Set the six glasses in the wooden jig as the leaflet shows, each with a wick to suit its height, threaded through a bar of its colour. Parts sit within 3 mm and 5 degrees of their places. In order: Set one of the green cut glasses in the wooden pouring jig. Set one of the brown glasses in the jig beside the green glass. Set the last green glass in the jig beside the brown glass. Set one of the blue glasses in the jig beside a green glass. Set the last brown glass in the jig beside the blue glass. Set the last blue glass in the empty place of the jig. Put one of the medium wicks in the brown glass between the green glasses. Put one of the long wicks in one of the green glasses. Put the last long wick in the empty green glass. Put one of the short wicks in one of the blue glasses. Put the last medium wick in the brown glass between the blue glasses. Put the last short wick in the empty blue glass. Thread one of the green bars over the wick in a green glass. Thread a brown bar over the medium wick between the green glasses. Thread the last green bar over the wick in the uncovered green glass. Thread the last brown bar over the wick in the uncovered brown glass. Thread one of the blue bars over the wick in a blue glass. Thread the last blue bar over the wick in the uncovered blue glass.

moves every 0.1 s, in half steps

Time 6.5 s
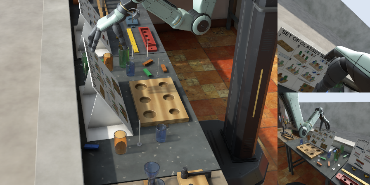C535 R472711638500600500400500491115t519487648i527625649m505626650r484626645e570699673

hold
B498500496
B491500487
B483500474
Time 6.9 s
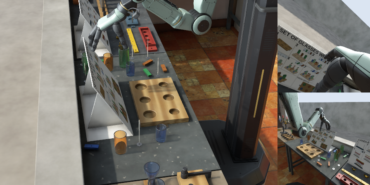C535 R473711642500600500400500493115t519487648i527625649m505626650r484626645e571698674

R504496504 B475501462
B469501453
R503498503 B465502447
B463502443
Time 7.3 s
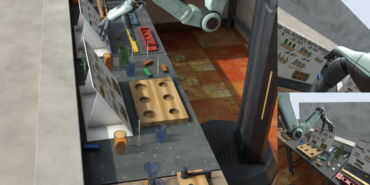C535 R483711665500600500400500509115t519487648i527625649m505626650r484626645e583698680

B462502442
B463502445
B466502450
B471501457
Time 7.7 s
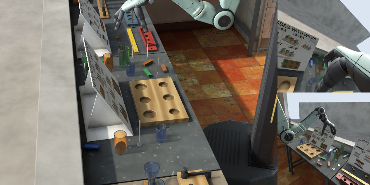C535 R498711687500600500403500525115t519487648i527625649m505626650r484626645e599699686

B478501468
B486501479
R496502499 B494500491
R497502497 B499500504
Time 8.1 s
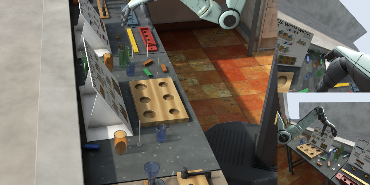C535 R503711693500600500405500530115t519487648i527625649m505626650r484626645e606699687

B500500517
B500500530
R500498497 B500500540
B500500548
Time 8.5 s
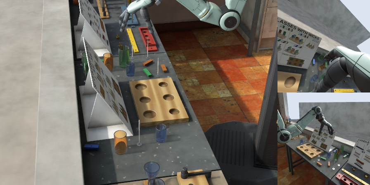C535 R502711677500600500402500520115t519487648i527625649m505626650r484626645e606698683

R500500497 B500500554
B500500557
B500500558
B500500555
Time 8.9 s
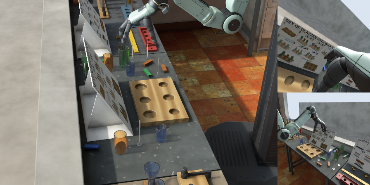C535 R505711651500600500400500503115t519487648i527625649m505626650r484626645e606698676

B500500550
B500500541
B500500531
R500500503 B500500519
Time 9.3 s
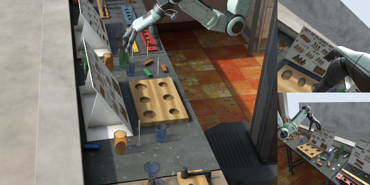C535 R510711634500600500400500491115t519487648i527625649m505626650r484626645e607698670

hold
R499500504
hold
hold
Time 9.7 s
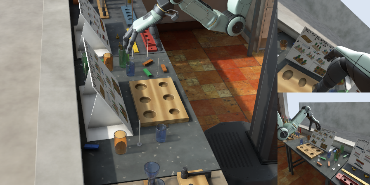C535 R510711634500600500400500490115t519487648i527625649m505626650r484626645e607699669

hold
hold
hold
Ri501500500m501500500r500488501
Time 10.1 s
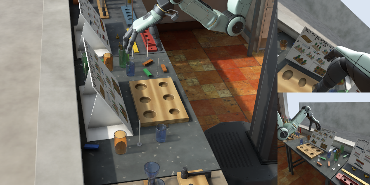C535 R510711634500600500400500491115t519487648i527625649m505626650r484626646e607699669

Ri502500500m502500500r500451492
Ri503500500m502500500r501431465
Rm502500500r503443438
Rr501475447
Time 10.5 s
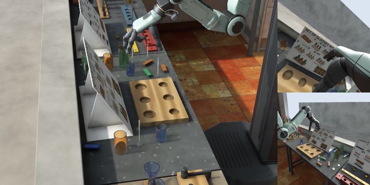C535 R510711634500600500400500491115t519487647i530625649m508626650r485549595e607699669

hold
Rr501500492
Ri500499500
R497504509500502500500t500504501i500494501m500496500
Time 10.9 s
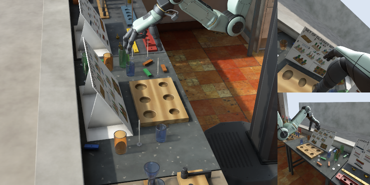C535 R510711634500600500400500491115t519487648i530624649m508626650r487548580e607699669

R493510524500504500500t500507501i500491501m500493500
R488518544500508500500t500509501i500489500m500490500
R482526567500514500500t500510500i500490500m500490500
R477534581500516500500t500510500i500490500m500490500
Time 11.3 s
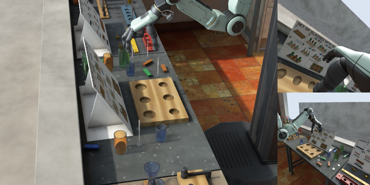C535 R506716646500600500400500499093t520499649i530610650m508613650r487548580e609699672

R476536588500518500500t500510500i500495500m500490500
R476538591501518501500t500505500i500496500m500495500
R476540591501518501500t500505500i500496500m500495500
R474538589501518501500t500504500m500495500
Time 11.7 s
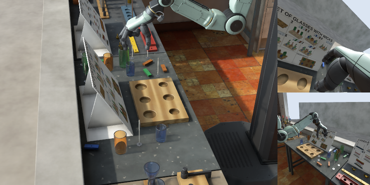C535 R501724666500600499401500512077t520507649i530603650m508605650r487548580e610700676

R473536591501518501500t499500500i501500500m500499500
R474536592501518501500t500508500i500496500m500496500r500500498
R474538592501518501500t500501500i500499500m500499500r500501500
R474538589501520501500t500504500i500498500m500497500
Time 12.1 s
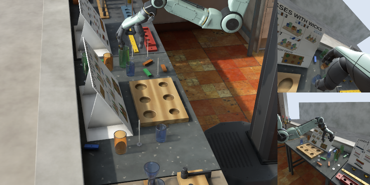C535 R495733687500600499403500526070t520512649i531601650m508601650r487549579e608699680

R474536589501520501500t500498500i500501500m500501500r500500501
R473536591503518503500
R473536591503518503500m500501500
R474536587501518501500
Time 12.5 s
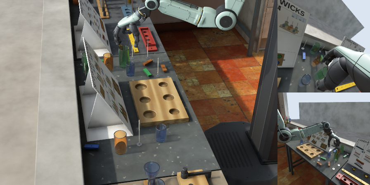C535 R489741707500600500408500539072t519511649i531601650m508602650r487549580e604698684

R476536582501516501500
R482534564501512501500
R489530537501508501500
R495520514
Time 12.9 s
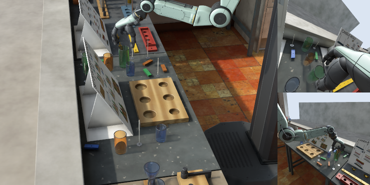C535 R486749719500600499411500547072t519511649i531601650m508602650r487549580e599696687

R497508503
hold
hold
hold
R501502499
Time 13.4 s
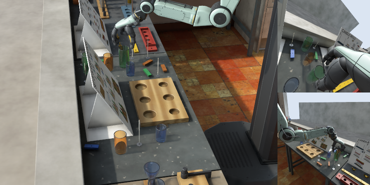C535 R486749719499600500411499546072t519511649i531601650m508602650r487549580e598696687

R501510499
R500520500
R499534499
R499542499t500501500i500499500m500498500
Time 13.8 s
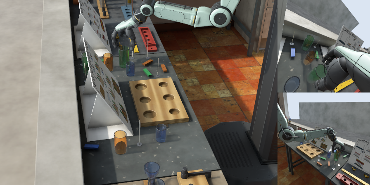C535 R486754719499600500411499546072t519511649i531601650m508602650r487549580e598696687

R500538500501502501500i500501500m500499500
R500526500t500508500i500496500m500496500r500500499
R500514500t500501500i500499500m500499500r499500500
Rt500500499r500500501
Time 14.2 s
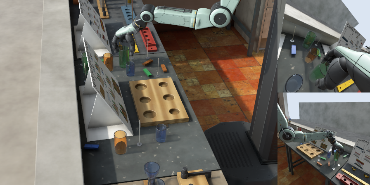C535 R486760719499600501412499547065t520515649i531599650m508599650r486548579e598696687

Rt500510499i500495500m500494499r500500498
Rt500501500i500499500m500498500r501500500
Rt500503500i500498500m500498500
Ri500499500m500499501r500500501
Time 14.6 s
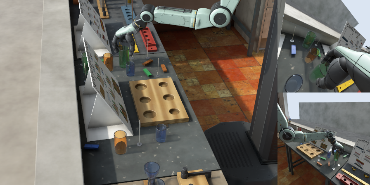C535 R486760719499600501412498547060t519518648i531597650m508596650r487548579e598696687

Rt500505500i500495500m500495500
Rt500507500i500492500m500492500
Rt500510501i500490500m500490500
Rt500498500m500498500
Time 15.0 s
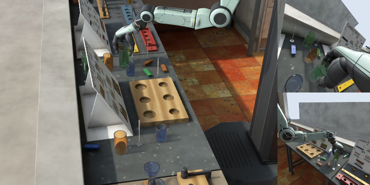C535 R486760719499600501412498547050t519522649i531591650m508590650r487548580e598696687

Rt501510498i500495499m500496498r500500499
Rt502523495i499491498m500491497r500500496
Rt503533492i498488497m500487496
Rt503530493i498487497r500500496
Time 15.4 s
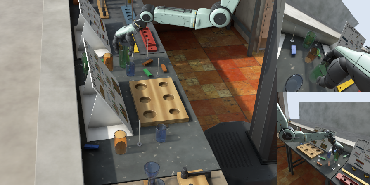C535 R486760719499600501412499547047t520523648i531590650m508589650r487549576e598696687

Rt503531492i498484496m500484495r500500497
Rr500500497
Rr500501497
R500496500
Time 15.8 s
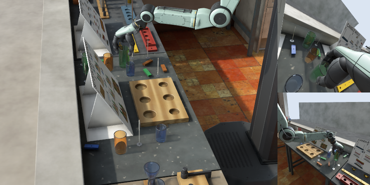C535 R486760719499600501412499547047t520523648i531589650m508589649r487549572e598696687

R500480500500498500500i498484497r500501497
R501460499500496500500
R501432496500490500500m499485496r500501497
R504414487500482500500
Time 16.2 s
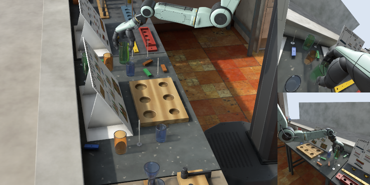C535 R486752718499600501410498544047t520523648i531589650m508589650r487550569e599696687

R514422457500476500500
R527444426500472500500t502531492r500501499
R534462405499472499500
R537470399499474499500
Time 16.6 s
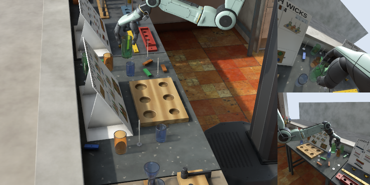C535 R491738704498600501403498525047t520523648i531590650m507589650r487551567e605698684

R537474399499474499500
R537474399499472499500
R535474398499472499500
R535474398499474499500
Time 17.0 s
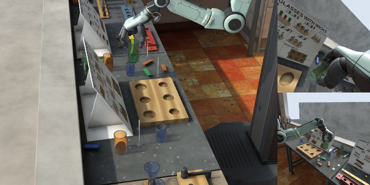C535 R499732682498600501400498505047t520523648i531590650m507589650r487551567e613700680

R535476401499474499500
R533478409499476499500
R526484430499482499500
R516488455497488500500
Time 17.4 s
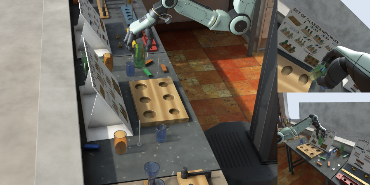C535 R506727663498600501401499488047t520523648i531589650m507589650r487551567e617701678

R508494477497494500500
hold
hold
hold
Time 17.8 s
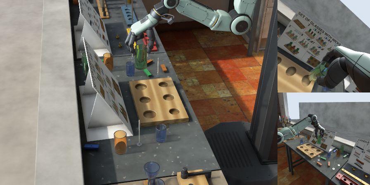C535 R507727660498600500401498486047t520523648i531589650m507589650r487551567e617701678

R499502499
R499514499e497514500
R500528500e497532500
R501542501e500542500
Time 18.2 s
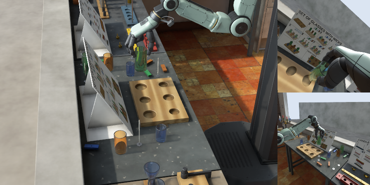C535 R507731660499600500401499486047t520523648i531589650m507589650r487551567e617704678

R500550500e503542500
R500548500e503540500
R500540500e500540500
R500538500e500540500
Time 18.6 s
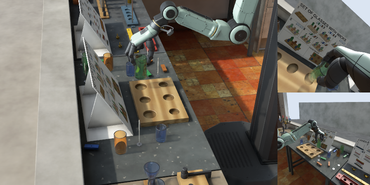C535 R507741660498600500401498486047t520523648i531589650m507589650r487551567e617713678

R500538500e500540500
R501538499e500540500
R500536500e500540500
R501528501e496538499
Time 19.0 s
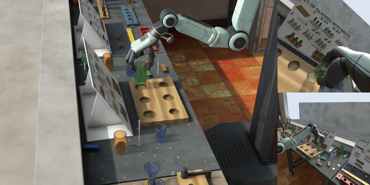C535 R507750660498600500401498486047t520523648i531589650m507589650r487551567e617722678

R501512501e494528500
R500502500
hold
hold
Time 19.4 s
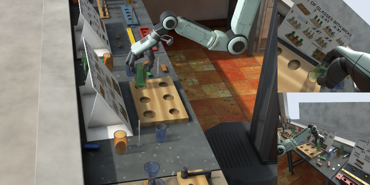C535 R507752660498600500401498486047t520523648i531589650m507589650r487551567e617726678

hold
R500512500501500499500
R501526499503500497500
R501530499
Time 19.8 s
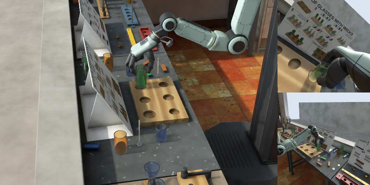C535 R507755660500600501401500486047t520523648i531589650m507589650r487551567e617726677

R501524501
R501514501
hold
hold
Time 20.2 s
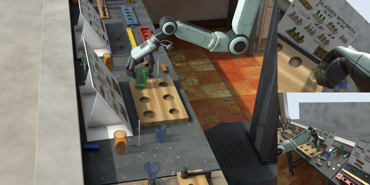C535 R507758660500600501401500486047t519523648i531590650m507589650r487551567e618726678

hold
R500502500t500516497i499492499m501492498
R500504500t501500500i500499500m500499500
Rt500499500i500501500m500501500
R500506500
Rt500501500i500501500m500501500
Rt500500499i500501500m500501500
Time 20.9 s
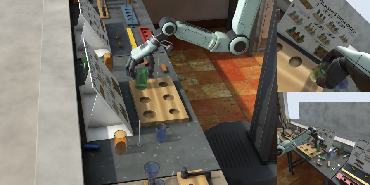C535 R507759660500600501401500486051t519521649i531591650m507591650r487551567e618726678

Rt500496500i500505500m500505500r500500501
Rt500491500i500508500m500509500r500498506
Ri500507500r500497508
Rt500496500i500503500m501503500r500498508
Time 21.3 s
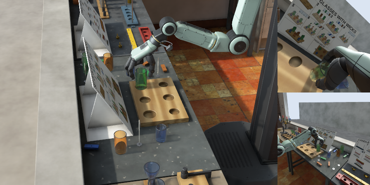C535 R507759660500600501401500486066t519513648i531599650m507599650r487549573e618726678

R500496500r500499506
R500478500r500500504
R499458501t500501500
R493438507500506500500
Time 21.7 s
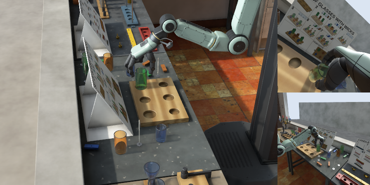C535 R507754660499600501401500486067t519513648i531599650m508599650r487548579e617726677

R485428519500514500500
R461452546500520500500
R440488573500524500500
R430508583499526499500
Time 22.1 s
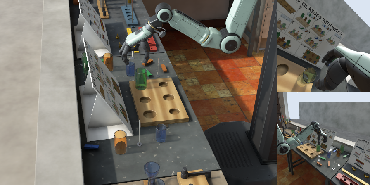C535 R499744670499600501400499500067t519513648i531599650m508599650r487549579e607724678

R429512584500526500500
R429514584501524501500
R430514583501524501500
R430514583501526501500
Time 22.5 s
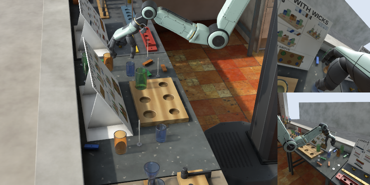C535 R483747688500600500402500519067t519513648i531599650m508599650r487549579e594720682

R430514583501526501500
R432516582501524504500
R439516574501520504500
R457520550501514501500
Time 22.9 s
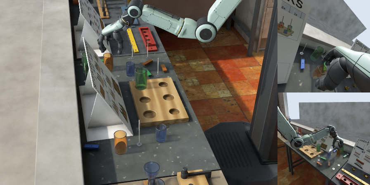C535 R469751706500600500407500536067t519513648i531599650m508599650r487549579e581714687

R475524529501510501500
R490518510
hold
R501500499
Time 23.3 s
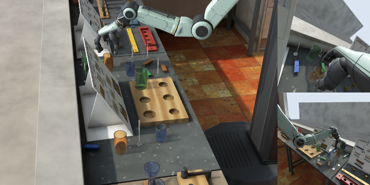C535 R465754710500600500409500541067t519513648i531599650m508599650r487549579e579712688

hold
R500502500
R500510500
R500522500
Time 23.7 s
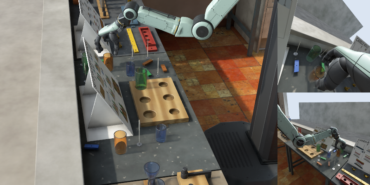C535 R465755710499600500409499540067t519513648i531599650m508599650r487549579e579712688

R500536500
R500544500t500502500i500498500m500498500
R500538500t500501500i500499500m500499500
R500526500501500501500t501508500i500496500m500496500r500500499
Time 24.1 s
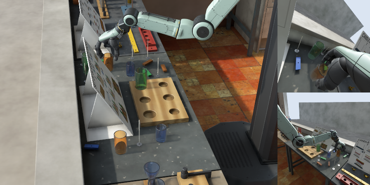C535 R465763710500600500409499540065t519514648i531598650m508598650r487549579e580713688

R501514499t500501500i500499500m500499500r500500501
Rt500503500i500498500m500498500r500500501
R500500500t500512499i500493500m500493499r500500498
Rt500501500i500499500m500499500r500499500
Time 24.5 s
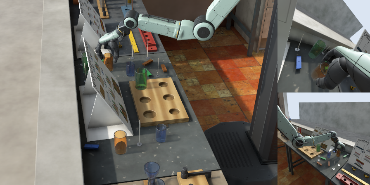C535 R465765710499600501409499540054t520521648i531594650m508594650r487549579e580713687

Rt500498500i500499500m500499500r500500501
Rt500497501i500498500m500498501
Rt500499500i500493500m500493500
Ri500490500m500490500
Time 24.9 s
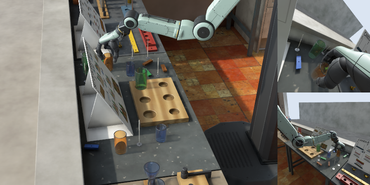C535 R465765710499600501409499540051t520520649i531590650m508590650r487548580e580713687

Ri500490500m500490500
Ri500502500m500495500
Rt500506500i500498499m500499499r500500499
Rt501519497i499492498m500495497r500500497
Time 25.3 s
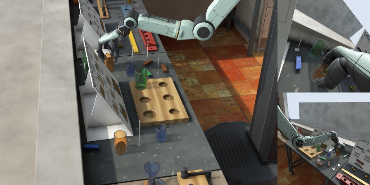C535 R465765710499600501409499540046t520519649i531585650m508583650r487549580e580713687

Rt502529494i498485497m499489496r500500496
Rt502530493i498485496m499486495r500500496
Rt502531493i498483496m499484495r500500497
Rr500500497
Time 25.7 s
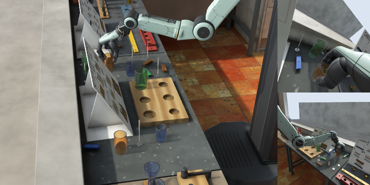C535 R465765710499600501409499540041t520523648i531583650m508582649r487549575e580713687

Rr500500497
Rt502531492r500501497
Rm500486495r500501497
R500498500
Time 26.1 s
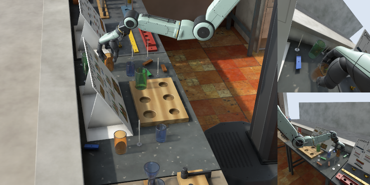C535 R465765710499600501409499540041t520522649i531583650m507582650r487550571e580713687

R500484500r500501497
R500464500500498500500
R500436500500494500500
R501414496500490500500r500501499
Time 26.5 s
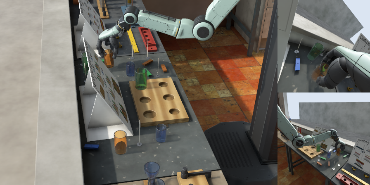C535 R465757710499600501408498538041t520522649i531583650m508582650r487550568e580713688

R512410479500484500500
R525416460500480500500
R539436437499480499500
R547458420499482499500
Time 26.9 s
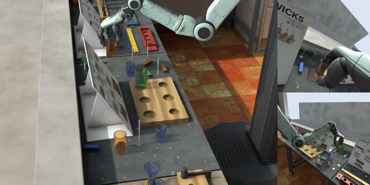C535 R470739702498600501403498526041t520522649i531583650m508582650r487551568e581714686

R551474413500482497500
R551484410500482497500
R551486410499484499500
R554486410499484499500
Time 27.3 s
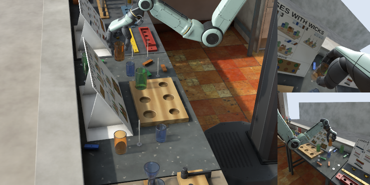C535 R482735682498600501401498513041t520522649i531583650m508582650r487551568e590718680

R554486410499484499500
R555488409499482499500
R554488410499482499500
R554486410499484499500
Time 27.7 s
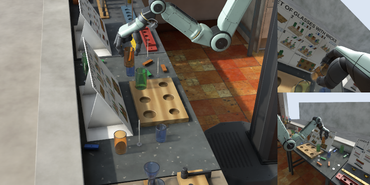C535 R494732663498600501400498500041t520522649i531583650m508582650r487551568e597721675

R553486409500484497500
R553490409500482497500
R554504410499480499500
R550522417499480499500
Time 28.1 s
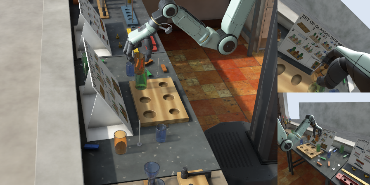C535 R506730643498600501401498487041t520522649i531583650m508582650r487551568e603723671

R537552439499480499500
R524580462499480499500
R511592480499480499500
R503588494499484501500
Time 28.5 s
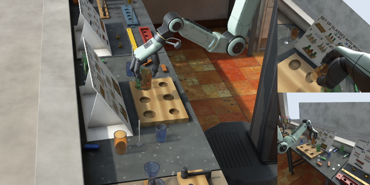C535 R511745633499600501404499472041t520522648i531583650m508582650r487551568e613725672

R500570503499490501500
R500548503
R500524500
hold
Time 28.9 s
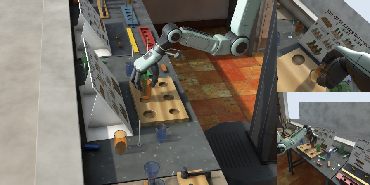C535 R511757633498600501405499468041t520522649i531583650m508582650r487551568e617726674

hold
hold
R497510500497500500500
R494522500494500497500
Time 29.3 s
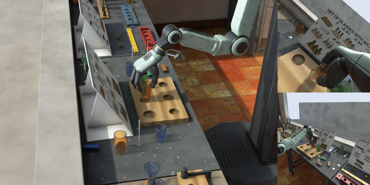C535 R511759633499600499405499468041t520522649i531583650m508582650r487551568e617726674

R494528500
R497524500
R500514500
hold
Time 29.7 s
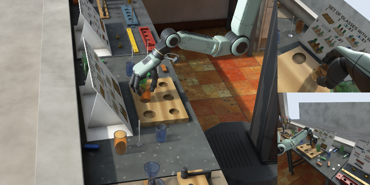C535 R511763633500600498405499468041t520522648i531583650m508582650r487551568e617726674

R501500501
hold
R500500500t501524495i498488497m500489497
R500502500t500508499i499496499m500496499
Rt500499500i500501500m500501500
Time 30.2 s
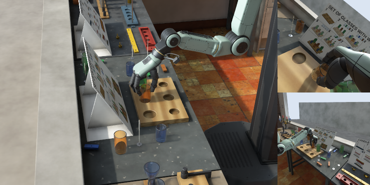C535 R511763633499600498405499468043t520521649i531583650m508583650r487551568e617726674

R500504500
Ri500501500m500501500
Rt500500499m500501500
Rt500498500i500503500m500503500
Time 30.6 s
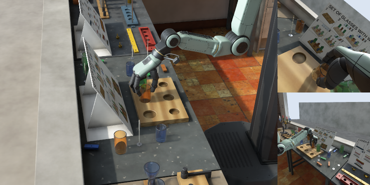C535 R511763633500600498405499468046t519520648i531585650m508585650r487551568e618726675

Rt500495500i500509500m500509500r500499503
Rt500492501i500511500m500511500r500498507
Rt500496500r500497508
Rt501500500i500503500r500499507
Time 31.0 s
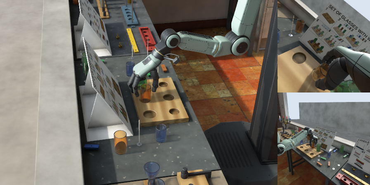C535 R511763633500600498405499468063t519513649i531596650m508596650r487548575e618726675

R500496500t500503500r500500505
R500480500r500500503
R500460500t500499500i500501500m500502500
R500434500500504500500t500495500i500505500m500505500
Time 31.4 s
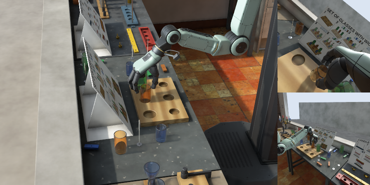C535 R511757633499600498405499468063t520515649i531597650m508597650r487548579e617726674

R497416506499512499500m500505500
R486424534497522497500
R474444564496530499500
R464470585496530499500
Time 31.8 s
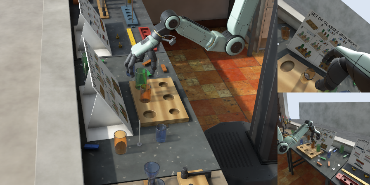C535 R507742642499600495401498486071t519511649i531601650m508601650r487548579e611725673

R460490595496528499500
R460500601497528500500
R460506601497528500500
R456506597497528500500
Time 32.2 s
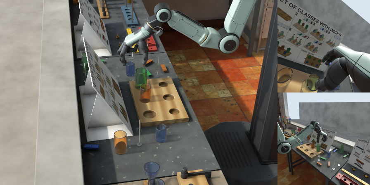C535 R498742664499600492400499507071t519511649i531601650m508601650r487548579e607724677

R452506595499528501500
R442506588499528501500
R432504582497528503500
R420504570497528503500
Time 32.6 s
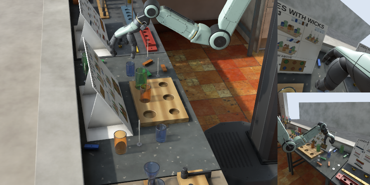C535 R484744683496599489404499528071t519511649i531601650m508601650r487548579e597721681

R412506559497528503500
R404504549497528503500
R403504542497528503500
R400504539499528504500
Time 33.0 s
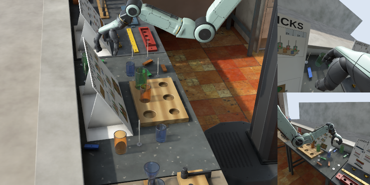C535 R463745694493599487412500548071t519511649i531601650m508601650r487548579e580713684

R401504538499526504500
R410504532499524504500
R418506529499522504500
R438512521500516503500
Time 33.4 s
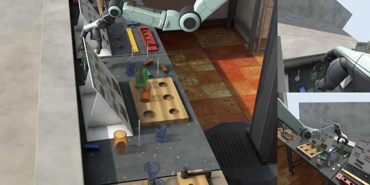C535 R444746702490599487422500563071t519511649i531601650m508601650r487548579e563701686

R461518512501512504500
R480516503
R493508499
hold
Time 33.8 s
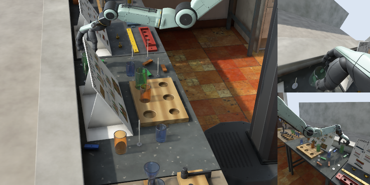C535 R440749703488598488425499566071t519511649i531601650m508601650r487548579e558696686

R500500497500500500500
hold
hold
hold
R500510500
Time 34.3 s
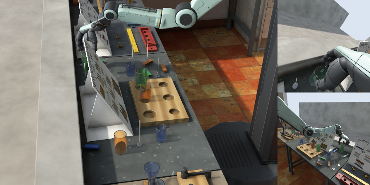C535 R440749703488598488425499566071t519511649i531601650m508601650r487548579e558696686

R500524500
R500536500
R500542500t500502500i500499500m500498500
R501538501i500501500m500499500
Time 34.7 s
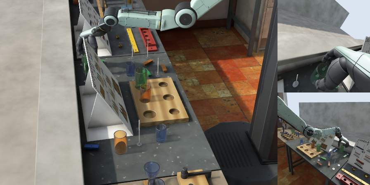C535 R440757703488598487425499566070t520512649i531601650m508601650r487548579e558696686

R501528501t500509500i500497500m500496499r500500499
R501514499t500501500i500499500m500498500r500500501
Rt500501500r500500501
R500500500t500498500i500498500
Rm500499500
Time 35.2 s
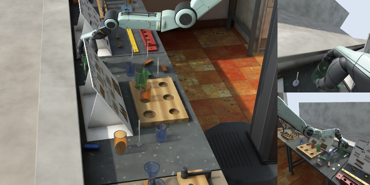C535 R440760703488598488425499566064t519515649i531599650m508598650r487548580e558696686

Rt500501500i500499500m500498500
Rt500505500i500497500m500495500
Rt500508500i500493500m500492500
Rt500510500i500490500m500490500
Rt500511500i500489500m500489500
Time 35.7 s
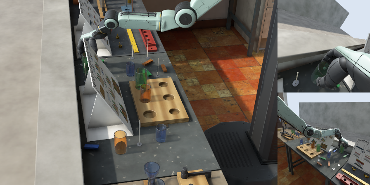C535 R440760703488598488425499566051t520521649i531591650m508591650r487548580e558696686

Rt500498500i500498500m500500499
Rt501510498i499496499m500495498r500500498
Rt502523495i499491498m500490496r500500496
Rt502532492i498486497m500485496
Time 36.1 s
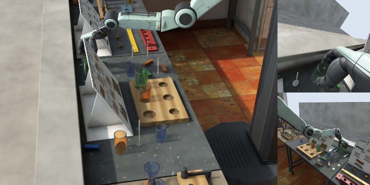C535 R440760703488598488425499566048t520522649i531589650m508589650r487548578e558696686

Ri499485497r500500496
Rt502531492i498483496m500483495r500500497
Rr500500497
Rr500501497
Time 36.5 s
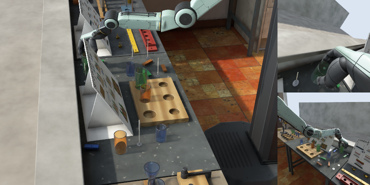C535 R440760703488598488425499566047t520523649i531589650m508589650r487549573e558696686

R500496500
R500482500i498484497r500501497
R500460500500498500500
R500430500500492500500r500501497
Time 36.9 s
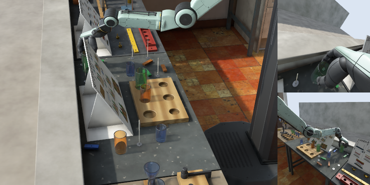C535 R440756703488598488424499565047t520523649i531589650m508589650r487550570e558696686

R503408500500486500500
R513396493500480500500
R525400483500476500500r500501499
R546420470500474500500
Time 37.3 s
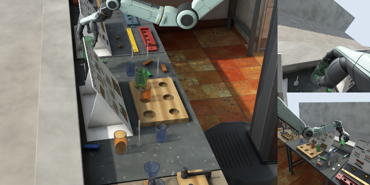C535 R443735701489598486416498554047t520523649i531589650m508589650r487551568e560698687

R566442458499474499500
R580466449499474499500
R587482442499476499500
R591492441500478497500
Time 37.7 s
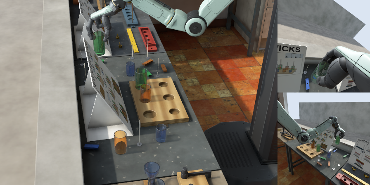C535 R459726691491598485407498538047t520523649i531589650m508589650r487551567e572708685

R593496439500478497500
R591498438499478499500
R591498438499478499500
R588496432499478496500
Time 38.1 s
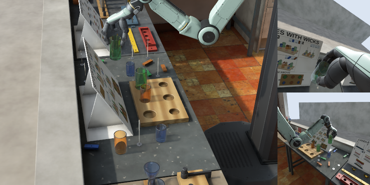C535 R480725677494598484403497522047t520523649i531589650m508589650r487551567e586716681

R582496427499478496500
R572498417499476499500
R565498410499476499500
R555496403500478497500
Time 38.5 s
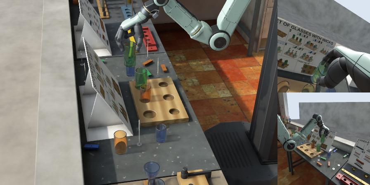C535 R496724660497599483400498505047t520523649i531589650m508589650r487551567e597721677

R544496398500478497500
R538496395499478499500
R535496395499478499500
R537496396499478499500
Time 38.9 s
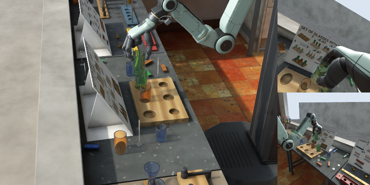C535 R505723637500599484401498489047t520523649i531589650m508589650r487551567e600722671

R537496396499478499500
R534506396499478499500
R533518401499476499500
R527546420497474500500
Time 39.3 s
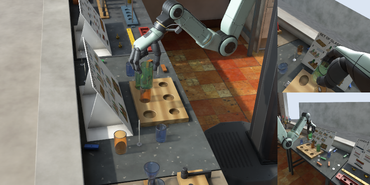C535 R513725614504599484404499472047t520523649i531589650m508589650r487551567e601721665

R519576443497474500500
R510594470499476499500
R503598491497480500500
R500582500497486500500
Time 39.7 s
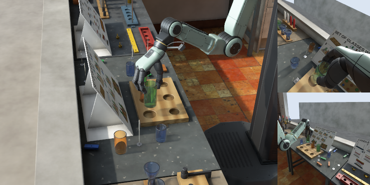C535 R516744606507599485411500455047t520523649i531589650m508589650r487551567e607723667

R500556503499492501500
R500528503
R500510503
R499500501500500500500
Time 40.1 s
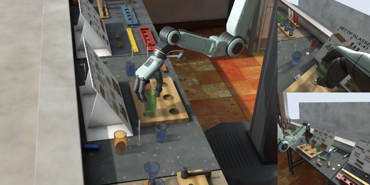C535 R516752606507599485412499452047t520523649i531589650m508589650r487551567e610724669

hold
R500500500
R500510500
R499520499
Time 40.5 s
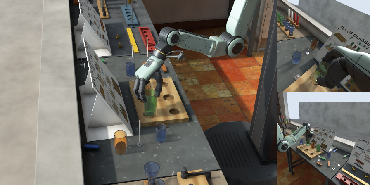C535 R516753606507599485413499451047t520523649i531589650m508589650r487551567e610724669

R499524499
R500524500
R500516500
hold
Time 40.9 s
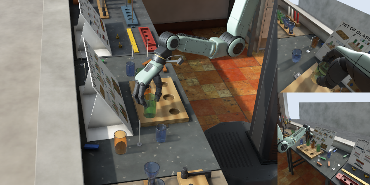C535 R516758606508599485413499451047t520523649i531589650m508589650r487551567e611724669

hold
R500500500t501527493i499487497m500486496
R500502500501500499500t500511498i499494499m500494499
R500504500t500499500i499500500m499500500
Ri500501500m500501500
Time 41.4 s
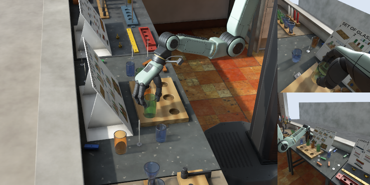C535 R516758606508599485413500451050t520520649i531589650m507589650r487551567e610724669

Ri500501500
Rt500501500i500501500m500501500
Rt500499500i500502500m500502500
Rt500495500i500506500m500506500r500499502
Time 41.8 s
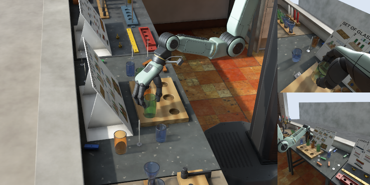C535 R516758606508599485413500451053t520519649i531592650m508592650r487551567e610724669

Rt500491500i500509500m500509500r500499506
Rt500494500i500507500m500506500r500499506
Ri500503500r500499507
R500496500r500499506
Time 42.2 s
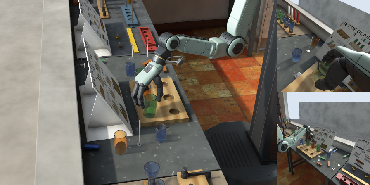C535 R516758606508599485413500451068t520512649i531599650m508599650r487550576e610724669

R500480500t500501500r500499505
R500460500t500503500i500498500m500498500r500499503
R503440494501500501500t500503500i499499500
R507432479506498503500t500512499i499494500m500494499r500500498
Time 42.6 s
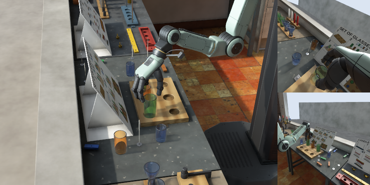C535 R516748605507599486413499452063t520515649i531598650m508597650r487548579e609724668

R516464446509496506500t500502500i500497500m500498500r500500501
R526506413510496507500t500507499i500496499m500496499r500500499
R530530401511498506500t500496500i500501500m500502500r500500501
R530536401509498506500
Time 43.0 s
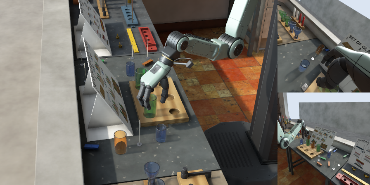C535 R521750587503600494414500450056t520520648i530595650m508595649r487548579e607722661

R528536408509496506500
R526536419509496506500
R518534442504498504500
R511530469
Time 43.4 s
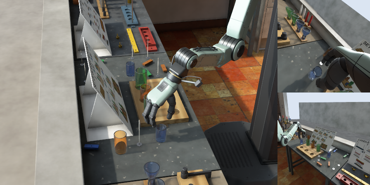C535 R526758571500600500415500448060t520517648i530596650m508596649r487549579e606720653

R504516487499500501500
hold
hold
R500512503
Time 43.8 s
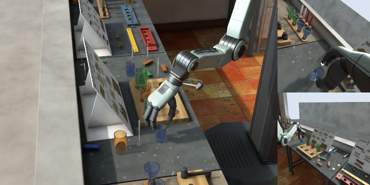C535 R526759570499600499415499448060t520517648i530596650m508596649r487549579e607720652

R499524501
R500536500
R501544501t500502500i500498500m500499500
R501538501t500504500i500496500m500496500
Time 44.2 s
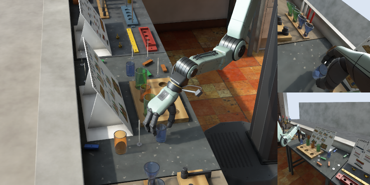C535 R526767571499600500415499448058t520518648i530595650m508595649r487549579e608721653

R499528501t500508500m500497500r500500499
R499514501t500501500i500499500m501500500r500500501
R500504500t500501500i500499500m500499500r500500501
Rt500498500
hold
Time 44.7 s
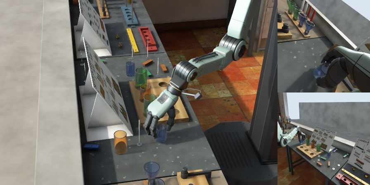C535 R526770571499600499415499448052t519521648i530592650m508592649r487549580e608721654

Rt500501500i500498500
Rt500505500i500495500m500496500
Rt500508500i500492500m500493500
Rt500510500i500490500m500490500
Rt500510500i500489500m500489500
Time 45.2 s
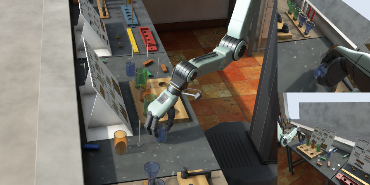C535 R526770571499600499415499448039t519527649i531585650m508585650r487549580e608721654

Rt500499500i500498499m500501500
Rt501511497i499494498m500498498r500500498
Rt503524494i498490497m500493497r500500496
Rt503530491i498485496m500488496
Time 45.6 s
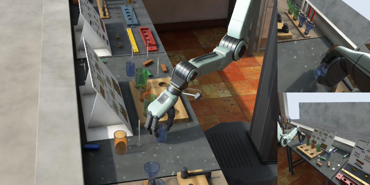C535 R526770571499600499415499448036t519528648i531584650m508583649r487549578e608721654

Ri498484496r500500496
Rt503529491i498482495m500486495r500500497
Rr500500497
Rr500500497
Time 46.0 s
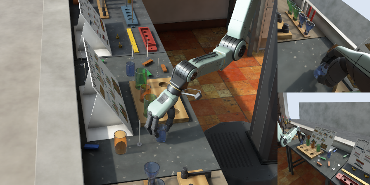C535 R526770571499600499415499448035t520529648i531583650m508583649r487549574e608721654

R500496500
R500482500m499487496r500501497
R501464504
R509450520500498500500r500501497
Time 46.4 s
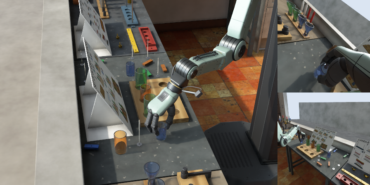C535 R526766571499600499415499448035t520529648i531583650m508583649r487550570e608721654

R518450542
R528466569500498500500t503529491r500501498
R537488589
R541500598
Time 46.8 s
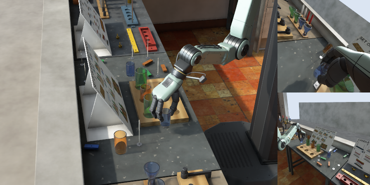C535 R532759585499600499415498447035t520529648i531583650m508583649r487551567e615724664

R542504597501498499500
R541506593
R536508586501498499500
R526512565
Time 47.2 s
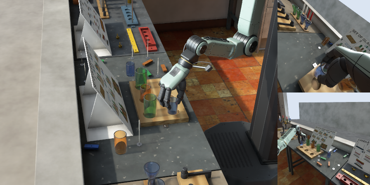C535 R541760605499600499416498445035t520529648i531583650m508583649r487551567e629727677

R516516538
R506510517
R501504504
hold
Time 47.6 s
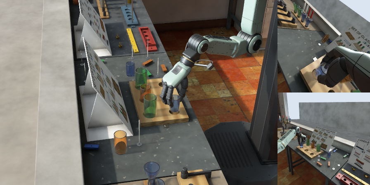C535 R543762610499600499416499445035t520529648i531583650m508583649r487551567e633727681

hold
R500512500
R500526500
R501530501
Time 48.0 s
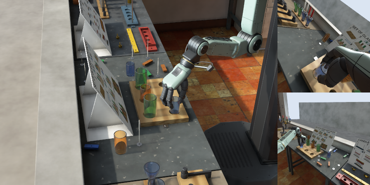C535 R543765610499600500416499445035t520529648i531583650m508583649r487551567e634727681

R501524501
R501514501
R500504500
hold
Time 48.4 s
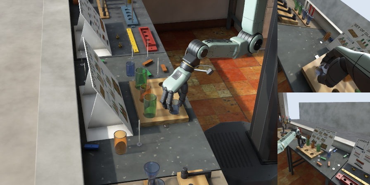C535 R543768611499600499416499445035t520529648i531583650m508583649r487551567e634727681

hold
R500502500t501515497i499491498m500493498
R500504500t500501500i500500501m500499500
Rt500499500i500501500m500501500
R500506500
Rt500500499i500501500m500501500
Ri500501500m500501500
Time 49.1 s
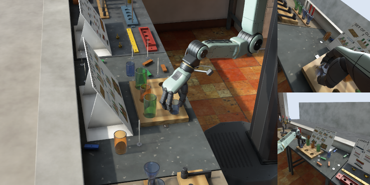C535 R543769611499600499416499445040t519526648i531586651m508585649r487551567e634727681

Rt500496500i500505500m500505500r500500501
Rt500491500i500508499m500509500r500498506
Rr500499506
Rt500496500m500503500r500499507
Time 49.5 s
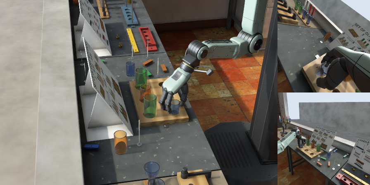C535 R543769611499600499416499445056t519519648i531593650m508593650r487549573e634727681

R500496500r500499506
R500480500r500499505
R500460500t500499500i499501500m500502500r500500503
R500436500500498500500t500495500i499505500m500506500
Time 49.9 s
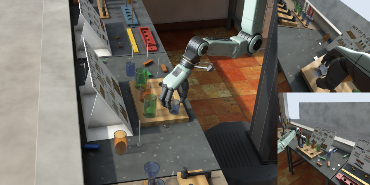C535 R543763611499600499416499445057t519518648i531594650m508594650r487548579e634727681

R497418497i500505500
R479420479500496500500
R457432458500494500500
R438454440501494499500
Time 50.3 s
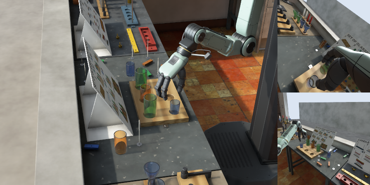C535 R537746604499600499418498442066t519514648i531599650m508599649r487549579e624727674

R428474430501496499500
R426484427500496500500
R427488429499496501500
R427490429499496501500
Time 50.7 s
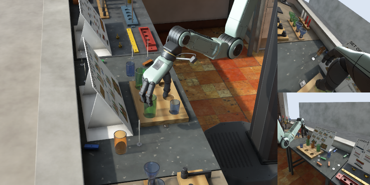C535 R520743588500600500420500440066t519514648i531599650m508599649r487549579e606722660

R426490427499494501500
R427490426
R427490426499496501500
R426490427497494503500
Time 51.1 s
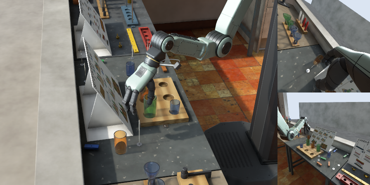C535 R504741572500600500423500437066t519514648i531599650m508599649r487549579e590712647

R427490429
R431498433499496501500
R437504439500496503500
R450524451497496503500
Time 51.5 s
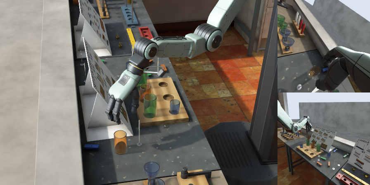C535 R489741557500600500425500434066t519514648i531599650m508599649r487549579e576699635

R466552467497496503500
R481566485
R494556494497498503500
R500536500
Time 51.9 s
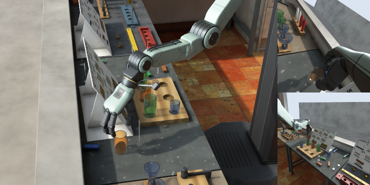C535 R486753554500600499427499432066t519514648i531599650m508599649r487549579e572694632

R500516503
hold
hold
hold
R500512500
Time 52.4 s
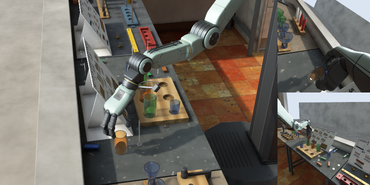C535 R486754554499600499426499432066t519514648i531599650m508599649r487549579e573694632

R500524500
R500536500
R500542500t500503500i500498500m500499500
R500538500t500502500i500499500m501500500
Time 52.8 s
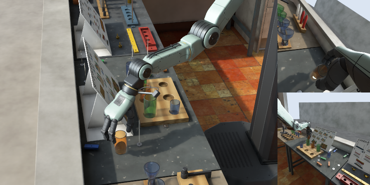C535 R486761554499600499426499432065t519514648i531598650m508599649r487549579e572693632

R500526500500500500500t501509500i500496500m500497500r500500499
R500514500t500502500i500499500m500499500r500500501
Rt500501500i500499500r500500501
Rt500498500i500499500m500498500
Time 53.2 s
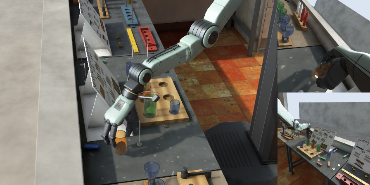C535 R486765554499600499426499432059t520519648i531596650m508597650r487549580e571692631

hold
Rt500501500i500498500m500499500
Rt500505500i500495500m500497500
Rt500508500i500492500m500493500
Rt500510500i500490500m500490500
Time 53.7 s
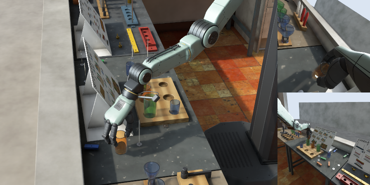C535 R486765554499600499426499432047t520524648i531589650m508590650r487549580e571692631

Rt500510500i500490500m500490500
Rt500498500i499500500
Rt501509499i499496499m500497499r500500498
Rt502522495i499491498m500493497r500500496
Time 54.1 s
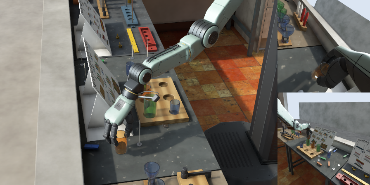C535 R486765554499600499426499432043t520524649i531587650m508586650r487549579e571692631

Rt503532492i499486497m500489496
Rt502529492m500488496r500500496
Rt502530491i498483496m499485495r500500497
Rr500500497
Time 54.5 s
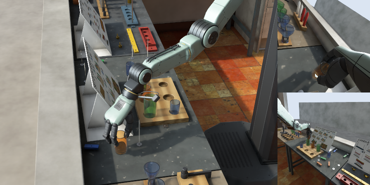C535 R486765554499600499426499432041t520526648i531586650m508586650r487549574e571692631

Rt502530492r500500497
R500496500
R500482500r500501497
R500462500
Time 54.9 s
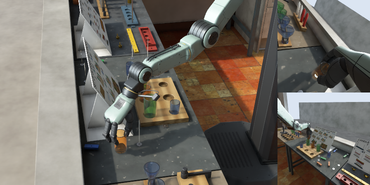C535 R486762554499600499426499432041t520526648i531586650m507586650r487549570e572693632

R500436500500498500500r500501497
R500412503500496500500
R504400510500494500500r499501498
R513402521501492499500
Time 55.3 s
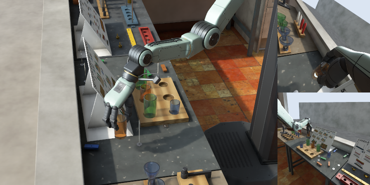C535 R487743555499600499429498430041t520526648i531586650m507586650r486551568e573695633

R525420541501492499500
R533440555501492499500
R543460567501492499500
R551476580501494499500
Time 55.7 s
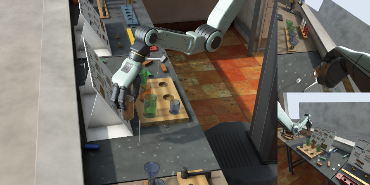C535 R495731568498600499433498426041t520526648i531586650m507586650r486551567e577702640

R556490588500494497500
R556494591500492497500
R556494591501492499500
R556496591501494499500
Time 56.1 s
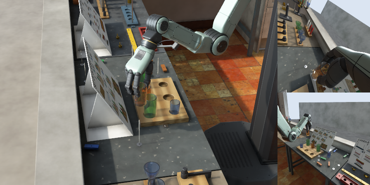C535 R507730588498600498437497423041t520526648i531586650m507586650r486551567e587713653

R556496591503494497500
R558496590503492497500
R558496590501492499500
R556496591501494499500
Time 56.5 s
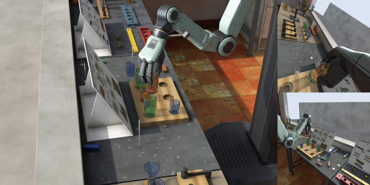C535 R520729608498600498441497419041t520526648i531586650m507586650r486551567e598720664

R556496591501494496500
R558498590501492496500
R555506590501492499500
R553520588501492499500
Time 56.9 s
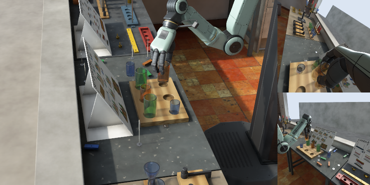C535 R532729628498600498445497416041t520526648i531586650m507586650r486551567e610725673

R546546573503492497500
R532574551503492497500
R516592527501492499500
R506596508501494499500
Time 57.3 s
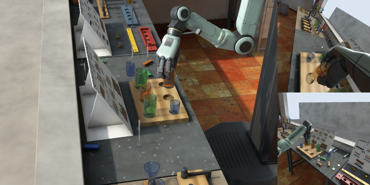C535 R538746638500600498450498413041t520526648i531586650m507586650r486551567e624727678

R501580501500496500500
R500554500500496500500
R501530501
hold
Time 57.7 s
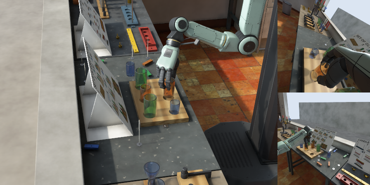C535 R538757638500600499452499412041t520526648i531586650m507586650r486551567e629727679

R500502500
hold
hold
R500506500
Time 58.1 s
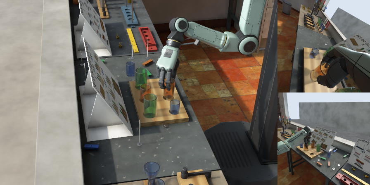C535 R538757638500600499452499412041t520526648i531586650m507586650r486551567e629727679

R500518500
R500526500501500499500
R500526500
R500518500
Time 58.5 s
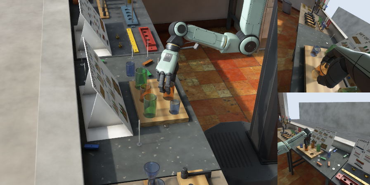C535 R538763638501600499452500412041t520526648i531586650m507586650r486551567e630727679

hold
hold
hold
Rt501529492i498484496m501487496r500501500
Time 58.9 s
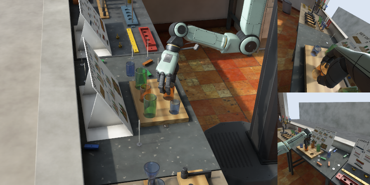C535 R538763638501600499452500412041t520526648i531586650m507586650r486551567e631727679

R500502500t500514497i499492498m500494498
Rt501500500i500500501m499500500r500499500
R500504500t501500500i500501500m499500500r500499500
Rt501500500i500501500m500501500
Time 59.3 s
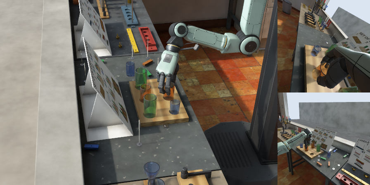C535 R538763638501600499452500412044t520524649i531588650m507587650r486551567e631727679

R500504500t501500500
Rt500499500i500502500m500502500
Rt500495500i500505500m500505500r500500501
Rt500491500i499508500m500509500r500499506
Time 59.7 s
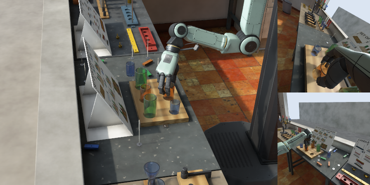C535 R538764638501600499452500412052t520521649i531592650m507592650r486550568e631727679

Rt500493500m501507500r501497508
Rt500497500m501503500r501498508
R500496500r500500506
R500480500
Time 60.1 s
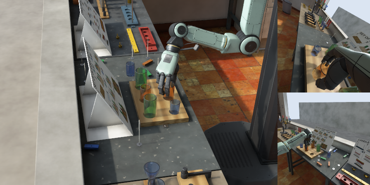C535 R538763638501600499452500412062t520516649i530596650m508596650r486548578e631727679

R499460501t500501500i500499500m500499500r500500502
R497436506
R492424517500502500500r500500501
R479444550500504500500
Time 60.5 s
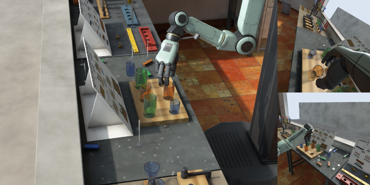C535 R537749641500600499451499413060t520516649i530596650m508596650r486548579e626727678

R467470582499504499500
R460484598499504499500
R457492598501504499500
R452496595503504500500
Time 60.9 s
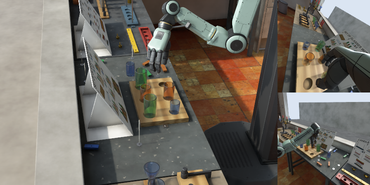C535 R528746662500600498449499414060t520516649i530595650m508596650r486549580e618726680

R445494591503504500500
R437494587503504500500
R432494582503504500500
R426494576501504501500
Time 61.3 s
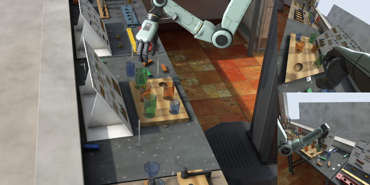C535 R514745680500600499446499416060t520516649i530595650m508596650r486549580e603723687

R420496570501504501500
R416502566501506501500
R420512562501506501500
R443540545501504501500
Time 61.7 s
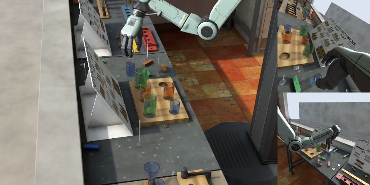C535 R496746695500600499443499418060t520516649i530595650m508596650r486549580e588716695

R466564526501504501500
R485562510
R496546501
R503526497
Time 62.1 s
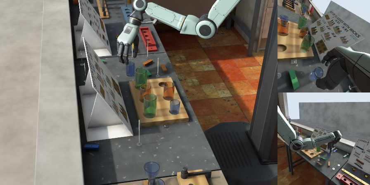C535 R493758697500600499442499419060t520516649i530595650m508596650r486549580e586715696

hold
hold
hold
hold
hold
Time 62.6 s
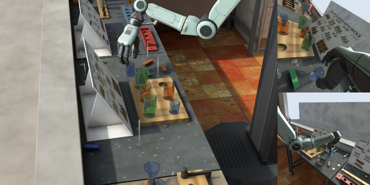C535 R494759697500600499442499419060t520516649i530595650m508596650r486549580e587715696

R500510500
R500522500
R500536500
R500544500t500502500i500498500m500498500
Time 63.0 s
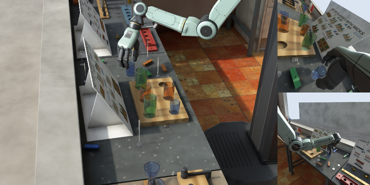C535 R493765697500600499442499419060t520517649i530595650m508596650r486549580e587715695

R500538500501502501500t500501500i500499500m500499500
R500528500t500508499i500496499m500496499r500500499
Rt500501500i500498500m500499500r501500500
R500504500t500502500m500499500r501500500
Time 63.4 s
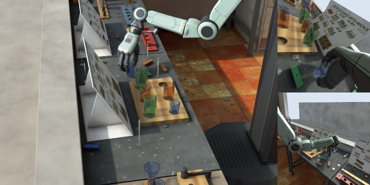C535 R493770697499600500441499419053t520521648i530592650m508593649r487549579e588716695

R500500500t500511499i500494500m500494499r500500498
Rt500500501i500499500m500499500r499500500
Rt500497501
Rt500494500
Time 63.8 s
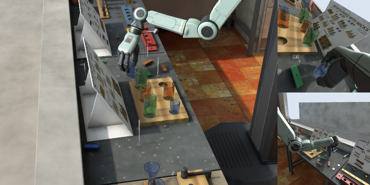C535 R493770697499600500441499419050t520522649i530591650m508591649r486549579e588716695

Rt500504500i500495500m500497501
Rt500509500i500491500m500492500
Rt500512500i500489500m500490500
Rt500511500m500489500
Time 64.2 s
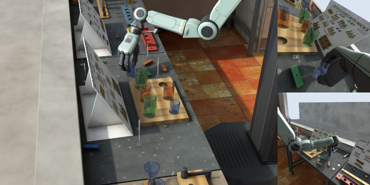C535 R493770697499600500441499419037t519527649i531584651m508584650r486549579e588716695

Rt500505498i500497499m500499499
Rt502517495i499492497m500495497r500500498
Rt502523493i498489497m499492496r500500496
hold
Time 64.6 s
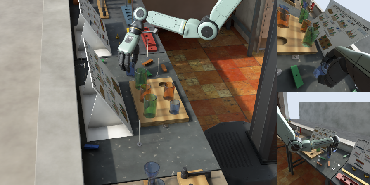C535 R493770697499600500441499419035t519529648i531584650m508584649r486549576e588716695

Ri498488497m500491497r500500497
Ri499487497r500500497
Rr500501497
Rr500501497
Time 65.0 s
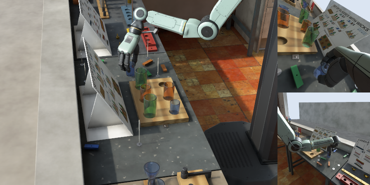C535 R493770697499600500441499419035t519530648i531584650m508584649r486549572e588716695

Rt503521495r500501497
R501490499
R504476496r500501497
R518462484
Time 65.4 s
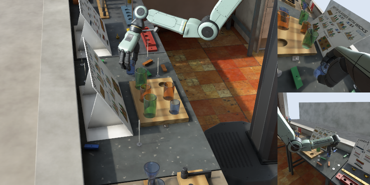C535 R494766696499600500441499419035t519529648i531584650m508584649r486550569e589716695

R541452467500498500500
R559450454t503524494i498486497m499489497r500501499
R570452445499496499500t503527492i498485496m499488496
R573454442499496499500t504530491i497483496m499486496
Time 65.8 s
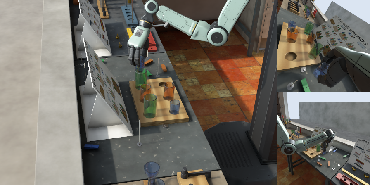C535 R508755686499600500443499418035t519530648i531584650m508583649r486552568e599721690

R573456440m500487495
R574458438499498499500
R576458440499496499500
R574472441499496499500
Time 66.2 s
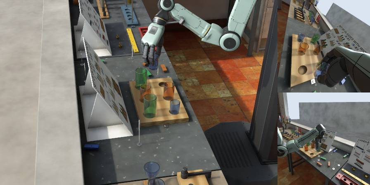C535 R524746672498600500444499417035t520529649i530583650m508583649r486552568e612725684

R573498440500496497500
R556532454500496497500
R527566478499496499500
R507574496
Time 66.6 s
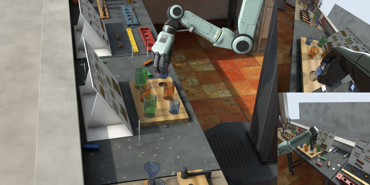C535 R534755665499600500447500415035t520529649i530583650m508583649r486552568e625727680

R500558500
R500534500
hold
hold
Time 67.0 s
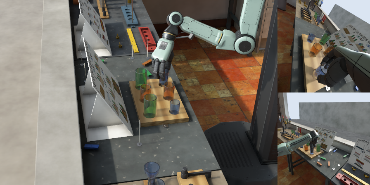C535 R534762665499600500447499415035t520529649i530583650m508583649r486552568e628727680

R500500500
hold
R499506501499500499500
R499514501496500496500
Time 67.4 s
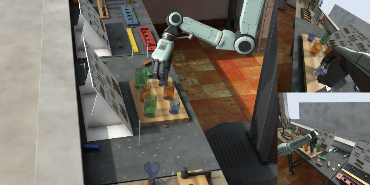C535 R534763665500600499447499415035t520529649i530583650m508583649r486552568e628727680

R499524501497500494500
R499530501
R499524501
R500510500
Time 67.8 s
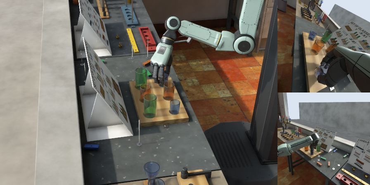C535 R534768665502600498447499415035t520529649i530583650m508582649r486552568e627727680

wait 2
R500502500t501516496i499492498m500494498
R500504500t500501500i500499500m500499500
Rt500499500i500501500m500501500
R500504500
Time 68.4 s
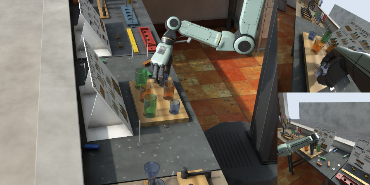C535 R534768665502600498447499415038t520527649i531585650m508584649r486552568e627727680

Rt500500499i500501500m500501500
Ri500501500m500501500
Rt500496500i500505500m500505500r500500501
Rt500491500i500508499m500510500r500498505
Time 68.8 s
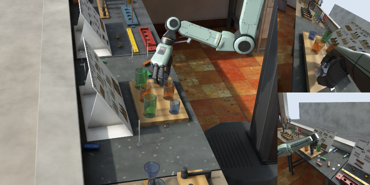C535 R534769665502600498447499415045t520524648i531588650m508588649r486551568e627727680

R500500500m500508500r501497508
Rt500496500i500503500m500503500r500497508
R500498500r500499506
R500482500r500500504
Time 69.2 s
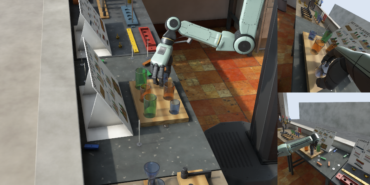C535 R534768665502600498447499415056t520518648i531593650m508593649r486548578e627727680

R500464500
R500458500
R500460500
R500476500
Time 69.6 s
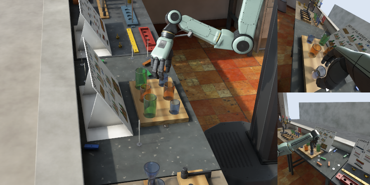C535 R534759665502600498447499415055t520518648i531593650m508593649r487548579e626727680

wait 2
R500500500
Rt500497501i499505501m500495498
Rt500488502i496515502m499476486
Rt500480501i494523500m499463463
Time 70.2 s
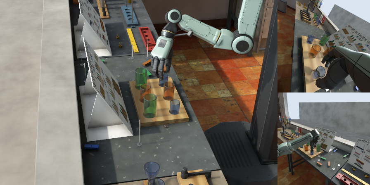C535 R534759665502600498447499415059t519514650i529600652m508583645r487548579e625727680

Rt500478499i492520498m500470452
Rt500481497i493516496m501486463
Rm501497480
Ri498504499m500499491
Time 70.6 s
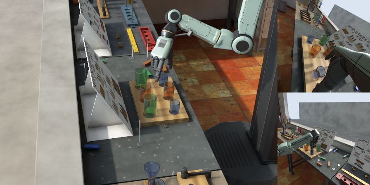C535 R534759665502600498447499415080t519489648i520624648m508553594r487548579e625727680

hold
Rt500499500m500500498
hold
hold
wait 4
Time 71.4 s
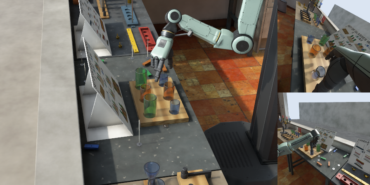C535 R534759665502600498447499415083t519487647i520625648m508552590r487548579e625727680

R497494511499504501500t500506501i500494501
R495488526497510503500t500510501i500491501
R494478544497518503500t500511501i500489501
R491472558496524504500t500511500i500490500
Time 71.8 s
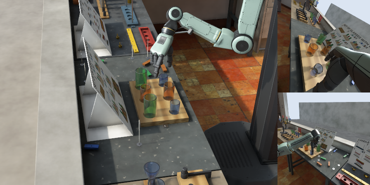C535 R533756670500600496440497420068t520497649i520615650m508552590r487548579e626727680

R487468568497528506500t500510500i500490500
R487466574497530506500t500510500i500490500
R488468569497530506500t500510500i500490500
R490474562499526507500t500511500i500490500
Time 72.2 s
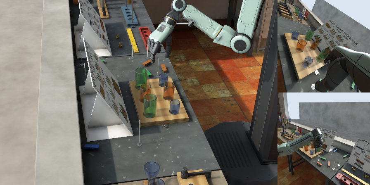C535 R530749686494600493424491435048t520510649i520601650m508552590r487548579e626727681

R492490545500518506500t500511500i500489500
R495504526501512501500t500510500i500489500
R499508510t500509500i500489500
Rt500509500i500489500
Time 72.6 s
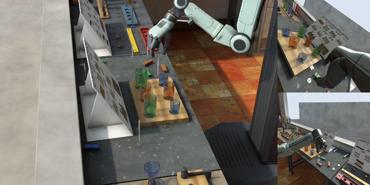C535 R528749693492599494418490443028t520522649i520588650m508552589r487548579e626727682

Rt500509500i501489500
Rt500510500i500496500
Rt500503500i500496500
Rt500504500
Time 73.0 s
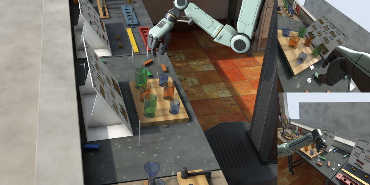C535 R528749693492599494418490443014t519533649i520579650m508552589r487548579e626727682

Rt500503499i500496499
R500502500t500501500i500499500
R500514500t500501500i500499500
R497526500t500501500i500499500m500500497r500500498
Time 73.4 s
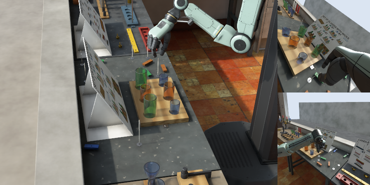C535 R528750693492599494418490443011t520534649i521577650m508552589r487548579e627727681

R499532499499500501500t500501500i500499500m500500501r500500501
R500530500t500504500i500497500m500500501r500500501
R501518501t500504500i501497500
Rt499500500i500499500
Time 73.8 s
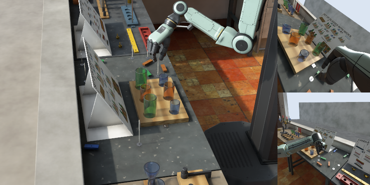C535 R528756693491599493418489443006t520538649i521574650m508552589r487548580e628727681

Rt500502500i500498500m500500498r500500498
Rt500501500i499500500m500501500r500500501
Ri500499500m500500501r500500501
Rr500500501
Rt500504500i501496500
hold
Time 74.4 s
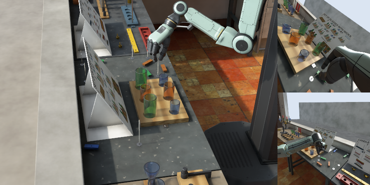C535 R528756693491599494418489443001t520541649i522571650m508552590r487548580e628727680

Rt500504500i500496500
Rt500504500i500496500
Rt500504500i500496500
Rt500504500i501495500
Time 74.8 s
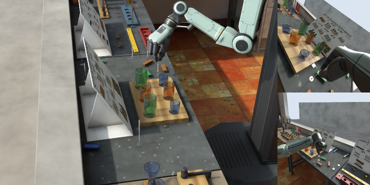C535 R528756693491599494418489443000t520546649i522566650m508552590r487548580e628727680

Rt500504500i501495500
Rt500501499i500499499
Rt500502499i500498499m500500498r500500498
Rm500500497r500500497
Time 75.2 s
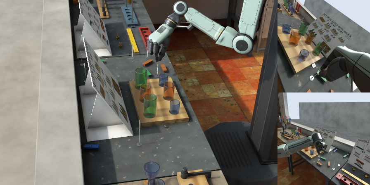C535 R528756693491599494418489443000t520546649i522565650m508552589r487548579e628727680

Rt500503499i500497499m500500497r500500497
Rm500500497r500501498
hold
R500498500t501504499r500500499
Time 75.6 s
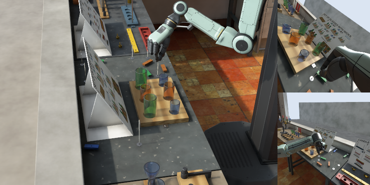C535 R528756693491599494418489443000t519546648i522565650m508552585r487549576e628727680

R500484500500502500500t501505499i501496499m500500498r500500498
R500466500m500500497r500500497
R499440499500504500500r500501497
R499420496500506500500m500500498
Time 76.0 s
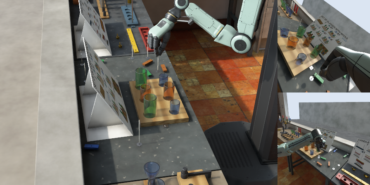C535 R528746692491599494417489445000t520547648i522565650m508552582r487550573e627727681

R501414479500508500500
R504420456500510500500
R502442429500510500500
R502466409499510499500
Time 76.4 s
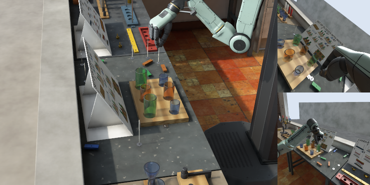C535 R528731681490599495413489452000t520547648i522565650m508552582r487550573e624727682

R500484402499510499500
R494494402500510500500
R483498405499508501500
R473496407499508501500
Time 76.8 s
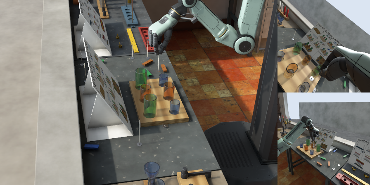C535 R526729659490599496410490458000t520547648i522565650m508552582r487550573e626727679

R462496410499510501500
R452498412499510501500
R449498417499508501500
R451498424497508500500
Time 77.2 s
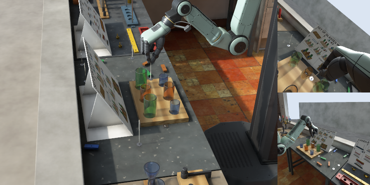C535 R516728640490599497407490465000t520547648i522565650m508552582r487550573e616726675

R461504443
R474510466499502501500
R487510485
hold
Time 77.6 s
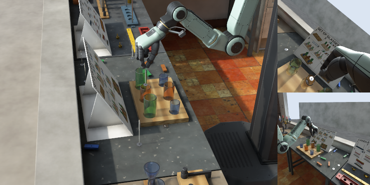C535 R511730633490599496406489467000t520547648i522565650m508552582r487550573e611725672

hold
R500516503
R500534503
R501556501
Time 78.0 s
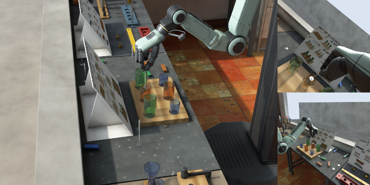C535 R511735633490599496406489467000t520547648i522565650m508552582r487550573e613725673

R501572501t502504499r500500499
R501572501
R501564501
R500546500500502503500
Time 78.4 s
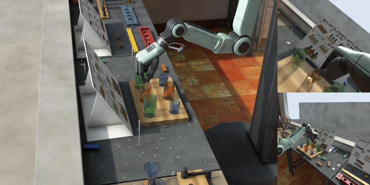C535 R511750633490599496406489467000t520547649i523565650m508552582r487550572e620726675

R500530500t501503499i500497499
R500514500t500501500i500499500
R500506500t500499500i500501500
hold
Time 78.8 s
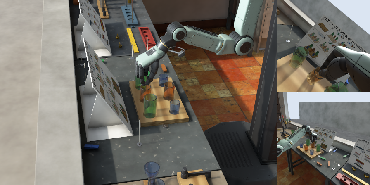C535 R511753633489599496406488468000t520546649i522566651m508552582r487550572e622726676

Rt500499500i500501500
Rt500499500i500501500
Rt500497500i500503500
Rt500493500i499507500m500500502r500499502
Rt500493500i499508500m500500503r500499505
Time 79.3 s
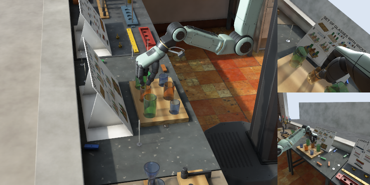C535 R511753633489599496406488468001t520541649i522571650m508552583r487549573e622726676

Rr500499506
Rm500500503r500499505
R500496500m500500503
R500484500m500500503
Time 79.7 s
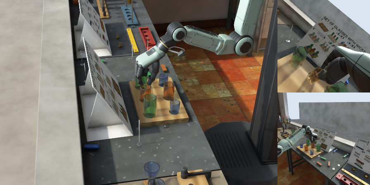C535 R511752633489599496406488468006t520538649i521575650m508552587r487548579e622726676

R500468497t499498500i499501500m500500503r500500501
R498452487500498500500t499497500i499502500
R497444469500494500500
R492458439500494500500t500499500m500500501
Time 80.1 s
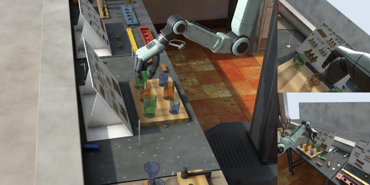C535 R511742628488599496407488466010t519535649i521577650m508552589r487548580e617726674

R490482412500494497500
R489496403500494497500
R489498403500492500500
R490498401500492500500
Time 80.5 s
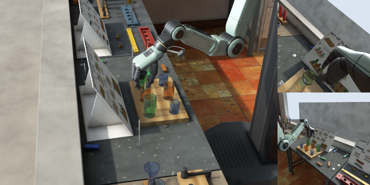C535 R508741607490599496409489461010t519536649i521577650m508552590r487548580e608723666

R490498401500494500500
R489500403499494501500
R489500403499494501500
R490500404499494501500
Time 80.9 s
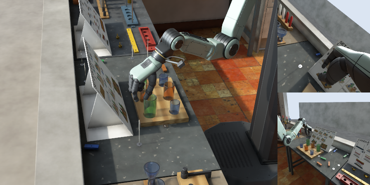C535 R506740585490599496410489457010t519536649i521577650m508552590r487548580e600719655

R490500404497494500500
R490500410499494499500
R490504421500494500500
R494512444
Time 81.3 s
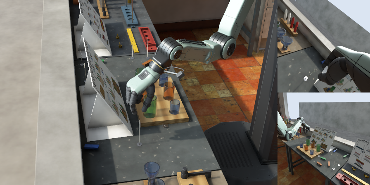C535 R504741566491600496412490453010t519536649i521577650m508552590r487548580e594713644

R497518469499498501500
R497512489
hold
hold
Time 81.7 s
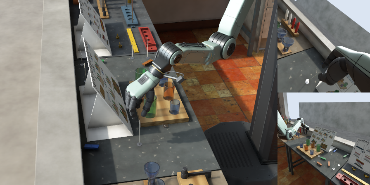C535 R504743563491599495413490452010t519536649i521577650m508552590r487548580e593712642

hold
R501514501
R501530501t500502500i500497500
R501536501499500499500i500498500
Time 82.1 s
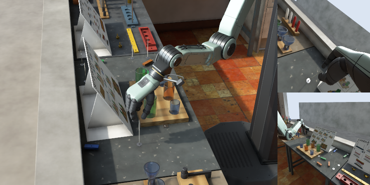C535 R504748563491599495413489452008t519536649i521575651m508552590r487548580e594713643

R500530500t500503499i500496499m500500498r500500499
R500518500t500501500i500497500m500501500r500501500
R500506500i500498500m500500501
Rt500501500i500498499m500500499r500500499
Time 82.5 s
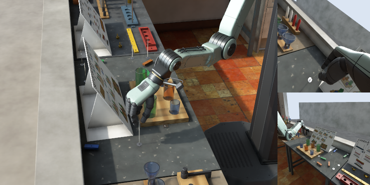C535 R504751563491599495413490452005t519538649i521572650m508553590r487549579e594713643

Rt500501500i500500499m500499500r500499500
Rt500504500i500499500
Rt500504500i500498501m500500501r500500501
Rt500504500
Rt500504500i501495500
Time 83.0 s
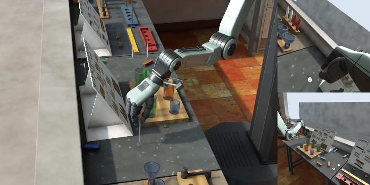C535 R504751563491599495413490452000t520542648i521570650m508552590r487548580e594713643

Rt500504500i501494500
Rt500504500i501495500
Rt500504500i501495500
Rt500500499i500498499
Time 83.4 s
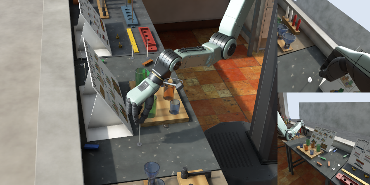C535 R504751563491599495413490452000t520546649i522565651m508552590r487548580e594713643

Rt500501499i500497498m500500498r500500498
Rt500502499i500497499m500500497r500500497
Rt500504500m500500497
Rm500500497r500501498
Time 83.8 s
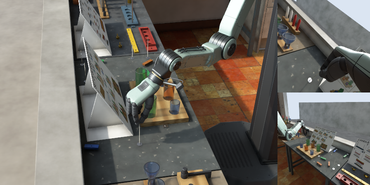C535 R504751563491599495413490452000t519546648i522564650m508552587r487548577e594713643

hold
R500496500t501503499i501496499r500500498
R500482500t501504498i501495498m500500498r500500498
R501462501t501505498i501494498m500500497r500500497
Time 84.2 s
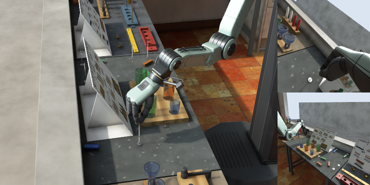C535 R504749563491599495413490452000t519546649i522564650m508552585r487549575e594713643

R506440517r500501498
R510426535m500500498r500501498
R516428561
R521436579
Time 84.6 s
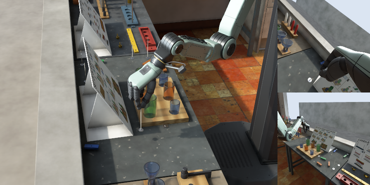C535 R506735571490599494413489452000t519546648i522563650m508553582r487550572e595714646

R524442587
R524442590501498499500
R525444592
R524448590
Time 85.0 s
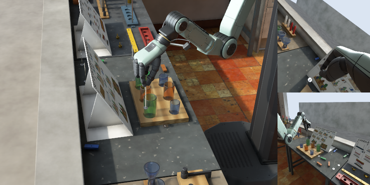C535 R512722590490599494413488452000t519546648i522563650m508552581r487550572e597718654

R524460587
R521478579
R512506548
R504530515
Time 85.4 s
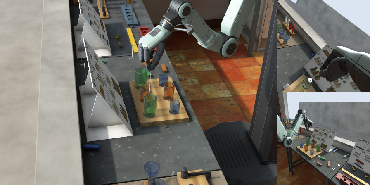C535 R516717606490599494413489452000t519546648i522563650m508552581r487550572e600720661

R500526500
hold
hold
hold
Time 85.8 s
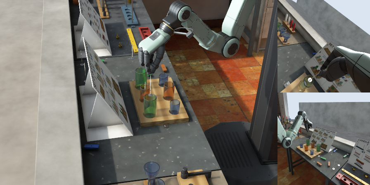C535 R516720606491599495413490452000t519546648i522563650m508552581r487550572e602721662

R499512501
R499528501
R500548500
R500562500
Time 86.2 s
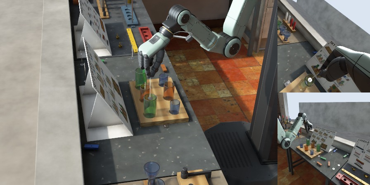C535 R516726606491599495413490452000t519546648i522563650m508552581r487550572e605722663

R500572500
R500574500
R500566500
R500554500
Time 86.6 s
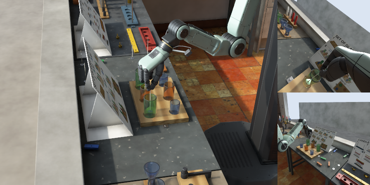C535 R516742606492600495413490452000t519546648i522563650m508552581r487550572e611724667

R500536500
R501524501t501504499i500497499
R500512500t500501500i500499500
R500504500t500499500i500501500
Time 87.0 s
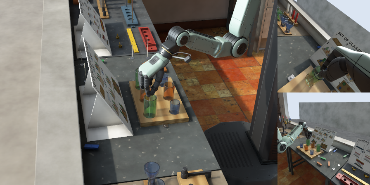C535 R515748606491599495413490452000t519546648i522564651m508552581r487550572e614725669

hold
Rt500499500i500501500
Rt500499500i500501500
Rt500497500i500503500
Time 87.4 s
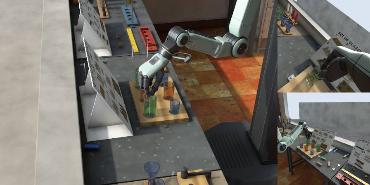C535 R516748606491599495413490452000t519545649i522565650m508552581r487550572e614725669

Rt500493500i499508500m500500502r500499502
Rt501493500i499509500m500500505r500499505
Rm500500503r500499506
Rt500499500m500500503
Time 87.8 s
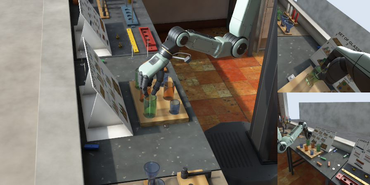C535 R516748606491599495413490452006t520538649i521573650m508552585r487549577e614725669

R500496500m500500503r500500502
R500484506r500500501
R500470517500502500500t500499500i499502500m500500503r500500501
R499470547500504500500t500498500
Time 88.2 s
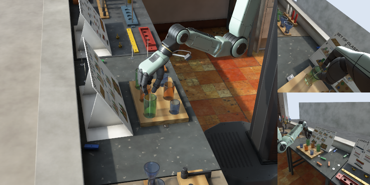C535 R516745608491599495413489452007t519538649i521575650m508552589r487549579e613725669

R500480578500506500500
R501490599500508500500i500501500
R503498606500510500500
R501500607500510500500
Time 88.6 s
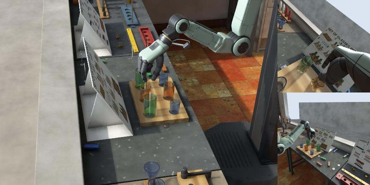C535 R516742628490599494410489458009t519536649i521577650m508552590r487549579e619726675

R500500606501508499500
R500500606501508499500
R501500607503510500500
R501500607503510500500
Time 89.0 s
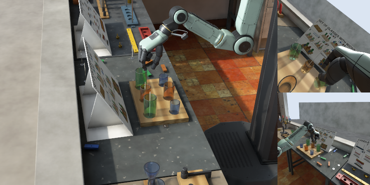C535 R516742652490599495407489464009t519536648i521577650m508552590r487549579e624727678

R500498606501510499500
R500500606501510499500
R500500606503510500500
R500500606503508500500
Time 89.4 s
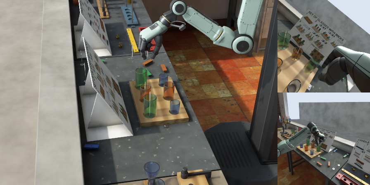C535 R516741676490599496405489471009t519536648i521577650m508552590r487549579e625727680

R501500607501508499500
R500500606501510499500
R500498606501510501500
R500498606503510500500
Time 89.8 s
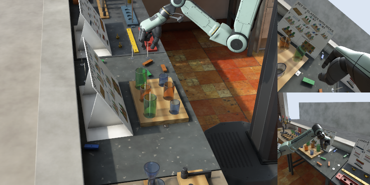C535 R516741700489599496403489477009t519536648i521577650m508552590r487549579e621726683

R499498608501510499500
R500498606501510499500
R500500606503510500500
R500500603503508500500
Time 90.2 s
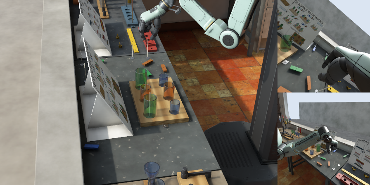C535 R516741724489599498402489484009t519536648i521577650m508552590r487549579e615725691

R501502593500508500500
R502510566
R500518537503504500500
R499514516
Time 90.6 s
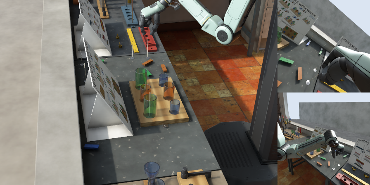C535 R517743739489599498401489488009t519536648i521577650m508552590r487549579e611723697

hold
hold
hold
hold
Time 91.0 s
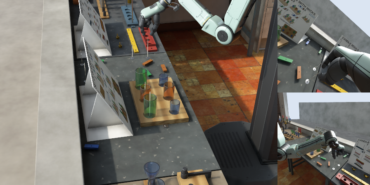C535 R516744740489599499401489488009t519536648i521577650m508552590r487549579e611723696

hold
R500498497
hold
hold
hold
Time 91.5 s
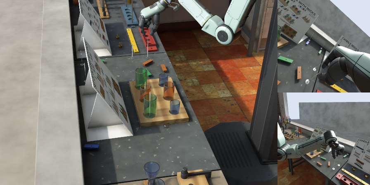C535 R516743739489599499401489488009t519536648i521577650m508552590r487549579e611723696

R500516500
R500530500499500499500t500501500i500498500
R501532499
R501530499t500503499i500497499m500500498r500500499
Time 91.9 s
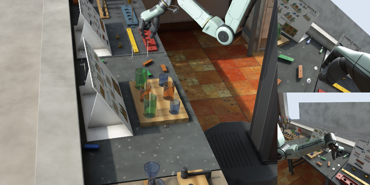C535 R516748739490599498401490488008t519537649i521575650m508552590r487549579e612724695

R501518499t500501500i500498500m499500500r500500501
R500506500i500499500r500500501
Rt500501500i500498500m500500499r500500499
Rt500500501i500499500m501500500r500499500
Rt500503500i500497500
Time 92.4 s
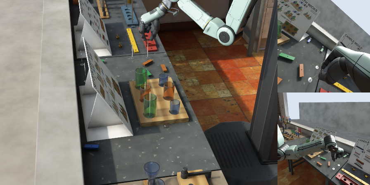C535 R517751739490599498401490488005t519538649i521572650m508552589r487548579e613724695

Rt500505500i500495500m500500501r500500501
Rt500506500
Ri501495500
Rt500504500i501495500
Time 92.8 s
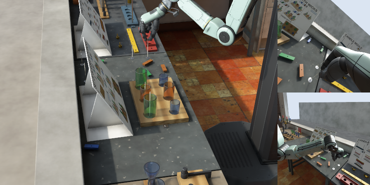C535 R517751739490599498401490488000t519544649i522567650m508552590r487548580e613724695

Rt500505500i501495500
Rt500505500
Rt500502499i500497499
Rm500500498r500500498
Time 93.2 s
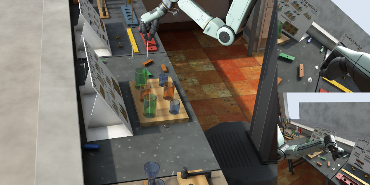C535 R517751739490599498401490488000t519546649i522565651m508552590r487548580e613724695

Ri500497499m500500497r500500497
Rt501503499m500500497r500500497
R500496500t501504499i501497499m500500497r500501497
R500482500i501496499m500500497r500501497
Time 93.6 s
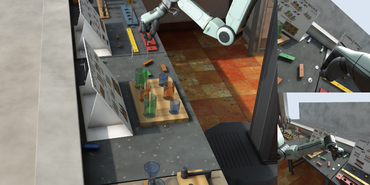C535 R517751739490599498401490488000t519546649i522564650m508552586r487549576e613724695

R500464497t501505499i501495499m500500497r500501497
R497446483m500500497
R495436462r500500498
R492442436m500500498
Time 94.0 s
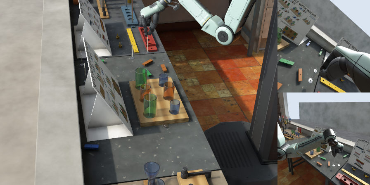C535 R516740735489599499401489488000t519546649i523563651m508553582r487550573e611724695

R489456414
R489462403500498500500
R489466403
R487466401
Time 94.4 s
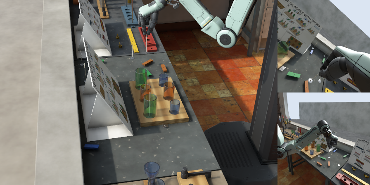C535 R514731715490599499401490488000t519546649i523563651m508553581r487550572e612724690

R487466401497498500500
R487466401
R487466401
R489466403
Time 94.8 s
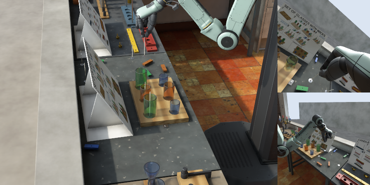C535 R511723693490599499401490487000t519546649i523563651m508553581r487550572e610724685

R487466404499498499500
R486466403
R486470403499498501500
R490484410499498501500
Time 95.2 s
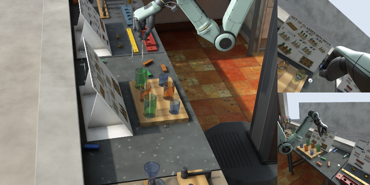C535 R508716671490599498401490487000t519546649i523563651m508553581r487550572e603723679

R492500422
R494520455
R498530487
R501522501
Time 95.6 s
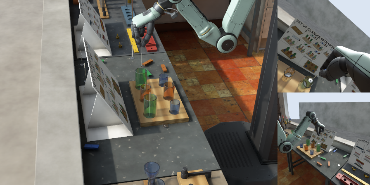C535 R507719660490599498401490486000t519546649i523563651m508553581r487550572e604723676

R500508503
hold
hold
R500512500497500500500
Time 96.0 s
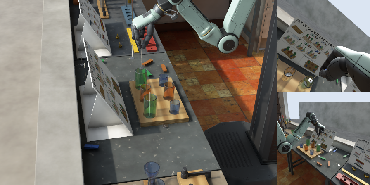C535 R507720660490599498402490486000t519546649i523563651m508553581r487550572e605724676

R499528501
R499548501497500500500
R500562500
R501574499
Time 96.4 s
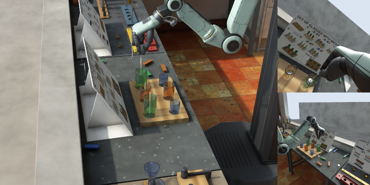C535 R507730660490599496401490486000t519546649i523563651m508553581r487550572e612725677

R500574500
R500564500
R500552500
R500538500
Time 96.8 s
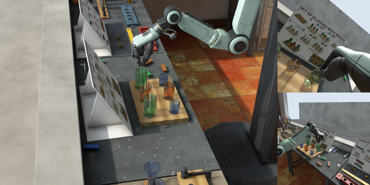C535 R506744660490599496402489486000t519546649i523563651m508553581r487550572e619726678

R501524499t501504499i500497499
R500510500t500501500i500499500
R500504500t500499500i500501500
hold
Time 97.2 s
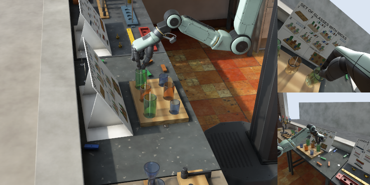C535 R506748660490599496402489486000t519545649i522563651m508553581r487550572e621726678

Rt500499500i500501500
Rt500499500i500501500
Rt500497500i499503500
Rt500494500i499508500m500500503r500499502
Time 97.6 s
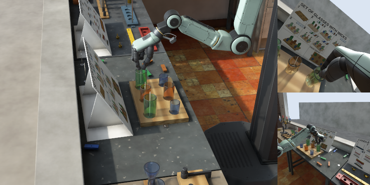C535 R507748660490599496402489486000t519543649i522566651m508553581r487550572e621726678

Rt501492500i499510500m500500505r500499505
Rt500494500m500500506r500499505
Rt500498500m500499504r500500504
R500498500t500501500m500500503
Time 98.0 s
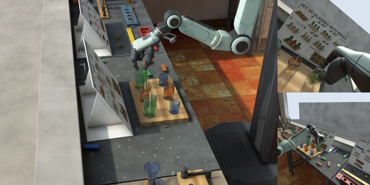C535 R507748660490599496402489486008t519536649i521575651m508552588r487548578e621726678

R500486506r500500502
R497474514
R493476541t500498500i499502500m500500501
R491486572500498500500
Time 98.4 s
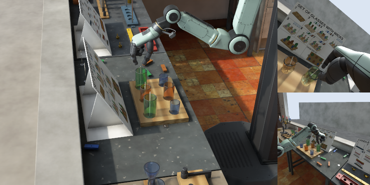C535 R506743666489599496402489486009t519536649i521576651m508552589r487548580e619726679

R487500591
R486508598
R486510601503500500500
R486510601
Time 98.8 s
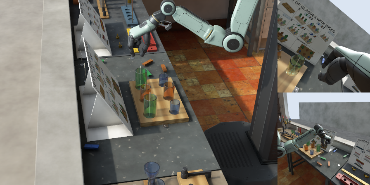C535 R503745688490599496402489485010t519535649i521577651m508552590r487548580e615726682

R487512599
R486510601503500500500
R486510601503498500500
R486510598
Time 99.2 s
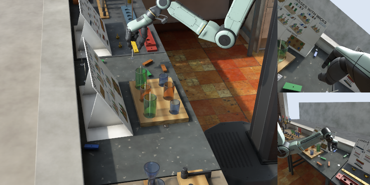C535 R499748711490599497402489484010t519535649i521577651m508552590r487548580e609724689

R486512598
R487512599503500500500
R487510594
R488512584
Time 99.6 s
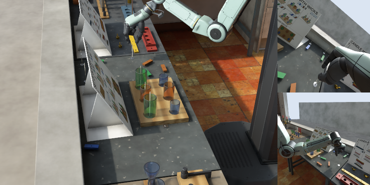C535 R496750732490599497402489483010t519535649i521577651m508552590r487548580e601721698

R492518560503500500500
R496520533
R499514510
hold
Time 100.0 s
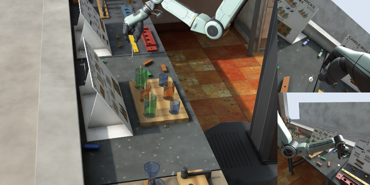C535 R496754738490599498402490483010t519535649i521577651m508552590r487548580e599719702

R500500500
hold
hold
hold
R501514499
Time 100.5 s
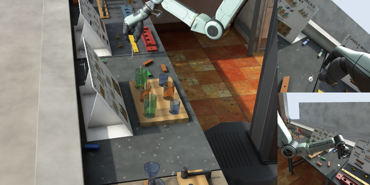C535 R496754739490599498402490483010t519535649i521577651m508552590r487548580e599719702

R501528499t500504500i500496500
R500532500t500504499i500496499
R500530500t500505499i501495499m500500498r500500498
R500518500t500501500i500498500m499500500r499500500
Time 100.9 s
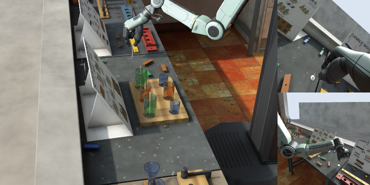C535 R496760739490599498402490483004t520539648i521572650m508552589r487548579e600719701

Rt500502500i500498500m500500499r500500499
Rm500500498r500500498
Rt500501500i500501500m500500501r500500501
Rt500501500i500499500
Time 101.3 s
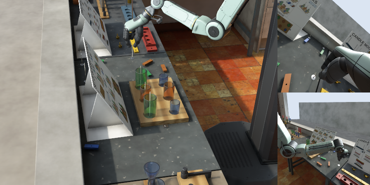C535 R496761739490599498402490483002t520541648i521571650m508552589r486548579e600720701

Rt500504500i501496500r500500502
hold
Rt500504500i501495500
Rt500504500i500496500
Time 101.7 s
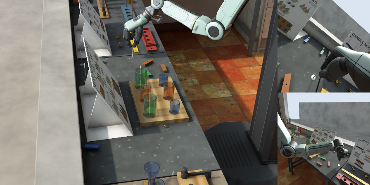C535 R496761739490599498402490483000t520545649i522566650m508552590r486548580e600720701

Rt500504500i500496500
Rt500501500i500498500
Rt500501499i500497499m500500498r500500498
Rm500500497r500500497
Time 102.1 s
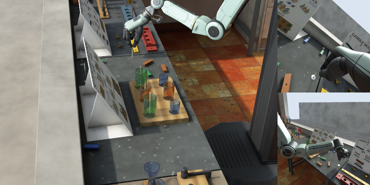C535 R496761739490599498402490483000t519546649i522564650m508552589r486548579e600720701

Rt500504499i500497499m500500497
Rm500500497r500501498
R500498500t501505499i501496499r500501498
R500484500t501505499i501495499m500500497r500501497
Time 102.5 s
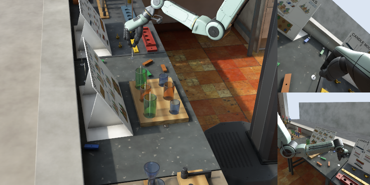C535 R496760738490599498402490483000t519547649i522564650m508552585r486549576e600720701

R503464497m500500497
R507448482r500500498
R514440460500502500500m500500498r500500498
R525452435
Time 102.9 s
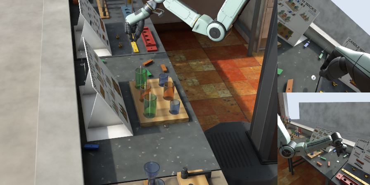C535 R498749733489599499402489484000t519547649i522564651m508552582r486550573e601720699

R531470413500502500500
R536480403
R537482402499502499500
R537482402
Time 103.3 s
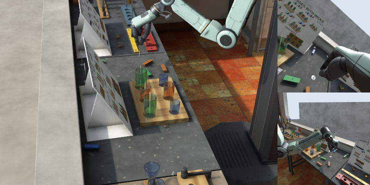C535 R506744711489599499402489486000t520547649i522564651m508552582r486550572e611724689

R536482403499502499500
R534482402
R534484402
R536484403499502501500
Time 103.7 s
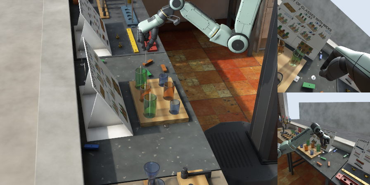C535 R514740690489599499401489487000t520547649i522564651m508552582r486550572e621726682

R536482403
R536482403499502499500
R536482403
R536484403
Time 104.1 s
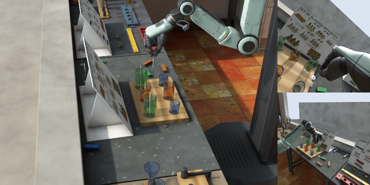C535 R522736668489599500401489489000t520547649i522564651m508552582r486550572e630727679

R534482405497502500500
R534482405
R534484405499502499500
R534484408
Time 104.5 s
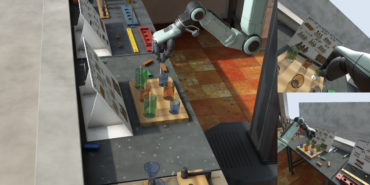C535 R530732647489599500401489491000t520547649i522564651m508552582r486550572e632727679

R533482409
R533482406499500499500
R536484403499502499500
R536488403
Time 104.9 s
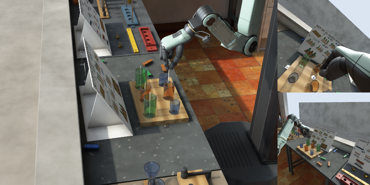C535 R538728626489599500401489493000t520547649i522564651m508552582r486550572e627727676

R536496403499502499500
R529522422
R518550447499502499500
R510556476
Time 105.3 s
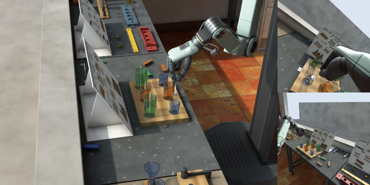C535 R543735611490599500401490495000t520547649i522564651m508552581r486550572e625727672

R503546494
R500526500
R499510501
hold
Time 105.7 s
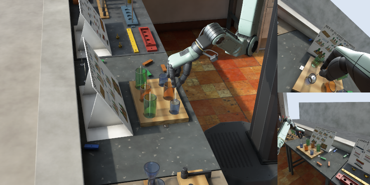C535 R543740610490599499401490494000t520547649i522564651m508552581r486550572e628727675

hold
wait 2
R500510500500500503500
R500526500499500504500
R501544501
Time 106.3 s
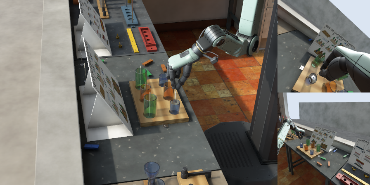C535 R543743610488599499401488494000t520547649i522564651m508552581r486550572e629727677

R501556501
R500556500
R500548500
R501534501
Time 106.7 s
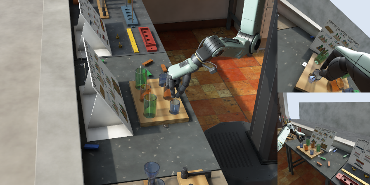C535 R543754610488599499401488494000t520547649i522564651m508552581r486550572e632727680

R503520500t501504499i500496499
R501512499t500501500i500499500
Rt500499500i501500500
Ri500501500
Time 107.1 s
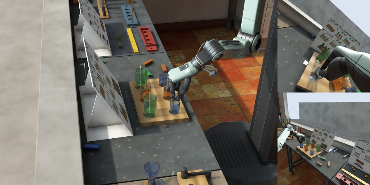C535 R543757610488599499401488494000t519546649i522564651m508552581r486550572e633727681

Rt500499500i500502500
Rt500499500
Rt501497499i499509501
Rt501494499i498515500m500500502r500499502
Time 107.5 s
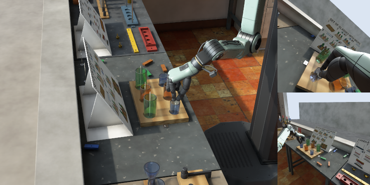C535 R543757610488599498401488494000t519543649i523563651m508552581r486550572e633727681

Rt500491499i498514498m500500505r500499505
Rt500495500i499509498m500500506r500499505
Rt500499501i500502500m500499504r500500504
R499498501i500499501m500500503r500500503
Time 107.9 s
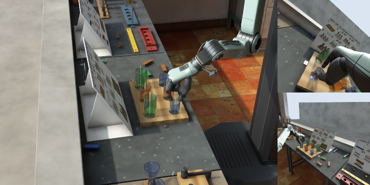C535 R543757610488599499401488494009t520536649i521577650m508552588r486548578e633727681

R497486503t500501500
R493472507t500499500i499501500
R479464527
R462462550500498500500
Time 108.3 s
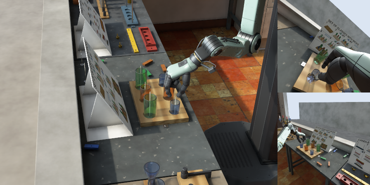C535 R541752613488599498401488494008t520537649i521576650m508552589r486548580e633727681

R451468567500496500500t500499500
R444476574501496499500
R443478576
R443478576501498501500
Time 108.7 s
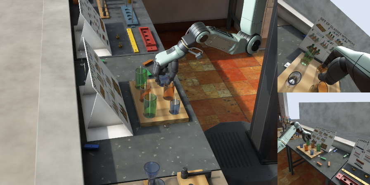C535 R529746629489599498401489491010t520536649i521576650m508552589r486548580e632727679

R444478577501496501500
R444478577
R443478576501498501500
R443478576503496500500
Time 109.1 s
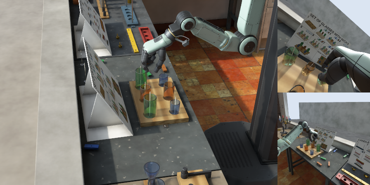C535 R517741646489599498401489489010t520536649i521576650m508552589r486548580e626727677

R446480573
R453486566500498500500
R467500546
R481510526
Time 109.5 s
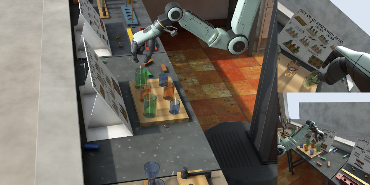C535 R506739660490599498401490486010t520536649i521576650m508552589r486548580e617726678

R493508510
hold
R500500500
hold
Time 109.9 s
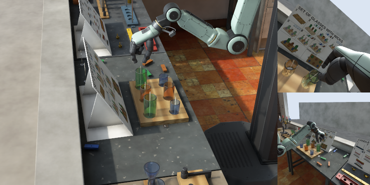C535 R506740661489599498401489487010t520536649i521576650m508552589r486548580e617726678

R500502500
R503514494
R507526490501500499500t500503500i500498500
R506532494
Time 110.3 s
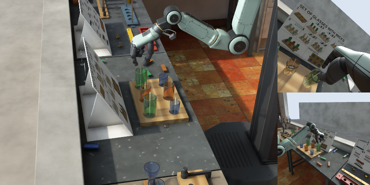C535 R506744660490599499401490487008t520537649i521576650m508552589r486548580e618726678

R501532499t500504499i500497499m500500498r500500498
R501522501t500502500i501497500m500500501r500500501
R500506500t500502499i500497499m500500499r500500499
Rm500500498r500500498
Ri499500500m500500501r500500501
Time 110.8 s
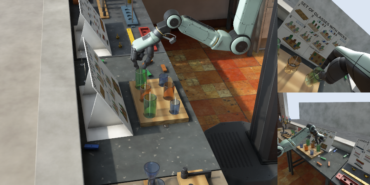C535 R506747660490599499401490487002t520541648i521571649m508552588r486548578e620726678

Rt500501500i500499500m500500499r501500500
Rt500500501i500500501m500500502r500500502
Rt499502501i500497501
Rt499503501i500497501
Rt500505500i501494500
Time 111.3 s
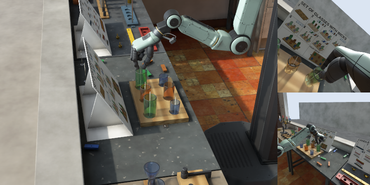C535 R506747660490599499401490487000t519542649i521570651m508552590r486548580e620726678

Rt500506500i501493500
Rt500506500
Rt500503500
Rt501502499i501496499m500500498r500500498
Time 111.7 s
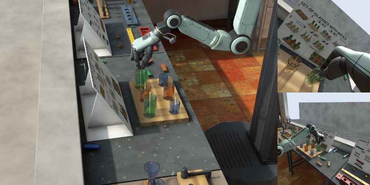C535 R506747660490599499401490487000t519547650i522565651m508552590r486548580e620726678

Ri501496498m500500497r500500497
Rm500500497r500500497
Rt500504498m500500497r500501497
R500492500t500505498i500496499m500500497r500501497
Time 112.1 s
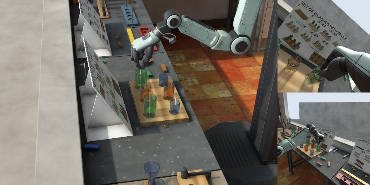C535 R506747660490599499401490487000t520546649i523564650m508552586r486549576e620726678

R500486500m500500497r500501497
R501488501t501504499m500500497
R503494500m500500497r500500498
R503502500
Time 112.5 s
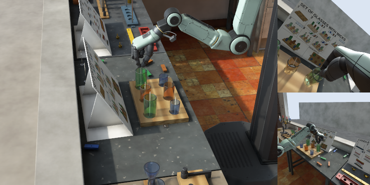C535 R507745660490599499401490487000t519547648i522564650m508553582r486550573e620726678

R500508500
R500512500
R500512500t501503499i501497499
R500508500t500501500i500499500
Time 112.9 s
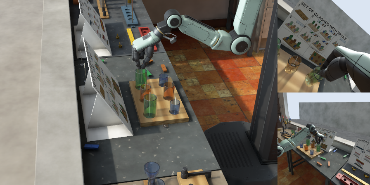C535 R507747660490599499401490487000t519547648i522564650m508552581r486549572e621726678

R500504500t500499500i500501500
hold
Rt500499500i500501500
R500502500t500499500i500501500
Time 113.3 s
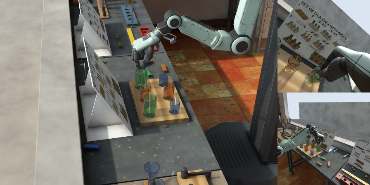C535 R507748660490599499401490487000t519545649i522565651m508552581r486549572e621726678

Rt500497500i499503500
Rt500493500i499508500m500500503r500500502
Rt501493500i499509500r500499505
Rr500499505
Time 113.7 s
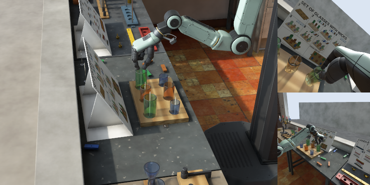C535 R507748660490599499401490487004t519539649i521572650m508552584r486549575e621726678

Rm500500503r500499504
R500498500
R500486500m500500503r500500502
R499470501500498500500t500499500i500501500m500500503
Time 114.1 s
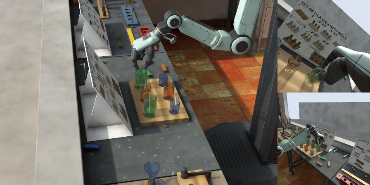C535 R507747660490599499401490487007t520538648i521575650m508552587r486548579e620726678

R492452503500496500500t500498500i500502499
R477444506500494500500m500500502
R449460515500490500500
R424480524500488500500
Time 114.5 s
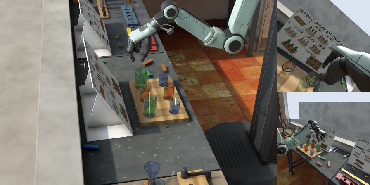C535 R501737662490599498402489481010t520536649i521577649m508552590r486548580e610725678

R418494527500488500500
R424498524500490500500
R444500518500494500500
R465500510500496503500
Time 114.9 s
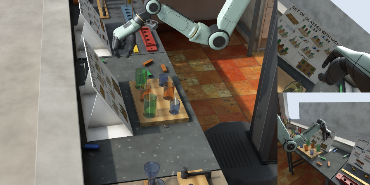C535 R485736667491600498404491474010t520536649i521577649m508552590r486548580e595720680

R485500504500498503500
R496500501
hold
hold
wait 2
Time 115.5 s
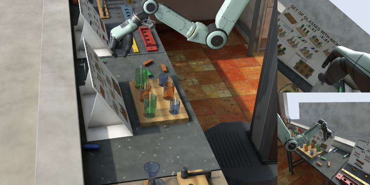C535 R483736667490599497404489473010t520536649i521577649m508552590r486548580e594720680

R500504500
R500518500e500516500
R501534501e500534500
R501546501e500542500
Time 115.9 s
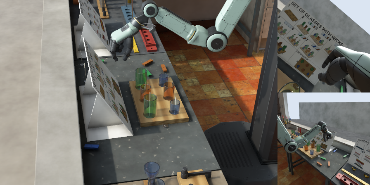C535 R483742668490599498404489473010t520536649i521577649m508552590r486548580e594723680

R500544500e500542500
R500538500e497540500
R500524500e494532500
hold
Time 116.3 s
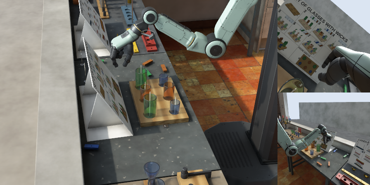C535 R483749668490599497404489473010t520536649i521577649m508552590r486548580e594732680

hold
hold
hold
hold
R490498516500498500500
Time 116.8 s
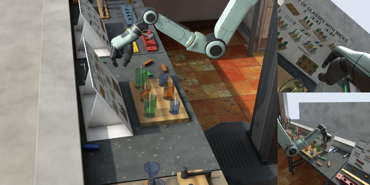C535 R483748668490599498404489473010t520536649i521577649m508552590r486548580e594732680

R479494533500496500500
R465490558500492500500
R453486577500490500500
R446484587500490500500
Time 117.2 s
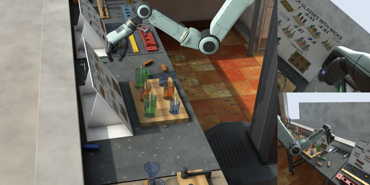C535 R475746679490599497406490468010t520536649i521577649m508552590r486548580e585728685

R439482583500490500500
R423482548500488500500
R407482507500486500500
R402482474501488501500
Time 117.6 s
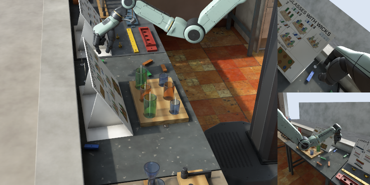C535 R459743690491600495409490459010t520536649i521577649m508552590r486548580e568717693

R406484459501490501500
R422498460500490503500
R436514465500490503500
R454528475500494503500
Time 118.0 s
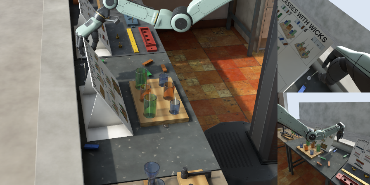C535 R441742683492600495413491452010t520536649i521577649m508552590r486548580e553702691

R479536485500496503500
R497534494
hold
R501504499
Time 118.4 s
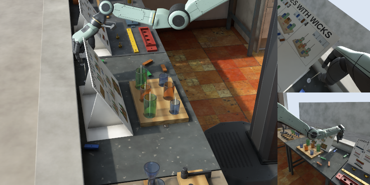C535 R438748681491599495414490450010t520536649i521577649m508552590r486548580e551700691

hold
hold
hold
R500514500
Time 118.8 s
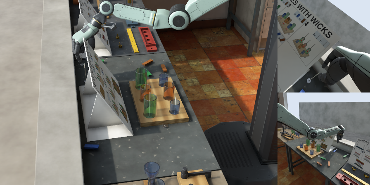C535 R438748681491599495414490450010t520536649i521577649m508552590r486548580e552700691

R500528500t500502500
R503534500t500505500i500498501
R503530500t500504500
R501518499i500496500
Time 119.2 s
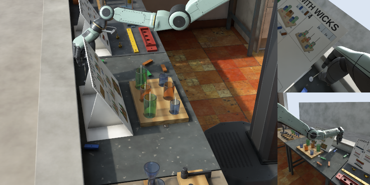C535 R438755681491599495414490450006t520539649i521576650m508552590r486548580e552701691

R500504500t500502499i500497499m500500499r500500499
Rm500500497r500500498
Rt500499500m499500500r500500501
Rt499500500i500499500m500500499r500500499
Rt500500501i500500501m500500502r500500501
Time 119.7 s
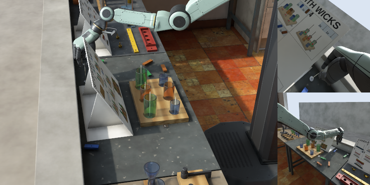C535 R438756681491599495414490450003t520541648i521572650m508552588r486548579e552701691

Rt500503501i500498501m500500501
Ri500496500
Rt500505500i501494500
Rt500505500i501495500
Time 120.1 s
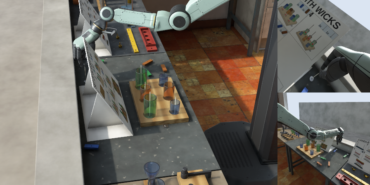C535 R438756681491599495414490450000t520545649i522568650m508552589r486548580e552701691

Rt500505500i501495500
Rt499505500i500495500
Rt500502499i500497499m500500499r500500499
Rm500500497r500500498
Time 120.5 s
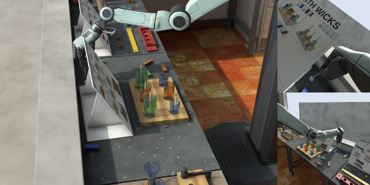C535 R438756681491599495414490450000t519547649i522565651m508552589r486548579e552701691

Rr500501497
Rm500500497
Rr500500498
hold
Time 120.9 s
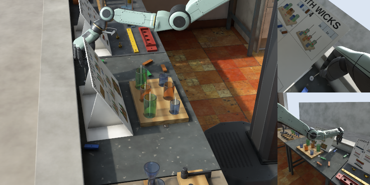C535 R438756681491599495414490450000t520547649i522565650m508552585r486549576e552701691

hold
R501482504500502500500t501504499i501497499m500500499r500500499
R507466513500504500500i501496499m500500497r500501498
R523460539500508500500t501505499r500501497
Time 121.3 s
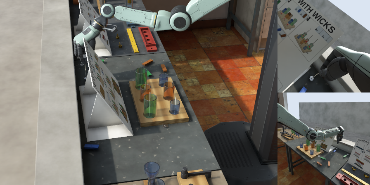C535 R440751683490599495413489452000t520547649i522565650m508553583r486549574e553702691

R545464560500510500500t500504499m500500498
R563470550m500500498
R575474529r500500499
R586476512500496497500
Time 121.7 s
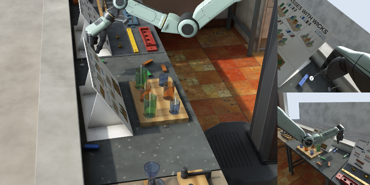C535 R454744693490599495411489455000t520548649i522565650m508553581r486550572e564712694

R595476500500492497500
R600476497500490497500
R605476499500488497500
R607476496500488497500
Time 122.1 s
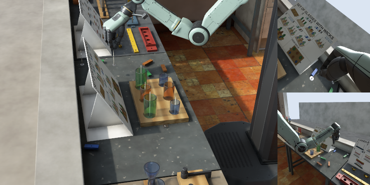C535 R477738693490599495415489449000t520548649i522565650m508553581r486550572e577723694

R607474496500488497500
R607474493500488497500
R606476489499488496500
R597480469499488496500
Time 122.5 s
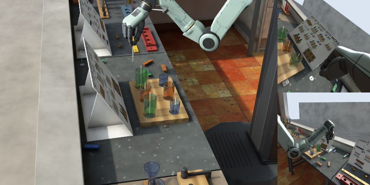C535 R500732690490599495419489442000t520548649i522565650m508553581r486550572e591730693

R583486441500488497500
R570490420500486497500
R564494409499486496500
R560494407497486497500
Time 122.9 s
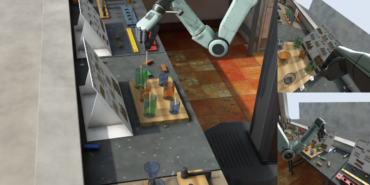C535 R516730673491599494425490435000t520548649i522565650m508553581r486550572e600734687

R558494406499486499500
R558494406499484499500
R560494404499484499500
R558494406499486499500t501504499
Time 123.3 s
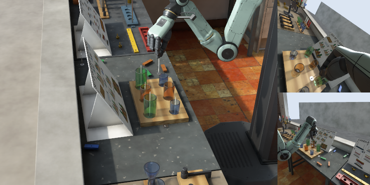C535 R529729652492599494432490427000t520548649i522565650m508553581r486550572e608737680

R555496412499488499500
R547500426499490499500
R532506447497492500500
R518510470497494500500
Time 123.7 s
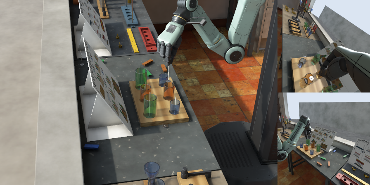C535 R538729638493599493437490423000t520548649i522565650m508553581r486550572e614738677

R508508489
hold
hold
hold
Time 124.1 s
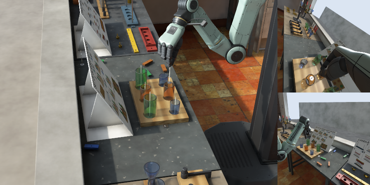C535 R538730637493599492438489422000t520548649i522565650m508553581r486550572e616738677

R500514500
R501534501500500503500
R501556501
R501570501
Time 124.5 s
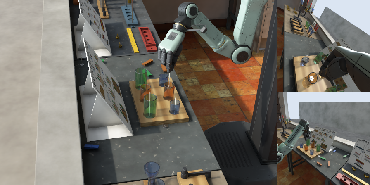C535 R538739637492599492438489422000t520548649i522565650m508553581r486550572e623739678

R500572500
R500564500
R500546500
R501528501t501503499i500497499
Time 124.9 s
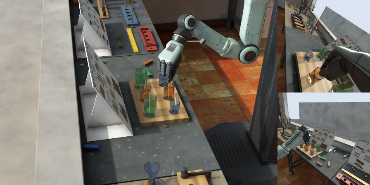C535 R538752637492599492438489422000t520548649i522565650m508553581r486550572e632739679

R501516501t500501500i500499500
Rt500499500i500501500
hold
R500502500t500499500i500501500
Rt500499500i500501500
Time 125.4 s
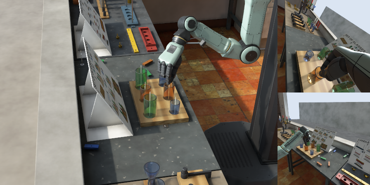C535 R538753638492599492438489422000t520546649i522566651m508553581r486550572e633739679

Rt500497500i500503500
Rt500493500i499507500m500500503r500499502
Rt500492500i499508500m500500505r500499505
Rm500500506r500499506
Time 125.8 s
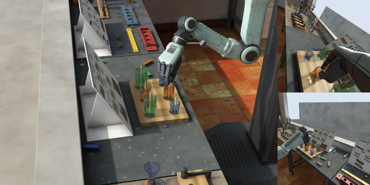C535 R538753638492599492438489422003t520540649i522572650m508552584r486549574e633739679

Rm500499504
R499498501m500500503r500500503
R497484503500502500500
R494472511500506500500t500499500i499501500
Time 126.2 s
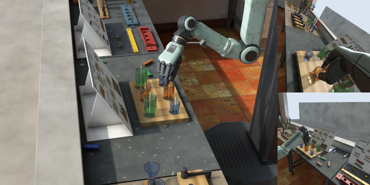C535 R538752638492599492437489423007t520538649i521575650m508552589r486548579e633739679

R486474537500516500500t500498500i499502500m500500501
R477484561501526499500
R470494577500532500500
R467502582500534500500
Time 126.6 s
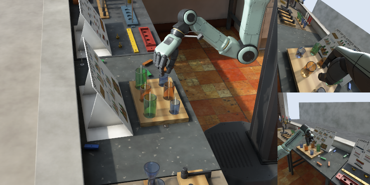C535 R533748650491599493425489435010t519536649i521577650m508552590r486548579e631739679

R467506585501536499500
R467508585501536499500
R464508585501536501500
R464506582501536501500
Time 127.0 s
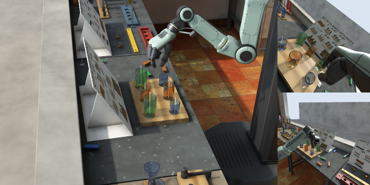C535 R526749669490599495410489458010t519536649i521577650m508552590r486548580e630739679

R457506573503536500500
R444506563503536500500
R430506546503536500500
R418506532501536501500
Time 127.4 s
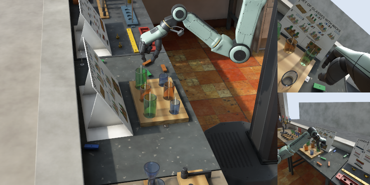C535 R514750683490599499402490484010t519536649i521577650m508552590r486548580e622739681

R413506524501536501500
R410506521501536501500
R408504520501536501500
R410504521501534501500
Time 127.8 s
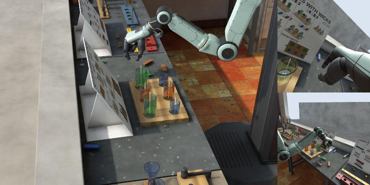C535 R495752689490600501401490511010t519536649i521577650m508552590r486548580e607737681

R414504520501534501500
R422504517501532501500
R441504512503524503500
R459502508501514501500
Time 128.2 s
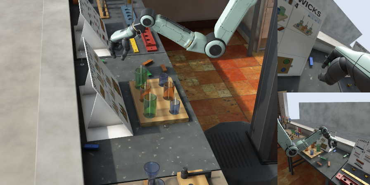C535 R478753693491600504406490533010t519536649i521577650m508552590r486548580e593732681

R480500503500508503500
hold
hold
hold
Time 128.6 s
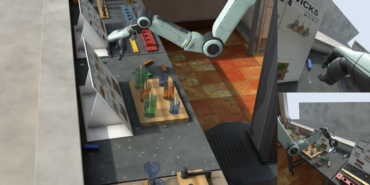C535 R476753694490599504408489537010t519536649i521577650m508552590r486548580e591731681

B504500500
B515500500
B526500500
R493506499 B530500500
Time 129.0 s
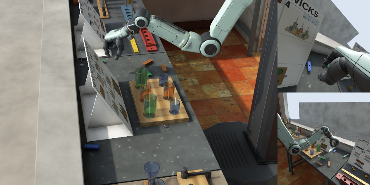C535 R470752693489599504408488537010t519536649i521577650m508552590r486548580e585731680

B525500500
hold
hold
hold
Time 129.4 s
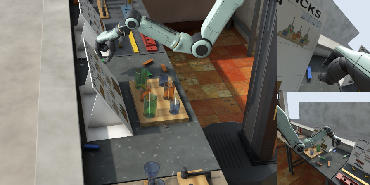C535 R463753692490599504408489537010t519536649i521577650m508552590r486548580e578731680

hold
hold
hold
hold
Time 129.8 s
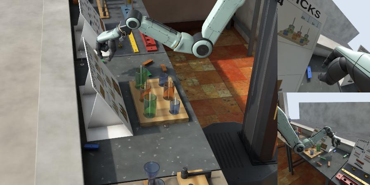C535 R463753692490599504408489537010t519536649i521577650m508552590r486548580e579731680

hold
hold
hold
R492500511500506500500
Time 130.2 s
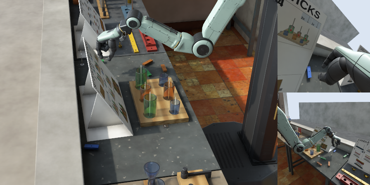C535 R463753692490599504408489537010t519536649i521577650m508552590r486548580e579731680

R486498526500512500500
R478496543500518500500
R470496557500524500500
R463496564500530500500
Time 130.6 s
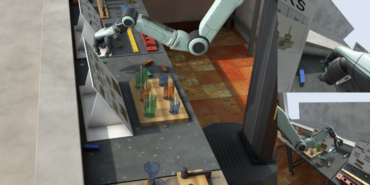C535 R458752701491599505413489549010t519536649i521577650m508552590r486548580e573728681

R457494564500532500500
R451494559500534500500
R446494553501534501500
R440494542501532501500
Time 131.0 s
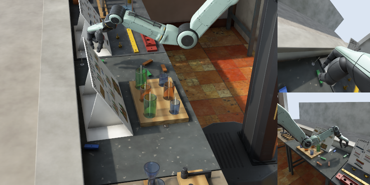C535 R448752715493599507429490569010t519536649i521577650m508552590r486548580e559720684

R435496532501530501500
R438496523501526501500
R444498518501524501500
R451500513501520501500
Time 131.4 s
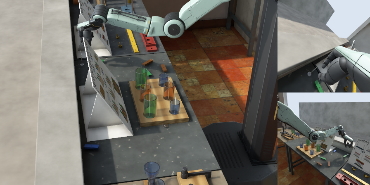C535 R435751721494599508445490583010t519536649i521577650m508552590r486548580e544706685

R465508508501514501500
R477514503501508501500
R490510502500504500500
R497502500
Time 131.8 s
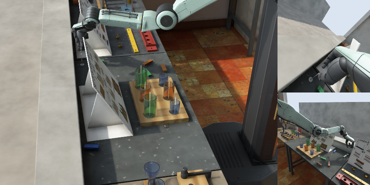C535 R429753722495599509451490587010t519536649i521577650m508552590r486548580e536697685

hold
hold
R500516500
R500532500t500502500i500497500
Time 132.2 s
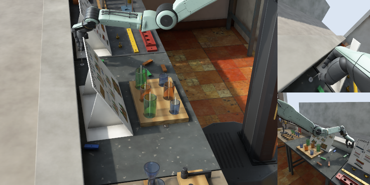C535 R429755722495599509451490587010t519536649i521577650m508552590r486548580e536697685

R501536499
R501530499t500504499i500496499m500500498r500500499
R501518499t500501500i500498500m500501500r500500501
Rt500501500i500498500m500500501r500500501
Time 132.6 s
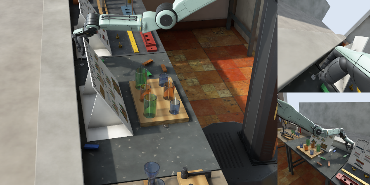C535 R429761722495599509451490587005t520539648i521573650m508553589r486548579e536697685

Rt500501500i500497500m500500499r500500499
Rt500501500i500500499m500499500r500500499
Rt500501500i500501500
Rt500501500m500500501r500500501
R499500501
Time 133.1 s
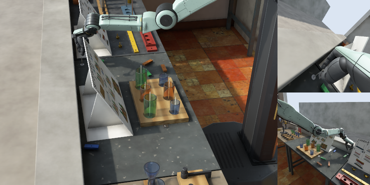C535 R429761722495599509451490587004t520540649i521572650m508552589r486548579e536697685

hold
hold
hold
Rt500503500i501496500
Rt500504500i501495500
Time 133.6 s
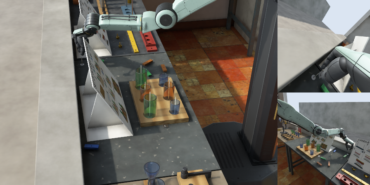C535 R429761722495599509451490587001t520541649i522570650m508552590r486548580e536696685

Rt500504500i501494500
Rt500504500i500494500
Rt499504500i500494500
Rt499504500
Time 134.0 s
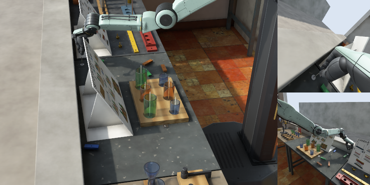C535 R429761722495599509451490587000t519546649i522565651m508552590r486548580e536696685

Rt500501500
Rt501502499i501497499m500500498r500500498
Rm500500497r500500497
Rm500500497r500500497
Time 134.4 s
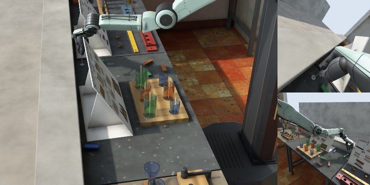C535 R429761722495599509451490587000t519544649i523561650m508552587r486548577e536696685

Rm500500497
R500492500t501506498r500501498
R500478500i499499499m500500497r500501497
R507462498501498501500m500500497
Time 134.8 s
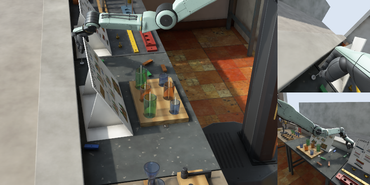C535 R429757722495599509451489587000t519544649i523560650m508552584r486549574e536697685

R518452496500496500500i500499500m500500497r500500498
R531452491500494500500r500500498
R545464488500492500500
R559480482500490500500
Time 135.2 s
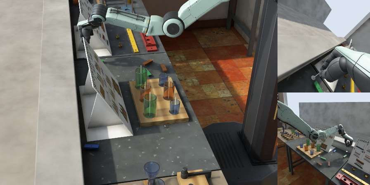C535 R437748720493599509447489584000t520545648i522562650m508552582r486549572e544707684

R566488478499490499500t501506498
R575490475500492497500
R580492472500492497500
R584492465499490499500
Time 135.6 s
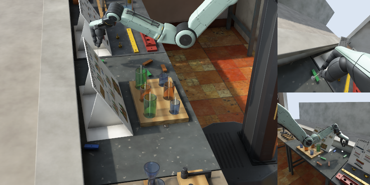C535 R454746714493599508441489580000t520546648i522563650m508552582r486549572e559720682

R586490458499488499500t501504499
R584490448500488497500
R581490440500488497500
R576490434500488497500
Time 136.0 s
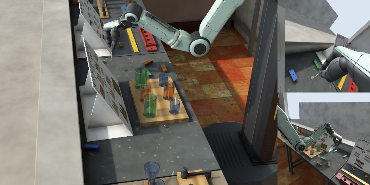C535 R472743702492599508433489574000t520546648i522562650m508552582r486549572e575729679

R571490430500488497500
R566490430499488499500
R559490434499490499500
R546492447500492497500
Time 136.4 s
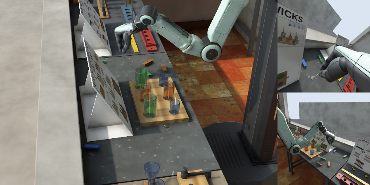C535 R486741688491599507428488568000t520546648i522562650m508552582r486549572e587734675

R531496463500494497500
R517500480
hold
hold
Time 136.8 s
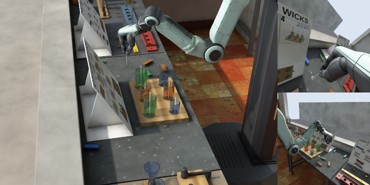C535 R489741684492599507426489567000t520546648i522562650m508552582r486549572e590735673

hold
B493500500
B481500500
B471500500
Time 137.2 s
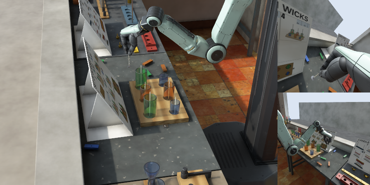C535 R494741684493599507426490567000t520546648i522562650m508552582r486549572e593735674

B470500500
B479500500
hold
hold
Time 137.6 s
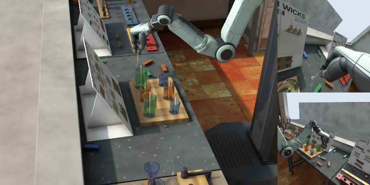C535 R502740685492599507426489567000t520546648i522562650m508552582r486549572e602735675

hold
hold
hold
hold
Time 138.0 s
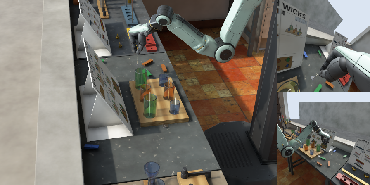C535 R502740685492599507426489567000t520546648i522562650m508552582r486549572e602735675

Rt502505499
hold
hold
hold
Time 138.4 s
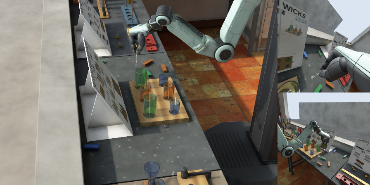C535 R502741685492599507426489567000t520546648i522563650m508552582r486549572e602735675

R514498491500498500500
R531498480500496500500
R552498467500492500500
R569496458500490500500
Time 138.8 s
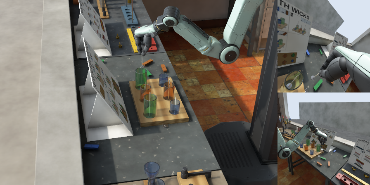C535 R510740680492599507423489563000t520546648i522563650m508552582r486549572e607737674

R579496451500488500500
R581496448499486499500
R580496449500488497500
R573498454500490497500
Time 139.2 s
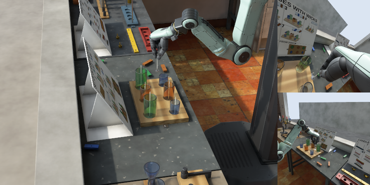C535 R528739669491599507418489556000t520546648i522563650m508552582r486549572e622739675

R553506465499492499500
R532512478499494499500
R514510491
hold
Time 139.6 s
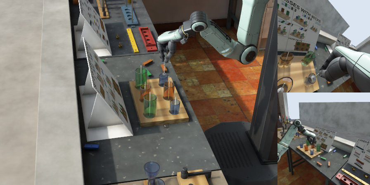C535 R534741665491599506416489553000t520546648i522563650m508552582r486549572e629739678

hold
R501500499
R501502499
R500512500501500501500
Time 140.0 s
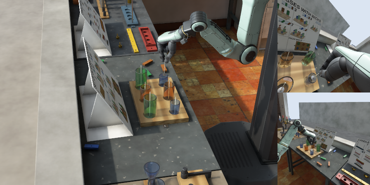C535 R534741665491599506416489553000t520546648i522563650m508552582r486549572e629739678

R499524499506500503500
R499542499
R500554500
R501554501
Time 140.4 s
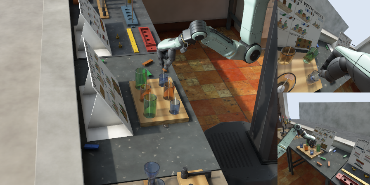C535 R534751665490599508416487553000t520546648i522563650m508552582r486549572e634739680

R500546500
R500534500
R501522499t500504499i500498499
R501512499t500501500i500499500
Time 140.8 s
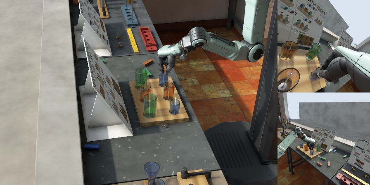C535 R534758664490599508416487553000t520545649i522562650m508552582r486549572e638739682

R500504500t501500500i500501500
Rt501500500
Rt501499500i500502501
R500502500i499504501
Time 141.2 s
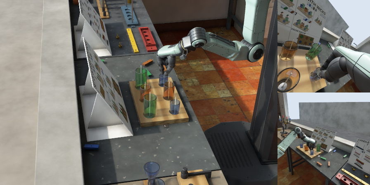C535 R534758664490599508416487553000t520544649i522563651m508552582r486549572e638739682

Rt500498500i499506501
Rt499494500i498512501m500500503r500499503
Rt499491500i498513500m500500505r500499505
Rt499494500i499507500m500500503r500499505
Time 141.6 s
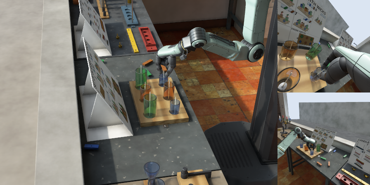C535 R534758664490599508416487553008t520537649i521575651m508552585r487548576e638739683

Rt500498500i500502499m500500503r500500504
Rt500501500i500499499m500500503
Rt500502500r500500502
Rm500500502
hold
R500498500
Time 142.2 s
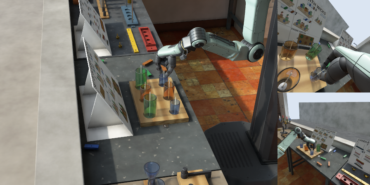C535 R534758664490599508416487553007t520537649i521575650m508552589r487548580e638739682

R500484500
R499468501500498500500t500499500i500502500
R486454509501494499500t500495500i500505500
R471452522503488497500t500492500i499508500
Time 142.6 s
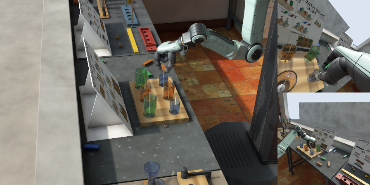C535 R533752665490599508415487551010t520536649i521577650m508552589r487548580e635739681

R447474537503484494500t500490500i499510500
R427500552503484494500t500489500i499511500
R419514558504484496500t500489500i499511500
R419520558504484496500t500489500i499511500
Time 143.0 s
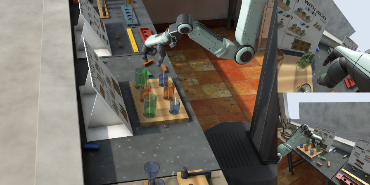C535 R518750676493599509409490540030t519523649i520590650m508552589r487548580e624739677

R420522559503484497500t500489500i500510500
R420520559504484499500t500489500i500510500
R419520558504484499500t500489500i500510500
R420522556504482499500
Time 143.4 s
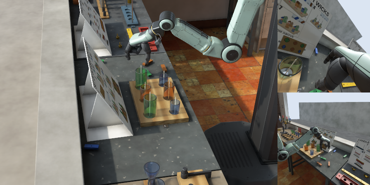C535 R500754689496599511404493528050t519509649i519604650m508552589r487548580e610737679

R420522556506482497500
R419522558506484497500
R419522558504484499500
R420522556504484499500
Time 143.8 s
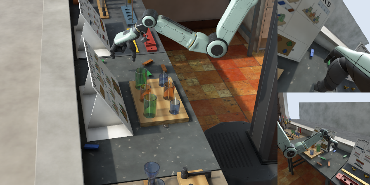C535 R483759702497599514401495514056t519505649i519607650m508552589r487548580e595733684

R420522556506484500500
R420520556506484500500
R423520553504484499500
R424522552504484499500
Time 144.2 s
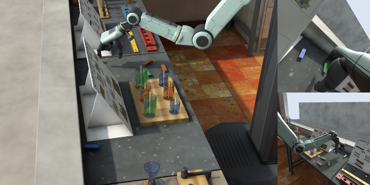C535 R465763714498598517400497502056t519505649i519607650m508552589r487548580e579724691

R430522549506486500500
R436520543506488500500
R452522532503490500500
R471526519501494501500
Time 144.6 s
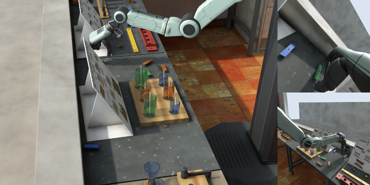C535 R451768724498598520400499492056t519505649i519607650m508552589r487548580e565713697

R487522507
R497510500
hold
hold
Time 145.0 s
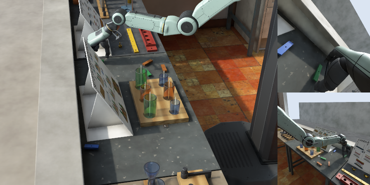C535 R449770726497598520400499491056t519505649i519607650m508552589r487548580e564712698

hold
hold
R500512500500498500500
R499526501t500501500
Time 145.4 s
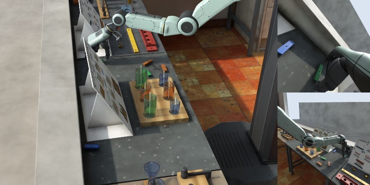C535 R449772726497598520400499490056t519505649i519607650m508552589r487548580e564712698

R499530501t500504500i500497500
R497526500t500503500m500500499r500500499
R499516499t500499500i500501500m499500500r500501500
Rt500501500i500499500r500500501
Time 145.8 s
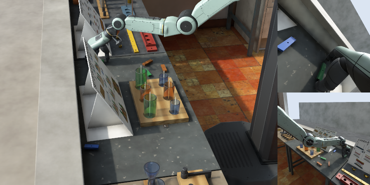C535 R449777726497598520400499490053t519507649i519606650m508552589r487549580e563711698

Rt500503500i500497500m500500499r500500499
Rt500504500i500495500m501500496r500500496
Rt500499500i500501500m500500501r500499500
Rt500502500i500499500m500500502r500500502
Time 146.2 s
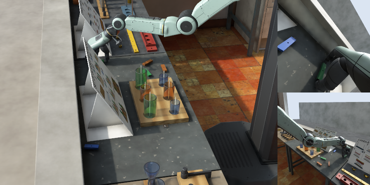C535 R449777726497598520400499490049t519509649i519603650m508552588r487548578e563711698

Rt500505500i500495500
Rt500509500i500491500
Rt500504500i500495500
Rt501503500m500500499r500500499
Rt501508499i501493499m500500496r500500496
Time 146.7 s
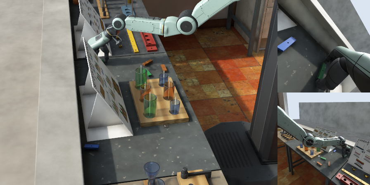C535 R449777726497598520400499490042t519514649i519598650m508552589r487549579e563711698

Rt501512499i502489499
Rm500500496r500500496
Rt500514499i501486499m500500496r500500497
Rm500500496r500500497
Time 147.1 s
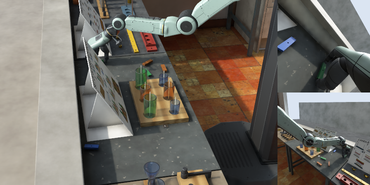C535 R449777726497598520400499490041t519515649i520597650m508553583r487549574e563711698

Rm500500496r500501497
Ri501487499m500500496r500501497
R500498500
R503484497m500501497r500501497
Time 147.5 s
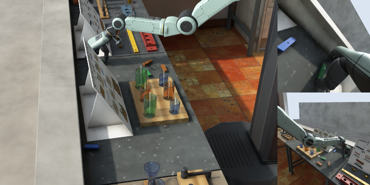C535 R449776725497598520400499490041t519515649i519597650m508553578r487550571e563711698

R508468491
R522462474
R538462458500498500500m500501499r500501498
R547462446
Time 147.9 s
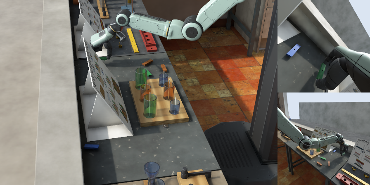C535 R455768719496598520401498489039t519516649i519595650m508554576r486551568e569717695

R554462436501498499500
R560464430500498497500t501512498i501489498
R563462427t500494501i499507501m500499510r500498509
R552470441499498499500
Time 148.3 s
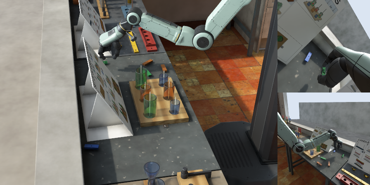C535 R468759704495598521401498488024t520526648i520586649m508553582r487549572e581726688

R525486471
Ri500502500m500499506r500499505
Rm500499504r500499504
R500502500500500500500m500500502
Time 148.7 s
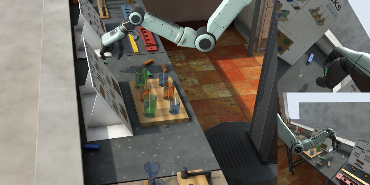C535 R470759702496598520401498488032t520521649i520591650m508552589r487548579e583727686

R501512499m500500501e503514500
R501528499e501532499
R500542500e500542500
R499546501e500542500
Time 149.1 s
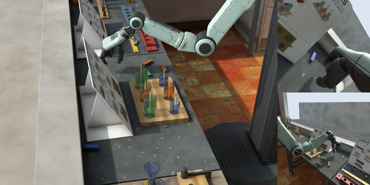C535 R470766702495598520401498488032t520521649i520591650m508552590r487548580e584733686

R500542500e500540500
R500528500e500536500
R500512500
hold
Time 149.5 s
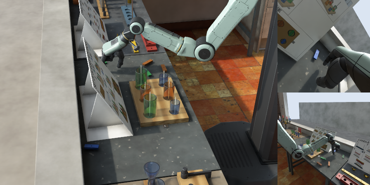C535 R470771702495598520401498488032t520521649i520591650m508552590r487548580e583740686

hold
hold
hold
R494500509497496500500t500497500i500503500
R488498519494490500500t500493500i500507500
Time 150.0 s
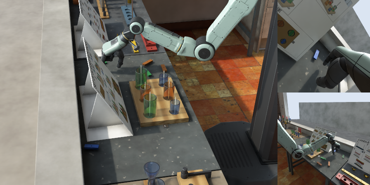C535 R469771702495598520401498486033t520520649i520592650m508552590r487548580e583739687

R476494533491484497500t500490500i500510500
R465494544487478496500t500489500i500511500
R457494553484474496500t500491500i500509500
R457494556484472496500
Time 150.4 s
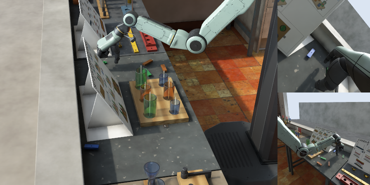C535 R462770711496599510404499471052t520508649i520605650m508552590r487548580e573732696

R460494550487476496500
R467498543490480496500
R474504533491484497500
R480510523493488499500
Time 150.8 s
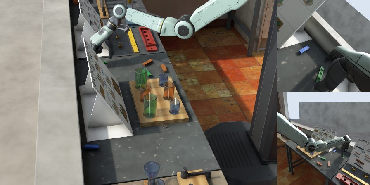C535 R455770720498600501410499456055t519506649i520607650m508552590r487548580e561718706

R489512514496494499500
hold
hold
R501500499
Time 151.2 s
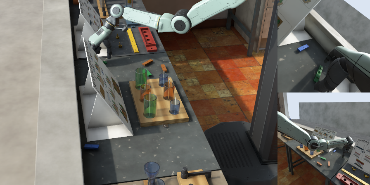C535 R453772722499600499412499453055t519506649i520607650m508552590r487548580e558714709

hold
hold
R500512500
R500524500500498500500i500498500
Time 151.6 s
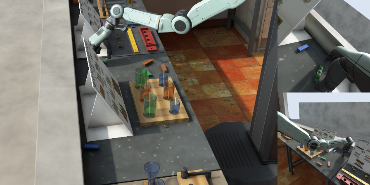C535 R453773722499600499412499453055t519506649i520607650m508552590r487548580e558715709

R500530500i500499500
R500528500t500504500i500495500m500500499r500500499
R500516500t500500499i500498500r500501500
Rt500503500r500500501
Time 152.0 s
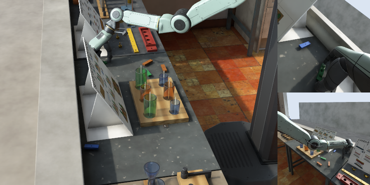C535 R453777722499600499412499452053t520506649i520603650m508552589r487548579e557714709

Rt500505500i500496500r500500499
Rt500503500i499500500m500500501r500499500
Ri500499500
Rt500506500i500496500r500500501
Rt500510500i500492500
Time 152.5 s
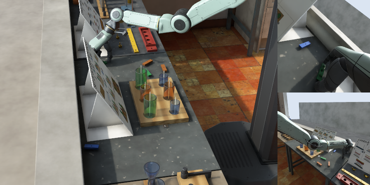C535 R453777722499600500412499452050t520507648i519601650m508552590r487548580e557714709

Rt500513500i500489500
Rt500513500i500495500
Rt500501500i500499500
Rt500504500i501496500m500500498r500500498
Rt500505500i501494500m500499496r500500496
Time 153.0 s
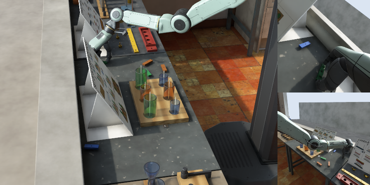C535 R453777722499600500412499452043t520512648i519596650m508552589r487548579e557714709

Rt500506500
Rm500500496r500500496
Rt500507500m500500496r500500497
Rm500500496r500501497
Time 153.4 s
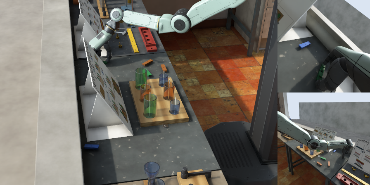C535 R453777722499600500412499453042t519512648i519595650m508552583r487548574e557714709

hold
R501504499i500494499m500501498r500501498
R503492497497502500500
R506480494494506497500
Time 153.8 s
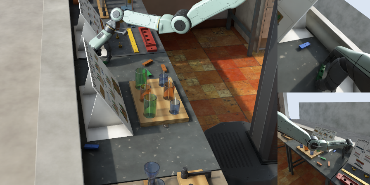C535 R454776722499600498411499454042t519512649i519595650m508552581r487550572e558714709

R511472489489512494500
R518474484480516492500
R521482481476520490500
R521488481474522489500
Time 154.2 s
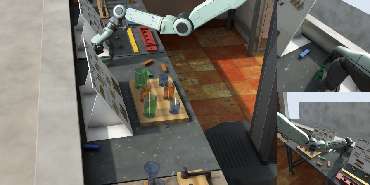C535 R458771717504598483406498466042t519512649i519595650m508553581r487550572e561718709

R524492484473520490500
R525492488473520493500
R527494493473522493500
R527494498473522493500
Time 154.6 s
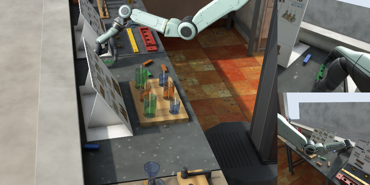C535 R464769714505593462402499483042t519512649i519595650m508553581r487550572e566723709

R528494505473522496500
R527494510473522496500
R529496517472522498500
R529496519472520500500
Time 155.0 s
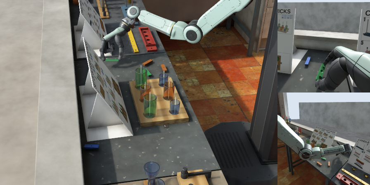C535 R470768716499582443400499500042t519512649i519595650m508553581r487550572e574729710

R530498521473520502500
R529500522473522502500
R526506519473522502500
R521512518473522502500
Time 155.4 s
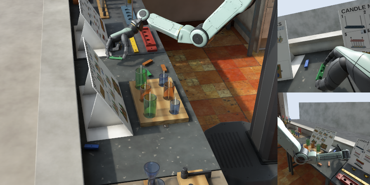C535 R475767720487569429401499517042t519512649i519595650m508553581r487550572e583734711

R514522511475520503500
R509530506477518506500
R504532501483514506500
R503526500489508503500
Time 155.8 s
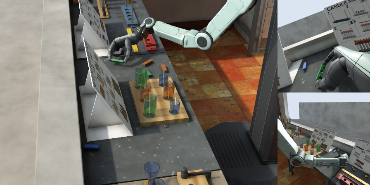C535 R476773721476557421404499529042t519512649i519595650m508553581r487550572e589738710

R501516499494504500500
R500506500500502500500
hold
hold
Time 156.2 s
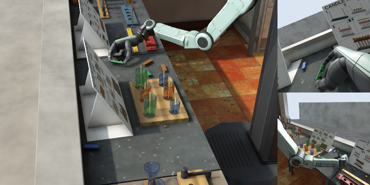C535 R476774721475556421405499530042t519512649i519595650m508553581r487550572e590738709

R499506501
R497514503499500499500
R499516501
R500514500
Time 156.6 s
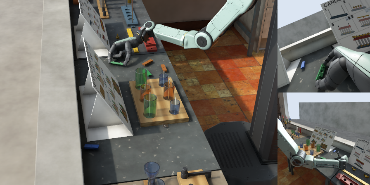C535 R476777721475555421405500530042t519512649i519595650m508553581r486550572e589737710

R500510500
R501508501
R501508504
R503510506
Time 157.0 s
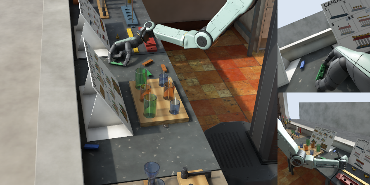C535 R476777722475556421405499530042t519512649i519595650m508553581r486549571e589737710

R503510506
R503510506
hold
R503510503
hold
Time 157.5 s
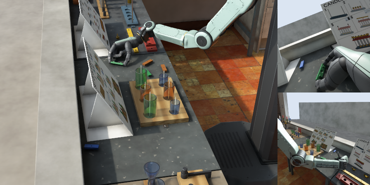C535 R476777722475557422405499530042t519512649i519595650m508553581r486549571e589737711

hold
Rt501503500i501497500
Rt500499500i500499500
Ri500501500
hold
Rt500499500i500501500
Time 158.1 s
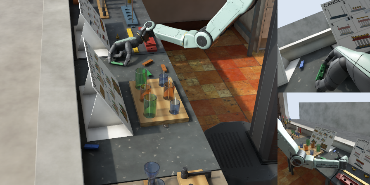C535 R476777722475557422405499530045t519511649i519596650m508553581r486549571e589737711

Ri500502500
Rt500495500i500505500
Rt500493500i500510500m500500504r500500503
Rt500493500i500510500m500500506r500500506
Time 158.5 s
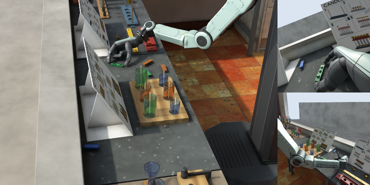C535 R476777722475557422405499530054t519505649i519604650m508552583r486549572e589737711

Rt500497500m500500506r501500507
Rt501500500m500500504r501501508
Rt500501500m500500503r501501508
Rr500501507
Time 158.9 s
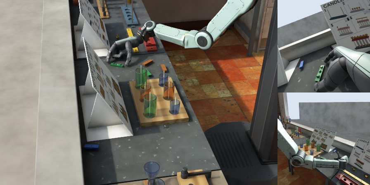C535 R476777723474557422405499531057t519504649i519608650m508552589r487548580e589737710

Rr500501506
hold
hold
R499494499
R499478499
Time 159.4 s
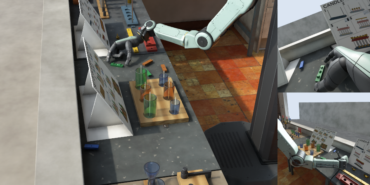C535 R476776723474557422405499531057t519504649i519608650m508552589r487548584e589738710

R499464499r500501499
R503462500r500500496
R503476500
hold
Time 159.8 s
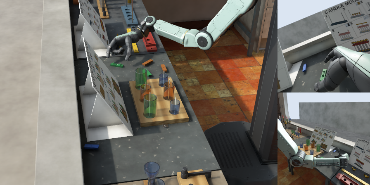C535 R477770723475556421405500530057t519504649i519608650m508552589r487549581e590738710

Rr500500499
hold
Rt500501500i500498500
R500498497507500498500i500499500
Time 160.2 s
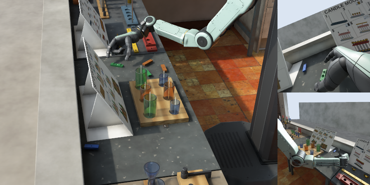C535 R476770723475556421405500530056t519504649i519607650m508552589r487549580e589738710

R499498496513500496500
R497496494520500494500
R498494493528500491500
R498494493532500490500
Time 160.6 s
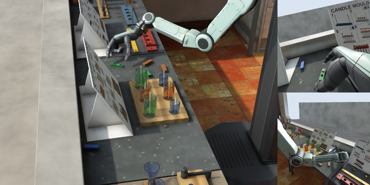C535 R476770722478571433405500531056t519505649i519607650m508552589r487549580e590739707

R497494492535500490500
R497494492535500490500
R498496490535500490500
R498496490537500488500
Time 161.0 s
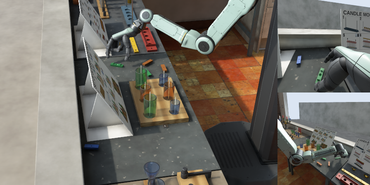C535 R476769721485588454405499531056t519505649i519607650m508552589r487549580e589740703

R497496489537500488500
R497496489535500490500
R497498489534500488500
R496498490534500488500
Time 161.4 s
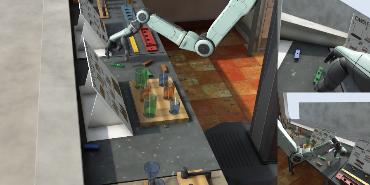C535 R476769720493598480405499531056t519505649i519607650m508552589r487549580e587740697

R496498490535500490500
R498500490537500488500
R497502489537500488500
R497502489535500490500
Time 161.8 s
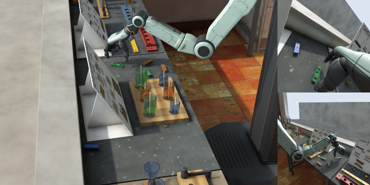C535 R475769719501600507405499531056t519505649i519607650m508552589r487549580e584740691

R497502489535500490500
R497504489537502488500
R497504489537502488500
R498508490534500488500
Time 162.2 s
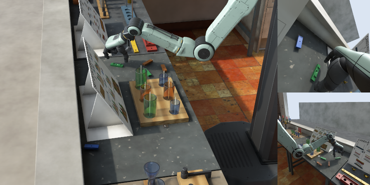C535 R475770718510594534405499532056t519505649i519607650m508552589r487549580e582739685

R498508490530500490500
R498510493524500493500
R499508496515500496500
R499506499
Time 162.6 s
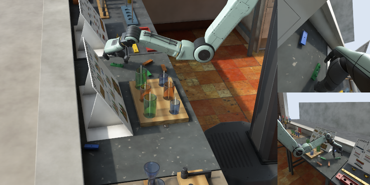C535 R475771717515587548405499532056t519505649i519607650m508552589r487549580e581739681

hold
hold
hold
R501512501501498499500
R501526501t500502500i500497500
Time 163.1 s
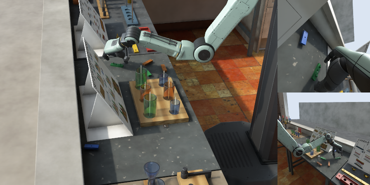C535 R475773717515587548405499531056t519505649i519607650m508552589r487549580e581739681

R501530501500498500500i500498500
R499528501t500506500i501494500m500500498r500500498
R499516501500498500500t500501500i500498500m500500501r500500499
R500506500t501502500i501498500m500500501
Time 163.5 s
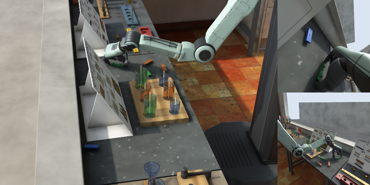C535 R475778717514586548405499530051t518507648i519602650m508552589r487549579e582739681

Ri500501500r500500501
hold
R501504501t502503500i500498500
Rt502506500i500494500
Rt501509500i500490500
Rt501512500i500494500
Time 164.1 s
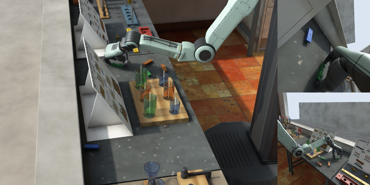C535 R475778718514586548404499529046t518510648i519597650m508552590r487549580e582739681

Rt501511500i500495500
Rt502502500i501497500
Rt503504500i501494500m500500497r500500497
Rm500499496r500500496
Rt503505500i501494500m500500496
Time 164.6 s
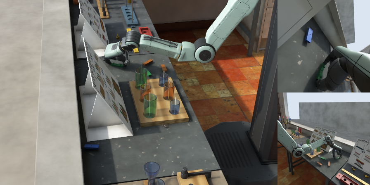C535 R475778718514586548404499529042t517513648i519596650m508552587r487549577e582739681

Ri501494500m500500496r500500497
Rm500500496r500500497
hold
Rm500501497r500501497
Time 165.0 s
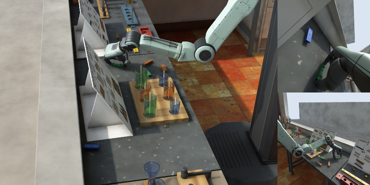C535 R475778718514586549404499529042t518513648i519595650m508552582r487549573e582739681

hold
R503494500496500501500
R503484500489500503500
R501480504480502506500
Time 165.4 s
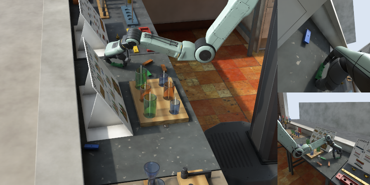C535 R475776717512589543404499529042t520513648i520595650m508553580r487550571e582739682

R502482507472502509500t499506500
R503486506468500510500
R503488506466500512500
R502492507466500512500
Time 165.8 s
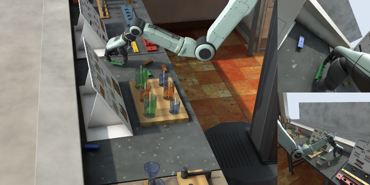C535 R475773718505598520405498530042t519513649i520595650m508553580r487550571e584740687

R502494507465500510500
R502496507465502510500
R502498507466502512500
R503500506466500512500
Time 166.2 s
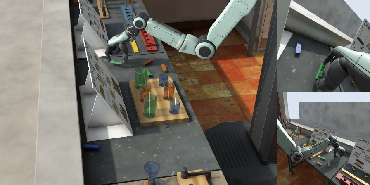C535 R475773718496600494405498531042t519513649i520595650m508553580r487550571e586740692

R503500506465500510500
R503502506465502510500
R502502507466502512500
R502502507465500513500
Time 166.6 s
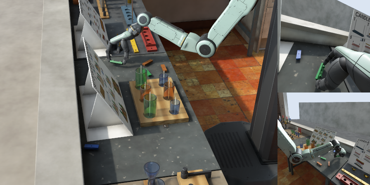C535 R475772718488594468405499532042t519513649i520595650m508553580r487550571e589741697

R503502506463500512500
R503504506466500512500
R503504506466500512500
R503506506465502510500
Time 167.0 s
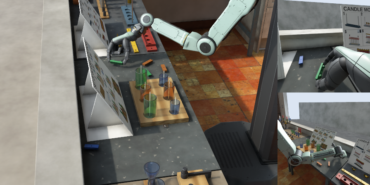C535 R476773718480581444405499532042t519513649i520595650m508553580r487550571e591741701

R503506506466502512500
R501508504469500512500
R500510503470500510500
R500510503476502507500
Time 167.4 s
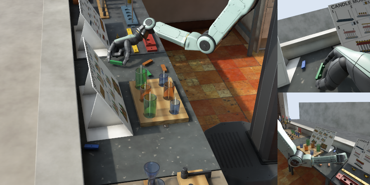C535 R475774718474563427406499533042t519513649i520595650m508553580r487550571e592740705

R503510503485502504500
hold
R500502500499500501500
hold
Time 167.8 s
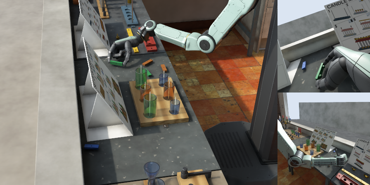C535 R476775718473559424406499533042t519513649i520595650m508553580r487550571e592740706

hold
R499508501503500500500
R499516501
R499518501
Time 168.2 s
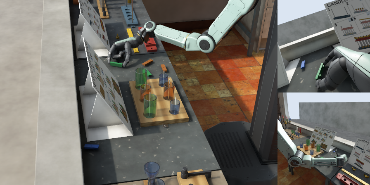C535 R475777719473560425406499533042t519513649i520595650m508553580r487550571e591740706

R500516500
R500508500
hold
hold
Rt499503500i500497500
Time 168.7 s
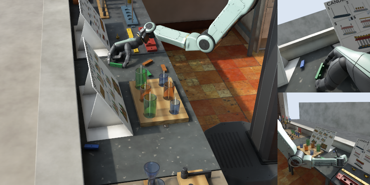C535 R475778719473560425406499533042t520513649i520595650m508553580r487550571e591740707

R501506499500500500500t499500500i500501500
Rt500499500
hold
Rt499498500i500501500
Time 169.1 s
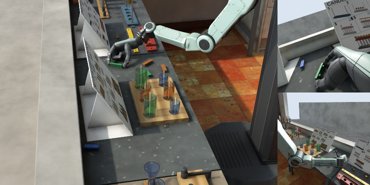C535 R475778719473560425406498533044t521512649i519597650m508553580r487550571e591740706

Rt499498500
Rt499494500i500505500
Rt498490500i500509500m500499504r500498504
Rt498488500i500510500m500499506r500499507
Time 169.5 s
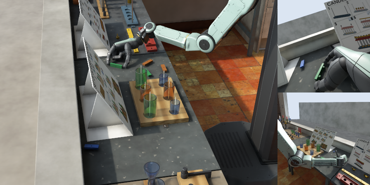C535 R475778719472560425406498533054t521505649i519604650m508552583r487548573e591740706

Rt498490499m500500507r500500507
Rt498493499r500501507
Rm500500503r500500506
R499508499t498499500r500501506
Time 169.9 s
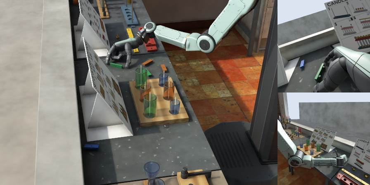C535 R475778719472561426406498533064t520497648i519608650m508552589r487547581e591740706

Rt498501500
Rt498502500
Rt499504500
Rt499504500r500501501
Rt498505500r500501500
Rt498504500
Rr500500499
Rr500500498
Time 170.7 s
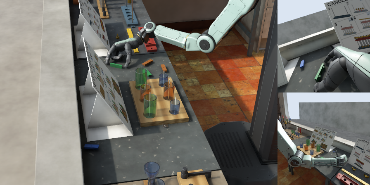C535 R475778719472561426406498533060t520501648i519608650m508552589r486548582e591740706

Rt498503501
hold
Rr500500499
hold
Rt497503500
hold
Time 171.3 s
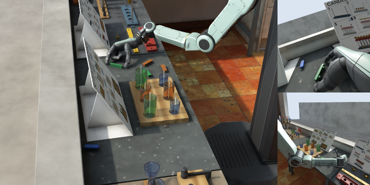C535 R475778719473561425406498533059t520502649i519608650m508552589r486549580e591739707

R503498497
R503482497r501500499
R500466497
R499460499t501499500
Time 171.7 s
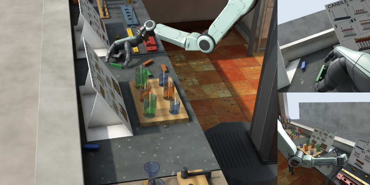C535 R475774719473560425406499533057t517505649i519608650m508552589r487549579e592740706

R500468500t502500500
Rr499500501
hold
hold
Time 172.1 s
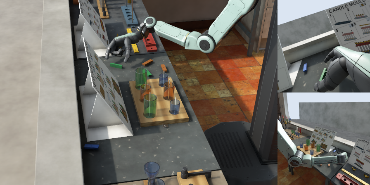C535 R475770719473560425406499533057t519505649i519608650m508552589r486549580e592740706

hold
R500494500
R500484500e500484500
R500470500e500468500
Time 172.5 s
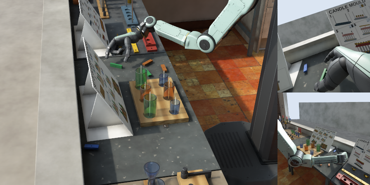C535 R475768719473560425406499533057t519505649i519608650m508552589r486549580e592739706

R500458500e500460500
R500448500e500460500
R500452500e500460500
R500462500e500460500
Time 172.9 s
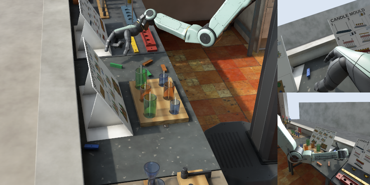C535 R475758719473560425406498533057t519505649i519608650m508552589r486549580e592730706

R500464500e500460500
R500460500e500460500
R500460500e500460500
R500462500e500460500
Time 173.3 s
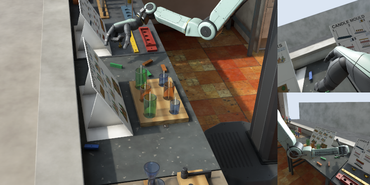C535 R475749719473560425406499533057t519505649i519608650m508552589r486549580e592721706

R500470500e500460500
R500484500e500470500
hold
hold
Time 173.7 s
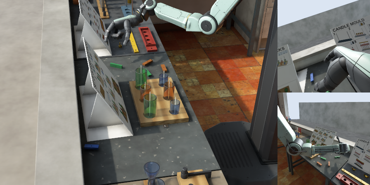C535 R475745719473560425406499533057t519505649i519608650m508552589r486549580e591715706

hold
hold
Rt500498500i500501500
R500500497506500497500t501500500i500499500
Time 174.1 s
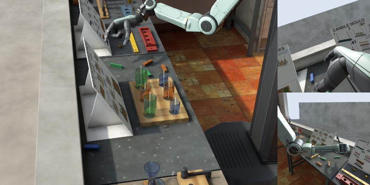C535 R475745719473561425406499533057t519504649i519609650m508552589r486549580e591715706

R500504497513500496500t500504500i500495500m500500498r500500497
R500508494521502493500t500501500i500499500m500500501r501500500
R498512493528502491500t500502500i500497500m500500499r500500499
R497512492532502490500t500499500i500502500m500500501r500500501
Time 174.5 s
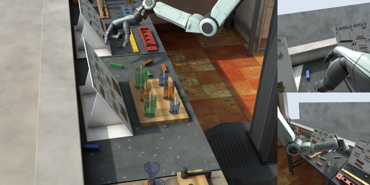C535 R475748718476574438406498534053t519506649i519605650m508552589r486549579e592716703

R498514493534502488500
R497514492535502487500
R497514492535502487500
R497516492535502487500
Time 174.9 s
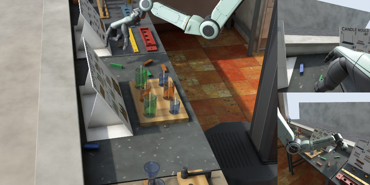C535 R475752717483590460406498535055t519506649i519607650m508552589r486549579e591717698

R498516490534502485500
R497516489532502487500
R496518490534502488500
R497518492535502487500
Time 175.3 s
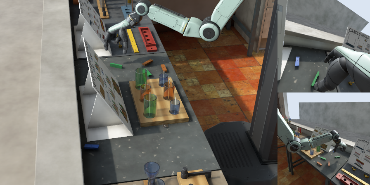C535 R475756717492599485407499536055t519506649i519607650m508552589r486549579e590717693

R497518492535502487500
R496518490535502487500
R497520489534502485500
R497520489534504485500
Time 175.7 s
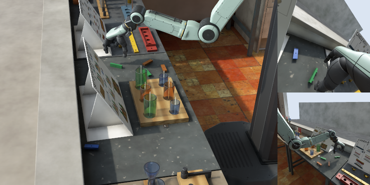C535 R475761716503599511407499538055t519506649i519607650m508552589r486549579e587716688

R497520492535502487500
R497522492534502485500
R497526492534502485500
R497526492532502487500
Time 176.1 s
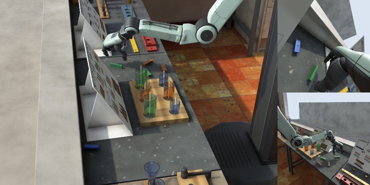C535 R474766715514592536408499539055t519506649i519607650m508552589r486549579e582714682

R497528492530502487500
R497524494523502491500
R499520496514500494500
R500512497
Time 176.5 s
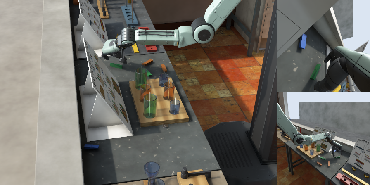C535 R474770714520585549408499540055t519506649i519607650m508552589r486549579e578712679

R500504500
R501500501500500500500
hold
R500502500
R500514500
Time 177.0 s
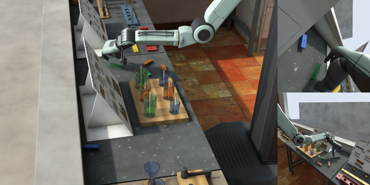C535 R474771714520585549408499540055t519506649i519607650m508552589r486549579e578712678

R500524500
R501528501500502500500t500503500i500496500
R500526500t500502500i500497500m500500499r500500499
R500518500t500499500i500501500m500501500r500500501
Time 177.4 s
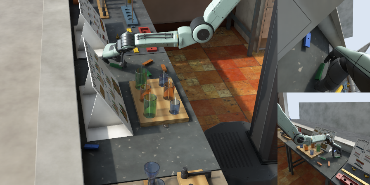C535 R474776714521585549409499541052t520507649i519605650m508552589r486549579e576711678

Rt500501500i500499500
Rt500502500i500497500r500500499
Rt500504500i500494500m500500496r500500496
Rt500506500i500494500
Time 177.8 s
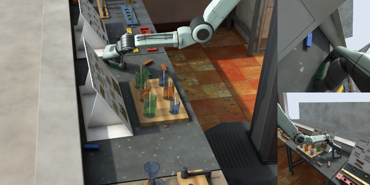C535 R474777714521585549409499541050t519509649i519602650m508553588r486549578e576711678

Rt500501500i500499500m500499501r500500502
Rt500502500i500498500
Rt500505500i500496500m500500503
Rt500508500
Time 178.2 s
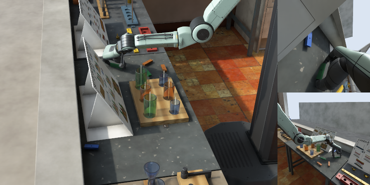C535 R474777714521585549409499541043t519513649i519598650m508552589r486549580e576711678

Rt500502500i500500499
Rt501502500i501495500m500500499r500500499
Rt501507499i501490499m500500496r500500496
Rt501511499i501486499
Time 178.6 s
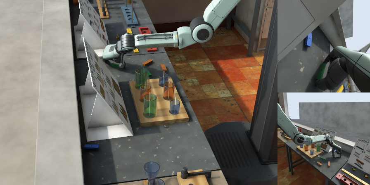C535 R474777714521585549409499541042t519514649i520596650m508553587r486549577e576711678

Rt501512499i501488499m500500496r500500496
Rt501515499i501487499m500500496r500500497
Ri501487499m500500496r500500497
Rm500500496r500501497
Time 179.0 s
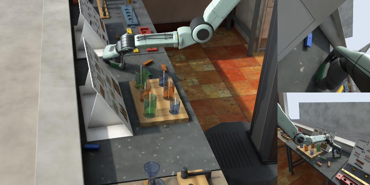C535 R474777714521585549409499541041t519514649i519596650m508553582r486549573e576711678

R500496500
R500482500499500501500t501514499m500500496r500501497
R501466501496498501500
R501448504486494506500m500501497r500501497
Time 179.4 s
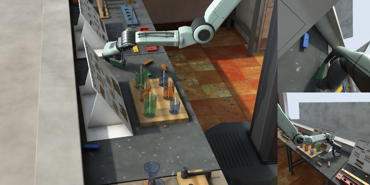C535 R474772714519586547408499539041t519514649i519596650m508553577r486550570e578712679

R503438503477492509500
R508440497473490510500
R514452489470488510500
R518462479468488510500r500501499
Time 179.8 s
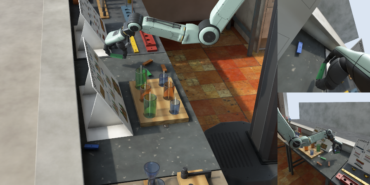C535 R476760712508596528405499532042t519514649i519596650m508554576r486551568e585716683

R521468473466488509500
R524472470468488507500
R525476466466488506500
R526478461466488506500
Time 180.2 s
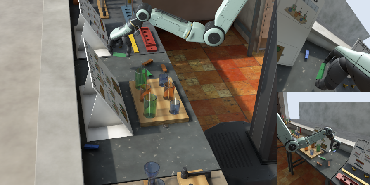C535 R481754704500600504403499522042t519514649i519596650m508554576r486552567e592719685

R529480461466490506500
R531482460465490505500
R528482460466488503500
R528484460466488503500
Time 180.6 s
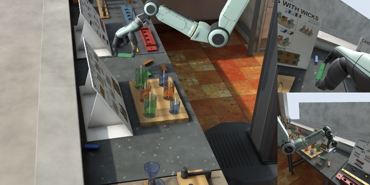C535 R487750694497598479401500514042t519514649i519596650m508554576r486552567e599721687

R526484459465488502500
R526484459465488502500
R526484459466488500500
R528484460465488499500
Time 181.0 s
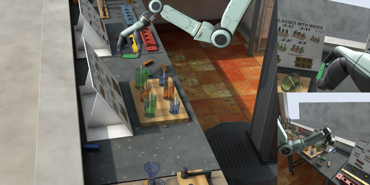C535 R494745683498589455400500504042t519514649i519596650m508554576r486552567e603723688

R526484459465488499500
R526486459466488498500
R526486459466488498500
R526486459466488498500
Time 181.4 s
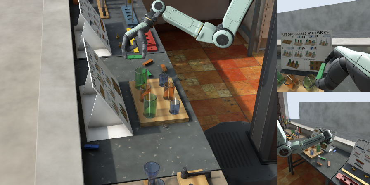C535 R500741673504575434400501495042t519514649i519596650m508554576r486552567e605723688

R526488459465488496500
R522488460467488496500
R521490464470490496500
R517498471479492496500
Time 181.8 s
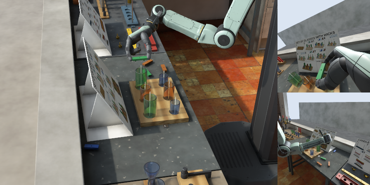C535 R505738664512557419401501486042t519514649i519596650m508554576r486552567e607724688

R511508483486494497500
R506506491
hold
hold
hold
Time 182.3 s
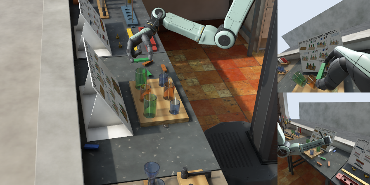C535 R506739662514554417401501484042t519514649i519596650m508554576r486552567e608724688

R500514500499500501500
R499528499497500503500
R499534499
R499534501
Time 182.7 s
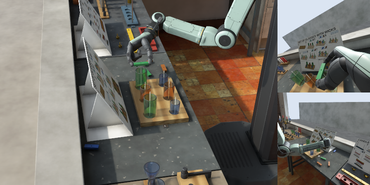C535 R506745662513553416401500484042t519514649i519596650m508554576r486552567e608724688

R500532500
R500530500
R500528500
R500522500
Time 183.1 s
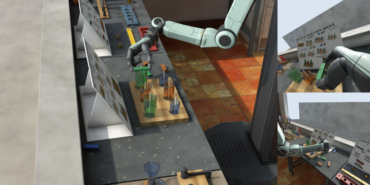C535 R506751662513553416401500484042t519514649i519596650m508554576r486552567e608724688

R500512500t500514499i502486499
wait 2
R500502500t500507500i501493500
Rt501500500i499500500
Rt500499500
Ri499501500
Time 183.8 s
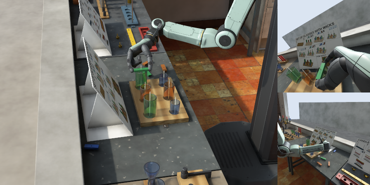C535 R506752662513553416401500484044t520513649i519597650m508554576r486552567e609724688

R500500500t499499500i500501500
hold
Rt500495500i501505500m500500501r500500501
Rt500495500i500506500m500499506r500498505
Rt500497500m500500507r500497508
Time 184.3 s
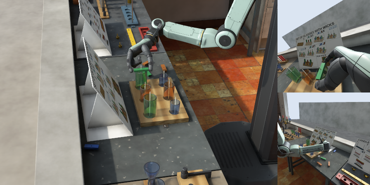C535 R506752662513553416401500484050t520508649i520602650m508553578r486551569e609724688

R500496500m500500507r500497508
R500484500m500500507r500499506
R501470504501498501500m500499506r500500504
R503466520509494503500
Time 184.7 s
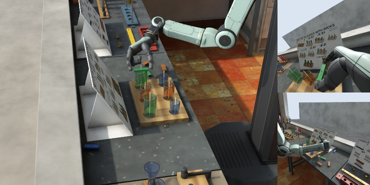C535 R506749663513553417401500484052t519508649i519604650m508553588r486548578e608724688

R505470538518488504500
R505490549526484505500r500500501
R506512554527482507500
R509520556528480508500
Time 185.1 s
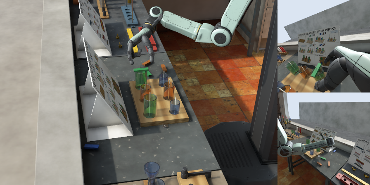C535 R508747673519568429404499474051t519508649i519604650m508552589r486548580e603722691

R509520556528480508500
R508522555527482510500
R508522555527482512500
R511522555527480512500
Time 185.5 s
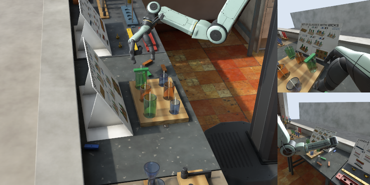C535 R510753687522582448408498460051t519508649i519604650m508552589r486548580e600721695

R511522555527480512500
R509522554527482512500
R511522555526482514500
R512522556526482517500
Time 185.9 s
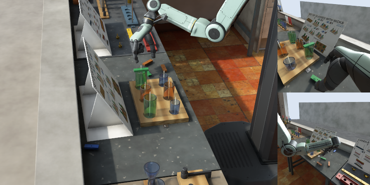C535 R512758700519593468415499447051t519508649i519604650m508552589r486548580e599720697

R512522556526482517500
R513524555524482518500
R512524554523482517500
R511526552521482518500
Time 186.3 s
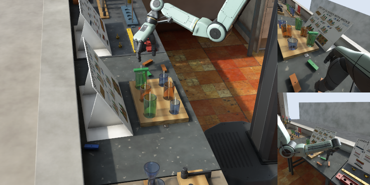C535 R514764713508599488424498435051t519508649i519604650m508552589r486548580e601720698

R509526548520484517500
R509528534514490511500
R506526520507494507500
R503516508
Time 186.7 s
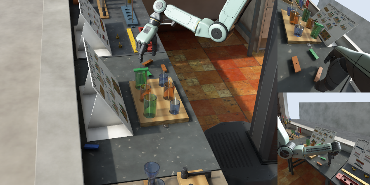C535 R516770722499600498430498428051t519508649i519604650m508552589r486548580e603721699

hold
hold
hold
R499512499
R499524499i500499500
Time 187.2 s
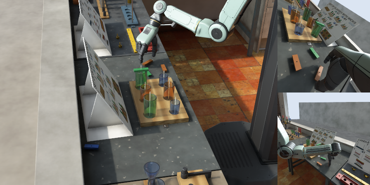C535 R516772722499600499430498428051t519508649i519604650m508552589r486548580e604721699

R501528499t500504500i500497500
R501526499501500501500
R500516500t500501500
Rt500505500i500494500m500500498r500500498
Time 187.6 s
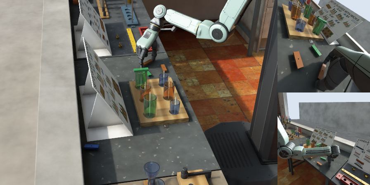C535 R516777722499600499430498428047t520511649i519601650m508552589r486548580e604721698

Rt500499500i500501500m500500501r501500500
Rt500505500i500496500m500500499r500500499
Rt500501500i500498500m500500501r500500501
Rt500504500i500494500
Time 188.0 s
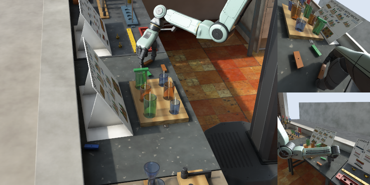C535 R516777722499600499430498428041t520514649i519597650m508552589r487548579e604721698

Rt500506500i500495500
Rt500509500i500495500
Rt500500499i500498500
Rt500504499i501492499m500500498r500500498
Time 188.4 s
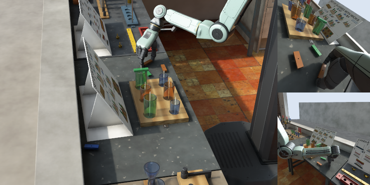C535 R516777722499600499430498428038t519516649i519595650m508552589r487549580e604721698

Rt501509499i502487498m500500496r500500496
Rt501512499i502487498
Rt501515499i501487499m500500496r500500496
Rm500500496r500500497
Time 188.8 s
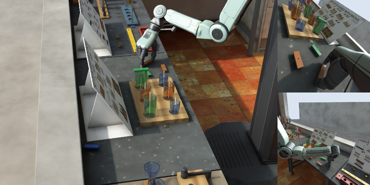C535 R516777722499600499430498428037t520517649i520592650m508552584r487549574e604721698

Rm500500496r500500497
Rt501513499m500500496r500501497
hold
R500496500i502486498m500500496r500501497
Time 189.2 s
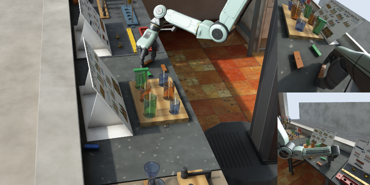C535 R516777722499600499430498428037t520517649i519593650m508552579r487550571e604721698

R500482500
R501466499m500501497r500501497
R501442496500506500500
R504424490500510500500
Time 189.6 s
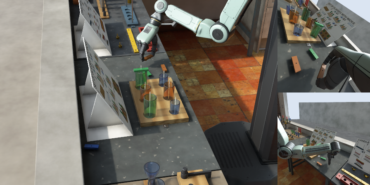C535 R516767721498600499428498431037t520517649i520592650m508553576r487551568e605722698

R516426463500514500500
R529442433499516499500
R536458415499516499500
R537468408499516499500
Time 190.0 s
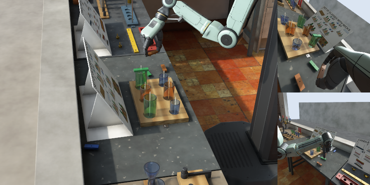C535 R522754706498600500420499440037t520517649i520592650m508553576r487551568e613725690

R538474406499516499500
R537476408499516499500
R531476405500516500500
R524476404500516500500
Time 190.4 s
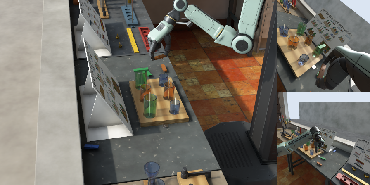C535 R530749685499600501413499451037t520517649i520592650m508553576r487551568e627727681

R509474405497516500500
R496474407497516500500
R482476407497514500500
R470476407499514501500
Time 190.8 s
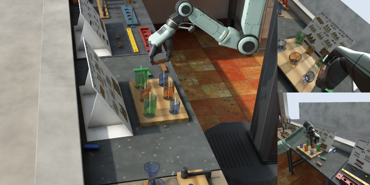C535 R528743665499600500408499461037t520517649i520592650m508553576r487551568e631727679

R461474409499516501500
R455474411497516500500
R451476413497516500500
R451480413499516501500
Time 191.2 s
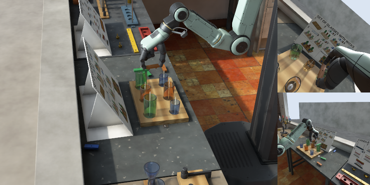C535 R517738645499600500404499474037t520517649i520592650m508553576r487551568e619726676

R458492420500516500500
R465508433500514500500
R478522459499510501500
R493530487499506501500
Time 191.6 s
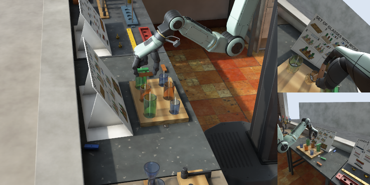C535 R511740632499600500401499483037t520517649i520592650m508553576r487551568e610724670

R501522501
R501508504
R500502503
hold
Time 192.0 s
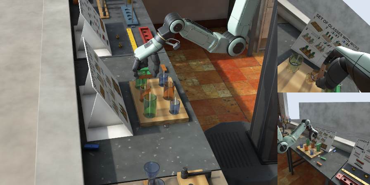C535 R511743633499600500401499484037t520517649i520592650m508553576r487551568e612725671

hold
R499512501499500501500
R499524501
R499532501
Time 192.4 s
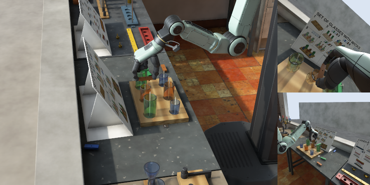C535 R511746633498600499401498484037t520517649i520592650m508553576r487551568e613725672

R499534501
R500534500
R500532500
R500526500500500503500
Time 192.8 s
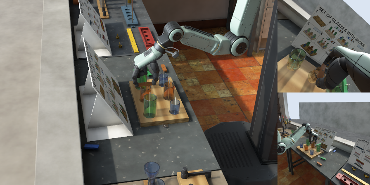C535 R511753633498600500401498484037t520517649i520592650m508553576r487551568e616726673

R500520500
R501512499
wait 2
R500502500t501511499i501490499m500501500r500501500
R500504500t500504500i500496500m500501500
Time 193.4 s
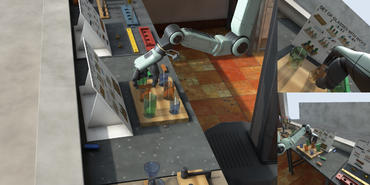C535 R511755633498600500401498484038t520516649i520592650m508554576r487551568e617726673

R500502500t500499500i500501500m500499500r500499500
Rm500499500r500499500
Rt500499500
Rt500499500i500501500
Rt500498500i500502500
Rt500494500i500508500m500500503r500499503
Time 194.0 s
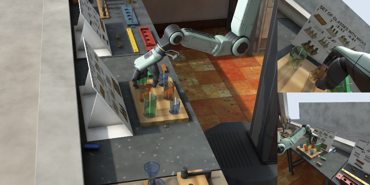C535 R511756633498600500401497484041t519514649i520595650m508553576r487550568e617726673

Rt500496500i500507500m500500507r500499506
Rt500499500i500504500m500499510r500499506
R500496500m500499508r500499507
R500482500m500500506r500499506
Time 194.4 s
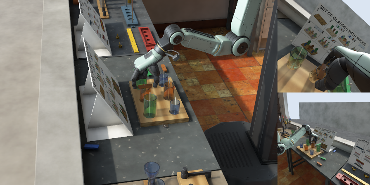C535 R511756633498600500401498484047t519511649i520601650m508552586r487549575e617726673

R499464501500502500500t500498500i500503500
R500442503500508500500t500494500i500506500r500500502
R500432508500516500500m500500501
R502450533501524499500
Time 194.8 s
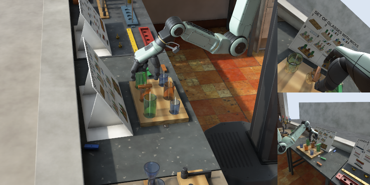C535 R511744634497600499401497490054t519506649i520606650m508552589r487548579e613725672

R505478558500532497500
R505496572499536499500
R504504579500536500500
R505510583503536500500
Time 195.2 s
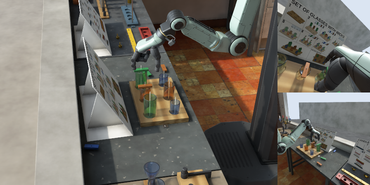C535 R512742649498600499401498516055t519505649i520607650m508552589r487548579e615726673

R505510583503536500500
R505510583501536499500
R504510585501536499500
R504510585501536499500
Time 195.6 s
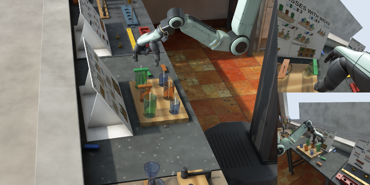C535 R513744667498600500409499542055t519505649i520607650m508552589r487548579e618726676

R505512583501536501500
R507514582501536501500
R507516576501536499500
R505522569501536499500
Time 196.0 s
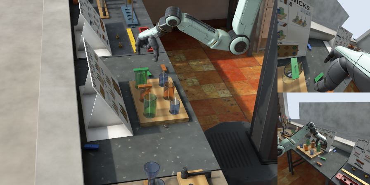C535 R514747686498600500425499566055t519505649i520607650m508552589r487548579e618726678

R502532561503536500500
R502544547503534500500
R500554531501534499500
R502568516501534499500
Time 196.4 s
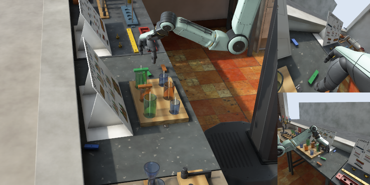C535 R515756696499600501445499584055t519505649i520607650m508552589r487548579e617726678

R500574503501530501500
R500562500501520501500
R500542500500512500500
R500520500
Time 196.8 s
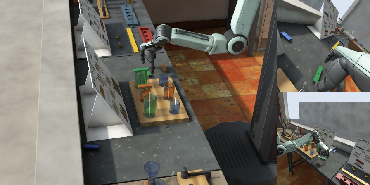C535 R515770697499600501460499592056t519505649i520607650m508552589r487548579e616726678

hold
hold
R501500499
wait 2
R500512500
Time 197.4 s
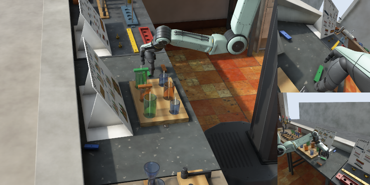C535 R515770697499600501460499592056t519505649i520607650m508552589r487548579e616726678

R500526500
R500530500t500503500i500496500
R500528500i500497500
R500516500t500499500i500501500
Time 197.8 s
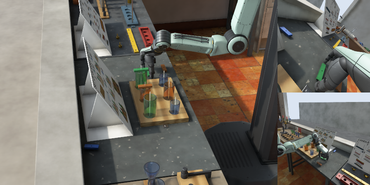C535 R515776697499600501460499592052t519507649i520604650m508552589r487548579e617726678

Rt500501500i500499500
Rt500504500i500496500m500500499
Rt500499500i500500499m500500501
Rt500501500i500499500
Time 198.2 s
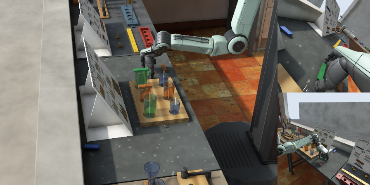C535 R515777697499600501460499592051t519508649i520604650m508552590r487548579e617726678

Rt500504500i500496500
Rt500509499i500491500
Rt500510500i500490500m500500499
Rt500504500i500495500
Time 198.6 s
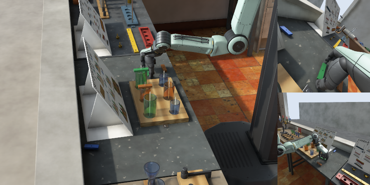C535 R515777697499600501460499592042t519514649i519597650m508552590r487548579e617726678

hold
Rt501508499i501492499m500500497r500501497
Rt501513499i502487499m500500496r500500496
Ri501488499m500500496
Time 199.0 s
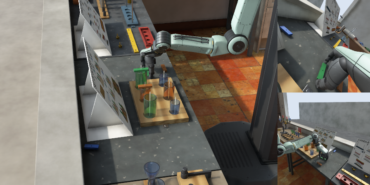C535 R515777697499600501460499592041t520514649i520596650m508552586r487549576e617726678

Rt500514499i501486499m500500496r500500497
Rm500500496r500500497
Rm500500496r500500497
Rt501514499m500500496r500501497
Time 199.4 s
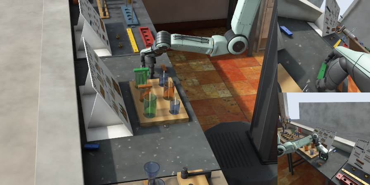C535 R515777697499600501460499592041t519514649i520596650m508552581r487549572e617726678

R500498500m500500496r500501497
R500484500
R500464500500496500500m500501497r500501497
R499436499501488499500
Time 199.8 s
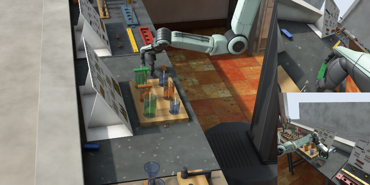C535 R515771697499600501458499591041t519514649i520596650m508553577r487550569e617726678

R500416497501480499500
R503406491500472500500m500501499r500501499
R505408480500466500500
R508422463500464500500
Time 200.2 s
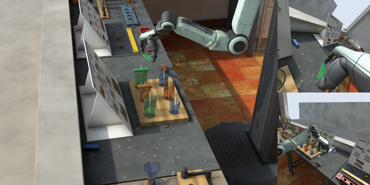C535 R516751694499600502439498579042t519514649i520596650m508554575r487551567e618726678

R512440445499464499500
R517456425499464499500
R521472412500464500500
R521484404500464500500
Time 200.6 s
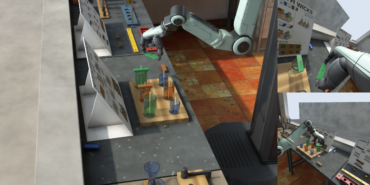C535 R520742676498600502419497559042t519514649i520596650m508554575r487551567e621726677

R520490399499466499500
R517492397499466499500
R511492394499466499500
R506492394497466500500
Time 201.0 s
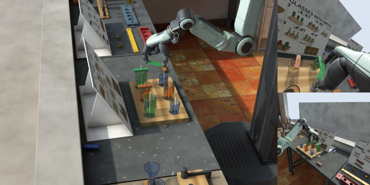C535 R523740653498600502407498536042t519514649i520596650m508554575r487551567e622727675

R499492393496466499500
R490492395497466497500
R484492396499466499500
R479494396497466500500
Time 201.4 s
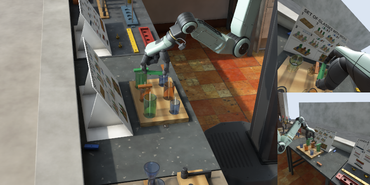C535 R521738630499600501401499511042t519514649i520596650m508554575r487551567e616725670

R477492397497468500500
R477492400497468500500
R480496408497470500500
R485504432497478500500
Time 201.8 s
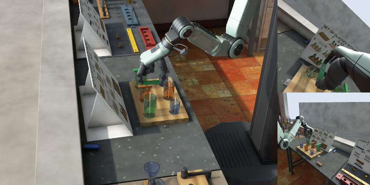C535 R517737609499600500401499487042t519514649i520596650m508554575r487551567e608723662

R490510459497488500500
R494508480499494501500
hold
hold
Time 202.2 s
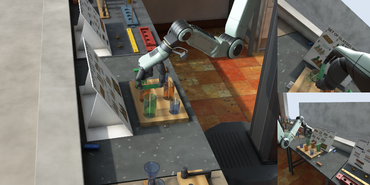C535 R516738605498600500401498483042t519514649i520596650m508554575r487551567e606722660

hold
R499512501
R499526501499502499500
R501532501
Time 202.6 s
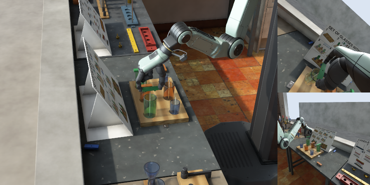C535 R516742606499600500401499484042t519514649i520596650m508554575r487551567e607722661

R500532500
R500532500499500501500
R500530500
R501526501
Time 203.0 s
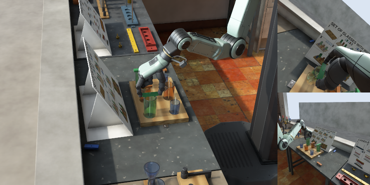C535 R516749606499600499401498484042t519514649i520596650m508554575r487551567e610723663

R500520500
R500512500
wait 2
Rt501511499i501490499
R500502500t500504500i500497500
Rt500499500i500501500
hold
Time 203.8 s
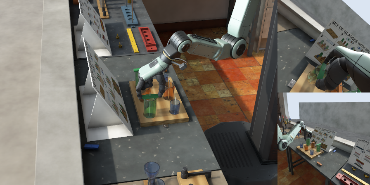C535 R516751606498600499401498484044t519513649i519598650m508554575r487551567e611724664

Rt500499500
R500500500t500499500i500501500
Rt500497500i500503500
Rt500494500i500507500m500499504r500499503
Rt500496500m500498508r500497507
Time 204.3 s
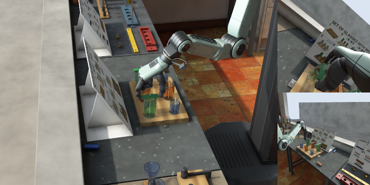C535 R516751606498600499401498484051t519508649i519603650m508553578r487550569e611724664

Ri500503500m500498509r500497508
R499496501m500500508r500499507
R499482501m500500506r500500505
R503466506500502500500
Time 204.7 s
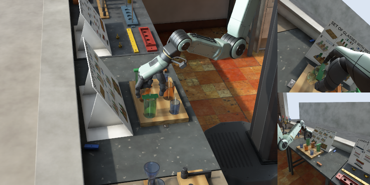C535 R516748606498600499401498484052t519508649i519604650m508552588r487548578e610724663

R515458531500512500500m500500502r500500502
R525464560501522499500
R534480583501530499500
R538498593500536500500t500501500
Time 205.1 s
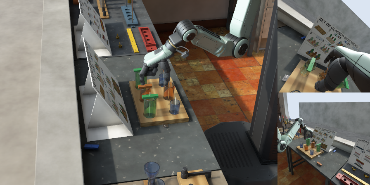C535 R522742620498600499400498502052t519508649i519604650m508552589r487548580e614725667

R541508596500538500500
R542508597501538499500
R539508597503538497500
R535508599503538500500
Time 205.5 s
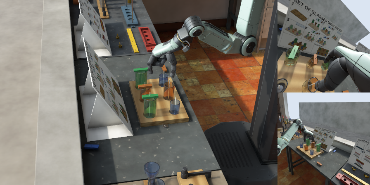C535 R530743641498600499405499531051t519508649i519604650m508552589r487548580e625727675

R531508600503538500500
R527508601501538499500
R520506603501538499500
R514506603504538499500
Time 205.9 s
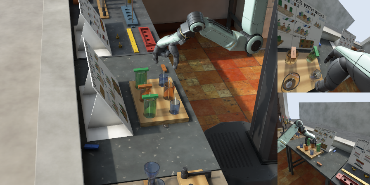C535 R536745664498600499418499557051t519508649i519604650m508552589r487548580e634727680

R508508603504538499500
R504508605503538500500
R503508606501538499500
R501510605501538499500
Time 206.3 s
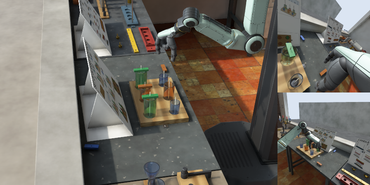C535 R537746687499600500437500578051t519508649i519604650m508552589r487548580e636727680

R501514599503538500500
R501522591503538500500
R501538574503538500500
R501554557503538500500
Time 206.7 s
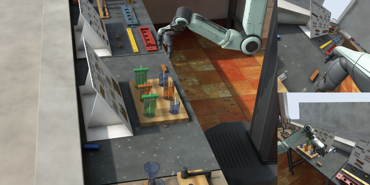C535 R537753705499600500462500592051t519508649i519604650m508552589r487548580e633727679

R500574531503536500500
R500584511503532500500
R499572501503522500500
R500548500503512500500
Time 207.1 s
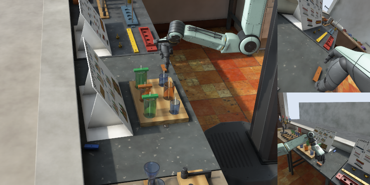C535 R537769708500600501481499598051t519508649i519604650m508552589r487548580e632727679

R500522500
R500506500
hold
hold
R501514499
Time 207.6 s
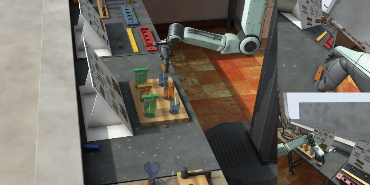C535 R537770708500600502482498598051t519508649i519604650m508552589r487548580e632727679

R501526499t500502500i500499500
R500530500t500501500
R500526500497500500500t500505500i500495500m500500499r500500499
R500516500t500501500i500499500m500500501r500500501
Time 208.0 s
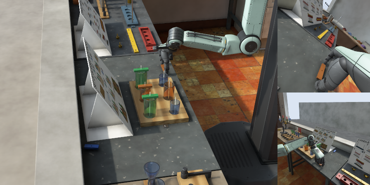C535 R537777707500600501482499598048t519510649i519603650m508552589r487548579e633727679

Rt500501500i500499500m500500501r500500501
Ri500499500
Ri500499500
Rt500501500i500499500
Rt500505500i500496500
Rt500508500i500492500
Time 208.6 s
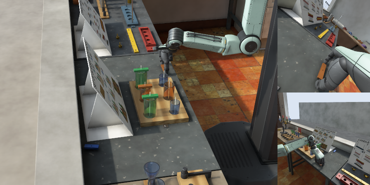C535 R537777707500600501482499598044t519513649i519600650m508552590r487548580e633727679

Rt500510500i500490500
Rt500501500i500498500m500500499r500500499
Rt501505499i501495499m500500498r500500498
Rt501510499i501490499m500499496r500500496
Rt501513499i502488499m500500496
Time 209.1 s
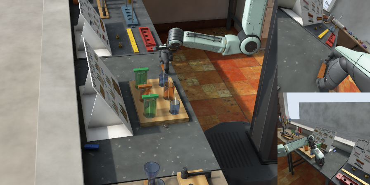C535 R537777707500600501482499598037t520517649i520594650m508552588r487548578e633727679

Rt500514499i501487499m500500496r500500496
Rm500500496r500500497
Ri501486498m500500496r500500497
Rt501513498m500500496r500501497
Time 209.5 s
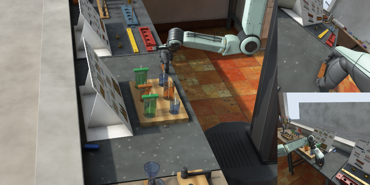C535 R537777707500600501482499598036t519518649i519594650m508552582r487548574e633727679

hold
R500496500m500500496r500501497
R500482500500498500500
R500466500500494500500m500501497r500501497
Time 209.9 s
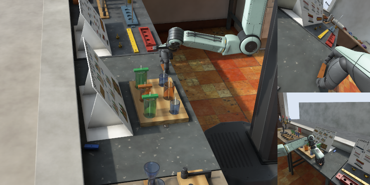C535 R537775707500600501482499598036t519518649i519594650m508552578r487550570e633727679

R500444500500484500500
R501428499500474500500
R501430493500468500500m500501499r500501499
R501440484500466500500
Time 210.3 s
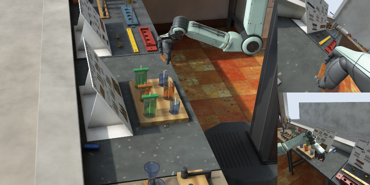C535 R537761707500600501464499593037t519518649i519594650m508553576r487551568e635727679

R500450475500464500500
R500460463500464500500
R501468453500464500500
R501474448500464500500
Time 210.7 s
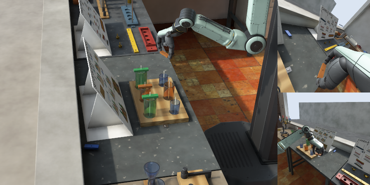C535 R537752699499600501440499580037t519518649i519594650m508554575r487551567e639727679

R501480439500464500500
R501486434497466500500
R501488431497464500500
R502488429499464499500
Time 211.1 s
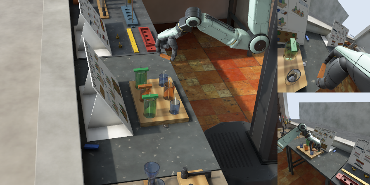C535 R537748685499600501420499560037t519518649i519594650m508554575r487551567e642726681

R502490429499464499500
R500490428497464500500
R500490428497464500500
R500490428497466500500
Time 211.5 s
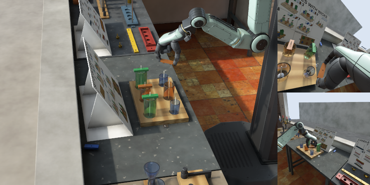C535 R538746669499600501407499536037t519518649i519594650m508554575r487551567e642726682

R500490428497466500500
R500488428499464499500
R500488428499464499500
R499490429497464500500
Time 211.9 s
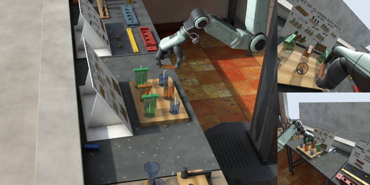C535 R538743652500600501400500510037t519518649i519594650m508554575r487551567e639727682

R499492432497466500500
R501494436497470500500
R501502453499476499500
R500508472499484499500
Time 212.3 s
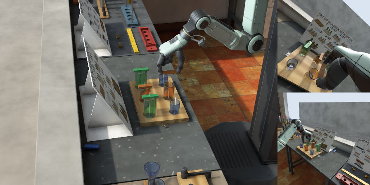C535 R538742639500600500401500486037t519518649i519594650m508554575r487551567e635727681

R498506487
hold
hold
hold
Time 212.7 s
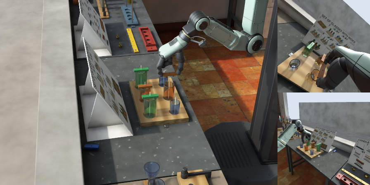C535 R538743637500600500401500484037t519518649i519594650m508554575r487551567e635727681

R501514501499500501500
R501528501
R500532500
R500532500
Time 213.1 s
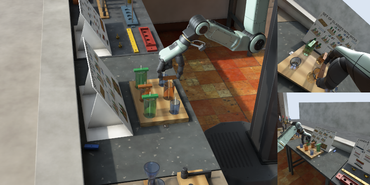C535 R538748637499600499401499484037t519518649i519594650m508554575r487551567e638727682

R500532500
R500530500
R500526500
R501522501
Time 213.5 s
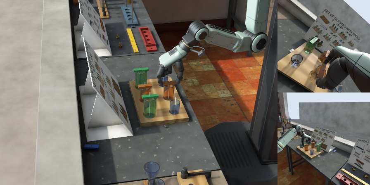C535 R538755637499600499401499484037t519518649i519594650m508554575r487551567e640726683

R501512501
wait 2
R500502500t500510499i501490499
Rt500503500i500497500
Rt500499500i500501500
hold
Rt500499500
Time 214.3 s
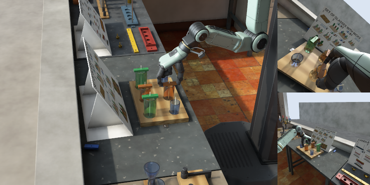C535 R538756638499600499401499484039t519516649i519595650m508554575r487551567e641726684

R497500500t500499500i500501500
Rt500497500i500503500
R500498500t500494500i500506500m500499504r500499503
Rt500496500m500498508r500497507
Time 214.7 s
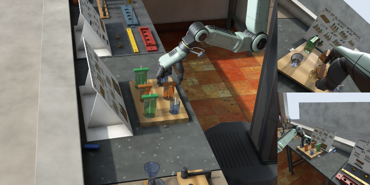C535 R538756638499600499401499484046t519512649i519600650m508553578r487551569e641726684

Rm500498509r500497508
R500498500m500500507r500499507
R500482500m500501506r500500505
R494464503
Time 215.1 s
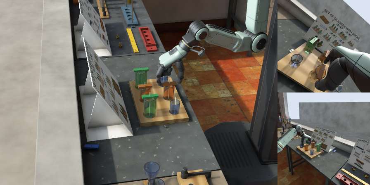C535 R538753638499600499401499484047t519511649i519601650m508553588r487548578e640726683

R475454517r500500502
R451452536m500500501
R431464550500502500500
R419478560
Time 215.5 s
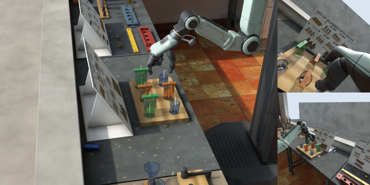C535 R526744646499600499401499484047t519511649i519601650m508553589r487548580e631727679

R413484563500502500500
R413484563
R415484562501502501500
R415484562501504501500
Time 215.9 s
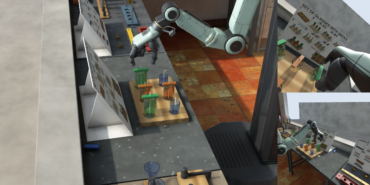C535 R507741661500600499401499486047t519511649i519601650m508553589r487548580e614725677

R413484563
R415484565501502501500
R415484565501502501500
R415482562
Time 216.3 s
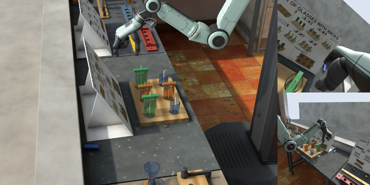C535 R488737675500600499401500487047t519511649i519601650m508553589r487548580e596720680

R415482562501504501500
R415484562
R415488562
R416496558
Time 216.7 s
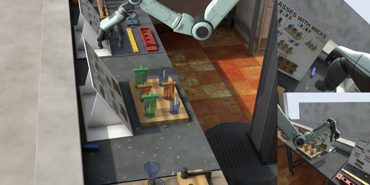C535 R468734689500600499401500488047t519511649i519601650m508553589r487548580e578712686

R431532536501496504500
R451572511501490504500
R469596489500486503500
R480604480500486503500
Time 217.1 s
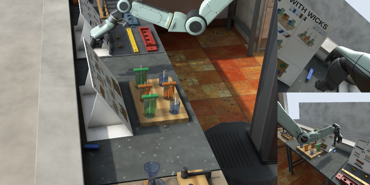C535 R458750691500600499402500480047t519511649i519601650m508553589r487548580e571707689

R486604478501486504500
R488596478500486503500
R493574482
R497552489501496501500
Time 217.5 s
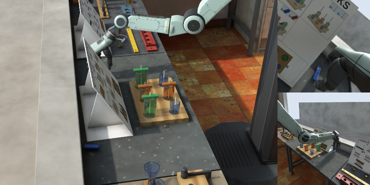C535 R456768688499600499404499473047t519511649i519601650m508553589r487548580e569705689

R501528493
hold
R501500499
hold
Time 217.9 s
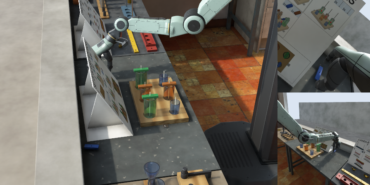C535 R456770688499600500404499472047t519511649i519601650m508553589r487548580e569705688

R500502500
R500512500
R500524500t500502500i500498500
R499528499
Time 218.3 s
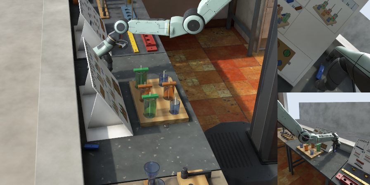C535 R456774688499600500404499472046t519512649i519600650m508553589r487548580e568705688

R499526499t501507500i501494500m500500499r500500499
R500516500t500502500i500498500m500500501r500500501
Rt500505500i500495500m500500499r500500499
Rt500499500i500501500m500500501r500500501
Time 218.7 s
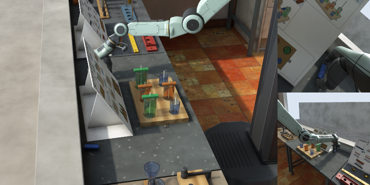C535 R456777687499600500404499472038t520517649i520596650m508553589r487548579e567704689

Ri500501500
Rt500501500i500498500
Rt500505500i500493500
Rt500509500i500490500
Rt500510500i500495500
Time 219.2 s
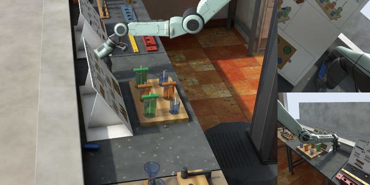C535 R456777687499600500404499472034t520519649i520591650m508553590r487548580e568704689

Rt500501500i500498500m500500499r500500499
Rt500505499i501493499m500500497r500500497
Rt501509498i502487498m500499496r500500496
Rt501512498m500500496r500500496
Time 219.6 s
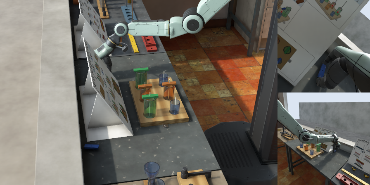C535 R456777687499600500404499472032t519520649i520590650m508552587r487549577e568704689

Rt501514498i501487498m500500496r500500496
Rm500500496r500500497
Rm500500496r500500497
Rm500500496r500501497
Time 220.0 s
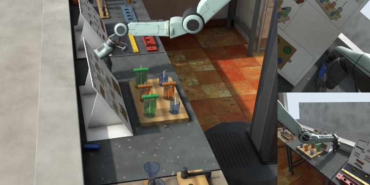C535 R456777688499600500404499472032t520520648i519590650m508552582r487549573e568704689

hold
R500496500m500500497r500501497
R504484501
R513472501m500501497r500501498
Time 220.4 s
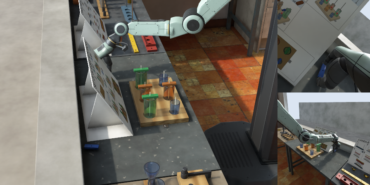C535 R456775688499600500404499472032t520520648i519590650m508553578r487550569e568705688

R534466505
R552468509499502501500r500502498
R568472513
R579474516499502499500
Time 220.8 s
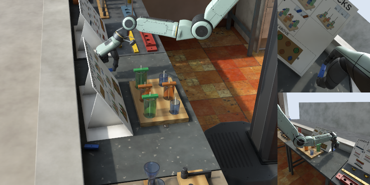C535 R466768690497600499404497473032t520520648i519590650m508553576r487552567e580713688

R589476517500504497500
R594476516500504497500
R596474513500504497500
R599472504500504497500
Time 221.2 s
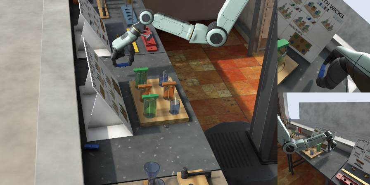C535 R487762693498600500403497476032t520520648i519590650m508553576r487552567e599721687

R599472490500504497500
R593472476500504497500
R589472461
R581472445500504497500
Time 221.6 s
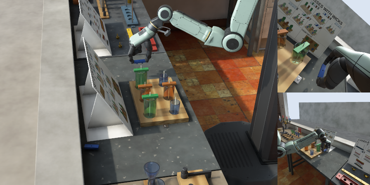C535 R507756688498600500402498479032t520520648i519590650m508553576r487552567e617726682

R576472437
R574474433499502499500
R570474431499504499500
R567476434
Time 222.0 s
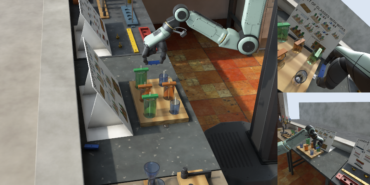C535 R524749674498600500402498482032t520520648i519590650m508553576r487552567e633727679

R557482444499502499500
R540496458499502499500
R524506476
R510504490
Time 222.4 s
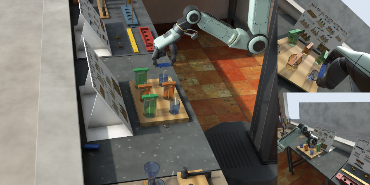C535 R533748665498600500401498484032t520520648i519590650m508553576r487552567e642726680

hold
hold
R499514501499500499500
R499528501
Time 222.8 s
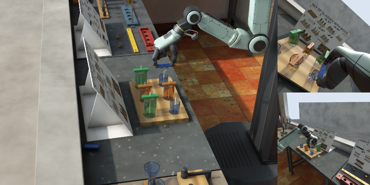C535 R534749665499600499401499484032t520520648i519590650m508553576r487552567e642726680

R500532500499498499500
R499532499
R500532500
R500532500
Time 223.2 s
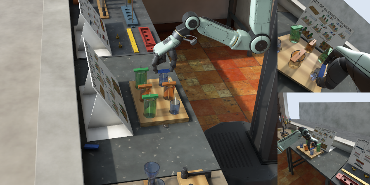C535 R533756665500600499401499483032t520520648i519590650m508553576r487552567e644726680

R500526500
R501520499
R500512500
hold
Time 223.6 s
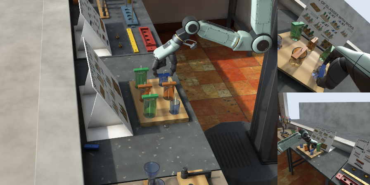C535 R533761664499600499401499483032t520520648i519590650m508553576r487552567e646726680

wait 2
R500502500t500510499i502490499
Rt500503500i501497500
Rt500499500i500501500
hold
Rt500499500
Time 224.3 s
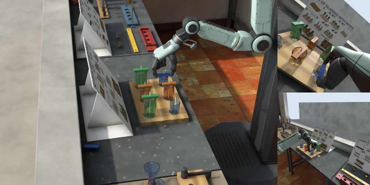C535 R533761664499600499401499483035t519519649i519592650m508553576r487552567e646726680

R500500500i500501500
Rt500497500i500503500
Rt500494500i500507500m500499504r500498504
Rt500496500i500505500m500499508r500497507
Rm500498509r500497508
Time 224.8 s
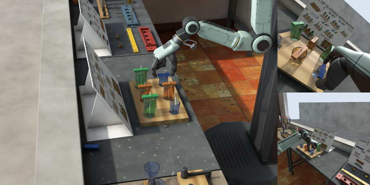C535 R534761664499600499401499483042t519514649i519598650m508552580r487550571e646726680

R500496500m500500507r500499507
R500482500m500501505r500500505
R500462500t500503500i500498500m500501504r500500504
R500434500503494500500t500506500i500494500
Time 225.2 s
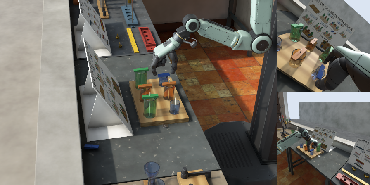C535 R533757664499600499401499483042t519514649i519598650m508552588r487549579e645726680

R497418494508488500500t500509500i500491500
R487426473516480498500t500511500i500490500
R474446447520472500500t500510500i501490500
R462472424521470501500t500503500i500495500
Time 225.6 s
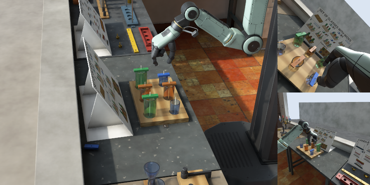C535 R531741659498600509405501469024t519526649i520586650m508552590r487548580e632727679

R454490410521470501500t500502500i500496500
R451500404520470503500t500499500i499500500
R451504402518472504500t500504499i500496499m500500499r500500499
R452506403517472505500t500501500i500499500m499500500r500499500
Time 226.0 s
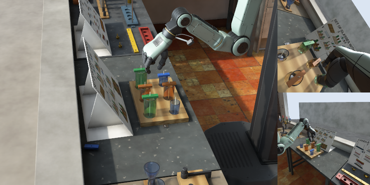C535 R520740639493597525414506449021t519528648i520583650m508552589r487549580e616726673

R452506403517472508500r500499500
R455506403516472510500t500504499i500496499m500500499r500500499
R458506400516470510500t500501500i500499500m500500501r500501500
R465508399514470511500t500502500i500499500m500500501
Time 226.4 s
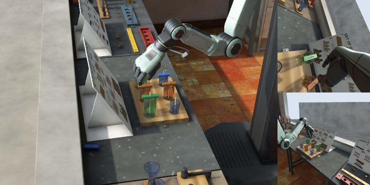C535 R509741617481592535427510433016t519531648i520580649m508552589r487548579e604722662

R470508399516472513500t501505499i501495499m500500498r500500498
R475508397514470514500t500500501i500501500m500501500r500500501
R480508394514470514500t500498501m500500501r500500501
R484510396511472514500
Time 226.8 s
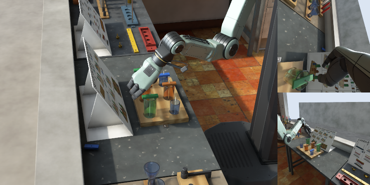C535 R503743594464584541442514420017t520531649i521581650m508552589r487548580e598717650

R486508397510470515500t500499500
R487508396512470517500
R487508398512472517500
R487510401509472517500
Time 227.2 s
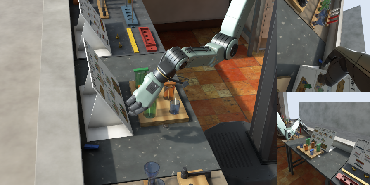C535 R499744571446575539459517411018t519530649i520582650m508552590r487549580e595711639

R488510410506474514500
R491508432503480511500
R494504455503486508500
R495504479500492506500
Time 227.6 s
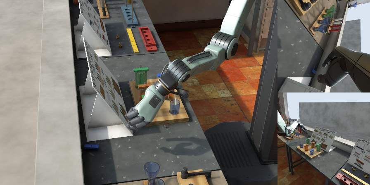C535 R497745555435567534471519406018t519530649i520582650m508552590r487549580e593706631

hold
hold
hold
hold
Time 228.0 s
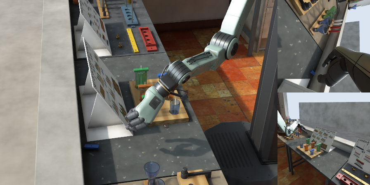C535 R497745554433567533472518406018t519530649i520582650m508552590r487549580e593706631

hold
B504500500
B514500500
B527500500
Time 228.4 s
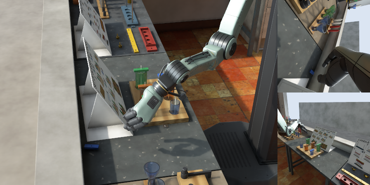C535 R493744554433567533472518406018t519530649i520582650m508552590r487549580e591707631

B539500500
B547500500
B549500501
B547500501
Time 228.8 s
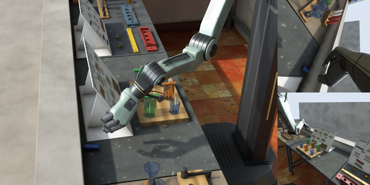C535 R472746551434567533472518406018t519530649i520582650m508552590r487549580e571707629

B539500501
B528500500
B515500500
hold
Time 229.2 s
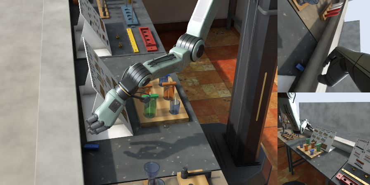C535 R461746550434567533472518406018t519530649i520582650m508552590r487549580e558706628

hold
hold
hold
R497502500
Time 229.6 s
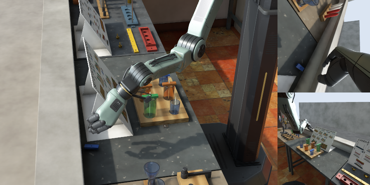C535 R462745550433567532472518406018t519530649i520582650m508552590r487549580e558707628

hold
hold
hold
hold
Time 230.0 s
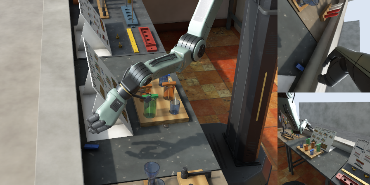C535 R462745550433567532472518406018t519530649i520582650m508552590r487549580e558707628

R499504501
R499514501
R497530503
R493554504
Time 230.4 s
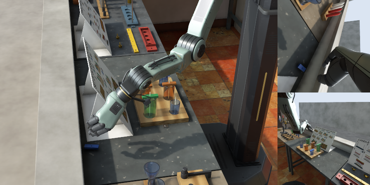C535 R461750551433567533472518406018t519530649i520582650m508552590r487549580e558707628

R490574507
R486580511
R483574514
R485556513
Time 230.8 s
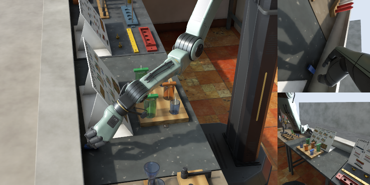C535 R458767553434567533472518406018t519530649i520582650m508552590r487549580e557706628

R489536509
R496520504
R500506503
hold
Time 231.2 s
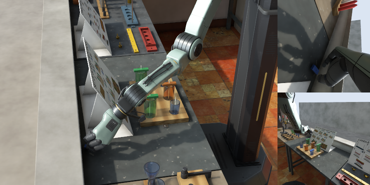C535 R457770554433567533472518406018t519530649i520582650m508552590r487549580e555705628

hold
R496512504
R493524507t500501500
R492530509t500503499i500499500
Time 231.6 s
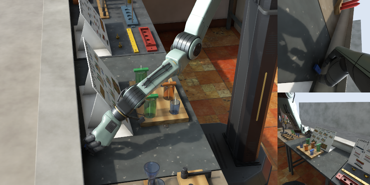C535 R456774555433567533472518406017t520531649i520582650m508552590r487549580e555705628

R492526506t500507498i500495499m500500497r500500498
R496516504t499500500i499501500m500501500r500499500
R499504501t500502500i500499500m500501500r500500499
Rt501505499i501495499m500500497r500501497
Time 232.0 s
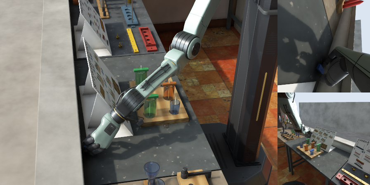C535 R455777556433567533472518406013t519534648i520580649m508553589r487548579e553704627

Rt501509498i501492498r500500496
Rt500498501i499502501m500500502r500500502
Rt499498502i499502502
Rt500498501i500502501m500500502r500500502
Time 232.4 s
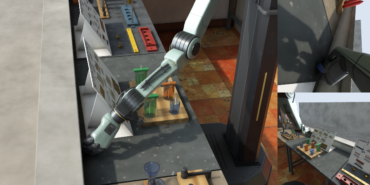C535 R455777556433567533472518406011t519536649i520579650m508552589r487549579e553704627

Rt501505499i501494499m500500497r500500497
Rt500501500i500498500m500500501r500500501
Rt500503501i500497501m500500502r500500502
Ri500497501
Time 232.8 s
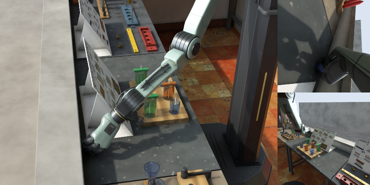C535 R455777556433567532472518406006t520539649i521576651m508552589r487548580e553704627

Rt500504500i501494500
Rt500502499i501496499
Rt500506498i501493498m500500497r500500497
Rt501507498m500499496r500500496
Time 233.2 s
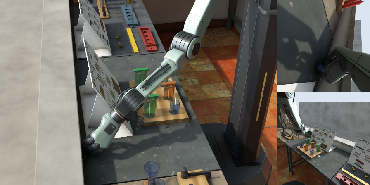C535 R455777556433567532472518406004t520539649i521573651m508552588r487549578e553704627

Rt501508498i501493498
Rm500500496r500500496
Rm500500496
Rm500500496r500500497
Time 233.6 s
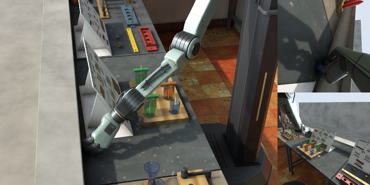C535 R455777556433567532472518406004t520540649i521573651m508552583r487549574e553704627

R501500499m500500496r500501497
R511500491
R522500483m500501497r500501498
R534500474
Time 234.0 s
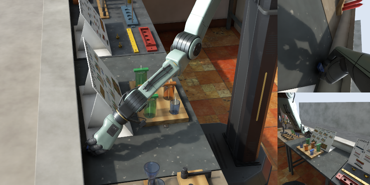C535 R459777553433567532472518406004t520540649i521573651m508553579r487550571e554704627

R541500467r500501498
R545500463
R542500463
R535500470
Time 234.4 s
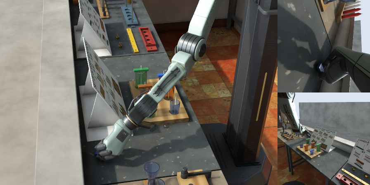C535 R468777545433567533472518406004t520540649i521573651m508553578r487551569e558703623

R527500478
R514500489
hold
hold
Rt501505499i501495499
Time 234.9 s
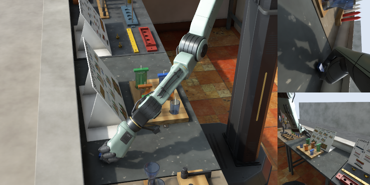C535 R471777543433567533472518406004t520540649i521573651m508553578r487551569e560703621

R500502500t500502500i500498500
Rt500499500i500501500
R500500500
R499500501t500499500i500501500
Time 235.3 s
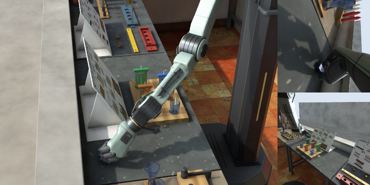C535 R471777543433567532472518406007t520538649i521574651m508553578r487551569e560703621

Ri500501500
Rt500497500i499503500
Rt500494499i499508499m500500502r500499503
Rt500493500i498510499m500498505r500499506
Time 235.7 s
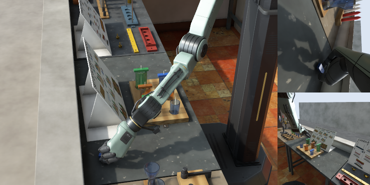C535 R470777543433567532472518406013t520534649i521579650m508553580r487550571e560703621

Rt500495500i499509499m500497505r500499507
R500498500m500500507r500499506
R500488500500504497500i499503500r500499504
R500478500499510496500i500498500m500502505r500499503
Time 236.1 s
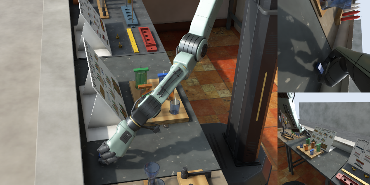C535 R470775543435568534470518406020t519530649i519587649m508552587r487548578e560703621

R500472497494518492500i500496501
R497474497493524487500r500500501
R496476496491528486500
R496480499490530487500t500498500i500501500
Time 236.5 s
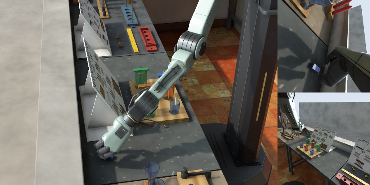C535 R471770543449576540454516412019t519530649i520583650m508553589r487548580e557699618

R497482500489532489500t500494500i500505500
R497484500487532487500t500491500i500508500
R497484500487532487500t500490500i499510500
R497486500486532489500t500489500i499510500
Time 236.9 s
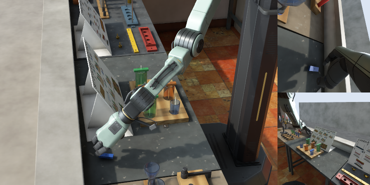C535 R471767543467584543435513425034t519520649i519593650m508553589r487548580e554694613

R497486500487530490500t500490500i500510500
R497486500486530492500
R497486500484532493500
R497490503484532493500
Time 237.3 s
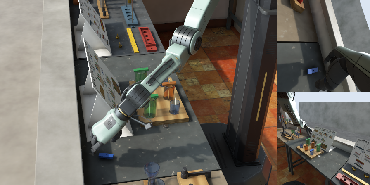C535 R471764543482590539420509441046t519512649i520601650m508553589r487548580e551689611

R497490503484530493500
R497488503483530495500
R497488503483532497500
R499490504484532496500
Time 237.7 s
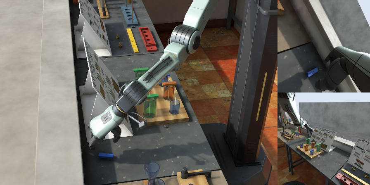C535 R471763543494595529408506461046t519512649i520601650m508553589r487548580e550688611

R500490503483530497500
R500490503483530500500
R500492503483532500500
R500490503483532500500
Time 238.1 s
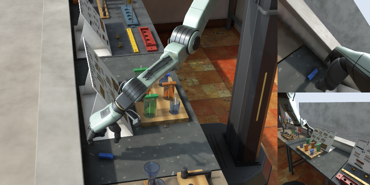C535 R471760543500599516401503484046t519512649i520601650m508553589r487548580e550689612

R501492504484530502500
R501492504485530504500
R503490503485530504500
R501490501487526504500
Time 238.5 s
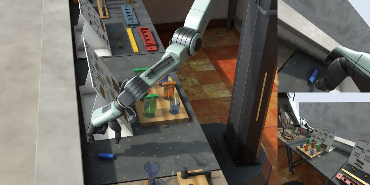C535 R471758543500600504400500507046t519512649i520601650m508553589r487548580e552692613

R500494503490520504500
R501498501494514503500
R501498501497508500500
hold
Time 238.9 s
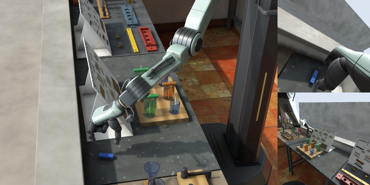C535 R471758543499600500401499517046t519512649i520601650m508553589r487548580e552692613

hold
hold
R500506500
R500518500e501520501
R500534500e501540501
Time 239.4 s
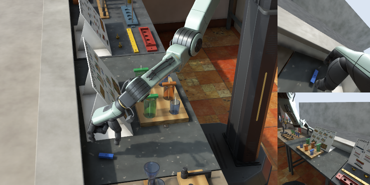C535 R471760543499600500401499516046t519512649i520601650m508553589r487548580e552694613

R500544500e501548501
R499544499e501546501
R500538500e501542501
R500524500e501526501
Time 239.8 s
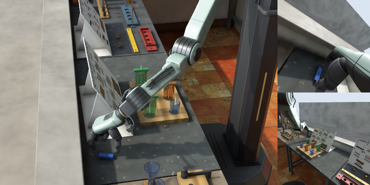C535 R471769543499600500401499516046t519512649i520601650m508553589r487548580e552704613

hold
hold
hold
hold
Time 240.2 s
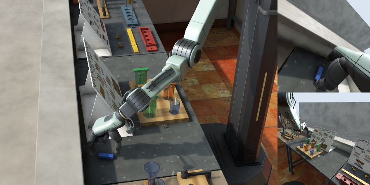C535 R471770543499600500401499516046t519512649i520601650m508553589r487548580e552705613

R500512503500498500500
R500526503t500503500
R501530501500498500500i500497500
R500526500500498503500
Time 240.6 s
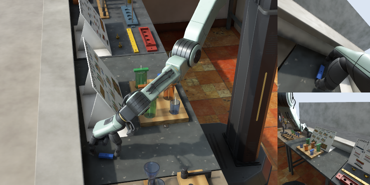C535 R472775544499600500401499515044t519514649i520601650m508553589r487548580e552705613

R500516500500498503500
R501506501500498500500t500504500i500499500m500500499r500500499
Rt501500500m499500500r500501500
Rt500501500i500498500r500501500
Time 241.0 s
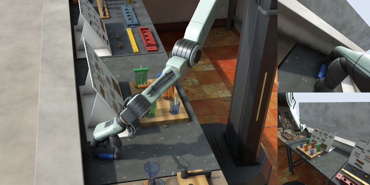C535 R472777544498600500401498514040t519516649i520598651m508553589r487549579e552705613

Rt500501500i500499500m500500501r500500501
Rt500505500i500496500
Rt500508500i500493500
Rt500510500i500490500
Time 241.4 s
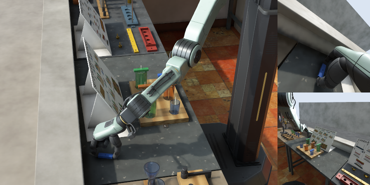C535 R472777544498600500401498514033t520521649i520593651m508553590r487549580e552705613

Rt500499500i500498500
Rt500502499i500495499m500500499r500500499
Rt500508498i501490498m500499496r500500496
Rt501514498i502487498
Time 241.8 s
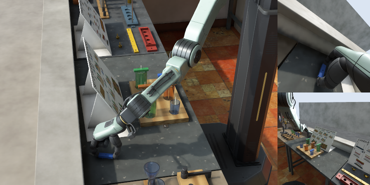C535 R472777544498600500401498514032t519520648i519591650m508552587r487549577e552705613

Rm500500496r500500496
Rt501514498i501487498m500500496r500500497
Rm500500496r500500497
Rm500500496r500500497
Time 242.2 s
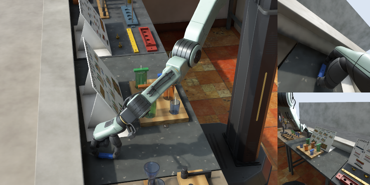C535 R472777544498600500401498514031t519521648i519591650m508552582r487549573e552705613

Rm500500496r500501497
R500496500
R504484501m500500497r500501497
R513470504
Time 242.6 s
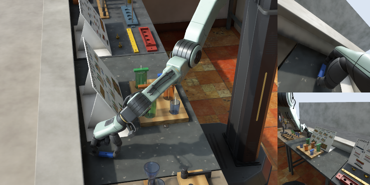C535 R472775544498600500401498514031t519521648i519591650m508552578r487550570e553706614

R531468511500498500500m500501498r500501497
R548472519500496500500
R561476523500494500500
R572478526501492499500
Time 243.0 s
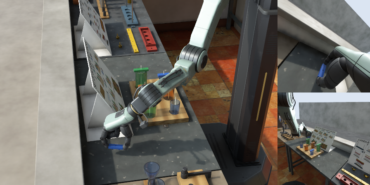C535 R483768548497600499401498510032t519521648i519591650m508553577r487551567e561716621

R581480529501492499500
R591480530501492499500
R595478534501492499500
R597476538501492499500
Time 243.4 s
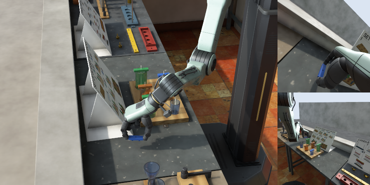C535 R503763555497600499400497504032t519521648i519591650m508553577r487551567e573726631

R592476543501492499500
R587476551501490499500
R579476563501490499500
R570476574501492499500
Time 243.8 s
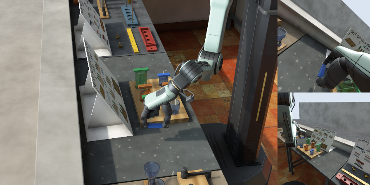C535 R522757568497600499400497497032t519521648i519591650m508553577r487551567e583734645

R562476583501492499500
R551476588501490499500
R544476593501490499500
R541478596503492497500
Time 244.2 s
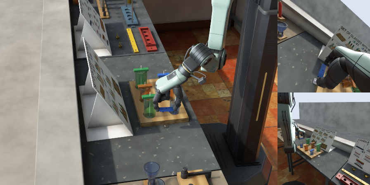C535 R533752588497600498401497490032t519521648i519591650m508553577r487551567e591739663

R541478593501492499500
R539478589503492500500
R535482584503492500500
R526492565
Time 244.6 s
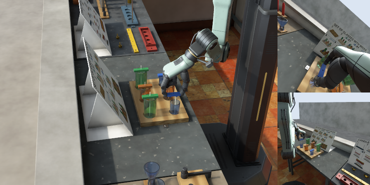C535 R541747607497600499401497484032t519521648i519591650m508553577r487551567e599739680

R518504542501498499500
R509506520
hold
hold
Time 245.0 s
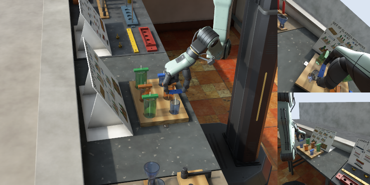C535 R543748611498600499401497483032t519521648i519591650m508553577r487551567e601739687

R500514500501498499500
R500526500500498497500
R500532500
R501532499
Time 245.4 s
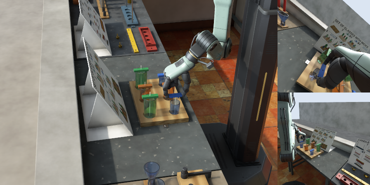C535 R543754611499600499402499483032t519521648i519591650m508553577r487551567e602739689

R501532499
R500530500
R499526501
R500520500
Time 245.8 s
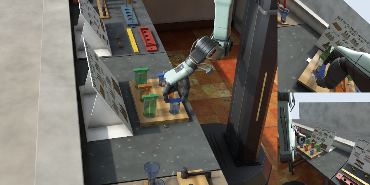C535 R543760610499600499402499483032t520521648i519591650m508553577r487551567e604738692

R500512500
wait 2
R500502500t500510499i502490499m500501499r500501500
Rt500503500i501497500m500501500
Rt500499500i500501500m500499500r500499500
Rm500499501r500499500
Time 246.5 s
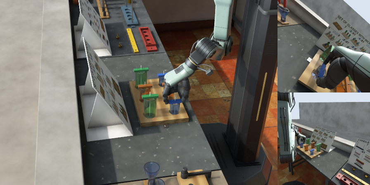C535 R543761610499600499402499483034t519520649i519592650m508553576r487551567e604738693

Rt500499500
R500500500i500501500
Rt500497500i500503500
Rt500494500i500507500m500500503r500499504
Rt500495500i500505500m500500507r500499506
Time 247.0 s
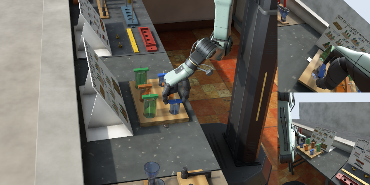C535 R543761610499600499402499483039t519516649i519596650m508553578r487550568e604738693

Rt500498500m500500507r500499507
R500496500m500500507r500499507
R500482500m500500506r500499506
R497464497499500501500
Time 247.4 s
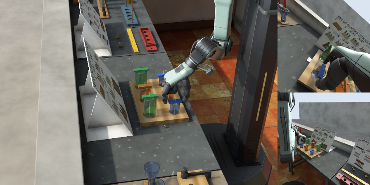C535 R543759610499600499402499482042t519514649i519599650m508553587r487548578e604738692

R491440486497500506500
R483422475497500511500
R473416462499500518500
R464420454499500524500
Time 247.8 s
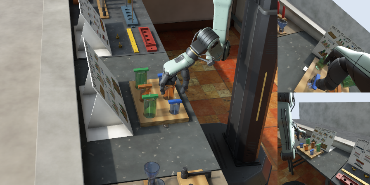C535 R539743605490599497402490483042t519514649i519599650m508553589r487548579e599739682

R464424451498500525500
R467430454497500523500
R475446465497500517500
R483464478497500514500
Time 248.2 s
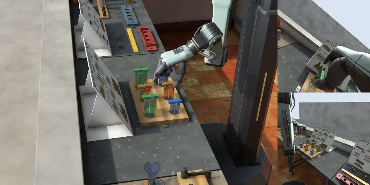C535 R531728595474596495405474483042t519514649i519599650m508553589r487548579e594739668

R491484489
hold
hold
hold
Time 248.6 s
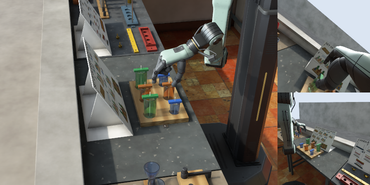C535 R530726594471595495406470483042t519514649i519599650m508553589r487548579e594739666

R500500500
hold
hold
hold
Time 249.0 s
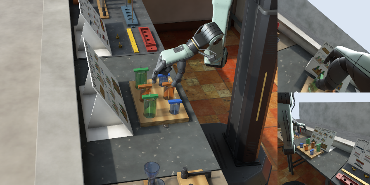C535 R530726594471595495406470483042t519514649i519599650m508553589r487548579e594739666

hold
hold
hold
hold
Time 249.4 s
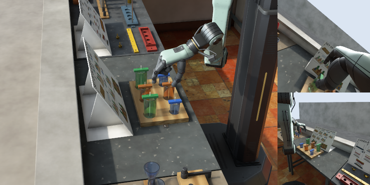C535 R530726594471595495406470483042t519514649i519599650m508553589r487548579e594739666

done
